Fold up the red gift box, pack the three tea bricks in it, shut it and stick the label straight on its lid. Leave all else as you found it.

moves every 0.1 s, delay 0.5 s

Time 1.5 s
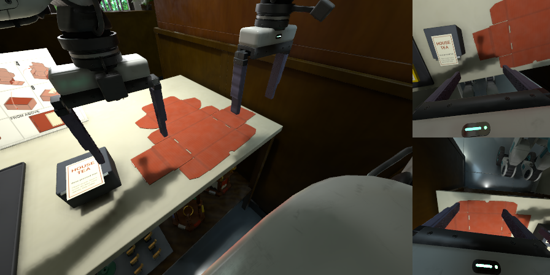C542 R529554346500600500419500441128e593495307 L456561313500600500581500559128e416505250 E464541

hold
R500498500 L500498500
R500494500e500494500 L500494500e500494500
R500488500e500487500 L500488500e500487500
R500482500e500482500 L500482500e500482500
R500478500e499479500 L500477500e501479500
R500475500e499478499 L500474500e501478500
R500477500e500479500 L500478500e500479500
R500478500e500479500 L500479500e500479500
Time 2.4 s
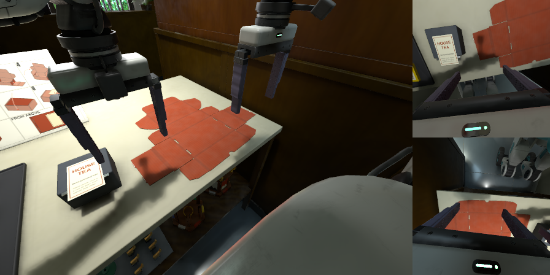C542 R529554346500600500419500441128e593495307 L456561313500600500581500559128e416505250 E464541

R500480500e500479500 L500480500e500479500
R500480500e500479500 L500480500e500479500
R500480500e500479500 L500480500e500479500
R500480500e500480500 L500480500e500480500
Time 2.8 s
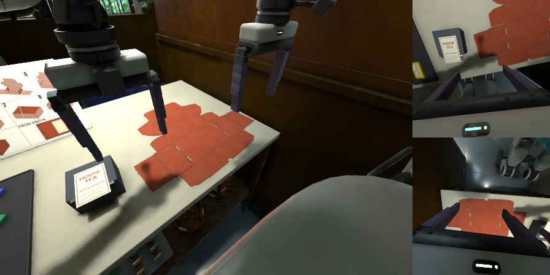C542 R529552346500600500419500441128e592494307 L456560313500600500581500559128e416505250 E464541

R500480500e500480500 L500480500e500481500
R500481500e500480500 L500480500e500481500
R500480500e500480500 L500480500e500480500
R500480500e500480500 L500481500e500480500
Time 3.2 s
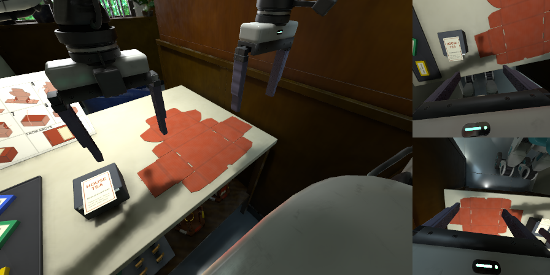C542 R529552346500600500419500441128e592494307 L456560312500600500581500559128e416505250 E464541

R500481500e500481500 L500481500e500480500
R500482500e500481500 L500482500e500481500
R500483500e501482501 L500483500e499482500
R500488500e502484501 L500488500e498484501
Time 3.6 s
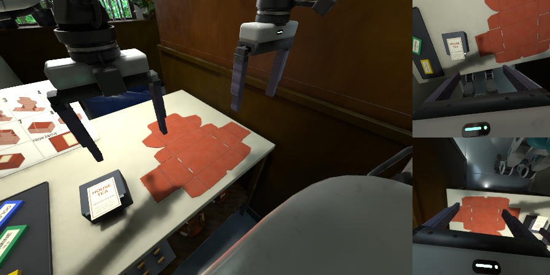C542 R529552346500600500420500441128e592494307 L456560312500600500581500559128e416505250 E464541

R500494500e501491501 L500494500e498491500
hold
hold
hold
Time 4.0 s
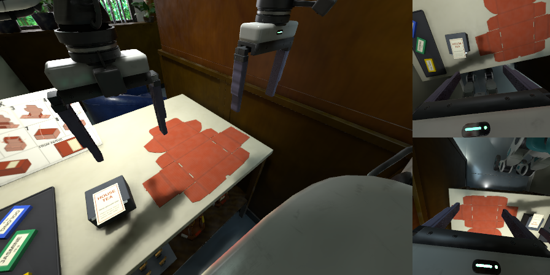C542 R529553346500600500419500441128e592494307 L456560312500600500581500559128e416505250 E464541

hold
L500499500
R500500500500501500500
R500501501500503502500
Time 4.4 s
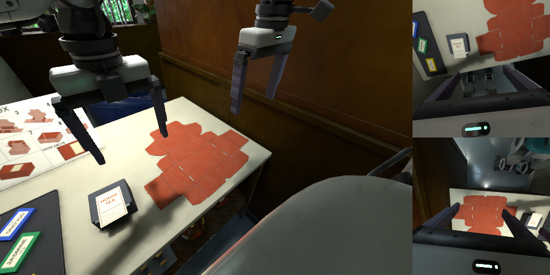C542 R529554346500600500419500441128e593495307 L456562312500600500581500559128e416505250 E464541

R500502501499508505500e508504496
R500504502498513508500e512506494
R499505503496518511500e515511494
R496507504495522514500e518516493
R493508506493525517500e520519492
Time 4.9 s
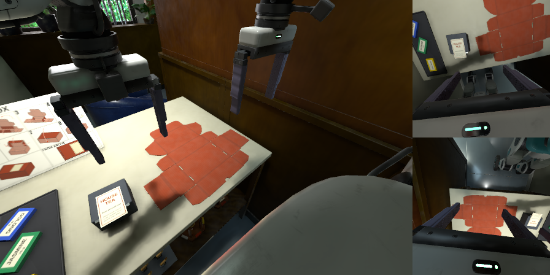C542 R529554346500600500419500442128e593496307 L456561312500600500581500559128e416505250 E464541

R489508505490527519500e520522493
R485507506488528520500e519527495
R481506506485528520500e516529497
R477505506483528520500e513530499
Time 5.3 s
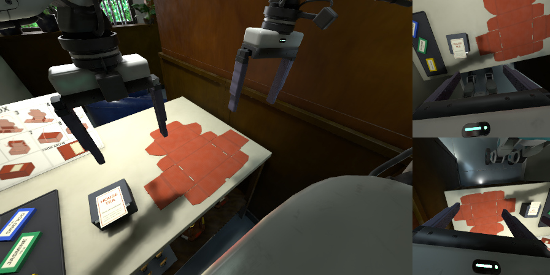C542 R528556347485599497409485462128e600500304 L456562312500600500581500559128e416505250 E464541

R473503506481526520500e510532502
R470501505479523519500e506531505
R469500504478520517500e502528507
R470498503479517515500e500524507
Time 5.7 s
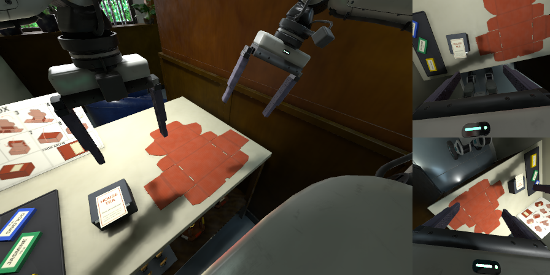C542 R523560350455589495411455507128e608512302 L456562312500600500581500559128e416505250 E464541

R472497502481514513500e498519507
R474496501483511511500e497516507
R479497501486509509500e497513507
R484497501490506506500
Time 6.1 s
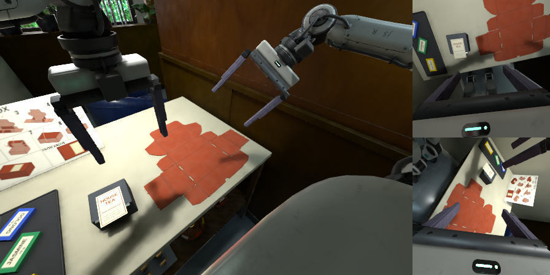C542 R510561352428569493439442553128e611526304 L456561312500600500581500559128e416505250 E464541

R490498500494503503500
R496500499497501501500
hold
hold
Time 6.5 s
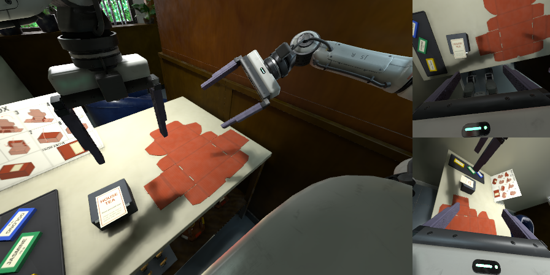C542 R498559353415552491463452579128e609533307 L456561312500600500581500559128e416505250 E464541

hold
R499501502499501500500
R497504505497502501500
R494509508494503501500
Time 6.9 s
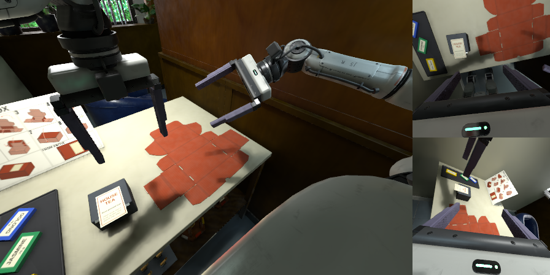C542 R494559353412547491468457585128e609535308 L456561312500600500581500559128e416505250 E464541

R491514511491504500500
R487519514489505500500e488517515
R482524516486506500500e484516517
R476529515484506499500e478518520
R470535514483506497500e472521522
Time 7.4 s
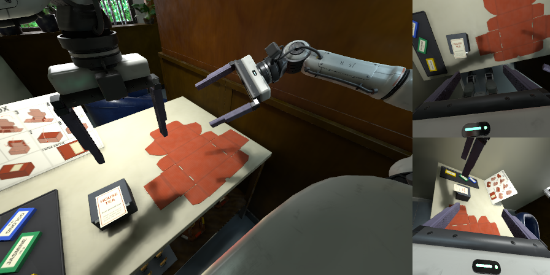C542 R494560355412546491470460587128e607537310 L456561312500600500581500559128e416505250 E464541

R465540511482506495500e467520523
R460543507482506493500e462517523
R456544504483506490500e458513522
R454545500485506488500e453510521
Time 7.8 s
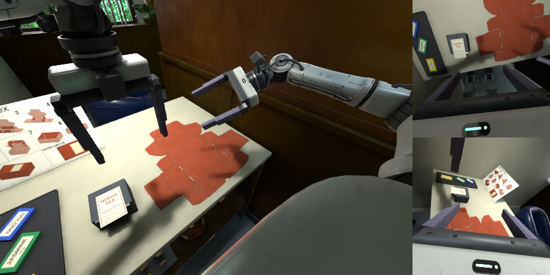C542 R487570361411544489477478595128e600545318 L456561312500600500581500559128e416505250 E464541

R454545497487505486500e449506519
R455543495490505485500e446501517
R457538496493506484500e448496512
R461533498497506484500e447492509
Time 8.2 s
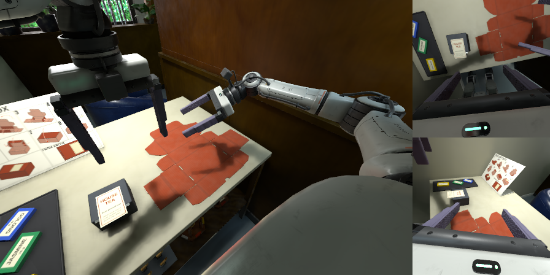C542 R470588365414548483485507599128e582553328 L456561312500600500581500559128e416505250 E464541

R466527501500506484500e449488505
R470521504503507485500e453485502
R474514507505507486500e455484499
R478507510507506488500e461484496
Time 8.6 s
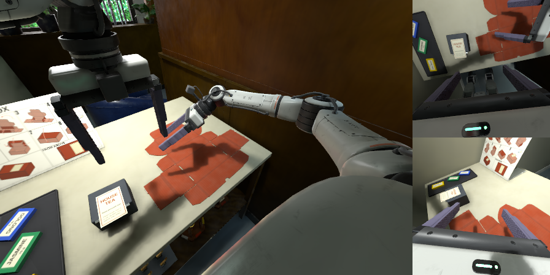C542 R450607363425562478496528596128e558554335 L456562312500600500581500559128e416505250 E464541

R481502512508506490500e464485495
R484499513508506493500e470486495
R487496511507505495500e477487495
R491495509505503496500
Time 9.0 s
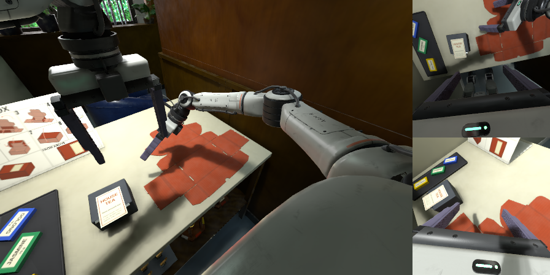C542 R435619364440578485512527596128e536548336 L456561312500600500581500559128e416505250 E464541

R494496506504502497500
hold
R499500500
hold
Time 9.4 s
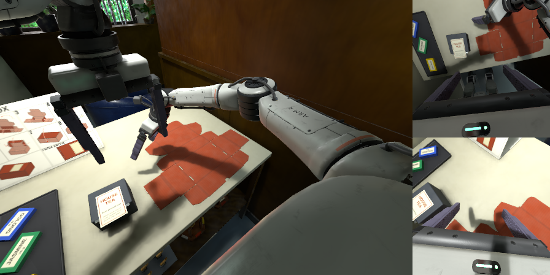C542 R427619369450587499523514596128e523542334 L456561312500600500581500559128e416505250 E464541

R500500500
hold
B501500497
B504500486
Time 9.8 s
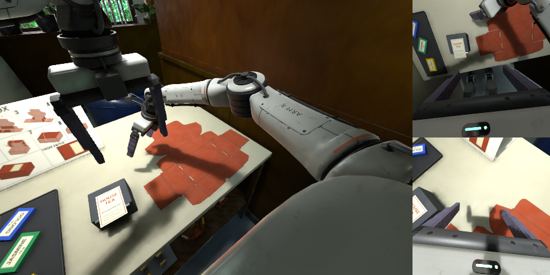C542 R425618372454588505526509596128e520541333 L456561312500600500581500559128e416505250 E464541

B508500471
R502501502 B511500456
L501501502 B514499444
B517499436
R501500500 L501500501 B518499432
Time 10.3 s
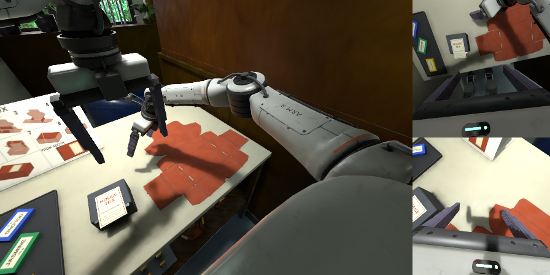C542 R425618372454588505526509596128e520541333 L456561313500600500581500559128e416505251 E464541

L500500500 B518499433
B516499438
B514499446
B511499458
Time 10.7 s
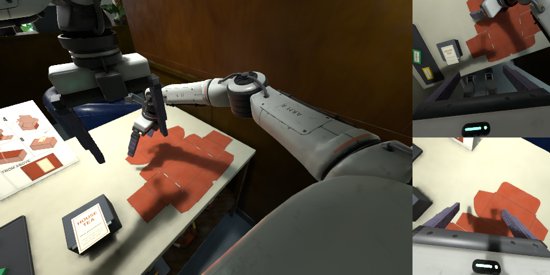C542 R425618372453588505526509596128e520541333 L457561313500600500581500559128e416505251 E464541

R499500499 B507500473
R498500499 B502500488
R497499498 L499499498
hold
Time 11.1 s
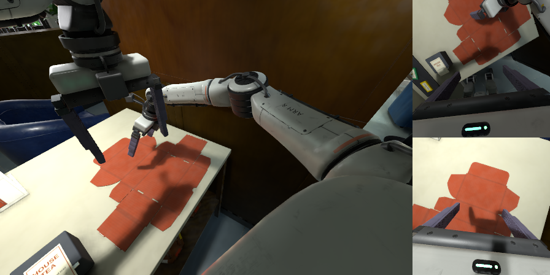C542 R425618372453588504526509596128e521541333 L457561313500600500581500559128e416505250 E464541

L499500500
hold
hold
hold
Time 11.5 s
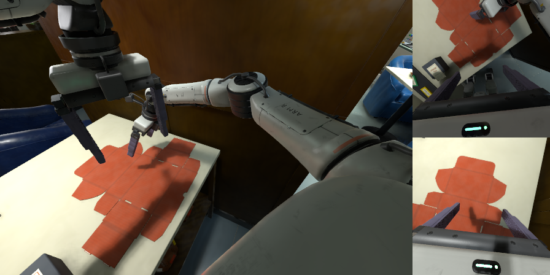C542 R424618371453588504526509596128e520541333 L457561313500600500581500559128e416505250 E464541

R500500500 E501500
E517503
E545508
E574513
E589515
E582514
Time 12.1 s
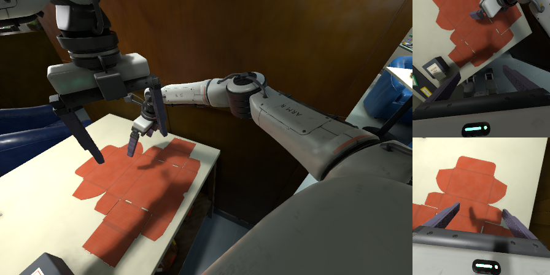C542 R425618372453588505526509596128e520541333 L456561312500600500581500559128e416505250 E464541

E555510
hold
hold
hold
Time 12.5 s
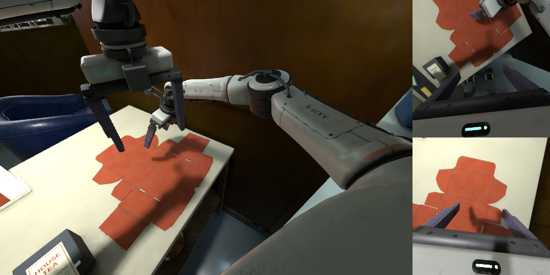C544 R456617384455588514545509589128e541540326 L474560319500600500591500541128e422504267 E475544

hold
hold
hold
R506503504501502500462 L488517507503496501462
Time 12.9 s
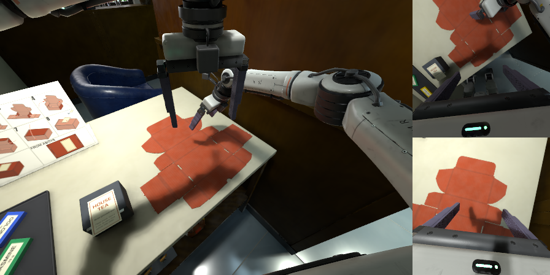C546 R493616389460588524565509576128e562539313 L496560322500600500598500519128e433504284 E489546

R512506509501504500500 L475534515506492502500
R513508511501504500500 L470540518506490502500
R512508511502504500500 L471540518506490502500
R514507511502505499500 L472540517506490502500
R514507510502505499500 L471539517507490502500
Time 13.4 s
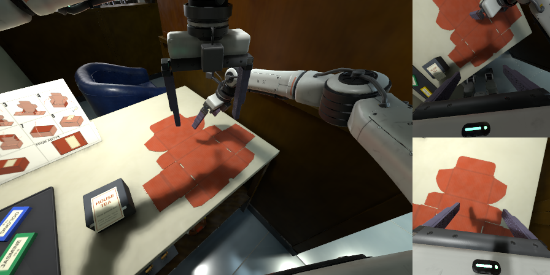C546 R495616390460588526566508574128e563539313 L495562324499600502598500521128e431504285 E490546

R511508509501504500500 L471538517507491502500
R509509507501503500500 L471539516506491502500
R505510504501502500500 L471539517506490502500
R503511502 L471539517507490502500e490513500
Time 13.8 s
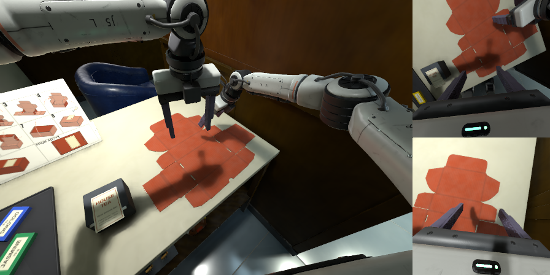C546 R501620395463588530571506570090e564541313 L482581332495599511594501535090e421511285 E490546

R501511501 L471538517507491502500
R500511500 L471538517506490502500
R499511499 L471539516506490502500
R499511500 L474538515506491502500
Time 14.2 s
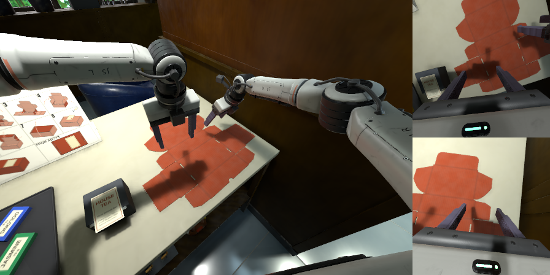C546 R505624398464587533575505566090e564544312 L469598339490598519587499549090e414518286 E490546

R499511500 L482536511505494502500
R499511499 L491534507503497501500
R500511499 L498532504
R500510500 L501529502
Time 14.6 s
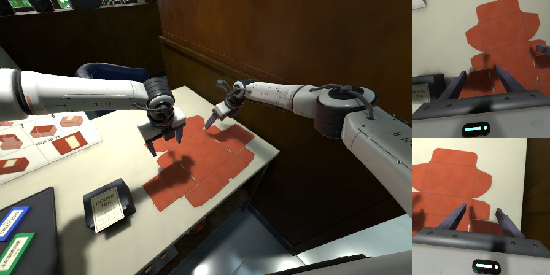C546 R506629398464587533575505566090e563547312 L456616347483595527579497562090e411526286 E490546

R499506500 L502517500
L501505500
hold
hold
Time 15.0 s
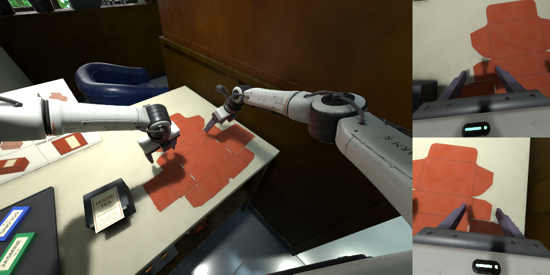C546 R505634398464587533575505566090e561550312 L451631350480593530575495566090e412535287 E490546

hold
R501501500 L500501500
R501503500 L501503500
R500505500 L502505500
R500505500 L502505501
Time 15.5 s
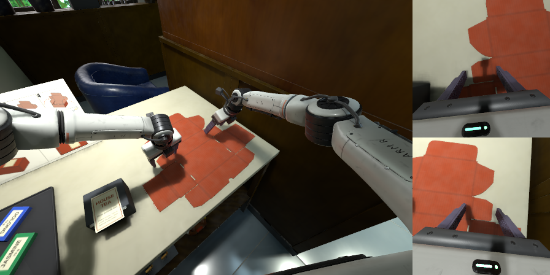C546 R505635398464587533575505566090e560552312 L451636350480593530575495566090e414538288 E490546

R500505500 L501505501
R500505500 L501505501
R500506500 L501506500
R500506500 L501506500
R500500500 L500500500
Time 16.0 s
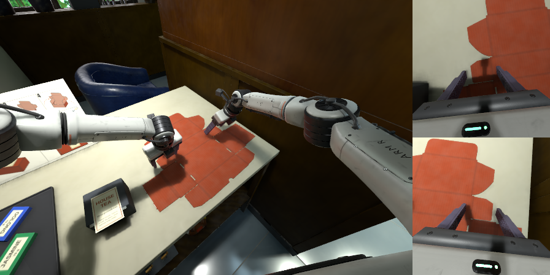C546 R505637398464587533575505566090e560553311 L452638351480593530575495566090e414539288 E490546

hold
hold
hold
hold
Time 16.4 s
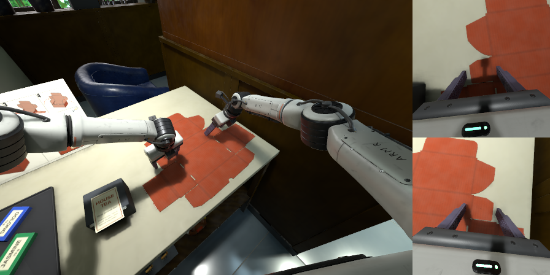C546 R505639398464587534575505566090e558554311 L452639351480593530575495566090e415541288 E490546

hold
L501500500
R499500499 L503501501
R498501497 L505501503
R496501495 L508501506501499500500
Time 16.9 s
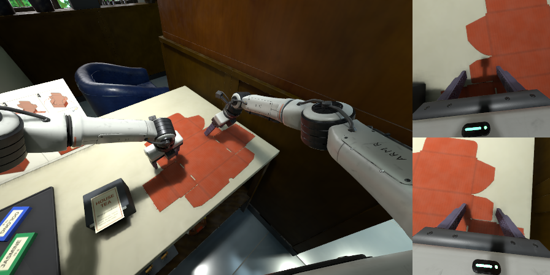C546 R505639398464587533575505566090e559554311 L452639351480593530575495566090e415540288 E490546

R494501493500501500500 L508501508500500500500
R498500493501505498500 L504500511499505501500
R502499494502508498500 L499499515499509502500
R504499492501511499500 L497499519500512501500
R505500490499513500500 L497500521501514500500
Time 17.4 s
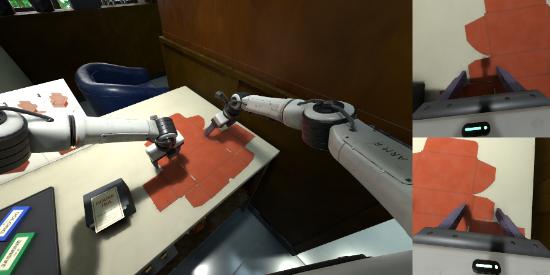C546 R505639397465587534575505566090e560553311 L454639352479593530574495567091e418541289 E490546

R505500489499513501500 L498500521501514499500
R505501488499513502500 L499500520501514499500
R504501488499512502500e506494501 L500500518501513499500
R501500490499510501500e507500499 L501500515501511499500
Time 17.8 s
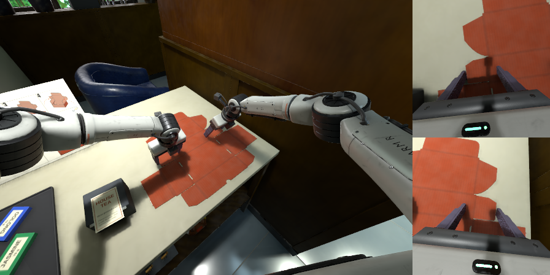C546 R507639395472587540582500557092e564547312 L453639357480593530582499558092e420542289 E490546

R498499493500505498500e500500500 L504499510499507502500
R494497496501501494500e491498501 L505497505498502506500
R493496497502500492500e486497502 L507497502498501508500
R492495497503500493500 L508496502498501507500
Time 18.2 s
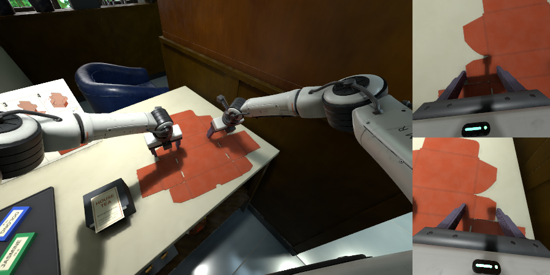C546 R511639391480587545592500539092e567541312 L451639365486593533591500540091e419544289 E490546

R490491496501499499500 L510491502499501501500
R488486496498499506500 L511486502502501494500
R485483495496499510500 L514482503504501491500
R483483494496498510500 L516483504504500490500
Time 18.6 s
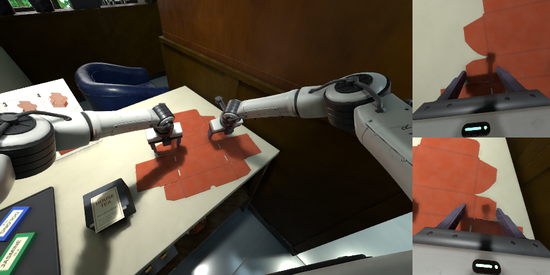C546 R512638389491587548594491534092e564540313 L450638368479593531593509535091e426545290 E490546

R482485493496498510500 L518485505503500490500
R480488493496499509500 L519488506502501491500
R479492493497499508500 L520492506502501492500
R480496493497499507460 L520495506502501492460
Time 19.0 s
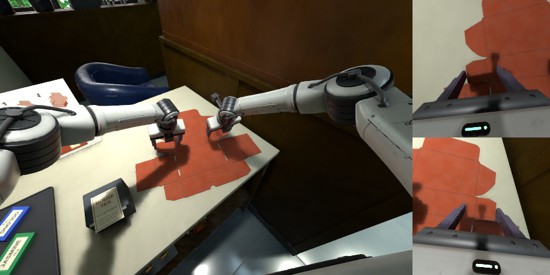C546 R510632389489587548594493533092e566537313 L452632368481593532593507535092e424541290 E490546

R486501495498499505460 L515501504501501494460
R492506497498499503460 L508505502501500497460
hold
R495508499498499503460 L504508500500501497460
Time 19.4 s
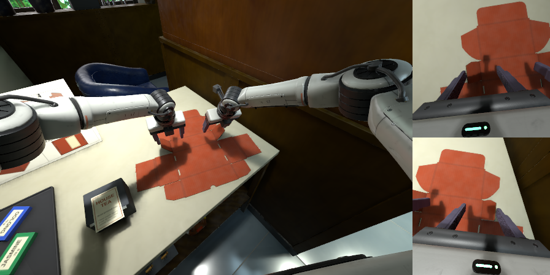C546 R504624387480587545594504534092e569535313 L458625371490593535593496535092e422538290 E490546

R497510499498499502469 L503510500499501497462
hold
hold
R501508501499500501500 L500509499499500498500
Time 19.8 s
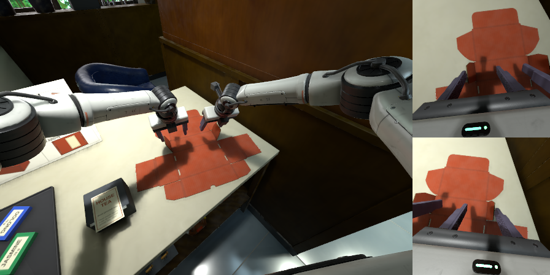C546 R501622386478587544594506534061e569534313 L461622372492592538593493535068e422537291 E490546

R495509499497500506500 L505510501501500493500
R491510497495500511500 L509511503503500489500
R495509499496501508500 L506510501502499492500
R500507501
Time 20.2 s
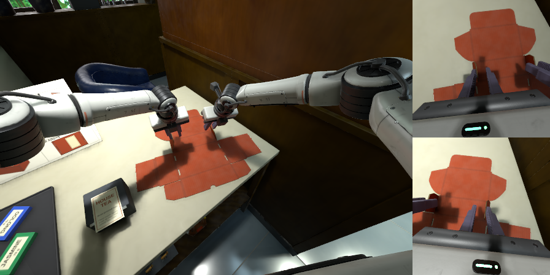C546 R500623386476587543593508535030e569534313 L462623372495592538594491534029e422538290 E490546

hold
hold
hold
hold
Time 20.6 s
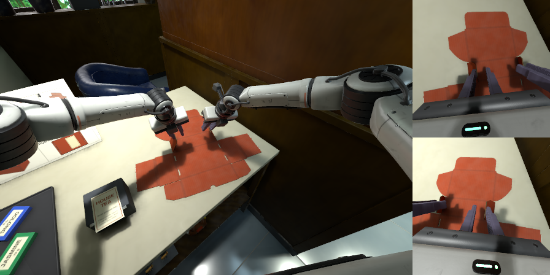C546 R498625384467586540592520534030e572538312 L465625373505591541592480534030e418540289 E490546

R493506497497499507500 L507505503502501493500
R487511495495499513500 L513510505504501487500
R488514496495500513500 L512514505505500487500
R490515497496501511500 L511515504505500489500
R493516497497500509500 L508516503504500491500
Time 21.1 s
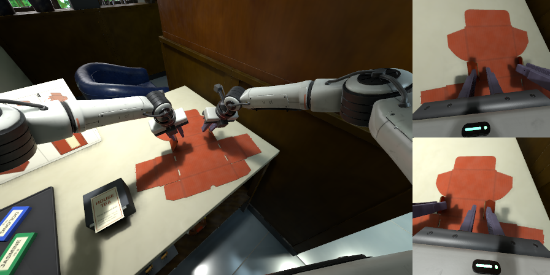C546 R497625384467586540592520533030e572538312 L465625372505591541592479534030e418540289 E490546

R495514498498500507500 L505515502502500493500
R498509499 L502509501501500496500
R499500500 L500499501
R501479500501500499500 L498479500500500502500
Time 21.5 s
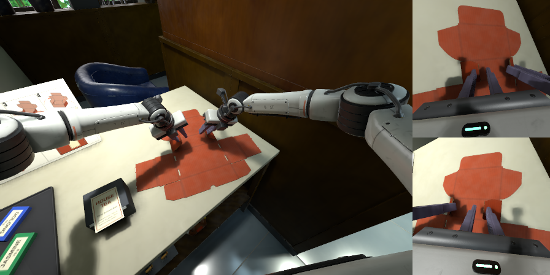C546 R493629382453581534587537532030e574548310 L470630374520587546587463532030e413547287 E490546

R505460501501500497540 L496460498498500504540
R513457501499499493540 L490458492495501504540
R521467501496498490540 L483467486492502505540
R532483502494497488540 L474484480488503505540
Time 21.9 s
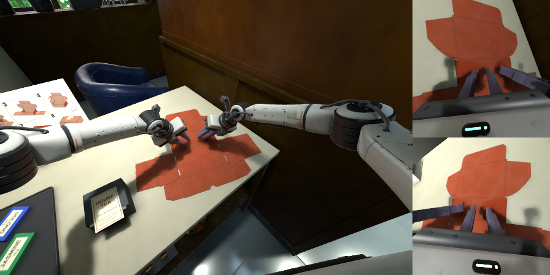C546 R491634382446578532584545531030e574553309 L472634375527583549583454531030e412550286 E490546

R541497502492496487540 L468497475485503505537
R544503501491496486531 L466503472483504505500
R543503500491496486500 L466503472483504505500
R544505499492497486500 L467505470485503505500
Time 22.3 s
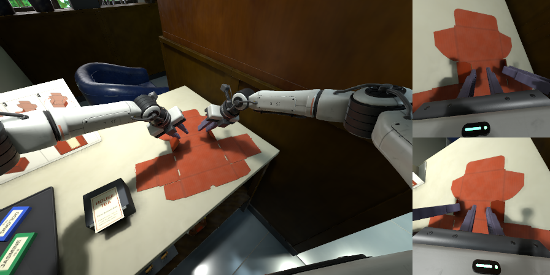C546 R495619382452582531587539531038e578540310 L468619373523587544586461532053e407539285 E490546

R545508497493497487500e495495501 L469508467487503506500e490495495
R544514492496498489500 L473515464490502506500
R543520487499500492500 L476521462494501506500
R541525484501500494500 L479525462496500505500
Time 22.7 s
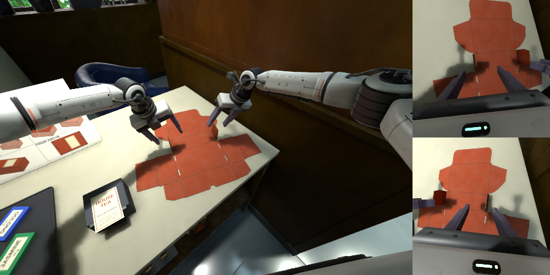C546 R513617383468593518591525533070e576537311 L454617361518596522590475535101e403537283 E490546

R536527485502500495500 L482526466498500504500
R523529490501500497500 L489529477498500503500
R510528495 L496529489
R504518499500500499500 L499518497
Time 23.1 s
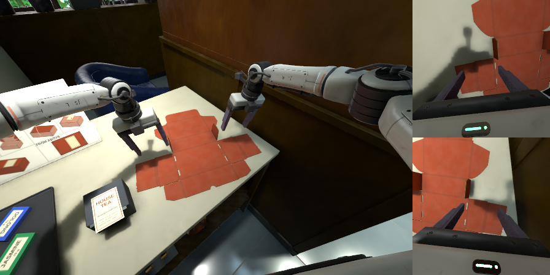C546 R532622380485598510593511534100e580537309 L441623346510599505593489535101e396537279 E490546

R501506499
L500500500
hold
hold
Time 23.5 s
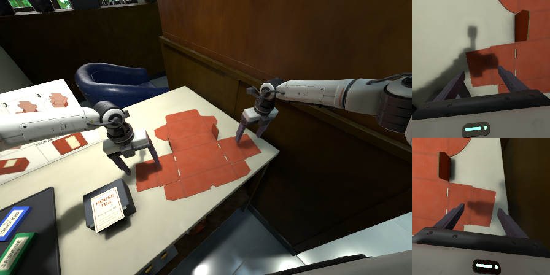C546 R545634375490599511594505535100e587541307 L435635334505600502594495535101e391541276 E490546

hold
R497506499 L503505501500501501500
R493512498 L506511503
R491510497 L509509504
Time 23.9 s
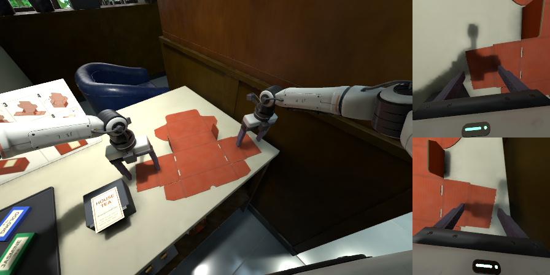C546 R546637374491599512594504535100e587541307 L435638333505600502594495535101e391541276 E490546

R491503496 L509502504
R492500497501500500500 L507500503500500501500
R495498499501500498500 L504498502499500503500
R495496499502500496500 L504497502499500505500
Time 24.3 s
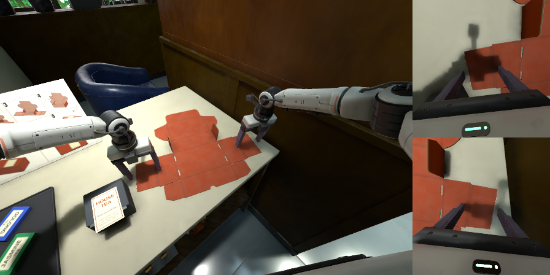C546 R544640374491599511594504534100e586543307 L436640334504600501594496534101e393543277 E490546

R494496498502500494500 L505496502498500506500
R494495498503500492500 L506495502497500507500
R493493498503500493500 L507493502498500507500
R490488497500499499500 L509488503500500501500
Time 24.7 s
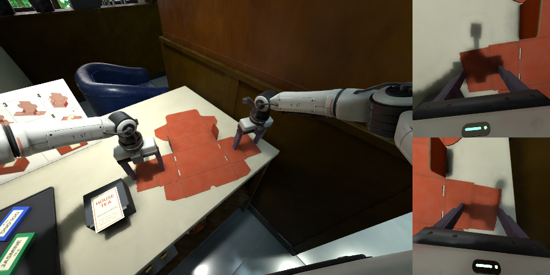C546 R543640373494599513594501534102e585542308 L438640335500600500594500534102e397543279 E490546

R488482496497499506500 L512481504502500494500
R485479495497500510500 L515478505504501491500
R482479494497500510500 L517479506504501490500e489488495
R479481492496499509500e504491498 L521480507503500491500
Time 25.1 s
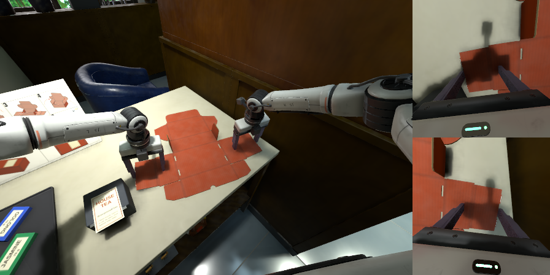C546 R542638373507598518593487533102e581538309 L438638335488599496593513534102e404541283 E490546

R476484491497499507500 L524483508502500492500
R474489491498500506500 L527488509502501494500
R472493490498500505500 L528492509502501495500
R471498490 L529497510
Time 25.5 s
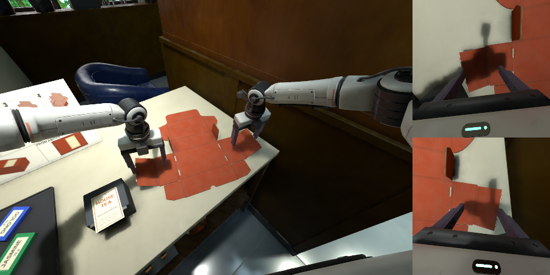C546 R539629372499599515594496534103e585535308 L442629337496600499594504534103e400537282 E490546

R475501491 L524501508
R500499500 L500499500
R526496510 L474496490
R539503515 L461503486
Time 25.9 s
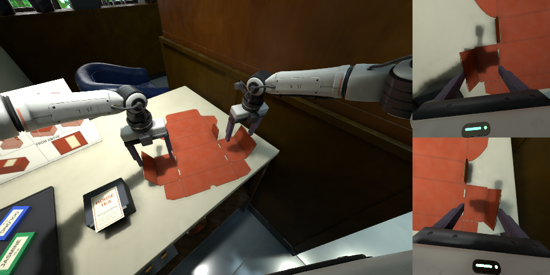C546 R529621369493599513594502534101e583530309 L451621340502600502594498534101e404534284 E490546

R539516514 L461516486500499500500
R524528509501500499500 L476528491499499501500
R507530503501500497500 L494529498499500502500
R491513497501500497500 L508514503499500503500
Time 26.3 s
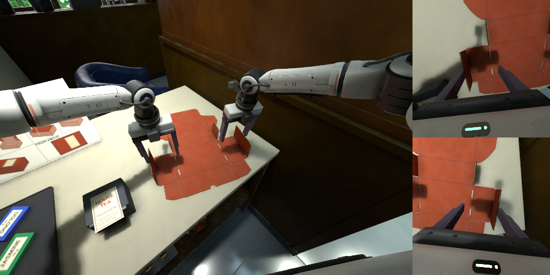C546 R529620368492599512594504534100e584530308 L451620339503600502594496534101e402533282 E490546

R484495494501500497500 L516496506499500503500
R488492495 L512491504
R495498498 L505497501
hold
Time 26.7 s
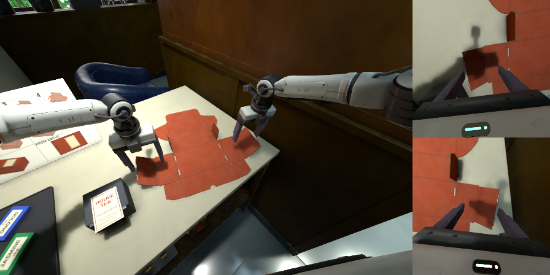C546 R540630372493599512594503534100e586536307 L440630335502600501594497534101e395537279 E490546

R499500500500500501460 L501500501500500500460
R500500500500500501460 L501500501500500500460
R500500500500500500460 L500501500500500500460
L500501500500500500460
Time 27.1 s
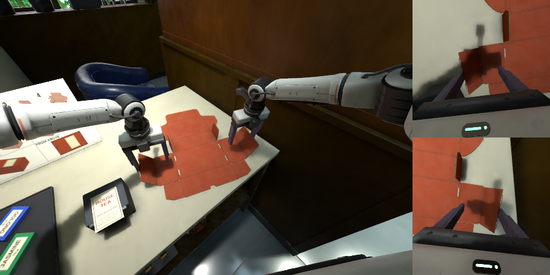C546 R536628370496599513594500534101e584534308 L445628337499600500594501534101e400537282 E490546

R499501500500500500460 L500501500500500500460
R500501500500500500460 L501500500500500499460
R500501500500500500460 L501500500500500499467
R500500500500500500460
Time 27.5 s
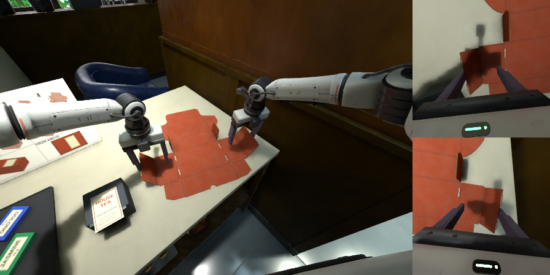C546 R536628371495599513594500534098e584534308 L445628337499600500594501535071e400537282 E490546

R500500500500500500460
R500500500500500500475
hold
hold
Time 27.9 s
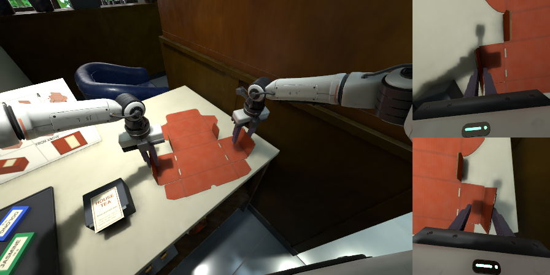C546 R536628370495599513594500534046e584534308 L445628337500600500594500535002e400537282 E490546

hold
hold
L502500501
R496500499
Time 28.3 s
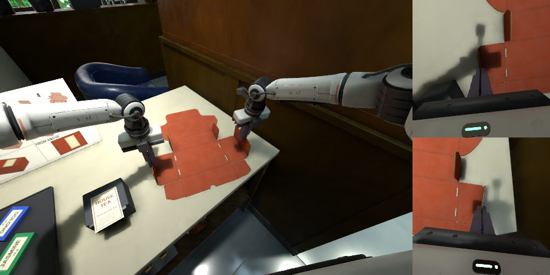C546 R537628371497599514594499534002e584534308 L444629337499600500594501535002e400537282 E490546

R497500499 L501500500501500499500
hold
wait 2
R497495499 L502494501
R496488499500500501500 L503487502500500500500
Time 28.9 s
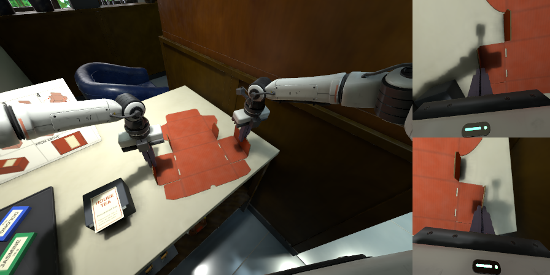C546 R537628371497599514594498534002e584534308 L444629337499600500594501534002e400537282 E490546

R493480498500500500500e499488500 L506480503500500501500
R490476497500500499500e496482500 L510476504500500501500
R484473494501500499500e494482501 L516473506500500501500
R477473492501500499500 L522473508500500501500
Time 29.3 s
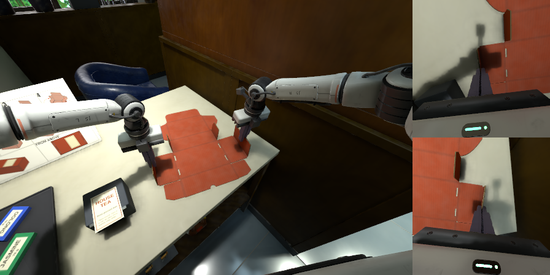C546 R537627371496599514594499534002e585534308 L444628337499600500594501535002e400536281 E490546

R470477490500500499500 L529476511500500501500
R467483489500500500500 L532482512500500501500
R467490488500500500500 L532490512
R471497490 L529497511501500500500
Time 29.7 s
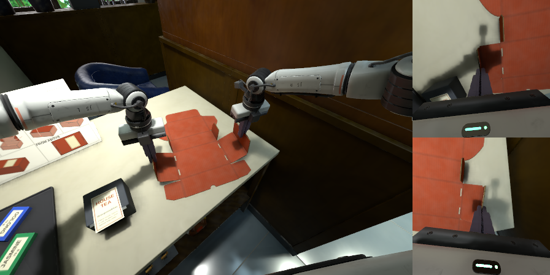C546 R533618369499599515594495534002e583527308 L448618338495600498594505534002e404532284 E490546

R482501494500500501500 L518501507
R496504499500500501540 L505504502501500499540
R513507505499500502540 L486508495502500497540
R528511511499500504540 L471512490502500497540e462497489
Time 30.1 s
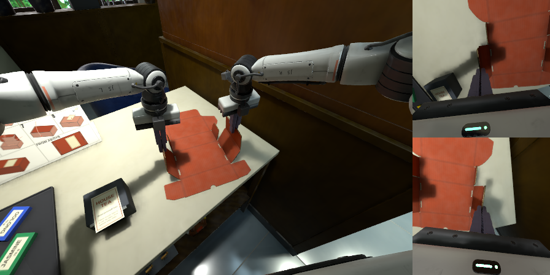C546 R521609365503599516594491534002e575522310 L460609343492600497593509534002e417529289 E490546

R532517512499500504540 L467514490502500497540
R529518508498500503540 L474513488501500497540
R523507489496500502540 L489506477501500497540
R517497470494500502540 L505498466501500497540
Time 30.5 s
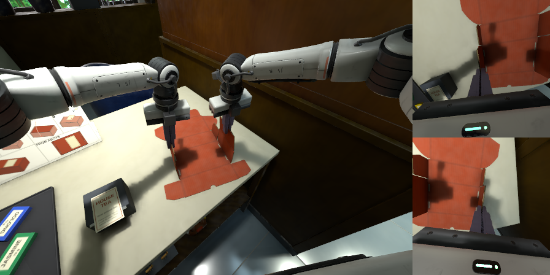C546 R519609365503599516594492534002e575522310 L461610343492600497594508534017e418530289 E490546

R513496458493500502540 L517496460501500496536
R511502453492500502536 L523500459501500496500
R506513459492500501500e517502491 L522511465501500496500
R501523470494500501500e505505498 L519522475500500497500
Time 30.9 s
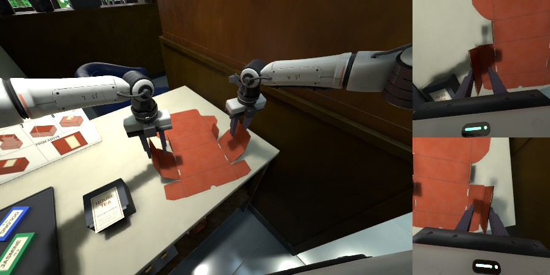C546 R532615365498599512594497534042e585526307 L451615336497600500594503534054e403529283 E490546

R496532483 L514532488
R494537493 L510538498
R493540497 L508540502
R492537497 L507537503e513519507
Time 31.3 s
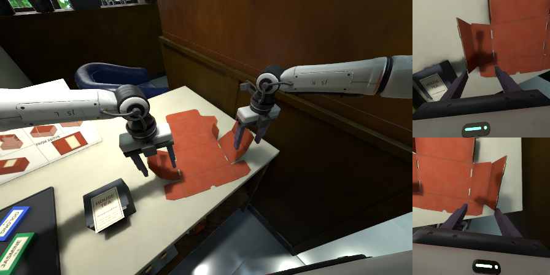C546 R536616347496600502594504535082e595526302 L460616319503600503594497535090e396528279 E490546

R496522499500500500500 L504523502
R499506500
hold
hold
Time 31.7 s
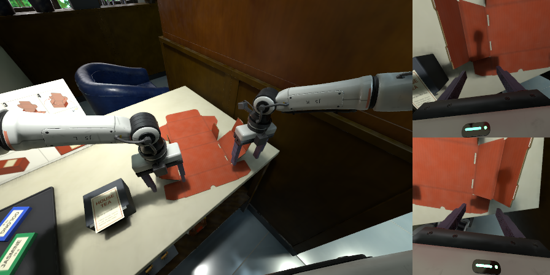C546 R534632342495600499594505534090e593532304 L465632316504600502594496535090e401537282 E490546

hold
R497506500 L501506502
R494512499 L503511504
R492509499 L507509504
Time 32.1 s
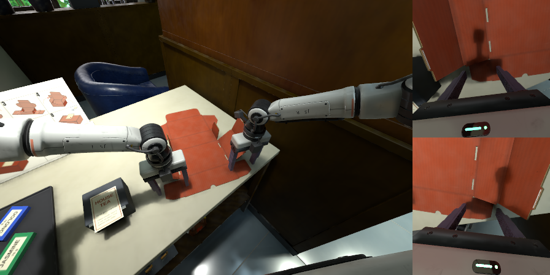C546 R533636341495600499594505534090e591534305 L466637317504600502594496534090e403538283 E490546

R491502498 L509503503
R492501497500500499500 L509500503500501501500
R495499498501500497500 L505499502499500502500
R494498498502500495500 L505498502499500504500
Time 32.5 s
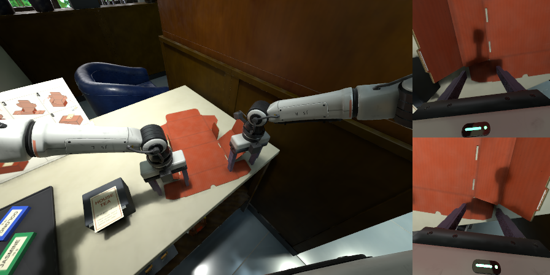C546 R531639341495600499594505534090e590536306 L467639318504600502594496534090e404540284 E490546

R494497498502500494500 L506498502498500506500
R493497497502500493500 L507497502497500507500
R492496497502499494500 L508496502498500507500
R490492496500499500500 L510492503500500501500
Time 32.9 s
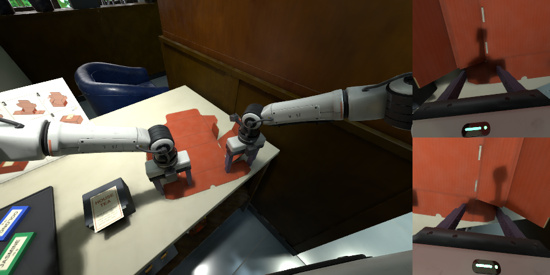C546 R530639341499600500594501534092e587536307 L468639318500600500594500534091e408540285 E490546

R489486496498500506500 L512487504502501494500
R486482495497500510500 L514482505504501490500
R484483494496499511500 L517481506505500489500
R482486493496499510500 L518484507504500490500
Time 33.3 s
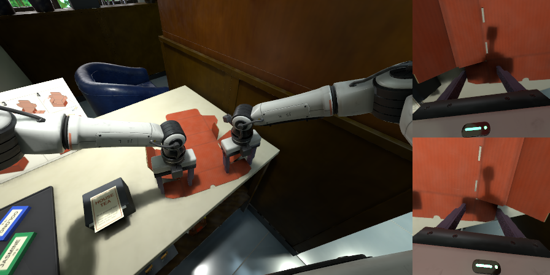C546 R529637341512599504593488534093e580533310 L468637319488599496593513534091e417539289 E490546

R481488493496499509500 L520487507503500490500
R480492492496499509500 L521491507503500491500
R480496492497500508460 L520496507503500492460
R486501494498500506460 L515501505502501494460
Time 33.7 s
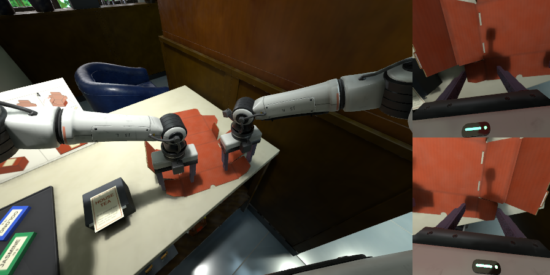C546 R527630340503600502594496534093e584531308 L471630320495600499594505534093e413536288 E490546

R492505497498499504460 L509505503501501495460
R496507498 L505507502501500496500
R497509498498499504460 L502510501501500497460
R500510499498500503477 L500511500500500497477
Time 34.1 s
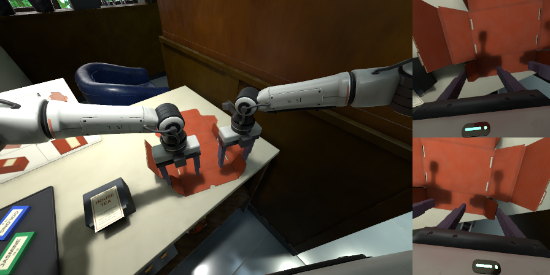C546 R520624338495600499594505534092e586529308 L478624322503600502594496534092e412534288 E490546

hold
hold
R501508500499500502500 L499509500500500499500
R496510498497500507500 L504510502502500494500
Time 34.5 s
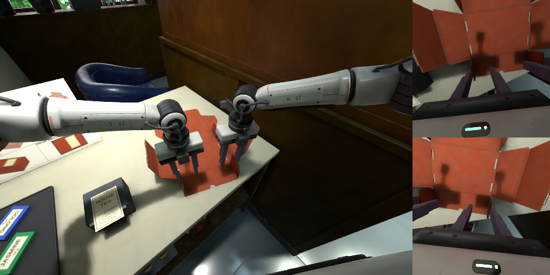C546 R518623337493600498594507534034e585529308 L480623323506600503594493534034e412534288 E490546

R490511496496499512500 L510512504504500489500
R488514495495500514500 L512515504505500486500
R489516495495500513500 L511516504505500487500
R491506497497500509500 L509506504504500491500
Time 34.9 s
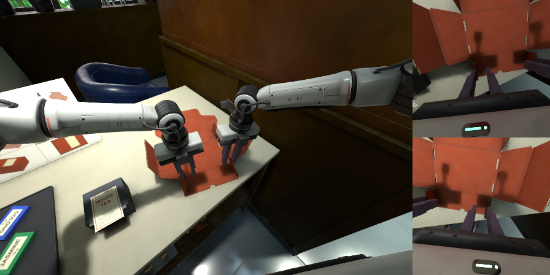C546 R517623337491600497594510534029e586530308 L481623323509600503594490534029e411535287 E490546

R497501499 L503501501
hold
hold
hold
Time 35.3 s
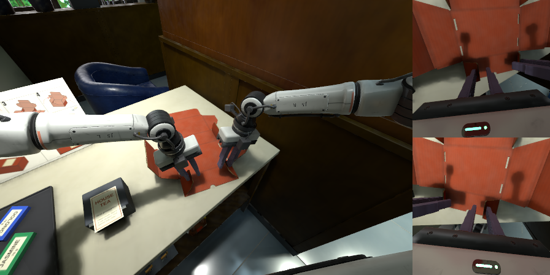C546 R512628334472595490590530533030e591537305 L486628324527596510590471533030e404541283 E490546

hold
R496507498498500505500 L504507502502500496500
R491514497497500509500 L509514503503500491500
R492517497497500509500e502514498 L508517503503500491500
R494514498498500507500 L505514502503500493500
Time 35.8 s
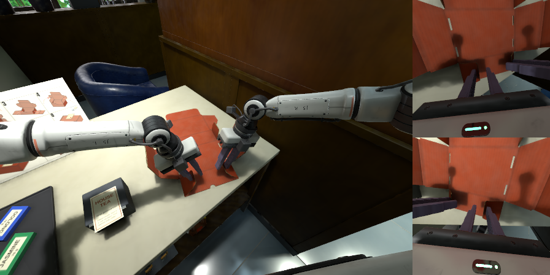C546 R511628334469595489589533532030e592538305 L487628325530595512589468532030e403542283 E490546

R498508499 L502508501
R500500500 L501501500500500499500
R501480501500500499500 L500486500499500501500e500488502
R502461502501499497500 L498471500499500502500
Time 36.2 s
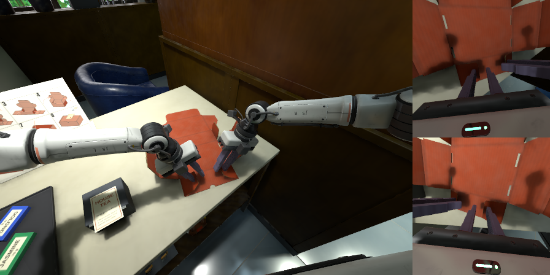C546 R508633333460591486585542531030e593542304 L489633326539591515585458531030e401547281 E490546

R501459505505495498500 L497466499500500503500
R498468509508490499521 L496468497500500504515
R494483513510485501500 L494474497501499506500
R491494516512481502500 L493481496503499508500
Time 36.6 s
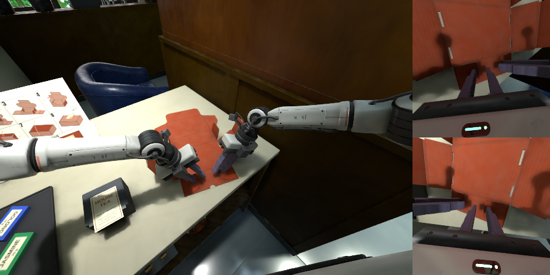C546 R508631333458590485584545531030e594542303 L490632326542590515584456531030e400547280 E490546

R490500517513479503500 L492487494504499510500
R489502517513479503500 L491490494505498511500
R489502517514480503500 L491491494505498511500
R490502516514480504500 L490492493505498511500
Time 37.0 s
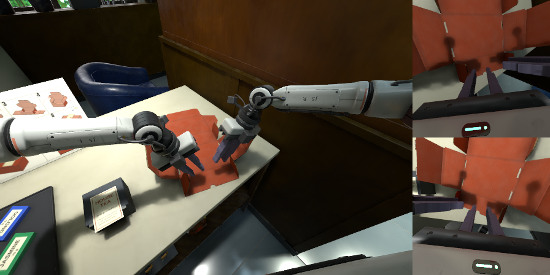C546 R507617337461591490579539547040e594535304 L488618325536592516587461531040e399537281 E490546

R489502516513480504500 L490493493505498511500
R489502517513480503500 L491493493506498510500
R488503517514480503500 L490494493506498511500
R487506515514481503500 L490494493505498511500
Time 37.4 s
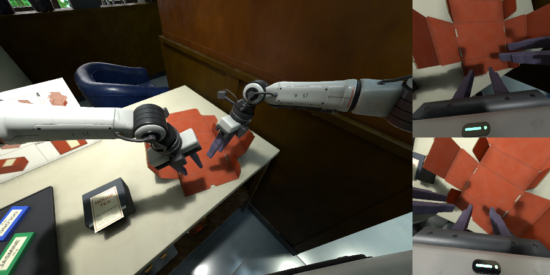C546 R503617344460591496558529576051e590538306 L484613322520595524591473531045e402529282 E490546

R486512512512482503500 L491494493505498511500e518485504
R484519509510485503500 L491496493505498511500
R482531502506491502500 L492503494504499509500
R481536496e482517503 L494509495503499507500
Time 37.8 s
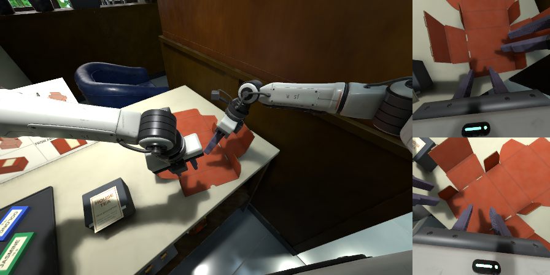C546 R498618352455589501529514595051e586541307 L480610319504594533594485532045e407523284 E490546

R487525496 L496508498502499504500
L499503499
hold
hold
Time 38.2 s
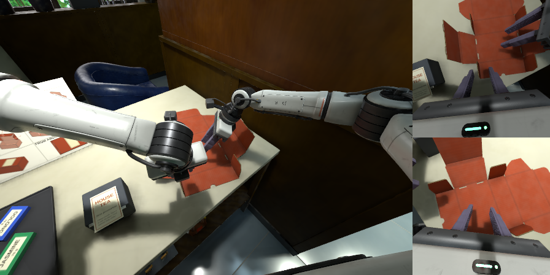C546 R490627355451587503507500600051e580548309 L476608316488591540594497533045e414518286 E490546

hold
R500509500 L500518501500500500485
R501517500 L500534500
R501516500 L501540500
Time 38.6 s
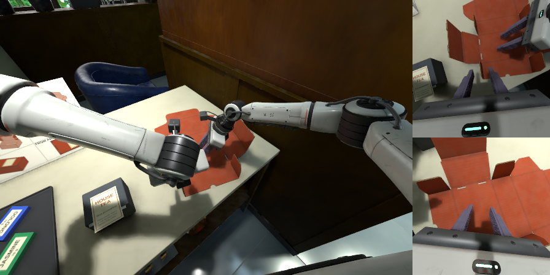C546 R487633354451587503507500600051e577551309 L475611316485590542594500534045e417519287 E490546

R500510500 L501536500500500500460
R500511500 L500522500500500500470
R500514500 L500508501
L499504501
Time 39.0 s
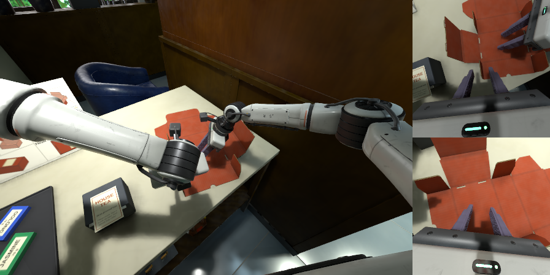C546 R487637354451587503507500600051e576553309 L475618316484590541594500534042e418523288 E490546

hold
hold
L498501504499500500505
L497497508
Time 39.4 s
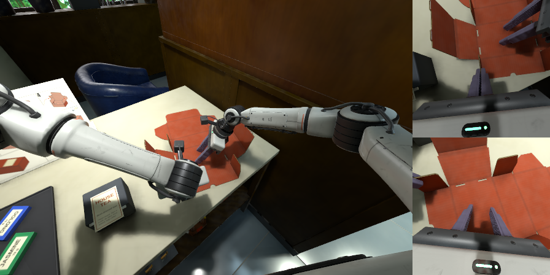C546 R487638355451587504507500600051e576554309 L475628316484589542594500534002e420530290 E490546

L494493514
L493490518
R501515497 L493489521497499498500
L492491523493499497500
L493493522492499496500
L494497519491499496500
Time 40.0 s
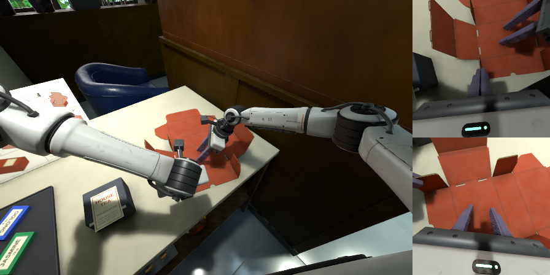C546 R487638355450587504508500600051e576554309 L474627317485590540594501533002e419529289 E490546

L495499518491499496500
L495500517492499496500
L495502516492498496500
L495504516491498496500
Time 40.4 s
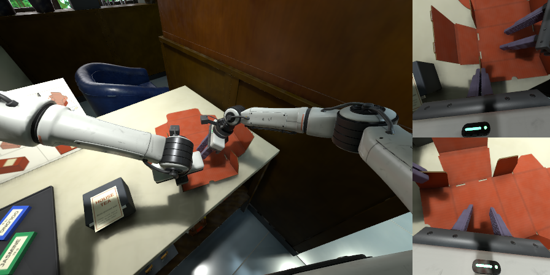C546 R487638356450587505508499600051e576554309 L472623324488594531594501533003e414527288 E490546

L495505515491499496500
L495506516491499496500
L493510519491499497500
L492514522492499497500
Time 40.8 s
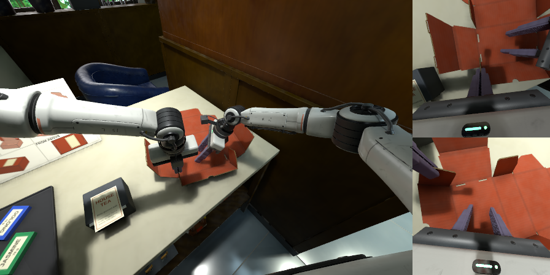C546 R487638356450587504508499600051e576554309 L470622329494599516594501533003e412529287 E490546

L492519522495499498500
L493521519
L496516511
L499510504
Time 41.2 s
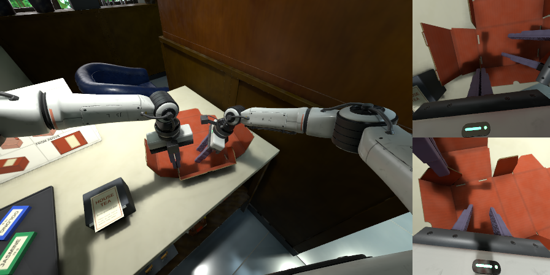C546 R487638356450587504508499600051e576554309 L468623334499600500594501534003e414535289 E490546

hold
hold
L500501501
hold
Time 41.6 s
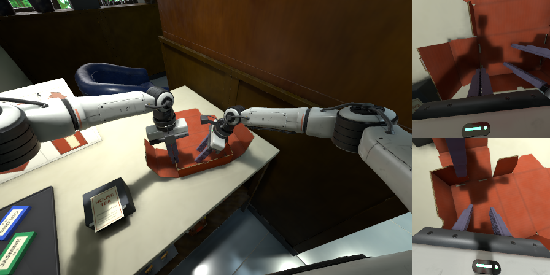C546 R487638356450587504508500600051e576554309 L465628342503600493594500534003e420541290 E490546

hold
hold
hold
hold
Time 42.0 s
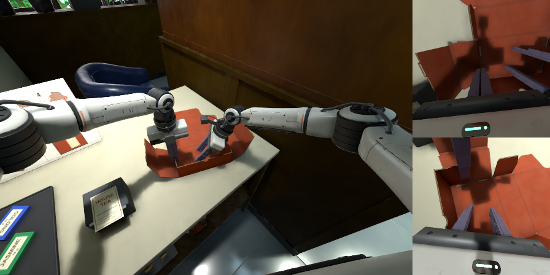C546 R487638356450587504508500600051e576554309 L465629343502600494594500534002e420541290 E490546

hold
hold
L500501501500500500538
L500502501
L500504501
L500505501
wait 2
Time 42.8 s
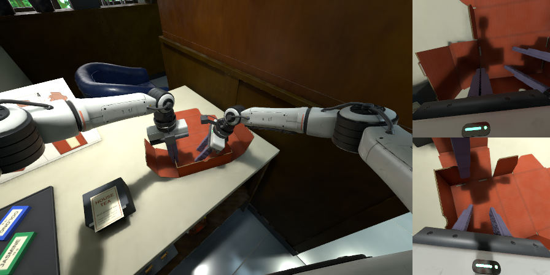C546 R487638356450587504508500600051e576554309 L465629343502600494594500534002e419541290 E490546

hold
hold
hold
hold
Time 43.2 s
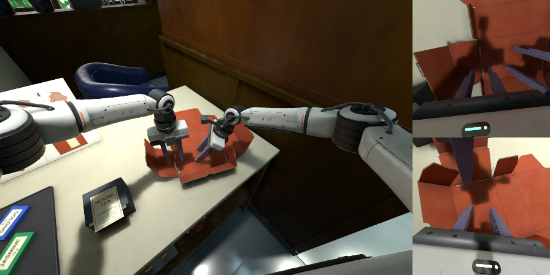C546 R487638356450587504508500600051e576554309 L465630342502600494594500534040e420541290 E490546

hold
L496500511504500501500
L489497528510501504500
L484495539514501505500
L484495542516501505500
L485496541515502505500
L485497541514502505490
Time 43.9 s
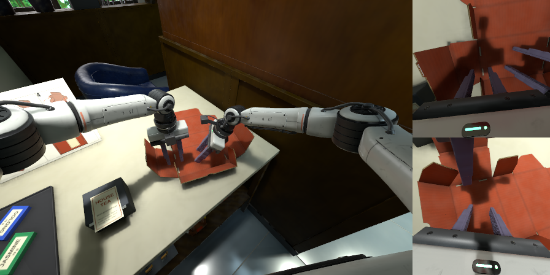C546 R487638356450587504508500600051e576554309 L465630344501600497594500534040e420541290 E490546

L485503541511501504500
L487511538506500502500
L490514532503500501500
L495509518
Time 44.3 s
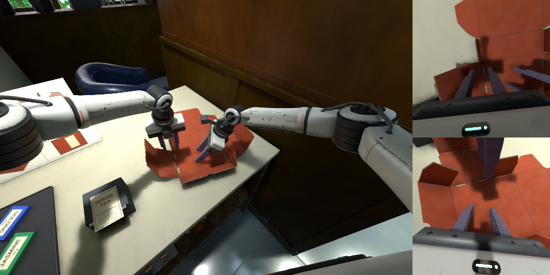C546 R487638356450587504508500600051e576554309 L458627361494598519595500532040e421539290 E490546

hold
hold
L499502501500500500470
hold
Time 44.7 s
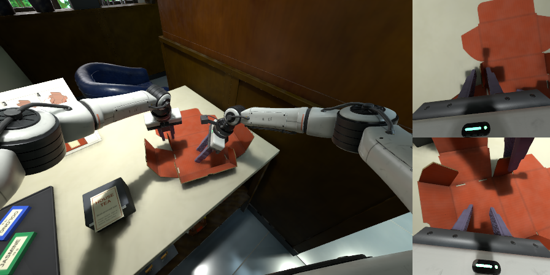C546 R487638356450587504508500600051e576554309 L452630377490595530595500531030e431546291 E490546

hold
L497502501500500501500
hold
hold
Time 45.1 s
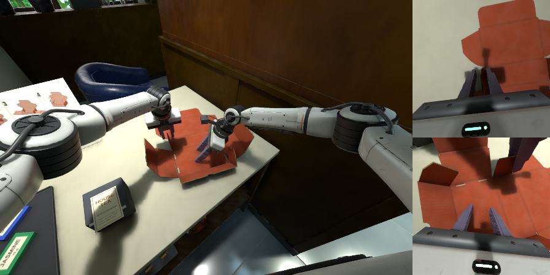C546 R487638356450587504508500600051e576554309 L451630379490595530595500531009e432547291 E490546

L499499497500499501505
L501495493
L504491488498499500500
L506489485
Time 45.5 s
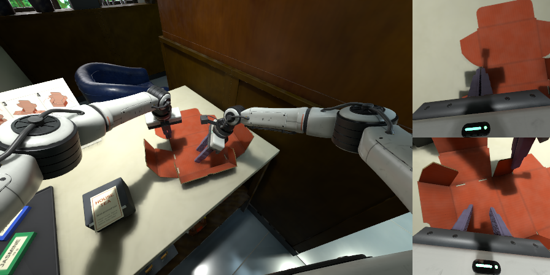C546 R487638356450586504508500600051e576554309 L452630379490595531595499531002e432547291 E490546

L507490482
L508492479498501500500
L509495477
L510499475
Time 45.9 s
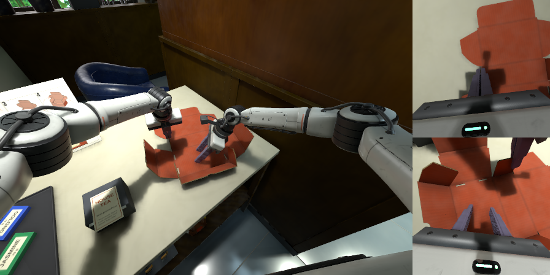C546 R487638355450587504507500600051e576554309 L453628376489594532594500534003e428543291 E490546

L511504474
L511508473495501499500
L511513473
L510518473
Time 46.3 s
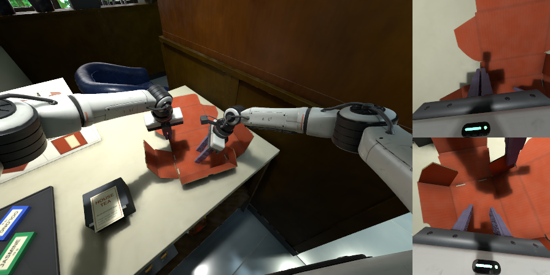C546 R487638355450587503506500600051e576554309 L455624370488594533594500534003e421537290 E490546

L510524474
L509526477e500504499
L506521486e502506501
Le502507501
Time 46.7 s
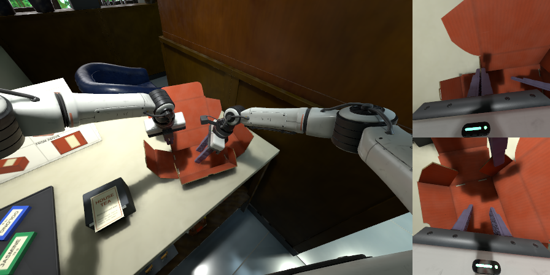C546 R487638355450587504506500600051e576554309 L458624361488594532594500534003e417534289 E490546

L501510498
hold
hold
hold
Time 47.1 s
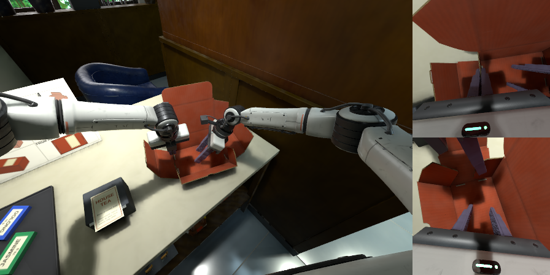C546 R487638356450586504507500600051e575554309 L461629352488594532594500534003e416534289 E490546

R507495496 L500508500498501500490
R513475493500500498500
R514460495501499498500
R516462494500497496539
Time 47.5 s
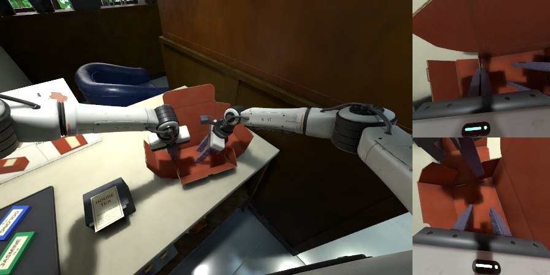C546 R487638355450586504507500600051e575555309 L461630352489594531594500534002e416535289 E490546

R520473495500493494500 L500506499
R525483496501490491500
R527490497501489489500
R527494497501488489500
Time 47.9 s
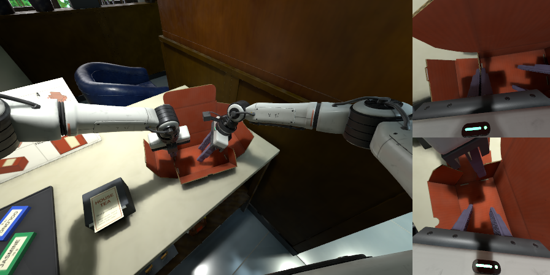C546 R491628352452588504506499600051e582548308 L461630352489595530594501533002e416535289 E490546

R528496498501488489500
R528496498501489488500
R528497498501489488500 L500508499
R526499498502489489500 L500510499
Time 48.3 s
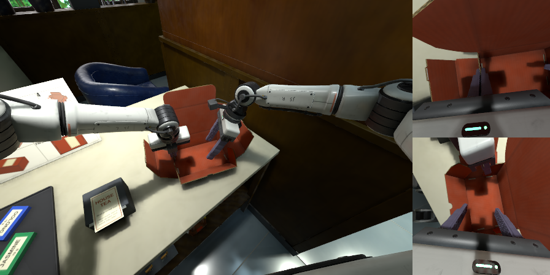C546 R502619350463593500493497600090e586540308 L461630352489595530594500533002e416535289 E490546

R520509499501491491500 L500512499
R512518501500494494500 L500514500
R502514509
R495504519e485500506 L499513499
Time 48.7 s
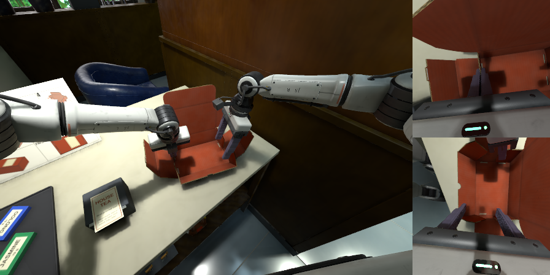C546 R514617349480598497474498597090e586536308 L461630352489595531594500533002e416535289 E490546

R492500520
R493502520
R493506520
R493509519
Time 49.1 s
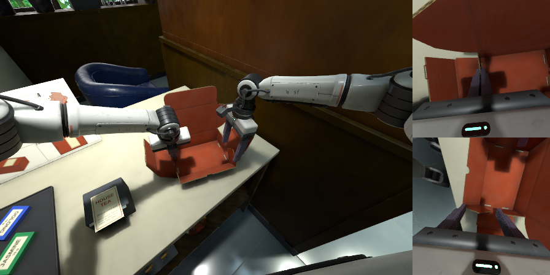C546 R520621350490599497465500594090e585537308 L462631352488594531594501533002e416536289 E490546

R493513519
R494516517502500500478
R496517511
R499516504
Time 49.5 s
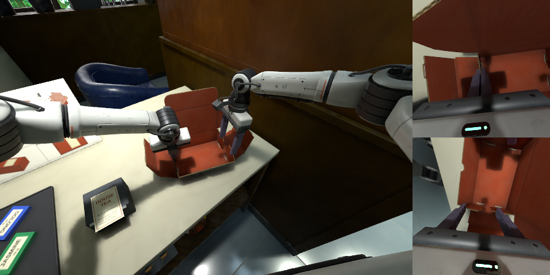C546 R517620358490599495465501594091e577537311 L462632352489594531594500533002e416536289 E490546

hold
hold
hold
hold
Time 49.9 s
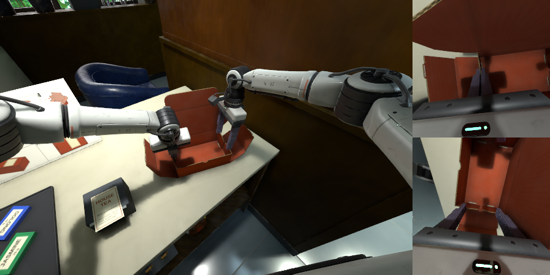C546 R515621365490599496465501594088e569539313 L462632352489594531594500533002e416536289 E490546

hold
L499508500498500500524
L499507500
L499506500
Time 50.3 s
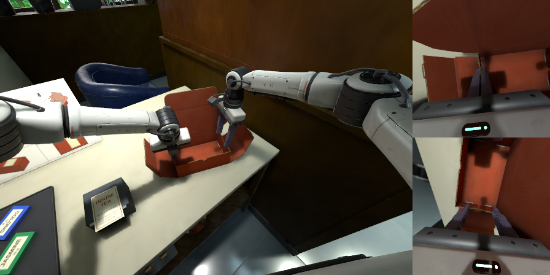C546 R514622366489599499465497594069e571539313 L462632352489594531594500533002e416536289 E490546

L499501500498500499500
L499482496498501498500
R502513497498500499507 L500460493497501497509
L496452489496502496500
L490455487495502495500
L479462483493501494500
L470470480491501493500
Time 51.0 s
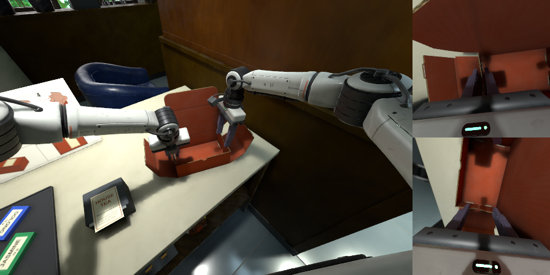C546 R514622365489599498465498594069e571539312 L462628351491595530595499532026e414534288 E490546

L462480481493501493500
L457490482497501494500
L456501484499501494500e460504466
L460512488500501494500e467509469
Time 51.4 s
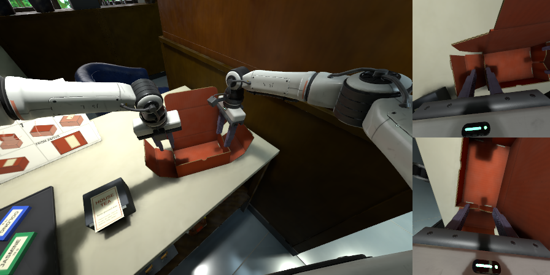C546 R514621366489599499465498594076e570539312 L457608344498597524595494530030e402524282 E490546

L477529494501501495500e480515481
L496544500501501495500
L507550504501501495500
L510547505502500495500
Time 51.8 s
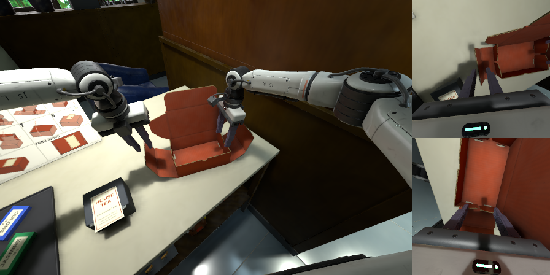C546 R514621366490599499465498594076e570539313 L439603336509598519595486529030e384523269 E490546

L507529504
hold
L501501501
hold
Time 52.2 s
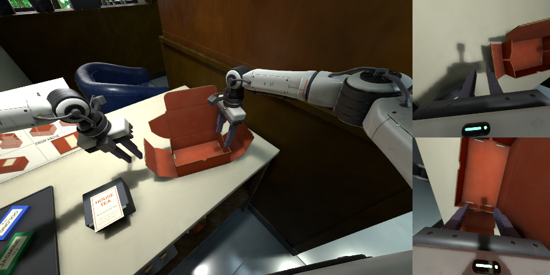C546 R514621366490599498465498594076e570539312 L434619335518596520594477527030e379532264 E490546

hold
hold
hold
L500501502
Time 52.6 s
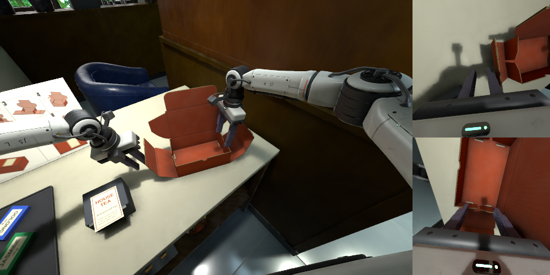C546 R514621366490599498465498594076e570539312 L436626335520596522593475527030e379536265 E490546

L500501503
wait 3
L505499509501501495504
L511495517504502491500
L516489523508502492500
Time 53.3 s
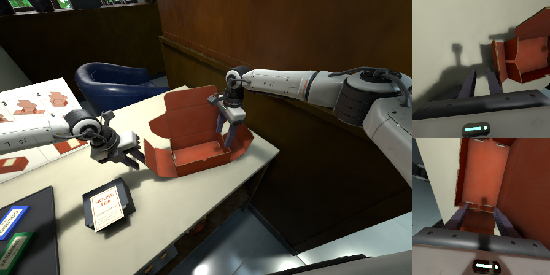C546 R514621366490599498465498594076e570539312 L436626336520596522593475527030e379536265 E490546

L521484527513502495500
L524484530515502496500
L526488530516502496500e507500508
L526494529515502498500
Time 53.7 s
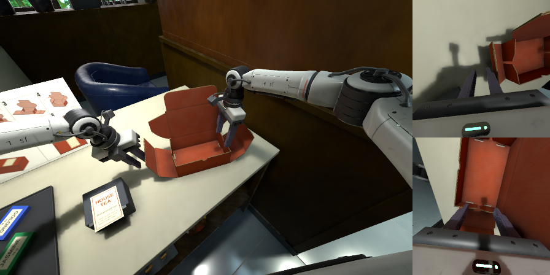C546 R514621366490599498465498594076e570539312 L438625339527593524591468525030e379538265 E490546

L525498526514501501500
L525504516512498507500
L523509505510495513500
L518514502508491518500
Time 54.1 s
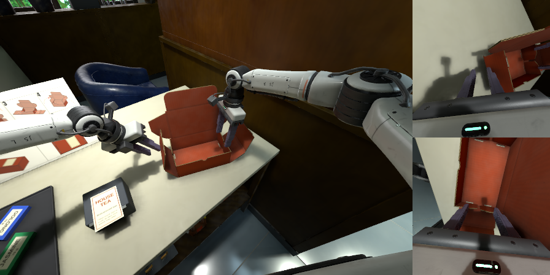C546 R514621366490599498465498594076e570538313 L448618351534584542589457513034e381538267 E490546

R502514496 L514518503507489519500
L505520505507488519500
L498521506508488518500
L495523508509489516500
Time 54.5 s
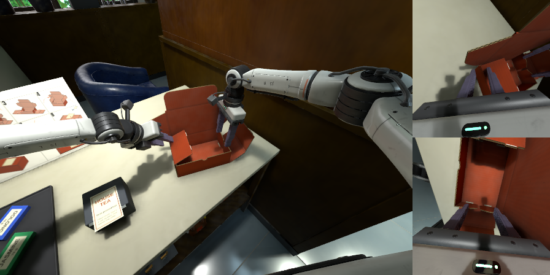C546 R514621366490599498465498594076e570538313 L459617358525577558593464508033e388539274 E490546

L493522509510491513466
L490517506509493509500
L488511503507495506500
L490507502504497504500
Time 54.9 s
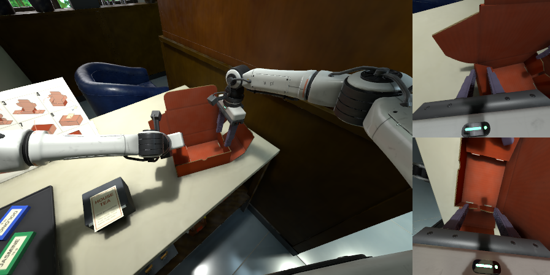C546 R514621366490599498465498594076e570538313 L462624360493572569597489521034e405546284 E490546

L492505502
hold
hold
hold
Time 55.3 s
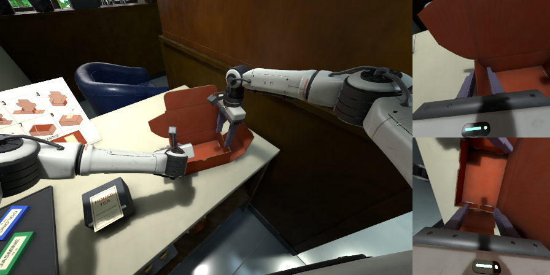C546 R514620365490599498465498594076e570538312 L460630362477559577595498530034e415554286 E490546

hold
hold
hold
hold
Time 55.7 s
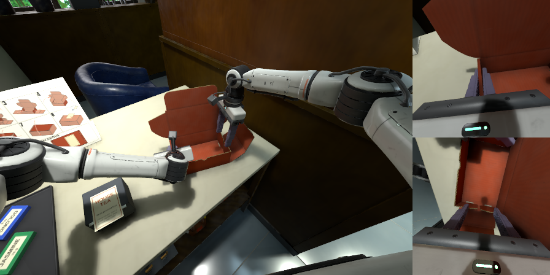C546 R514621366490599498465498594076e570538313 L459631362475558577595500531009e415554286 E490546

hold
hold
hold
L499509502500499500506
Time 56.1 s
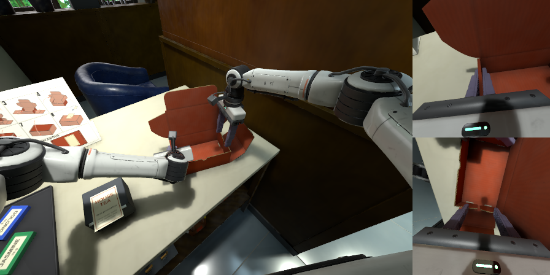C546 R514621366490599498465498594076e570538313 L458631362475558577595500531009e415554286 E490546

L499516502500500500500
L499523502
L499529502
L499525501498500500506
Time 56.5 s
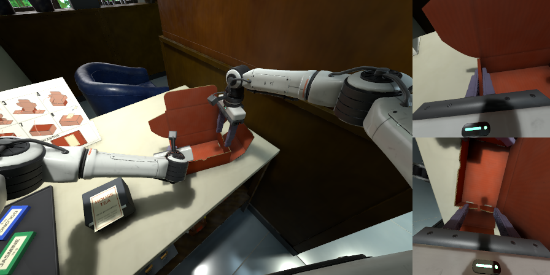C546 R514621366490599498465498594076e570538313 L458631362475558577595500531009e415554286 E490546

hold
hold
R504493496499501500475 L499509502502500501490
R507475495500500500460 L500502501501500501500
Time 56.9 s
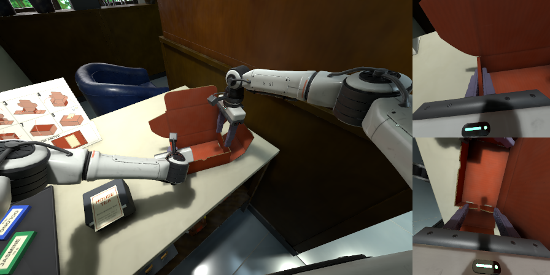C546 R514621366490599498465498594076e570539313 L458634363475559577595500531010e415556287 E490546

R513468496506491501460 L500500501
R519474493511481501460e538478488 L498498502
R522480494513478501460e540483485 L496499506501501501500
R521485498512478501500 L493500512500503500500
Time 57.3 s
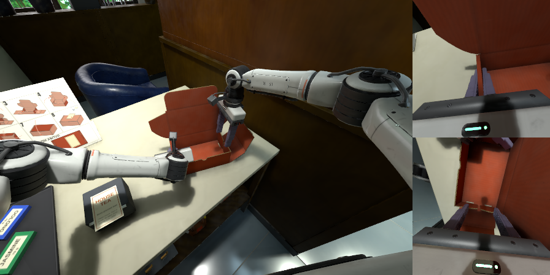C546 R515619364490599497466499594076e572538312 L459635362476561575595500530010e415555286 E490546

R521489503510478500500 L491500516500505500500
R523492507509479500500 L491500518500506500500
R528496510506479500500 L490500519500507501500
R531501513504478499500 L490500520500507501500
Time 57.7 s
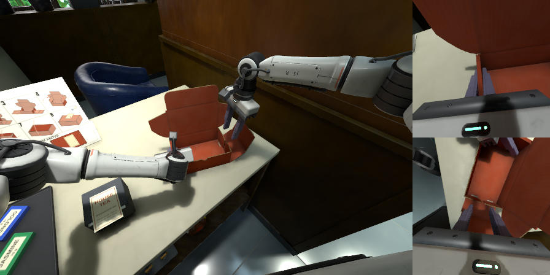C546 R523608361488599510445486583036e587530307 L458635362476560576596501529009e415555286 E490546

R524509512504478499500 L490500520500506500500
R515516510505478499500 L491500519500506500500
R502526507506477499500 L492500516500505500500
R490536505506476499500 L494501512500504500500
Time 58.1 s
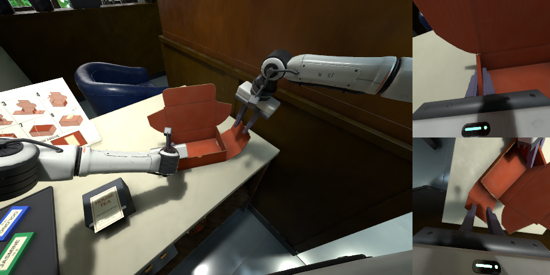C546 R533604364483597519422475557031e599530300 L454635370483561578598501521009e412553285 E490546

R485542505506474499500 L497504507
R486541505506474500500 L499506502
R492526503504484500500
hold
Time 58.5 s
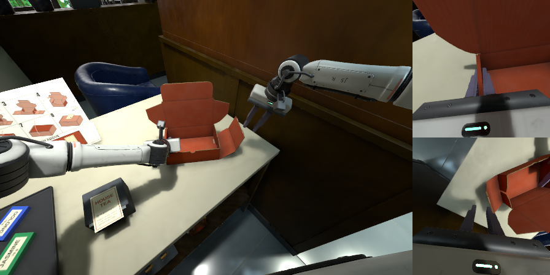C546 R540611369478596519407473525031e602535298 L450635378490561579599501512009e409552284 E490546

hold
R500500500500500500500
hold
hold
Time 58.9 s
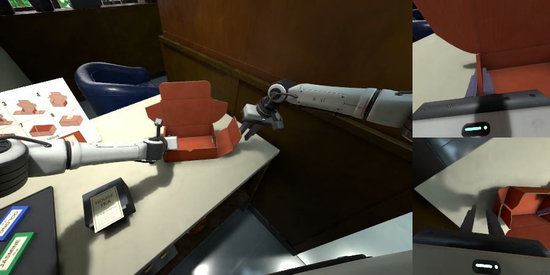C546 R535627370472594517404473491031e598543301 L449635380492562578600501510009e409552284 E490546

R493497507501496504503 L500508500
R485493513501493508500 L500511500
R477489515502494510500 L500512499
R470485515504496510500e490500507
R466485516507498509500e491500506
R464488518511498509500
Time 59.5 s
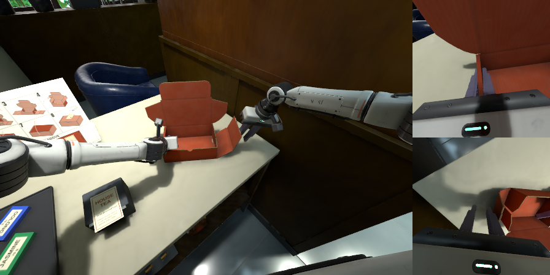C546 R534627371471594518404473489031e597544301 L449635380492562578600501510009e410552285 E490546

R465493516513498508500
R467498514513499505500
R471504505513502499500
R477509496513505493500
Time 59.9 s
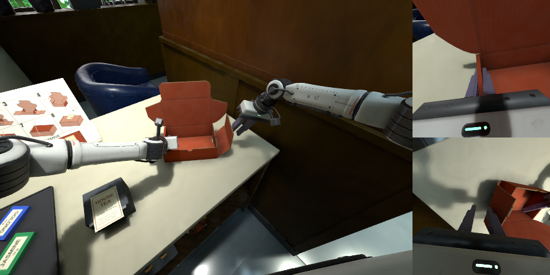C546 R523620377456588519411460480034e593545304 L449635381492562578600501510009e410552285 E490546

R484511494513507489500
R487515496512508487500e479494510
R491519500512510487500e474505510
R498521505513512487500e471512509
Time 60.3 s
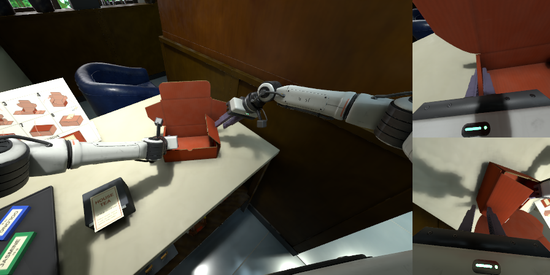C546 R508617383448578534415457470034e590546305 L449635381492562578600501510009e410552285 E490546

R500522507514511489500e471518507
R501523510514510491500
R504520511513508494466
R508515510511506497500e486515500
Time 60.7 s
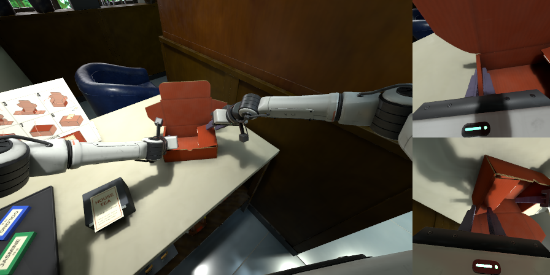C546 R502621381466576555406478473034e583544309 L449636381492562578600501510009e410552285 E490546

R510510508507504498500e493506500
Re498501500
R508504505501502498500
R502503503
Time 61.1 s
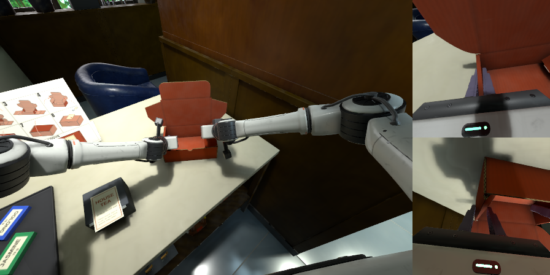C546 R501629384487566574401497486034e572552310 L449635381492562578599501510009e410552285 E490546

L501511500502501500500
hold
hold
hold
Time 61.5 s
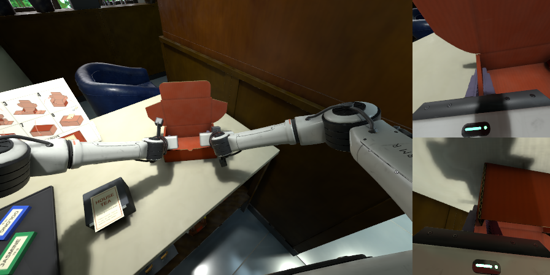C546 R504631386491559581401499489012e570554311 L449636381491562578599501510009e410552285 E490546

hold
hold
hold
hold
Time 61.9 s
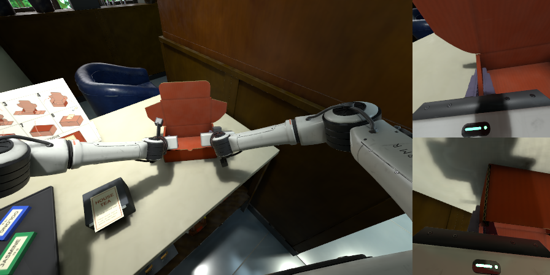C546 R504631386491558581401500489009e570554311 L449636381491562578599501510009e410552285 E490546

hold
hold
R499510503500501500506e494499501
R499517503e489497502
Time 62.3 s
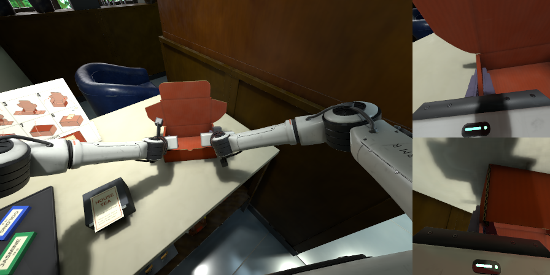C546 R504631386492558581401500489009e570554311 L449636381491562578599501510009e410552285 E490546

R500524503499500500500e484499503
R500528502498500500506e484501502
R500524502e490505500
Re494510499
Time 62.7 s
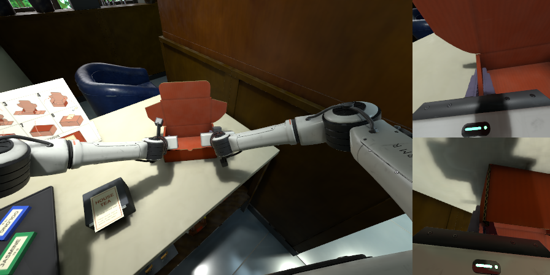C546 R504631386491558581401500489009e570553311 L449636381491562578599501511009e410552285 E490546

hold
hold
hold
R500512502502500500525 L501508500
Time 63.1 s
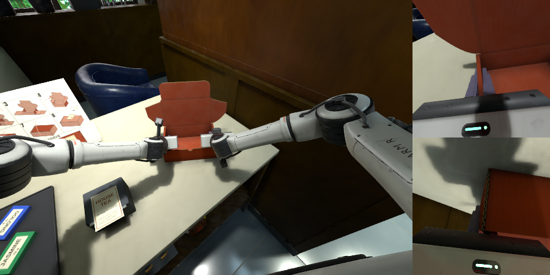C546 R504635387491560579401500489010e565550313 L449636382491562578599500511009e410553286 E490546

R500507501 L501505500501501501500
R499502501501500500500 L500502501
R499497500 L500499501500500500500
R501488497 L500498501
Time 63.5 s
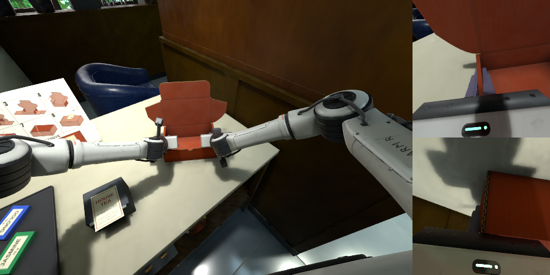C546 R504635387492561579401500490010e565549313 L449635382491562578599501511009e410553286 E490546

R503478491 L500498498
R505467481501498500500 L502498485501497500500
R506460472500496500500 L504498471501495500500
R508459466497495500500 L504499464500495500500
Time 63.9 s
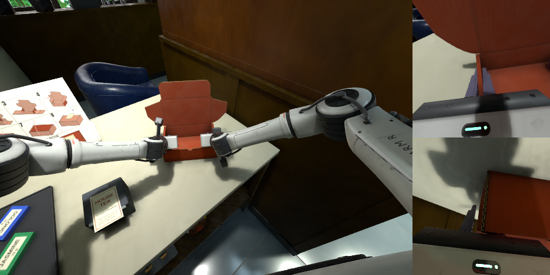C546 R503634385491562578401500489035e566547312 L449635380491562578599501510009e410552284 E490546

R510463464492495499500 L503500466500495500500
R512471468486497497500 L502503480
R514477473482499496500 L500505494499498500500
R514480475479500495500
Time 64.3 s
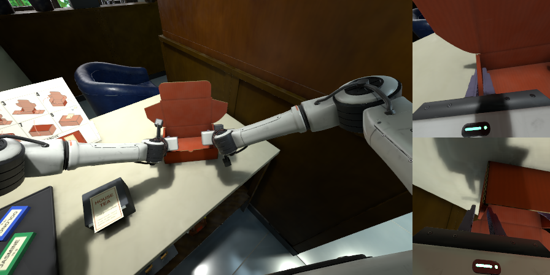C546 R505621377489561579401500486035e574538311 L450634374488562578599501514009e408552283 E490546

R513482475479500496500e506469490 L500502500500500500500
R507489484487500498500
R502497495495500499500
R500501500
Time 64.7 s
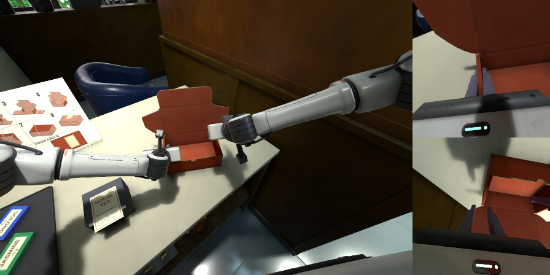C546 R510607363487574565402500481035e585523307 L451635365484562577598501519009e406553283 E490546

hold
R503500500 L500500500500500501526
R516499500
R531499499 L500500501
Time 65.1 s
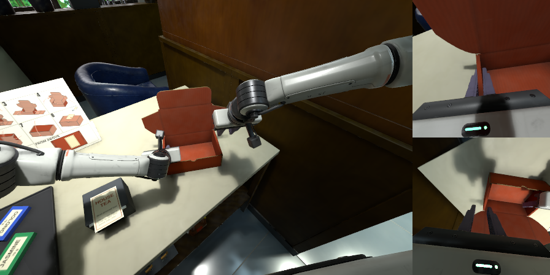C546 R514603356490586549402500481035e587515304 L451636365485562577598500519009e406553283 E490546

R538499498 L500499501
R536499498 L500497500
R521500500501500500500 L501488496
R507501500 L501475492
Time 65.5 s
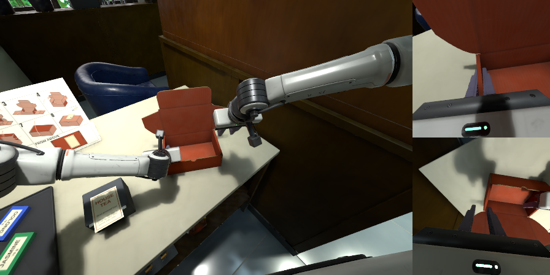C546 R517602356490586549402500481035e590515302 L451636364484562577598501519009e406553283 E490546

L500462490
L497455490500498499540
L487462488501491497540
L475476484501484495521
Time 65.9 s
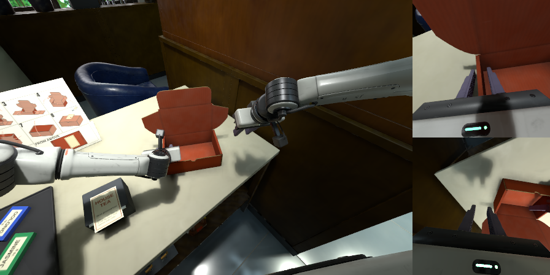C546 R530602355490586550402500481035e602517295 L451633364484562577598501519035e405551283 E490546

L467489482501480493500
L463498481501477492500
L462503480501476492500
L463504480501476492500
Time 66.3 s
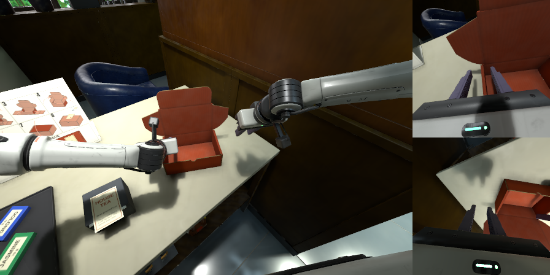C546 R531602355490586550402500481035e602517295 L449616359481562576597499525075e399541281 E490546

L463504479501476492500
L463503479501476492500
L463504479501476492500
L463504479501476492500
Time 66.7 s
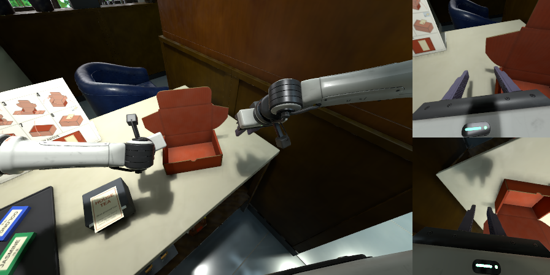C546 R531602355490586550402500481035e602517295 L433613350464564568582487555077e393542277 E490546

L464503479500476492500
L464504478500476492500
L464504478501476493500
L465503478501476493500
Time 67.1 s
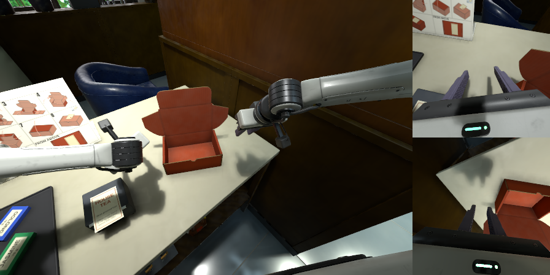C546 R531602355490586550402500481035e602517295 L416615341450569553554477581077e387545272 E490546

L466503478501476492500
L466504478501476492500
L466504478501476492500
L467503479501477492500
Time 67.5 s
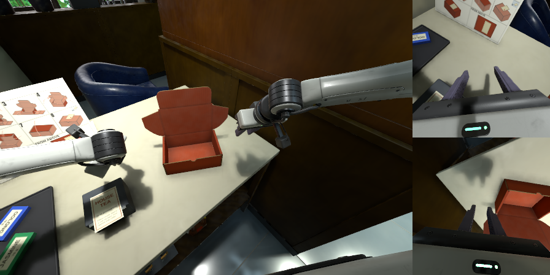C546 R531602355490586550402500481035e602517295 L400616331443575534518471594077e380546265 E490546

L467503479501477492500
L467503479501476492500
L468503479501476492500
L468503479501477492500
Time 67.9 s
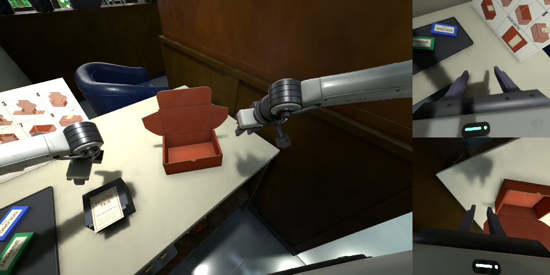C546 R531602355490586550402500481035e602517295 L385618321444582514479470593077e374546257 E490546

L468504479501477492500
L469504479501476492500
L469503480501476492500
L469502481501477492500
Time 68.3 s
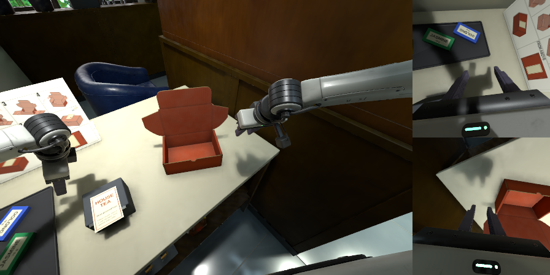C546 R531602355490586550402500481035e602517295 L370619312454589496443474578077e369546248 E490546

L471503481501478493500
L473503483501479494500
L475502484500481494500
L476501486501482494500
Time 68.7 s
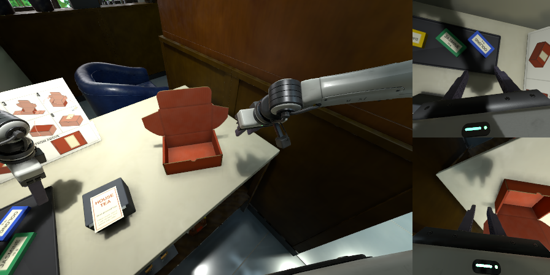C546 R531602355490586550402500481035e602517295 L356621303470594483416482551077e366545241 E490546

L477502487501482494500
L480502488501484495500
L488501493500491497500
hold
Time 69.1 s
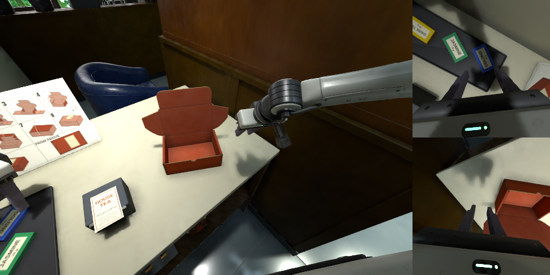C546 R531602355490586550402500481035e602517295 L344622295487596476402492521077e364545237 E490546

hold
hold
hold
hold
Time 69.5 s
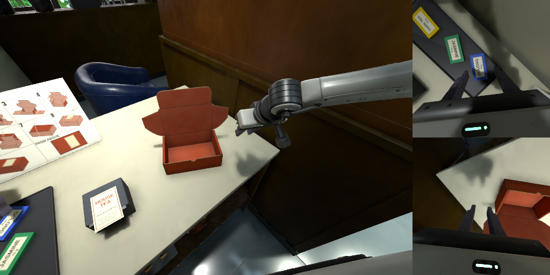C546 R531602355490586550402500481035e602517295 L336623290501597476400500498077e365546238 E490546

hold
L500500499
L500499498
hold
L500500500
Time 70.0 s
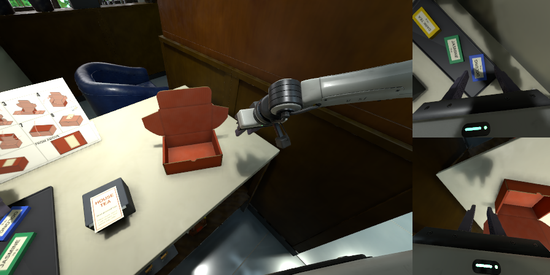C546 R531602355490586550402500481035e602517295 L336622290500597476400500498077e365546238 E490546

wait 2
L505516496
L510531493500501500500
L507534494
L502529496
L500517498
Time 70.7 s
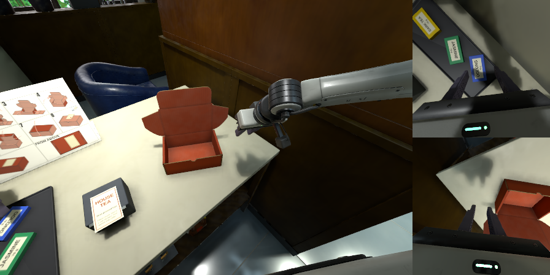C546 R531602355490586550402500481035e602517295 L336622290500597476400500498077e364546237 E490546

L500505500
hold
L500500500500500500460
L500500500500500500460
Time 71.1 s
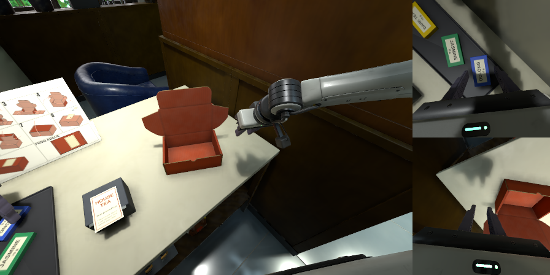C546 R531602355490586550402500481035e602517295 L338634287500597476400500499077e365550236 E490546

L500500500500500500460
L500500500500500500460
L499500500500500500490
L499500500500500500490
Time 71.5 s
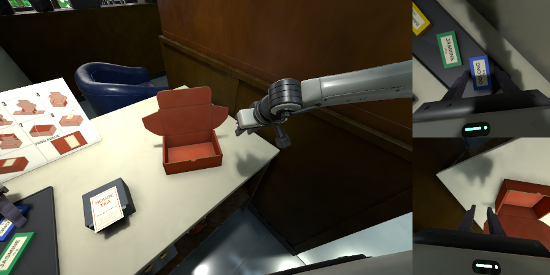C546 R531602355490586550402500481035e602517295 L338637287500597476400500499077e365550236 E490546

L500500500500500500490
hold
hold
hold
hold
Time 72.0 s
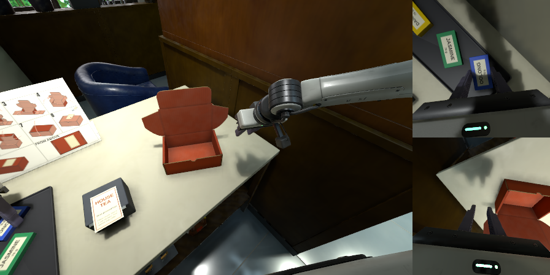C546 R531602355490586550402500481035e602517295 L338637287500597476400500499055e365551236 E490546

L505480504500503500500
L512462509500507500500
L525465515500515500500
R500500500 L537478519500522500500e500492505
Re501503500 L542485521499524500500e502493510
L543487521499525499500
L544488521500525499500
L544489521500525499500
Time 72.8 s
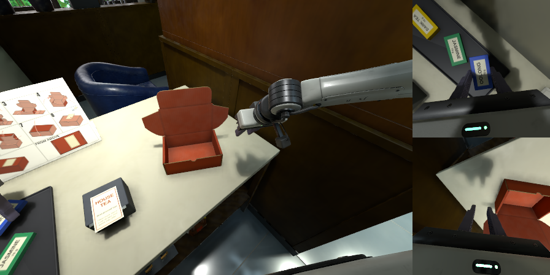C546 R531602355490586550402500481035e602517295 L344626291497597477401499512055e364547235 E490546

L543490521500525499500
L543490521499525500500
L544491521499525500500
L545492521500525499500
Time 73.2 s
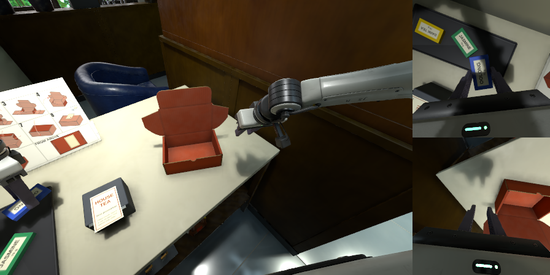C546 R531602355490586550402500481035e603517295 L363619300488597479413499549055e365544240 E490546

L544493521500525499500
L544494521500525500500
L545495521500525500500
L545495521500525499500
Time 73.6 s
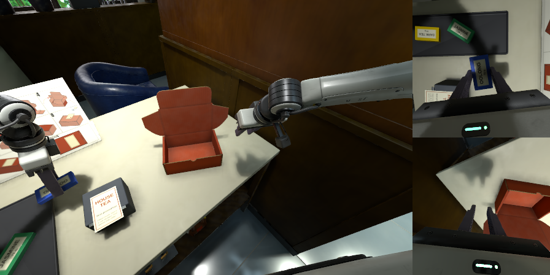C546 R531602355490586550402500481035e603517295 L383615310480597485438500579055e370545250 E490546

L545495521500525499500
L546496520501525499500
L546497520501525500500
L546497521500525500500
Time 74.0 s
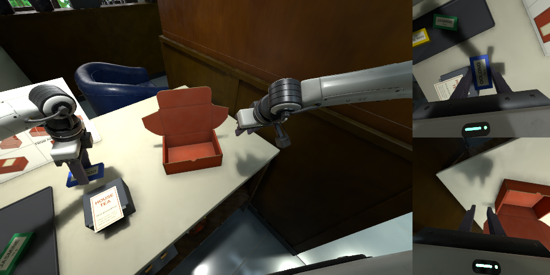C546 R531602355490586550402500481035e603517295 L403612319476597493473500596055e377545261 E490546

L546497521500525500500
L546498520501525500500
L546499520501525499500
L546499520500525499500
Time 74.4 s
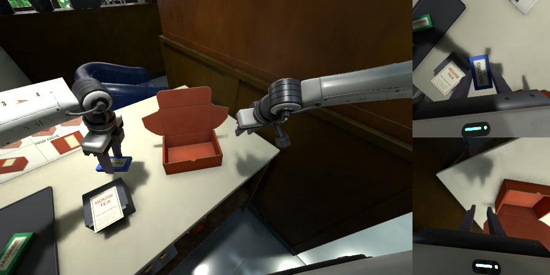C546 R531602355490586550402500481035e603517295 L423610328476597503512500599055e387544272 E490546

L547500521500525500500
L547500520501525500500
L545500519501525500500
L543500519501524500500
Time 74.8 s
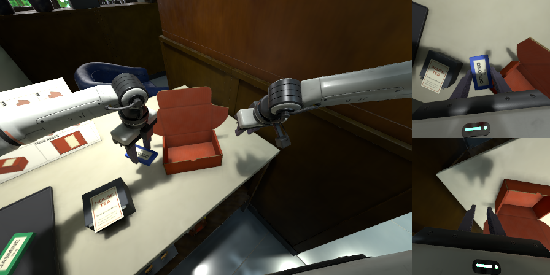C546 R531602355490586550402500481035e603517295 L444610337479597512549500587055e400543281 E490546

L541501518500522500500
L539501517500521500500
L536504515501520499500
L532509514501518499500
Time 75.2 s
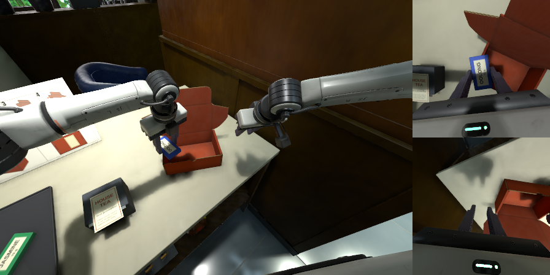C546 R531602355490586550402500481035e603517295 L465610346484597519578501562055e415543288 E490546

L525522511501513500500
L517535508501509500500
L508544505
L501546503500501500500
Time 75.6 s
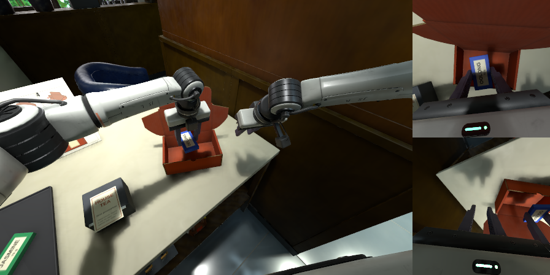C546 R531602355490586550402500481035e602517295 L482611354492597523594501533055e430542291 E490546

L499538502
L499527502500500500512
L500514501
hold
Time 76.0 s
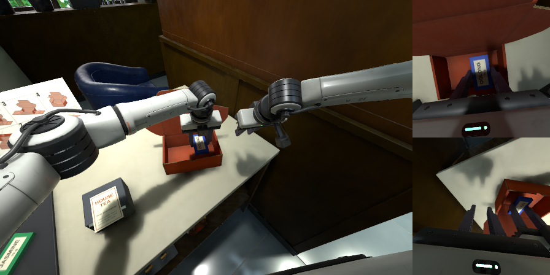C546 R531602355490586550402500481035e603517295 L490625357495597524598500519055e439550290 E490546

hold
hold
hold
hold
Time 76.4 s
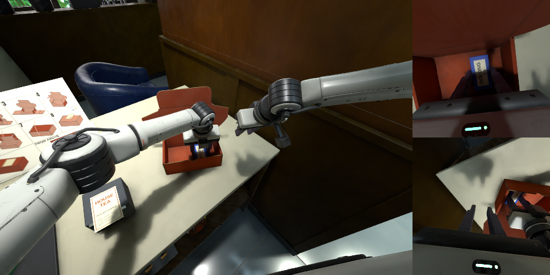C546 R531602355490586550402500481035e603517295 L490638358495597524598501519055e443556289 E490546

hold
R505496499499499501500 L500483499
R509492498 L500464498
R506494498 L500453497
L498451494500499500540
L487458486501494502540
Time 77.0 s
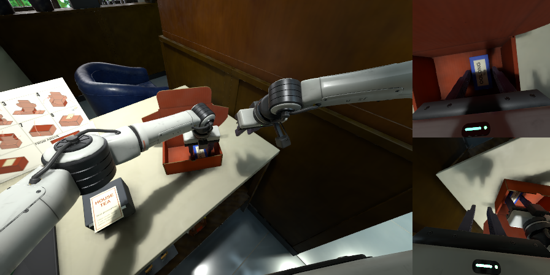C546 R531602355490586550402500481035e603517295 L490638358495597524598501519067e443556289 E490546

L477470476502488504540
L468484467503484505540
L462495462503482506522
L459500461503481506500e467500493
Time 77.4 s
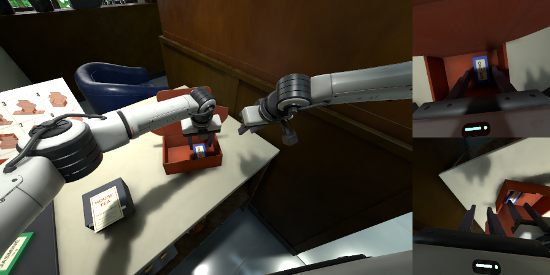C546 R533600354489586549402499480035e606517293 L490619357495597524598500519067e437546291 E490546

L459501460503480506500e470503492
L459501459502480506500
L459500459502480506500e476493492
L459500459502480506500e479481493
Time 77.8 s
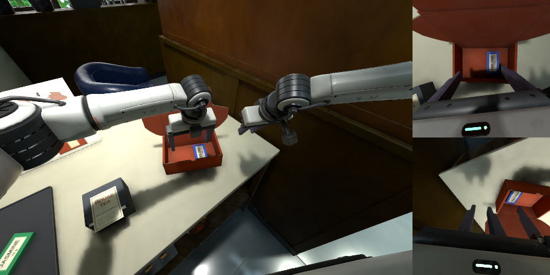C546 R533600354489586549402499480035e606517293 L477610343483595527591505541122e422540290 E490546

L459500459502480506500e482478492
L460501459502480506500e484477492
L459502458502480506500e485475491
L459502458502480506500e485481490
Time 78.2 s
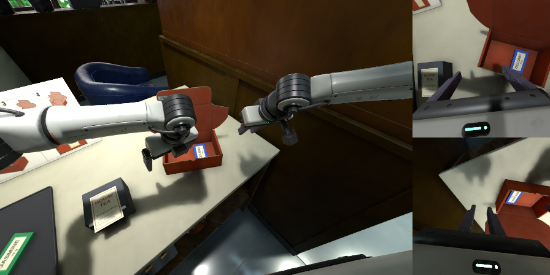C546 R533600354489586549402499480035e606517293 L459609326467591525575509566122e410539286 E490546

L460503458502480505500e486483489
L460503458502480505500e482489487
L460503458501480505500e478499485
L461505457501480506500e478505485
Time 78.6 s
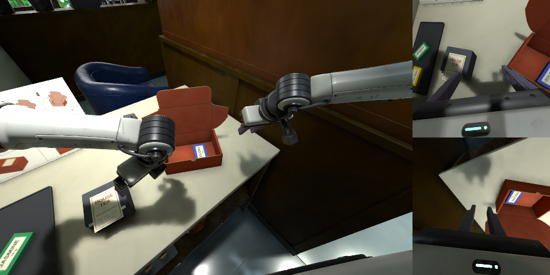C546 R533600355489586549402499480035e606517293 L441609307453587517551511585122e402529282 E490546

L461506458502480506500
L462507458502480505500
L463508458501480505500
L463509458501480506500
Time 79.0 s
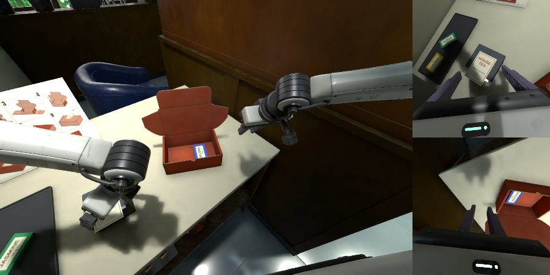C546 R533600354489586549402499480035e606517293 L423610289444583505523510597122e393524276 E490546

L464510459502481506500
L465512459501481506500
L466514460501481505500
L467515461501482505500
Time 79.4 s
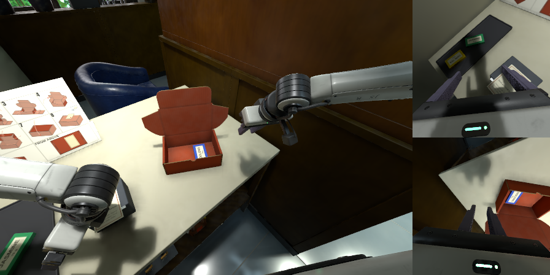C546 R533600354489586549402499480035e606517293 L406613270438578489491507599122e381528266 E490546

L471514464501484505500
L483508479501490504500
L495502494
hold
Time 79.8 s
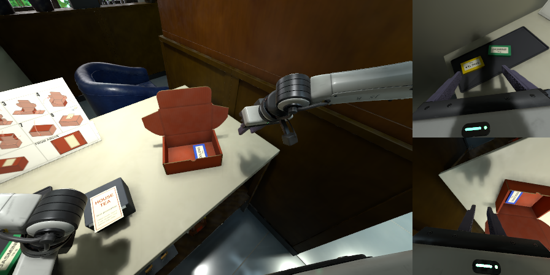C546 R533600354489586549402499480035e606517293 L390619252438573472462503592122e369533251 E490546

hold
L500500500
hold
L500502500
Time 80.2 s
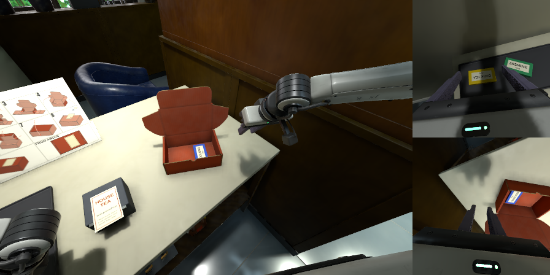C546 R533600354489586549402499480035e606517293 L382623242439570463448499585122e365535240 E490546

L497513498
L493524496e499517495
L492529496e498521493
L493528495e499520493
L496517497
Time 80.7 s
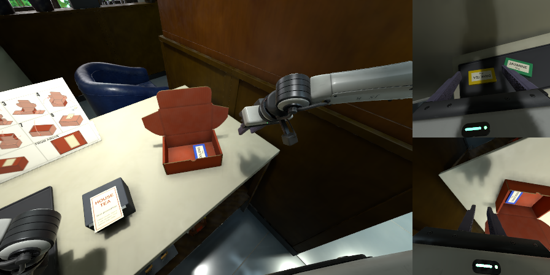C546 R533600354489586549402499480035e606517293 L382623242439570463448499585122e365535241 E490546

hold
hold
L501500501500500499460
L500500500500500499460
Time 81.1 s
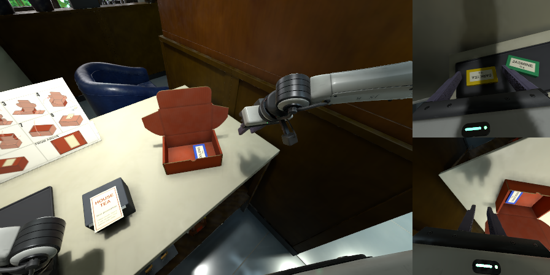C546 R533599354489586549402499480035e606517293 L379633240439570463448499585122e365543239 E490546

L500500500500500500460
L500500500
L500500500500500500460
L500500500500500500490
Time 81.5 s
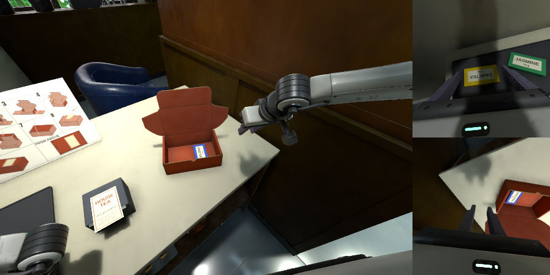C546 R533600354489586549402499480035e606517293 L378636240439570463448499585122e365544238 E490546

L500500500500500500490
L500500500500500500490
hold
hold
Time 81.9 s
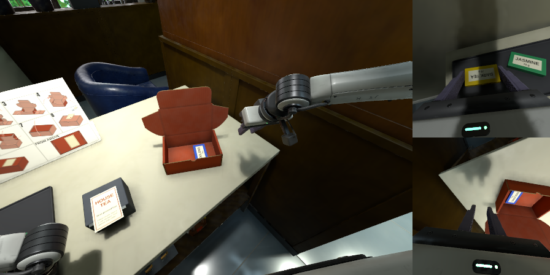C546 R533600354489586549402499480035e606517293 L378636240439571463448500585099e365544238 E490546

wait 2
L508481508500502500500
L518463516501504500500
L525463525501509500500
L529471533500513500500
L531476538500515500500e523492546
L533479539501516500500e530482552
L534481539501517500500e537471551
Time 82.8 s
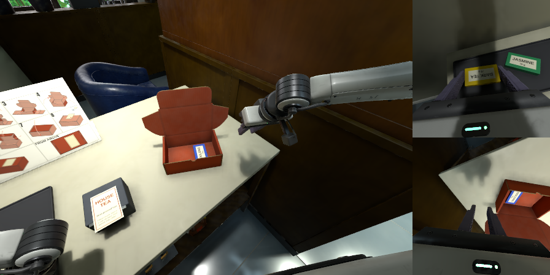C546 R533600354489586549402499480035e606517293 L382628243439571466451499587099e365542240 E490546

L534483540501517500500e540468545
L534484540501517500500e542471537
L535486541501518500500e544471531
L535489541501519500500e541478524
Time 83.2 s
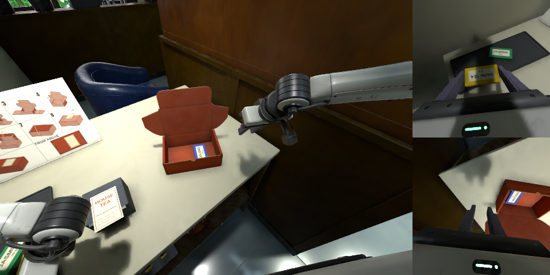C546 R533600354489586549402499480035e606517293 L396617259433572482472498596099e375537259 E490546

L536490542501519500500e535487518
L537492542501519500500e531492515
L537494542501520500500
L538496542501521501500
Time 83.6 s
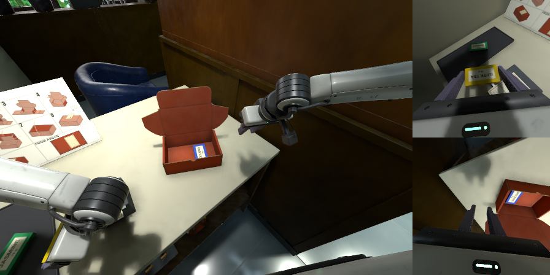C546 R533600354489586549402499480035e606517293 L412609277430571501498497600099e394523277 E490546

L539498542501521501500
L539499542501521500500
L539500542500521500500
L539502542500521501500
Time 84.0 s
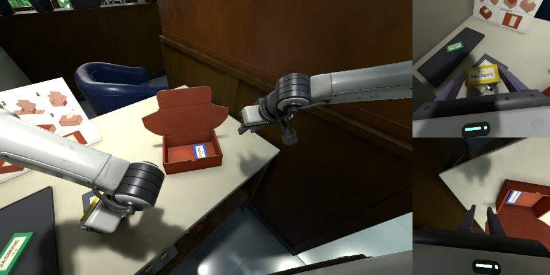C546 R533599354489586549402499480035e606517293 L428606296433571523528496596099e409519284 E490546

L539503542500521501500e516503504
L539504541500522500500e512505503
L539505540500522500500e511505503
L539506540500522500500
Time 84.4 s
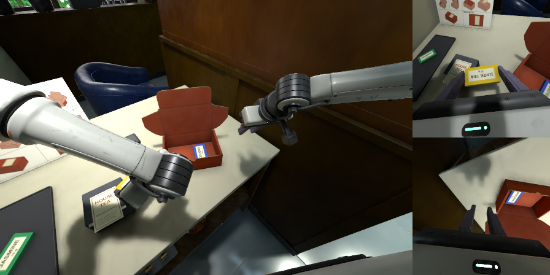C546 R533600354489586549402499480035e606517293 L445605315443570543557496582099e421518287 E490546

L539506540499521500500
L538506538499520501500
L536507536499520501500
L530515532499517500500
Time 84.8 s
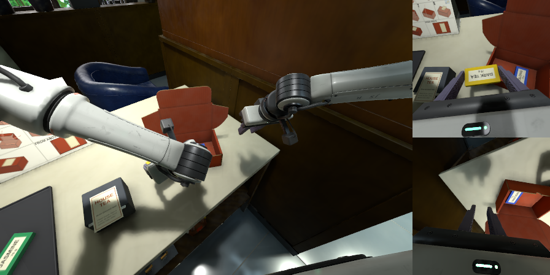C546 R533599354489586549402499480035e606517293 L463607333458569559580498559099e428520289 E490546

L524525527499514499500
L513537519500508499500
L503544511500503500500
L499540506
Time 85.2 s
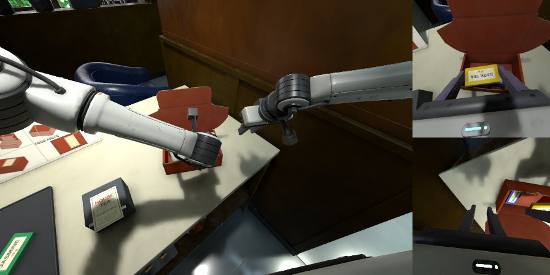C546 R533600354489586549402499480035e605517293 L480610350477570568595501532099e434523290 E490546

L497530505500500499512e503525500
L498516503e497515499
L498505500e498506500
Le498501500
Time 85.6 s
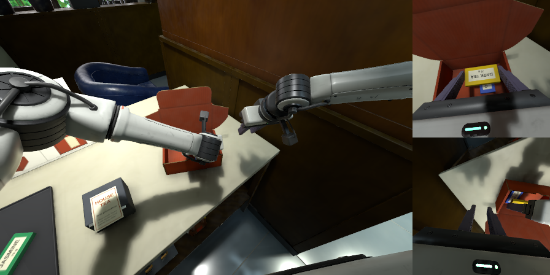C546 R533600354489586549402499480035e606517293 L487624359486570570598501519099e439534291 E490546

hold
hold
hold
L501483496
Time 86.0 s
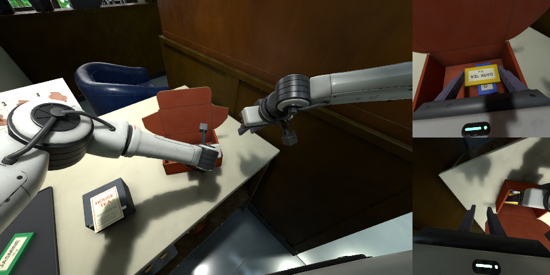C546 R533600354489586549402499480035e606517293 L487633361487570570598500518111e439541291 E490546

L501464493
L497454490500498500500
L491456487500496500511
L476469480500492500500
L461485473501487501500
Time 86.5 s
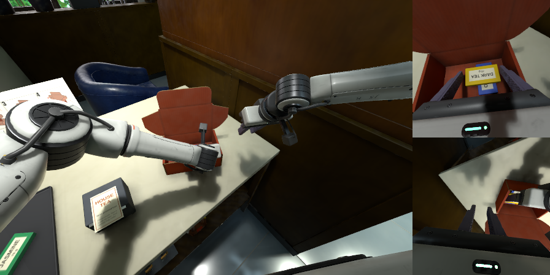C546 R533600354489586549402499480035e606517293 L487632360487571570598500519111e438539291 E490546

L453495470501485501500
L451499469500484500500
L450501468500483500500
L450502468501483500500
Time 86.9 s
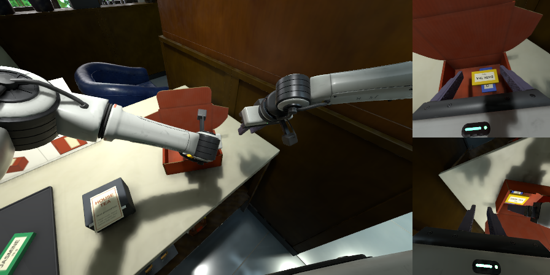C546 R533600354489586549402499480035e605517293 L484613355484570569597500523111e431525290 E490546

L451502467501484500500
L451501467500484500500
L450502467500483501500
L450503467500483501500
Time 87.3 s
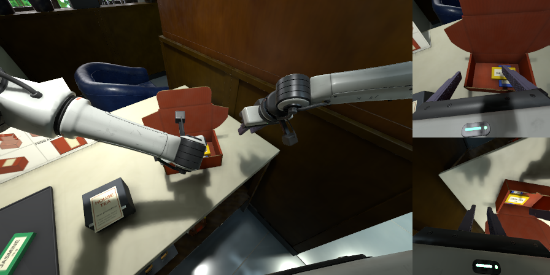C546 R533600354489586549402499480035e606517293 L464610341469570565590499544122e421522288 E490546

L452503467500483500500
L452503466500484500500
L452503466499484500500
L453504467499484500500e472499481
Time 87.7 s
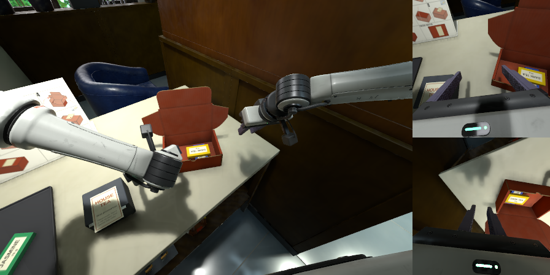C546 R533600354489586549402499480035e606517293 L442610327455569556577498564122e409522285 E490546

L454505467500484500500
L454505466500484500500
L454506466499484500500
L454507467499485500500e467509466
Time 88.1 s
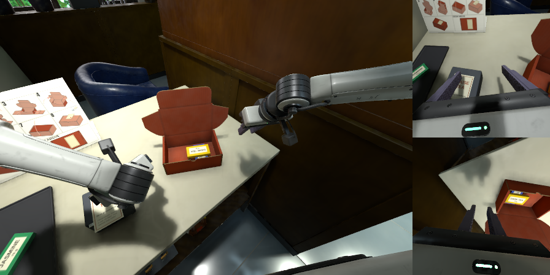C546 R533600354489586549402499480035e606517293 L420612312443569544559498581122e395523277 E490546

L455508467499485500500e465516459
L455509466499485500500e466522452
L455510466500485500500e470524447
Re500499500 L455511467500485501500e476521447
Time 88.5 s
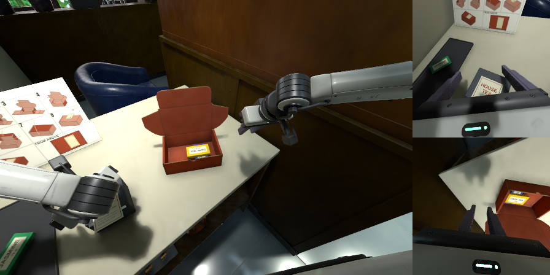C546 R533600354489586549402499480035e606517293 L400614297434570528538498593122e382523266 E490546

Re500499500 L456511467499485501500e482520447
L459510469499487500500e488514451
L474507480500492500500
hold
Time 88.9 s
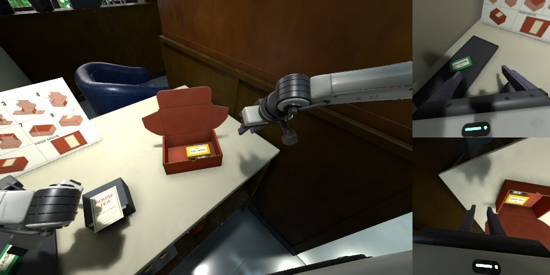C546 R533600354489586549402499480035e606517293 L379618282430571512515499599122e367532245 E490546

hold
hold
hold
hold
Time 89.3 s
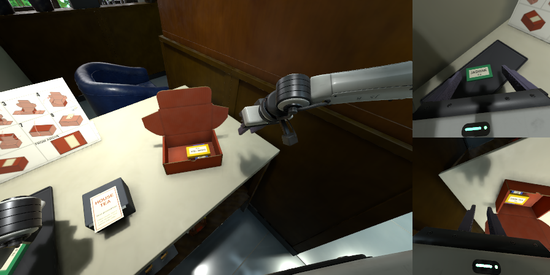C546 R533600354489586549402499480035e606517293 L361622268429571496494500600122e361538225 E490546

L496512501
L492525501e502511505
L491530500e502513506
L492528500500500500500
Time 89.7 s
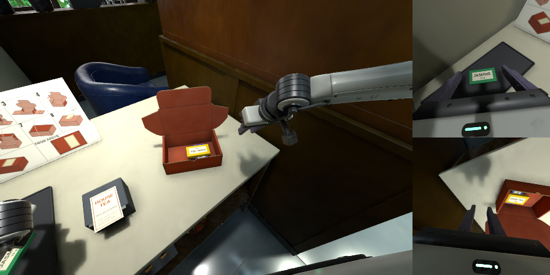C546 R533600354489586549402499480035e605517293 L360622268429571496494499600122e361538225 E490546

L495517501
hold
hold
L500499499500500500460
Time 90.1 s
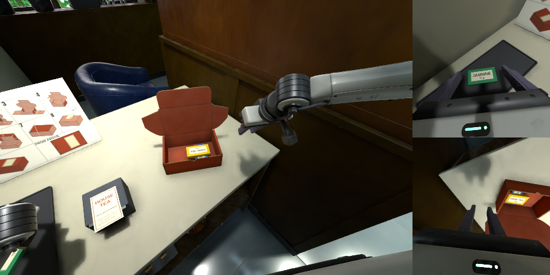C546 R533600354489586549402499480035e605517293 L358630268429570496493500600122e362541227 E490546

L500500500500500500460
L500500500500500500460
hold
L500500500500500500460
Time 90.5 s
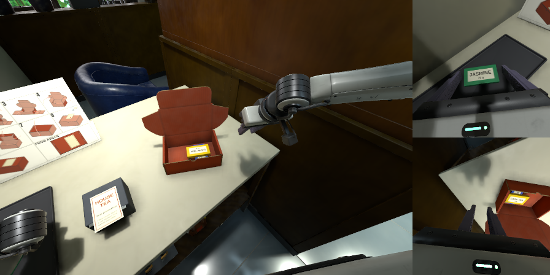C546 R533600354489586549402499480035e605517293 L356636268429570496494500600122e362543229 E490546

L500500500500500500490
L500500500500500500490
L500500500500500500490
hold
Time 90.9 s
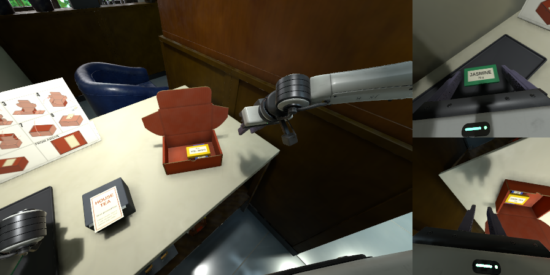C546 R533600354489586549402499480035e605517293 L356636268429570496494500600100e362543229 E490546

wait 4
L510481504500502500500
L521464508500504500500
L530464516500508500500
L536472524500512501500
L540478528500514501500
L541481529501515500500e512495536
L542483529501515500500
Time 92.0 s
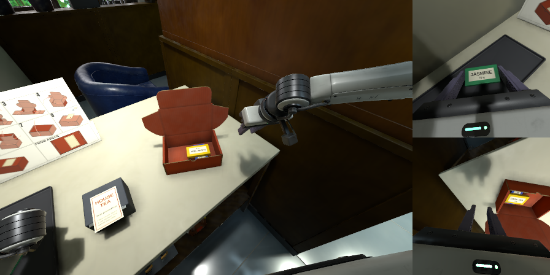C546 R533600354489586549402499480035e606517293 L360630269429571498496499600099e362541228 E490546

L542485530500515500500
L542487530500514500500
L543489531500514500500
Re500500500 L544491531500514500500e527487539
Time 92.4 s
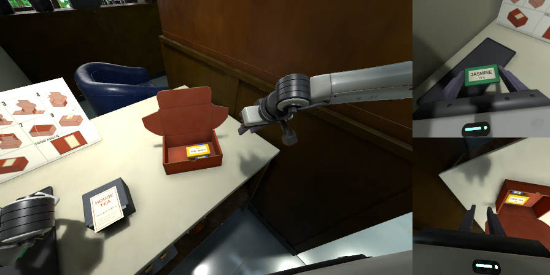C546 R533600354489586549402499480035e605517293 L376618280430570511515499599099e365539240 E490546

L544492531501514500500e529486537
L544493531501515500500e529491531
R500500500 L544496531500515500500
L544497531500514500500
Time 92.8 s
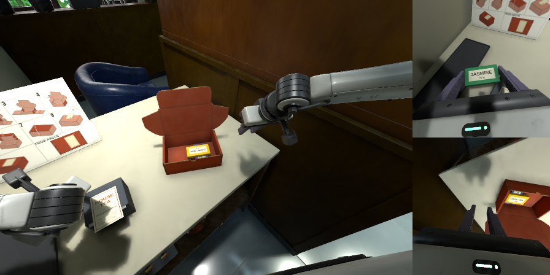C546 R533600354489586549402499480035e605517293 L395612293434570527536499593099e374537257 E490546

L544497531500514500500
L545498531500514499500
L545499531500514499500
L545500531500514500500
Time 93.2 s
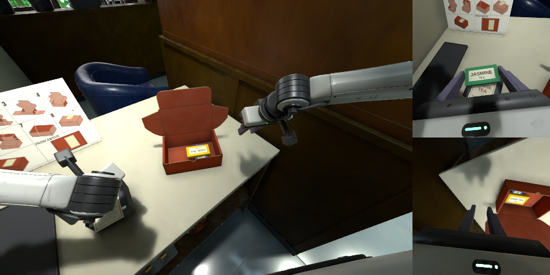C546 R533600354489586549402499480035e605517293 L415609307441569541556499583099e387533272 E490546

L545500531500514500500
L545501530500514500500
L545502530500514500500
L545503530500514500500
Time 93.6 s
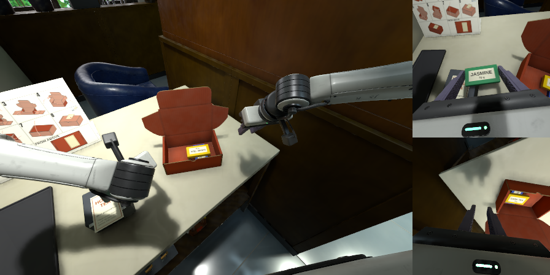C546 R533600355489586549402499480035e605517293 L435608321451570552572499569099e400533281 E490546

L545503530500514499500
L545503530500515499500
L544504530500514500500
L542508529500513500500
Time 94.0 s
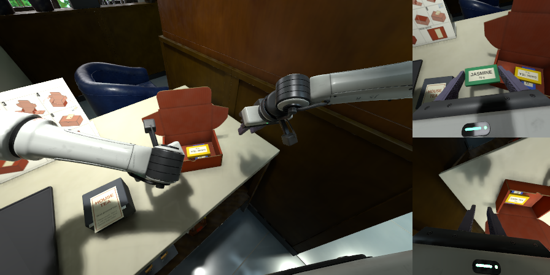C546 R533600355489586549402499480035e605517293 L455608335462570561585500553099e413533287 E490546

L537515527500512499500
L523529520500508499500
L509539514500504500500
L500537509
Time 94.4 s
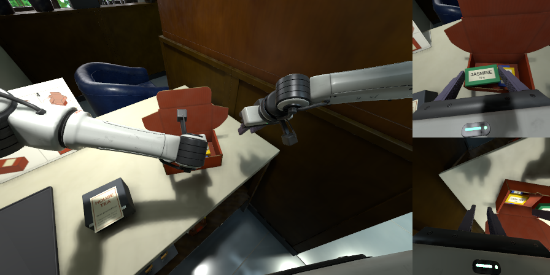C546 R533600355489586549402499480035e605517293 L475610348476570567594501533099e425534290 E490546

L498527506500501500512
L497515503
hold
hold
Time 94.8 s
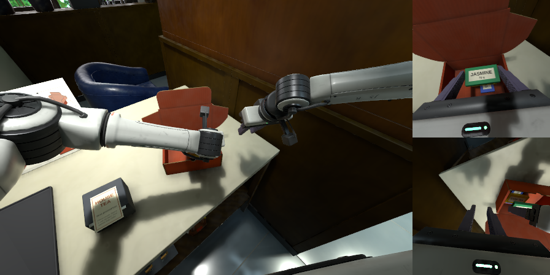C546 R533600355489586549402499480035e605517293 L489619358486571569598501520099e434542291 E490546

L500500500
hold
hold
R498496504497507503535 L501484496
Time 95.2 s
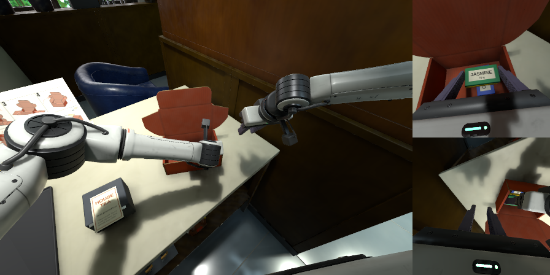C546 R533600355489586549402499480035e605517293 L488629361486570570598501518111e435547291 E490546

R495492508495513506500 L501468492500499499500
R493490509494515506500 L497460491499497498500
R493490508494516506500 L491461491497496496460
R494490508494516507500 L480473491494491491460
R494491509494515507500 L470487490491487486460
R493491509494515506500 L465494489490485485460
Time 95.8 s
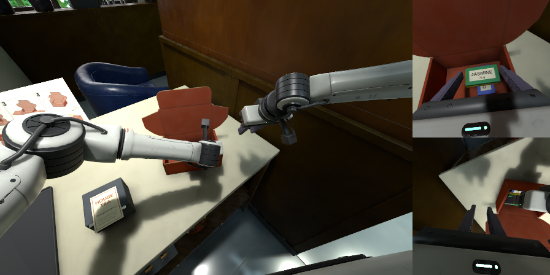C546 R532599356490587547401495487035e604516294 L488624360487570570598501518111e433542291 E490546

R493491509494515506500 L464496489490484484462
R494490509494515506500 L464497489490484484500
R494490508494515506500 L465497489489485484500
R493491508494515506500 L465497490489485485500
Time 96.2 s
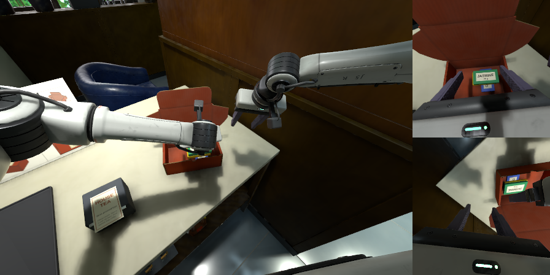C546 R530594360491591541402485512070e599515297 L482610355488576564595492529099e421534290 E490546

R493491509494515506500 L466497491490485485500
R493490509494515506500 L467497493490485484500
R493490509494515507500 L467496494490485484500
R493490509494516507500 L469496496490485485500
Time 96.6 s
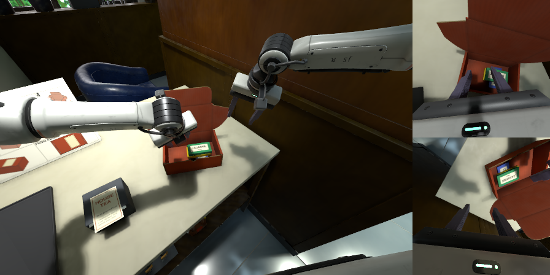C546 R527590363491594534409478536070e594514300 L466608350494587549581476553050e402534283 E490546

R494491508494516506500 L471496499490485485500
R493491508494515506500e487496504 L473496502490484484500
R493491508494514506500 L475496504490485484500
R494491509495513505500 L478495508490485485500
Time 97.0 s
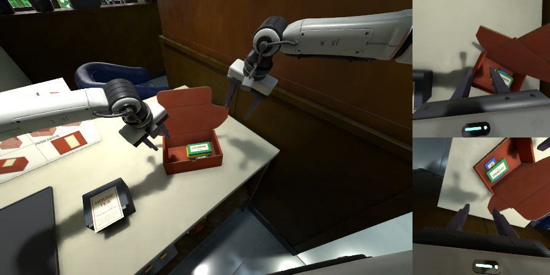C546 R523586367490596527423475559070e588514303 L451606347507594534560468574050e388536273 E490546

R494492508495513505500 L480495511491485485500
R494492507495512505500 L484495514491487486500
R494492507496511505500 L487494517492487487500
R495493507496511505500 L491494519492488488500
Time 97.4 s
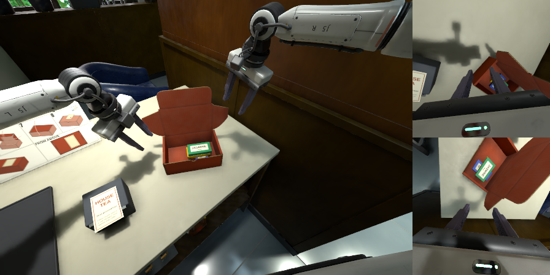C546 R520581371486597520442475578070e583513305 L439604346524594523532470590050e381539267 E490546

R495493507496512505500 L491495520493488488500
R494493507496511504500 L491495521493489489500
R495493506496510504500 L492495519494490490500
R497496504498506502500 L496497512496493494500
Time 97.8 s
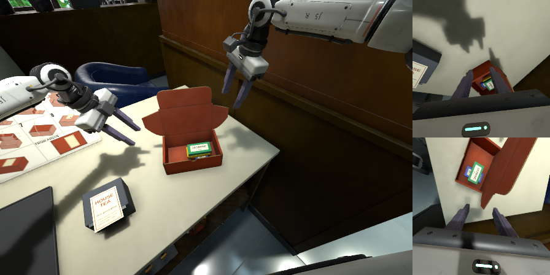C546 R518577374482597516460478589070e578513307 L430602352541590517506479598050e383542269 E490546

R499499501499502501500
hold
L499500500
hold
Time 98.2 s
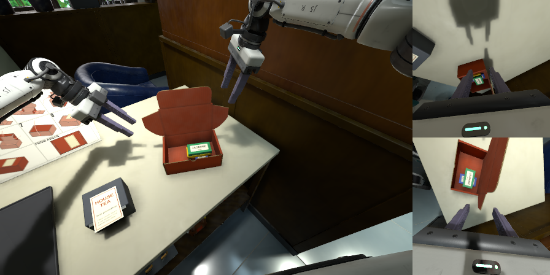C546 R515574377477597513478482596070e574514308 L427599361554583515486492599050e393543277 E490546

hold
R487500496 L519506504500500500480
R473500492 L538511508
R468500491 L546514509500500500500
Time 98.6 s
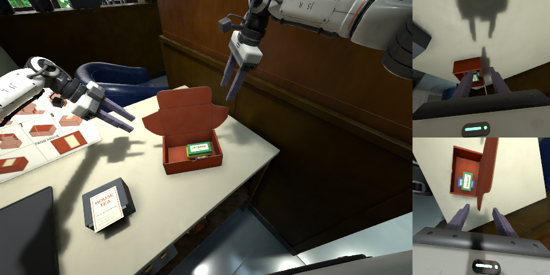C546 R515574378476596512482483597070e573514308 L426599363557581515481495598050e394543278 E490546

R469499492 L545513509
R469499491 L546513509
R469500491 L542512509501499500470
R469501491 L525508505
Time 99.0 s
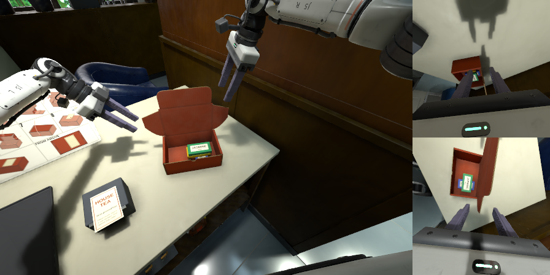C546 R509574376476596512481483597070e570513309 L434601364557581515481495598050e397544279 E490546

R471500492 L508502501500500500500
R482500495
R496500496
R504500485e516490496
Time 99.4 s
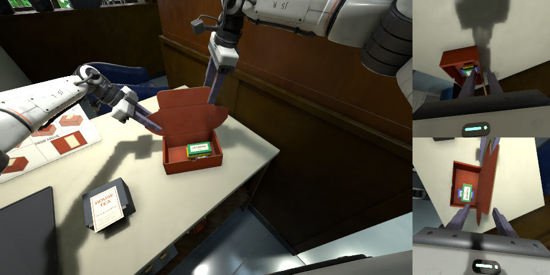C546 R495574372476596512482483597070e562513309 L454607368556581516481495598009e405548283 E490546

R507500471
R507503466
R507507469498499499500
R505514474496499499500
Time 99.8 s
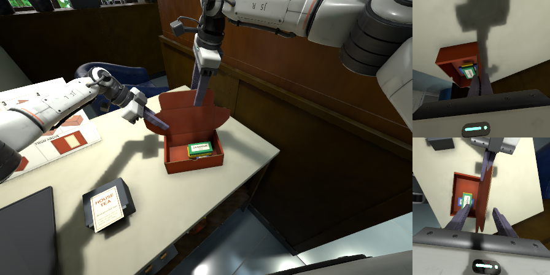C546 R487574369476596512481483597070e557512310 L456607369556581516481495598003e407548284 E490546

R504521479495500499500 L497501502
R504527486494500499500
R503529492494500498500
R502529498495500498500
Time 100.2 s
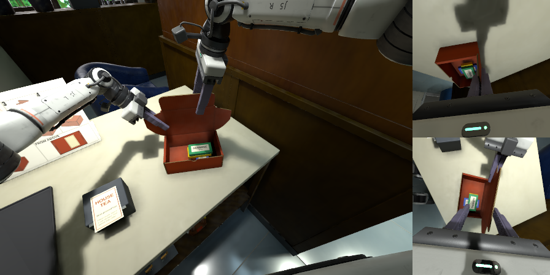C546 R490575357476596512481483597071e568508307 L457607368557581516483493598003e406548284 E490546

R503524503
R513502507500500500500
R527483511501500500500 L497501501499498500527
R538481515501500500500 L497501501500499500500
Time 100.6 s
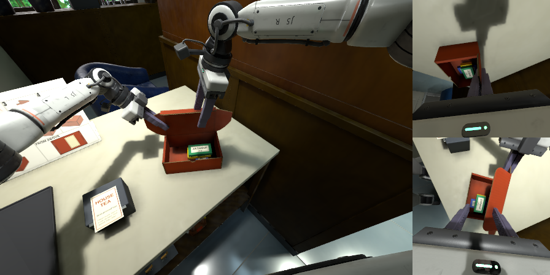C546 R491583350477597507481488598070e571511308 L457607369557581515482494598003e407548284 E490546

R540488518500500500476e522497492
R535496525
R529503532498500501500
R521508538495500502500
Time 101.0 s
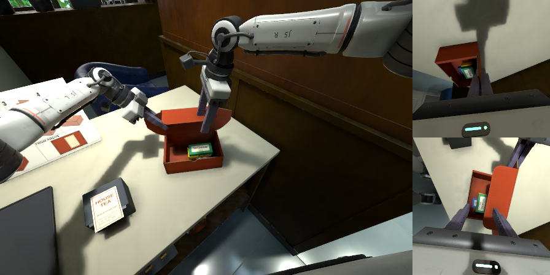C546 R496584353477597507481488597070e575512307 L456607369557581515481495598003e407548284 E490546

R514511540494500503500 L497501500500499501500
R507518535496500503500 L490496498498499506500
R503526528497500502500 L480490496497499512500
R496535515 L477487494497500514500
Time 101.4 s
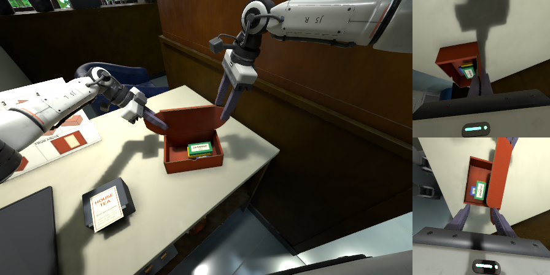C546 R512581363475597506481489597046e581513306 L456607369557581515481494598003e407548284 E490546

R489539505 L476488494496500514500
R492525501 L477488494496499514500
R497508500 L478489494497499513500
L486493496498500508500
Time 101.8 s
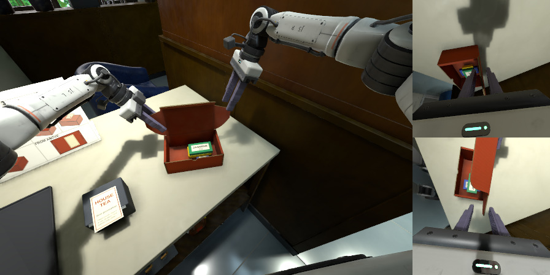C546 R516589378471596498481497598046e567524312 L451605368548586514480495598030e406544284 E490546

L495498499499500503500
hold
hold
hold
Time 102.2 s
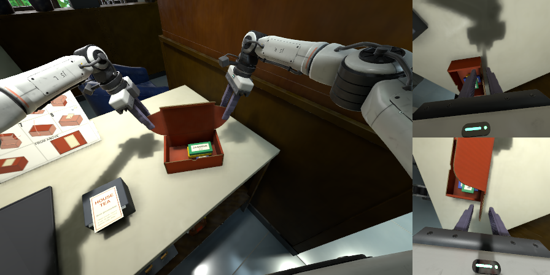C546 R514600379471596498481496598046e564530313 L441600365529595510480496598030e406536285 E490546

hold
hold
L501501500
hold
L501501500
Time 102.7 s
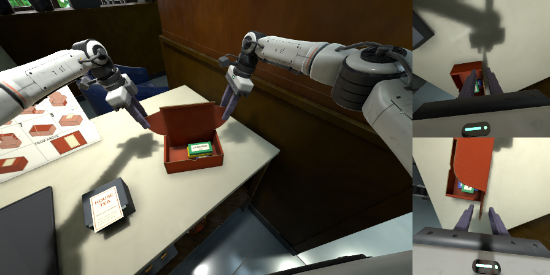C546 R514600379471596498481496598046e564530313 L440600365527596509481496598030e407536285 E490546

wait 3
R504500499500501500460 L503500501500501499470
R507500498500502501460 L506500502500502499500
R505500498500502501460 L505500502500502499500
R502500498500502501500 L501500501500500500500
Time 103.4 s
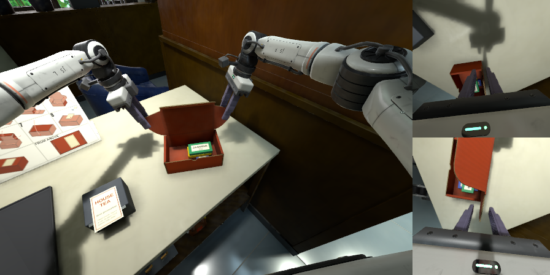C546 R514600379471596498481496598046e564530313 L440600365527596509481496598030e407536285 E490546

R500500496500508500467 L500500497501492500500
R501500493501515501500 L501500493502484500500
R500500489501521501500 L503500490502479499500
R499500488500525501500e525484490 L504501489501475499500
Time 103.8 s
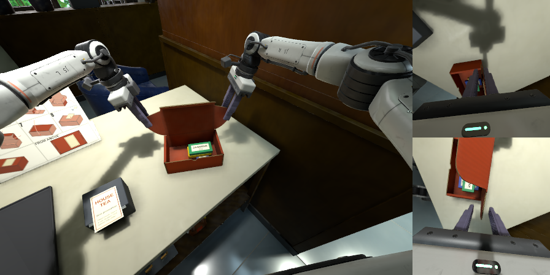C546 R515600379470595499483496598034e568529312 L442600365528596508483496598003e409536286 E490546

R498501488499527502500e518483492 L506500489500473498500
R497500488499527502500 L507500490500473498500
R496500489499527501500 L508500491500473498500
R494500489499527501500 L509500492499472498500e498490498
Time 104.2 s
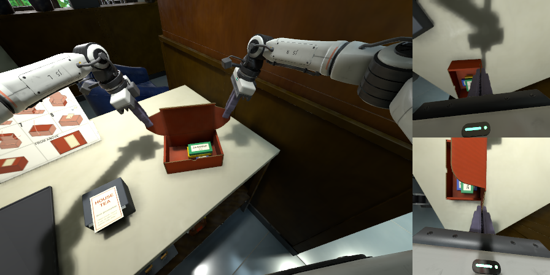C546 R516600376470595507504494600003e578526310 L442600363526595517463494593002e399536281 E490546

R493501490499527501500 L510501494499473498500e502488500
R492500491499527502500 L510500494500473498500e505491503
R491500492499527502500 L511500495500473498500
R491500492499527501500e487493503 L511500496500473498500
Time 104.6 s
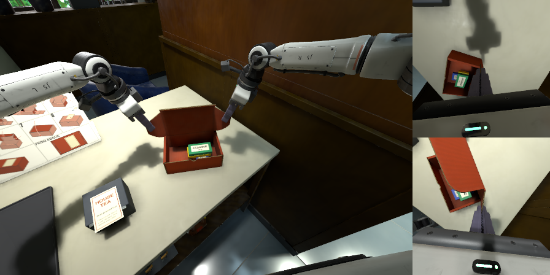C546 R514601371472594519544495590002e584519306 L445601358519594527428494570002e392533277 E490546

R490500493499527501500e485497504 L512500498500473498500
R489501495499526502500e480494504 L512500499500474499500
R489501495500525502500 L511501499501475499500
R490501495501522502500 L510501499503478499500
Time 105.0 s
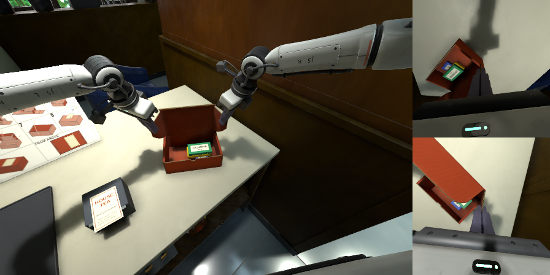C546 R511600367480594529577497564002e581512305 L449601356509594533406497534002e394529278 E490546

R493503494505517502500e489497501 L509503497506483499500
R496505492509512503500e498502501 L507505495510488500500
R498507491511507503500e506508502 L505507493512494501500
R500508492512502503500e510514503 L502508492513499502500
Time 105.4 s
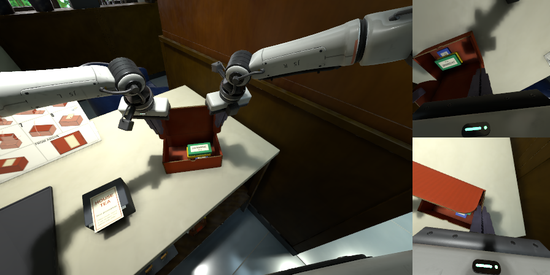C546 R507601364491593534596499528002e574509306 L454601355496594535400499494002e401527282 E490546

R501510492513499502500e512518503 L501509492514501503500
R502511492514498502500e513521503 L501510492514502504500
R502511492513498502500e507522504 L501510493514502504500
R502511493512498501500e502518504 L501510493512502504500
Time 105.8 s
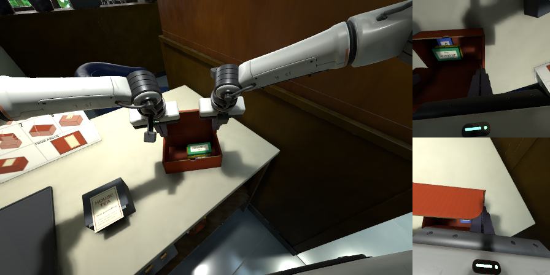C546 R505603361495588548600501509002e572510307 L457603353489588547403502474002e403527283 E490546

R501511494512497501500 L500510494512503504500
R501511495511498501500 L501510495511503504500
R500508497506499501500 L501506497506501502500
R500504498501499500500 L501502499502501501500
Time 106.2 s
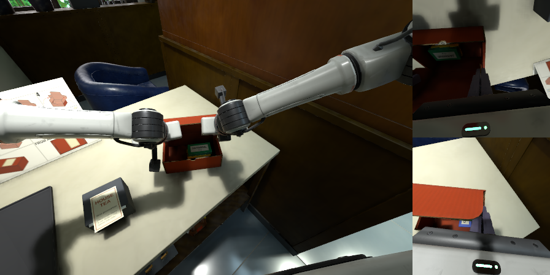C546 R506607358491574566599503511002e577518308 L457607350486574565403503476002e401530282 E490546

hold
hold
L501500501499500501520
hold
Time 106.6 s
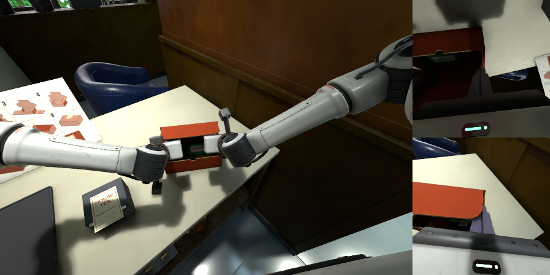C546 R507610356488562578599502513002e576525310 L457611347485562577402502479002e401536282 E490546

hold
hold
hold
hold
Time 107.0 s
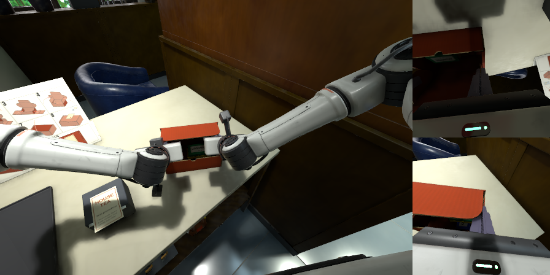C546 R507610356488562578599502514002e576525310 L457611347485562577402502479002e401536282 E490546

L499500500
hold
hold
hold
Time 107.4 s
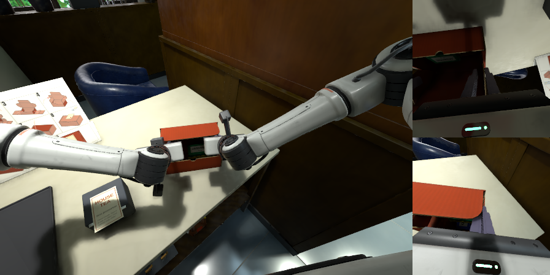C546 R506610356488562578599502514002e576525310 L458611347485563577402501480022e402536283 E490546

L500498497500501500500
L502485482500502501500
L500473468500502501500e491481494
L483473471500502501500e476478484
L466478483498504502508e463479472
L467479496495511505500e459474464
L477478504492519507500e466468461
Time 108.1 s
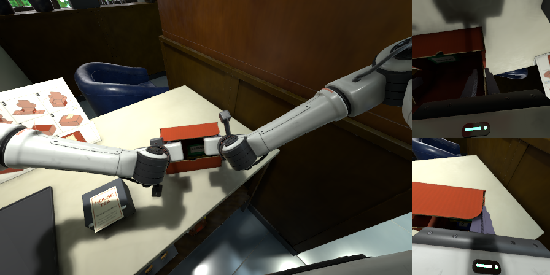C546 R506610356488562578599502514002e576525310 L458608344486562577402501481022e400534282 E490546

L487477508490525509500
L493476511490527510500
L498477511490527510500
L501478511490527509540
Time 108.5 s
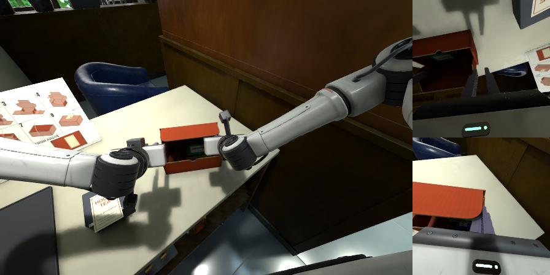C546 R506610356488562578599502514002e576525310 L448597336490564576401496491022e387524271 E490546

L508482511489528509540
L517486512489528510524
L530491513490528510500
L540498512490529510500
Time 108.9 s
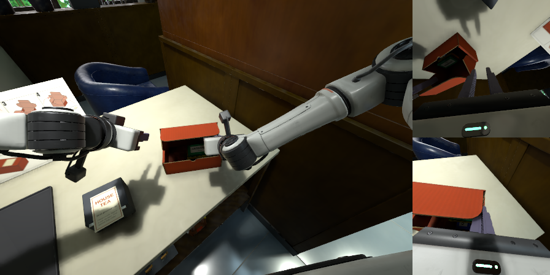C546 R506610356488562578599502514002e576525310 L444586340509575566406484531030e379510257 E490546

L546501513489529510500
L547501513489528510500
L544504512491526509500
L538509512493524508500
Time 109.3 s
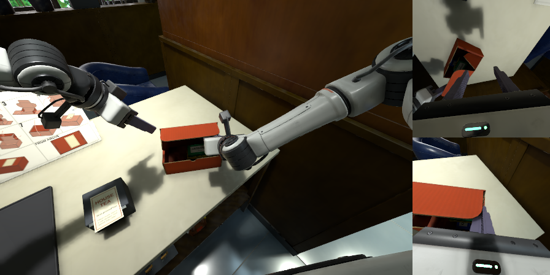C546 R506610356488562578599502514002e576525310 L451580346521586546430480569075e386505262 E490546

L524520508495515505500
R501502500499500500520 L509528503498506502500
L499521502
hold
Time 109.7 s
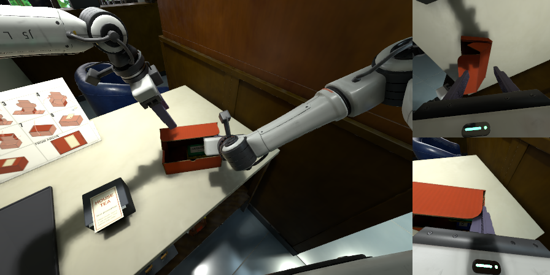C546 R506610356488562578599502514002e576525310 L471580351522595521469486594075e407509280 E490546

L499501501
R500501501
hold
hold
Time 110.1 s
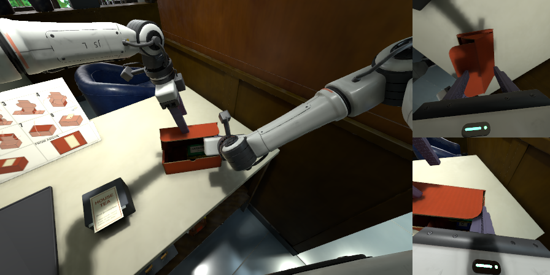C546 R506610356488562578599502514002e576525310 L478589353520597513484490598075e417516286 E490546

hold
hold
hold
R501499499
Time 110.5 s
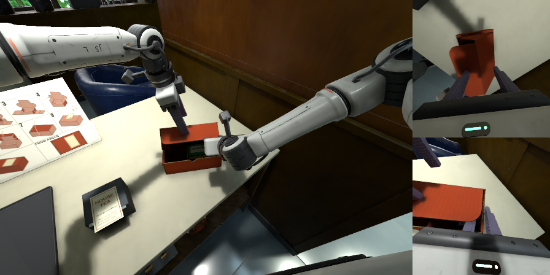C546 R506611356488563577599502514022e576526310 L478590353520597514483490598075e417516286 E490546

R502492491500499499500
R504485481500498499500e505487496
R505481477500498499500 Le501496499
R507482478500499499500
R519489489500499499500
R530498501e540508486
R522509512494499500500e540518486
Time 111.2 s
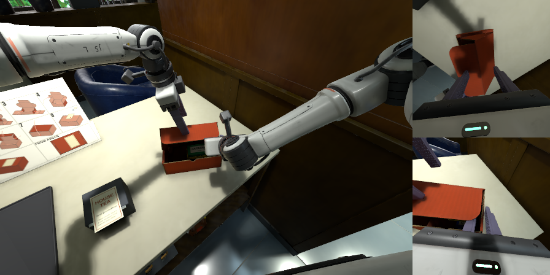C546 R507608353487563577599501515022e578523309 L478590353520597514483490598075e417516286 E490546

R505519518488497501500e523514491
R495522520485496502500
R494522519485496502500e503503499
R494521519485496502500e498507502
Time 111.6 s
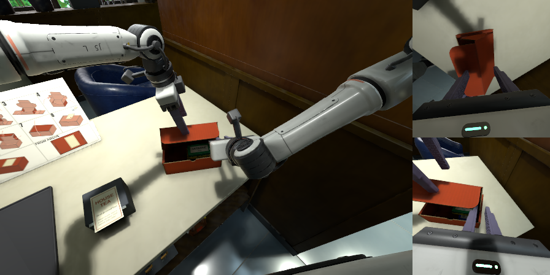C546 R514602346486563577598500518022e588521305 L478590353520597514483490598075e418515286 E490546

R494520518486496502500
R496512512491497502500
hold
hold
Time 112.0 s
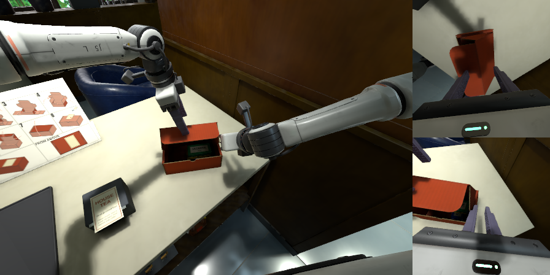C546 R516610354482575564598505521022e594525303 L478590353520597514483490598075e417515286 E490546

hold
hold
R497504498500501500500
R495507497 L500502500
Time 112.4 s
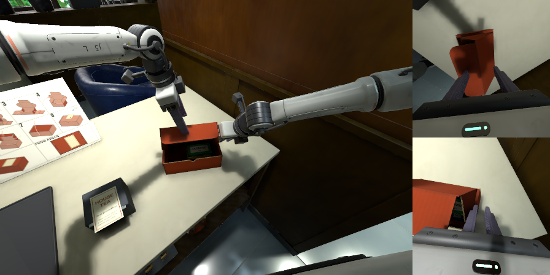C546 R514617360477584549596512524022e592526304 L478590353520597514483490598075e417515286 E490546

R497510498 L499508499496500499500
R500511499 L498516498491501498500
R500509499 L498522498490501498500
R501509499 L499525499491500499495
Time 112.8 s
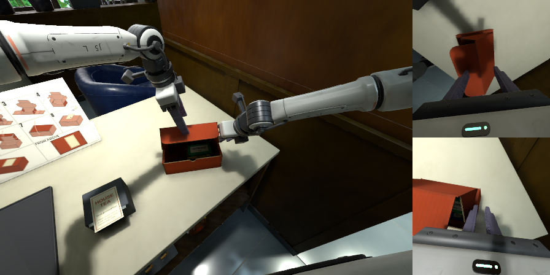C546 R514617360477584549596512524022e592526304 L478590353520597514483490598075e417515286 E490546

L499523499495500500500
L499521500499500501490
L498519500504500501500
L498518500508500502494
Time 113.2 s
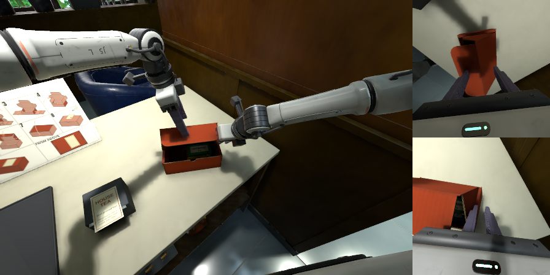C546 R512619360477583550596512524022e591528305 L477594353522597505484498599075e420521288 E490546

L498516499511500502500
L499516498512500502500
L500516496512500502500
L500517495511500502500
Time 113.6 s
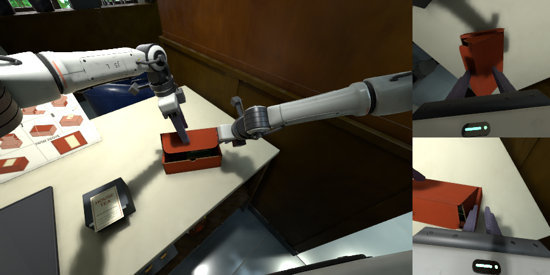C546 R512619360477583550596513524022e591529305 L478603351523597499483505598066e421526290 E490546

L501518494508501501500
L501516492504501501514
L504506484499500501500
R502506499 L507498476494499501500
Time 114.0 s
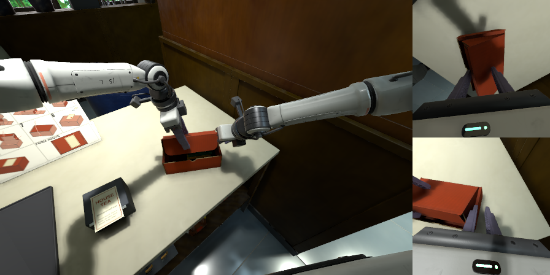C546 R512619360476583550596513524022e591529305 L478609350520597515483488598061e414522287 E490546

R509494500 L506503478492500500500
R518480502 L504513484490500499500
R527473506e522482484 L501517492489500498500
R532477505e523485482 L501517495488500498500
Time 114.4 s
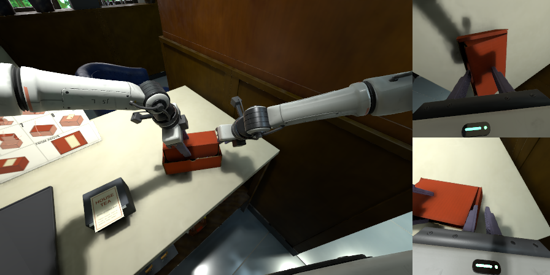C546 R512619360476583550596513524022e592528305 L478614346518595526484476596062e412519286 E490546

R521487503 L500515497490500498500
L500512498492500499500
L500507499
hold
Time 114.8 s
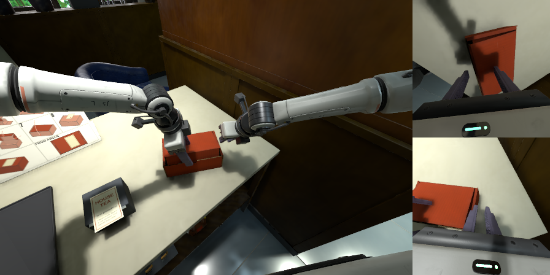C546 R518613360477584550596512524022e598524300 L480616338518597515484487598076e413523286 E490546

hold
hold
hold
hold
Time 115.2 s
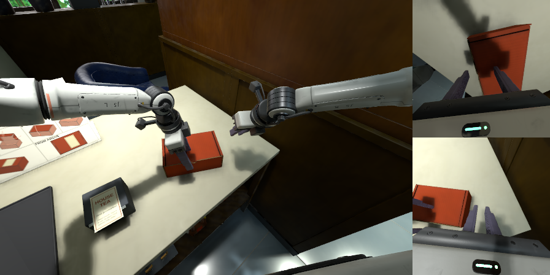C546 R525608361477584549596512524022e602522297 L480620338520598503484500599075e415528288 E490546

R500501502
hold
hold
hold
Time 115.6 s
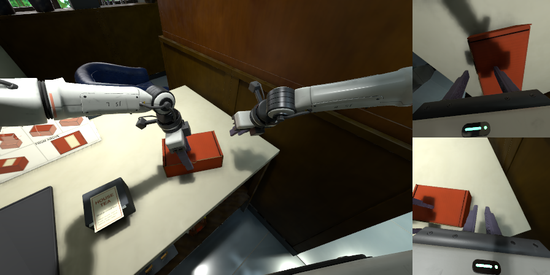C546 R525608361478584549596512524022e602522297 L480620338520598504483499599075e415528288 E490546

R481501484494501507515 L503492496498497499500
R462501467488503514500 L503478495498495499460e497485497
R456500461486503515500 L493470505500496496460e489483494
R455499461486502516500 L481474515501499493460e480494492
R455499462486502516500 L472484526502500491500
R455499462485502516500e494509506 L467494531502500490460
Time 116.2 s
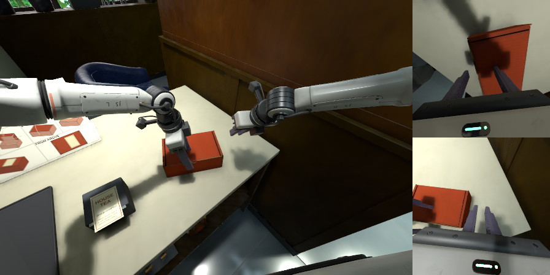C546 R524609361476584548596514523022e602522297 L480620337520598504483500599075e415527288 E490546

R456498462485503516500e491509507 L465497533503500490460
R456498462486503516500e492512507 L464497534503500490465
R456497462486502516500e492517507 L464497534503500489500
R456497463486502517500e490520507 L468498531503500490500
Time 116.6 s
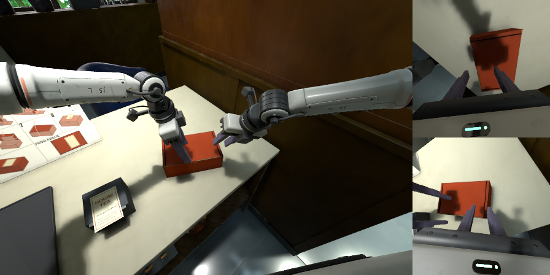C546 R504608344458585532591540513037e599525300 L476608341527596505479501598063e407524284 E490546

R456497463486502517500e487523508 L480499519502500495500
R457496462486502516500
R457495462486502516500 L500499501501500500500
R458496463486503516500
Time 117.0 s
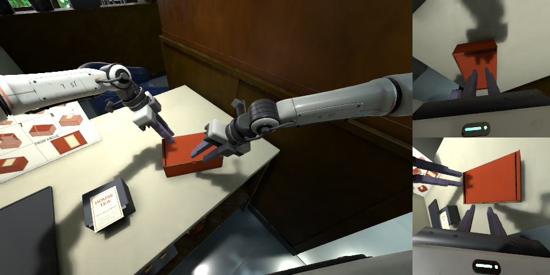C546 R484608327439577516578562498037e595531303 L460607356542590508479501598001e402533283 E490546

R458496465486503516500e485553495
R459495465487502516500e482556489
R461495467487502515500e481559483
R466497471488503514500e481555479
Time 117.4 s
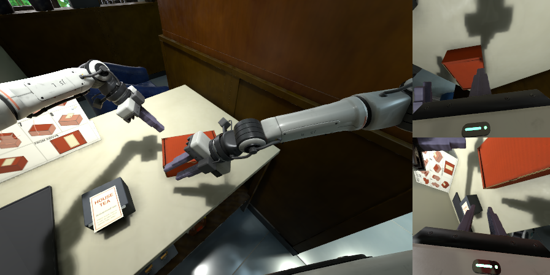C546 R465605310422562503560577480037e589544306 L453605363549587510479500598000e403536283 E490546

R479498483493502509500e488533485
hold
hold
hold
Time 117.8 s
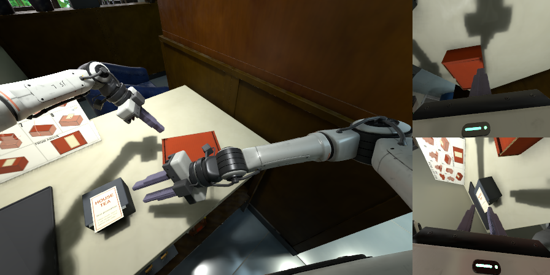C546 R446604294409541495540583461037e580569302 L453606363549587511479500598000e403537283 E490546

hold
hold
R500500500
hold
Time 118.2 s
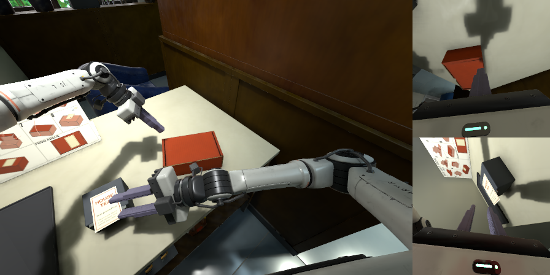C546 R439603288405531494530583453037e577577298 L453606363549587511479500598000e403537283 E490546

R500499499
hold
R500500499
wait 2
R497523500
R493544500
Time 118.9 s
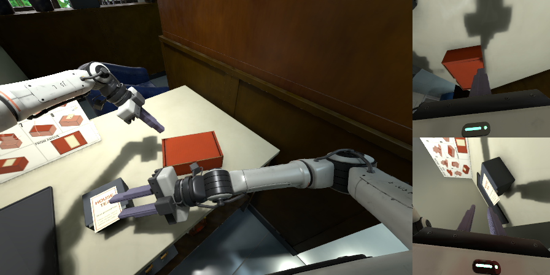C546 R439603287405531494530583453037e577578298 L453606363549587511479500598000e403537283 E490546

R485539499 L500500500
R478524498
R474515498e473509499
R476509498500500499463
R487496497
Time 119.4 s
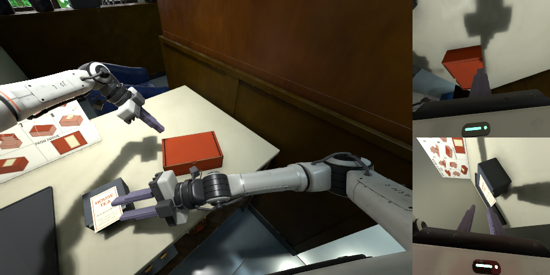C546 R437613287405531494530583453037e575581295 L453606363549587511479500598000e403537283 E490546

R498485496
R502488497
hold
hold
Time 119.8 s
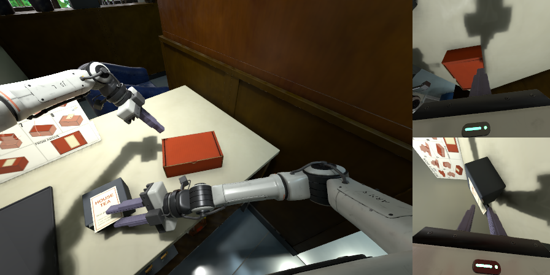C546 R427620286405531493531583453037e565586295 L453606363549587511479500598000e403536283 E490546

R500499501
hold
hold
hold
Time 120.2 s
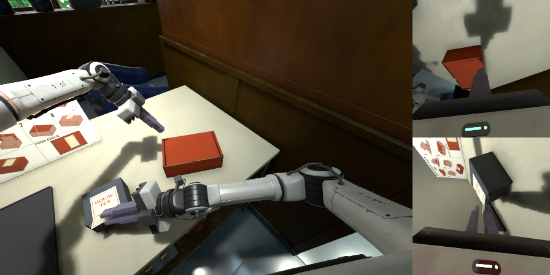C546 R426616285405532493531583453000e565586294 L453606363549587511479500598000e403536283 E490546

hold
R498491503 L501500499
R497483504 L503500498
R496480506e497490509 L503500497
R495481506e496488510 L503500497
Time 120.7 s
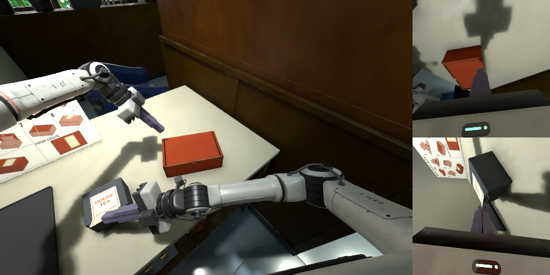C546 R426616285405532493531583453000e565587294 L453606363549587511479500598000e403536283 E490546

R495481508e495487510 L503500497
R495481509e495486510 L503500497
R498478508e499486510 L503500498
R504475510501501501500e505487508 L503500498
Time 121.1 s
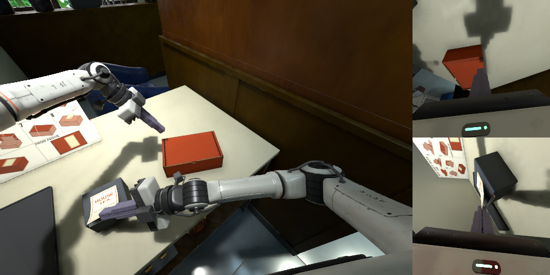C546 R425610287405532494531583453000e564584296 L454606362549587511479500598000e402536283 E490546

R518480520501504501500e519488505 L504500497
R530488531501506501500e532488502 L504499497
R535492535501506501500e537486500 L504500497
R536493536502506502500e536484499 L503500498
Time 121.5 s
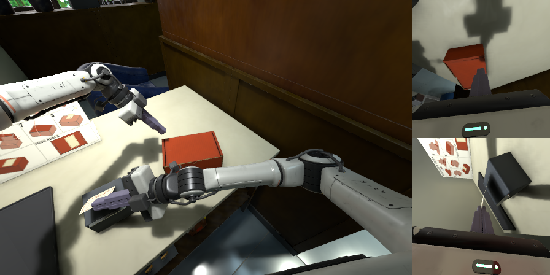C546 R424601290405532493531583453000e562578300 L455606361549587511479500598000e401536282 E490546

R536494536501506501500e535482498 L503500498
R536495536500507501500e532480497 L503500497
R536496536500507501500 L503500497
R536499537500507500500 L503500497
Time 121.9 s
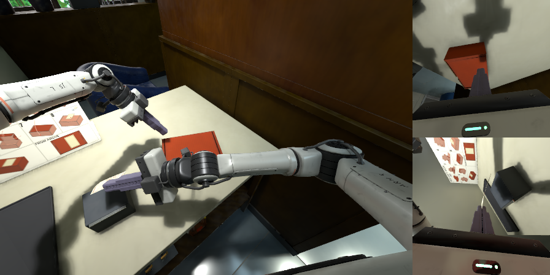C546 R435595302405530501526584452000e574572302 L457606359549587511479500598000e400535282 E490546

R536501537500507500500 L503500497
R536502536500506499500 L503500497
R536504536499506499500 L503500497
R536506537498507499500e508459502 L503501497
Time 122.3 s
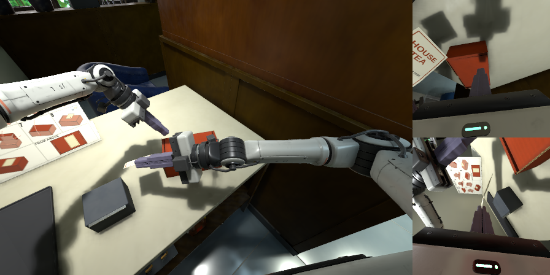C546 R451592318405529511520585451000e589563300 L458606358549587511479500598000e400535281 E490546

R536509536498506499500e506466500 L503501498
R533511532498505499500e501475501 L503500498
R520508520499503499500 L502500498
R506503506 L501500499
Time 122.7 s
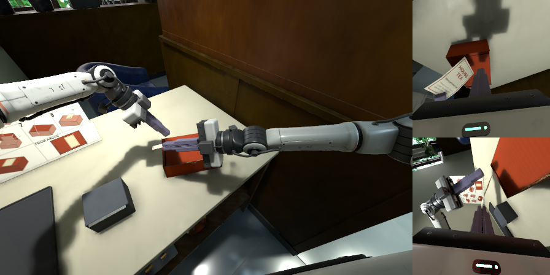C546 R468593334407529521515584449000e598547300 L460606357549587511479500598000e399534281 E490546

R500501500
hold
hold
R502510498500501499500 L511503504
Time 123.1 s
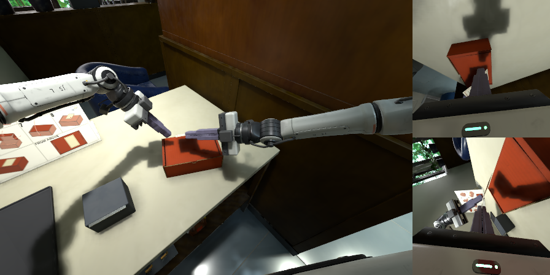C546 R481597348409530527512583446000e599536300 L461606356549587511479500598000e398534281 E490546

R504518496 L521507508
R505520493 L525510509
R504518491 L523510508
R502518489 L523510507
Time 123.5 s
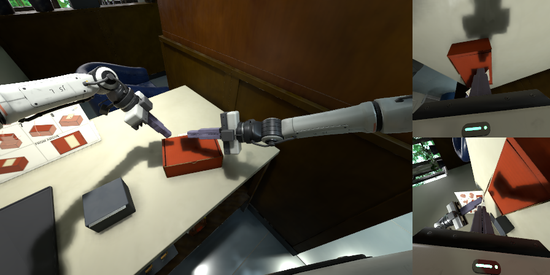C546 R481597348409531527512583446000e599536300 L461606356549587511479500598000e399534281 E490546

R501520490 L523511506
R501521493 L524512506
R501519495 L522513505
R501512498 L513515503
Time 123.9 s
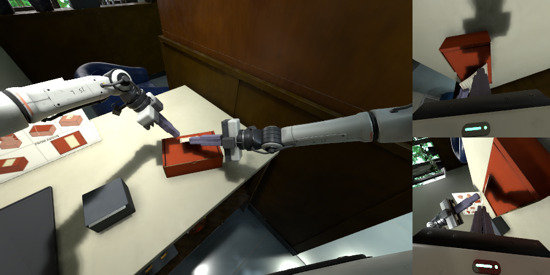C546 R483605345409532528512583445000e601543299 L471610359549587510479500598000e407537285 E490546

R500504500500500500514 L503516501
R500498502 L499511500
R499495503
R499497503
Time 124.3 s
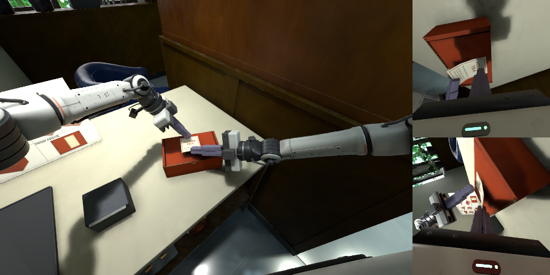C546 R483614341409532528512583446000e601550297 L481615362549587510479500598000e417541288 E490546

R501498500 L499507500
R507493492
R515487485500500500526
R528487489
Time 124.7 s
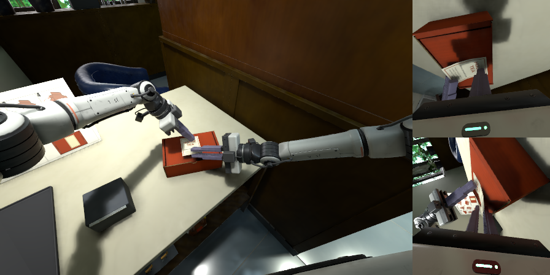C546 R483614342409531528512583446014e601550298 L482618362549586511479500598000e418543289 E490546

R538492496 L499506500
R544494501 L500500498
R545495502e519478482 L501495494
R546495502 L503495483
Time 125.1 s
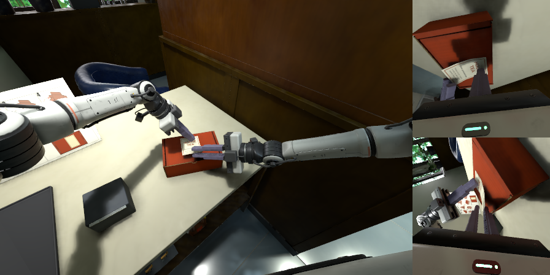C546 R487610339409532528512583446035e605548295 L482618362549586511479500598000e418543289 E490546

R543495502 L505499473
R526497501 L504508480
L501510493
L500501497
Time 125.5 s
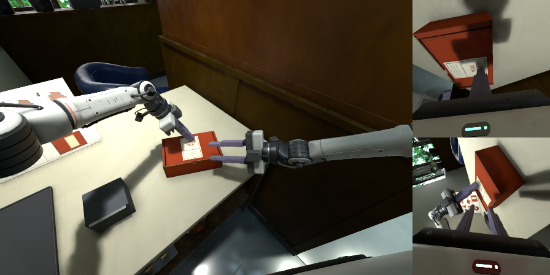C546 R505607337409531528512583446040e614537287 L482618361549587511479500598000e417542288 E490546

L501494494
L504494482
L506500473e485488494
L504508481e492494497
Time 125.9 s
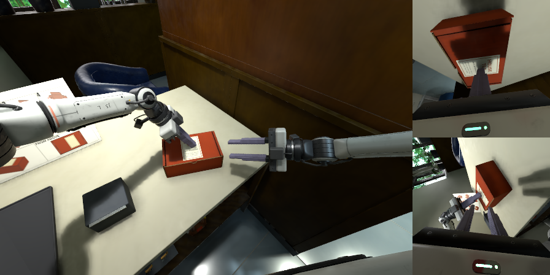C546 R517605338409531528512583446040e619533282 L484619354549587511479499598000e410540286 E490546

L501512494
L500508500
hold
L500508500
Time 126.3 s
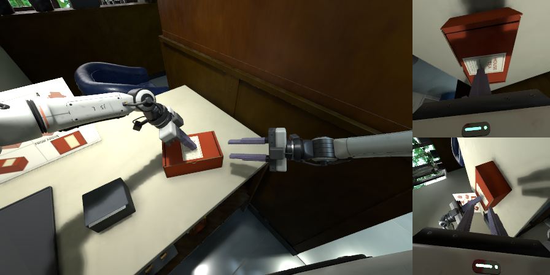C546 R517605338409531528512583446040e618533282 L485618346548587511479499598000e406536285 E490546

hold
hold
hold
hold
R501501503
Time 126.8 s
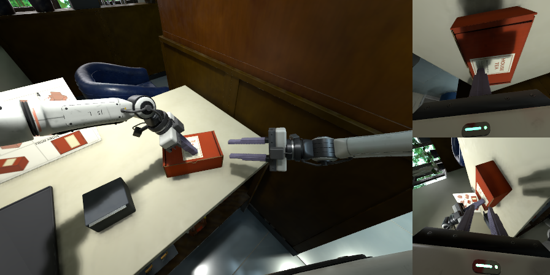C546 R517605338409532528512583446040e619533282 L486619345549586511479499598000e405536285 E490546

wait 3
L496490496500500501540
L490473491
L482464486
L475469480
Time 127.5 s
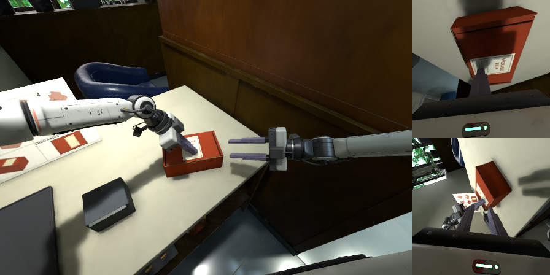C546 R517605339409532528512583446040e618533283 L486619345549586511479499598000e405536285 E490546

L471472478
L473474479
L484484487
R500500500
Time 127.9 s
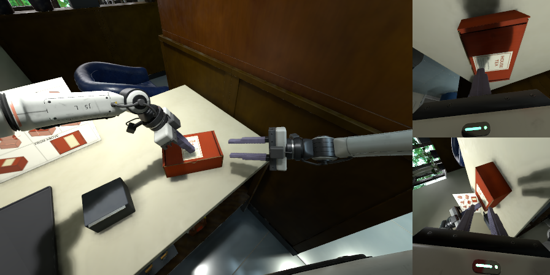C546 R517605338409531528512583446040e618533282 L481609341548587512478499598006e399529281 E490546

hold
hold
hold
hold
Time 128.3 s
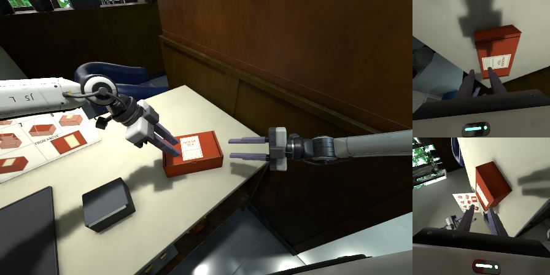C546 R517605339409531528512583446040e618533283 L471599333548587512478499598040e388523272 E490546

L500500500
hold
hold
hold
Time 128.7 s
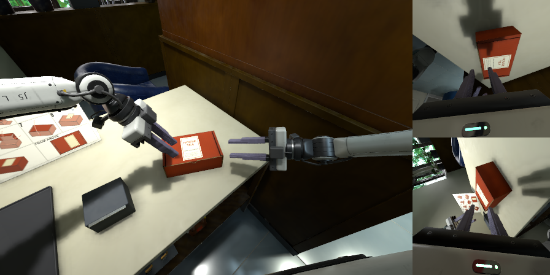C546 R517605338409532528512583446040e618533282 L471599332548587511479499598040e388524272 E490546

hold
hold
hold
hold
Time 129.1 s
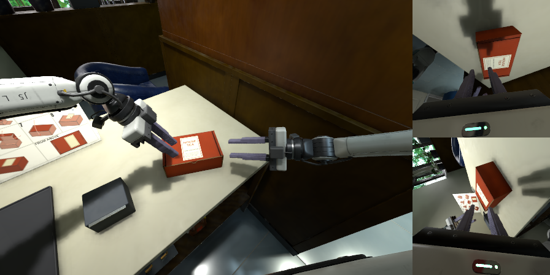C546 R517605338409532528512583446040e618533282 L471599332548587511479499598040e388524272 E490546

hold
hold
hold
hold
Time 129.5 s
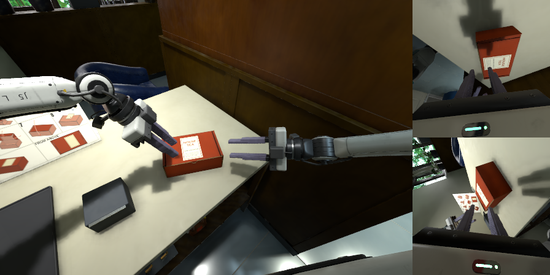C546 R517605338409532528512583446040e618533282 L471599332548587511479499598040e388524272 E490546

done
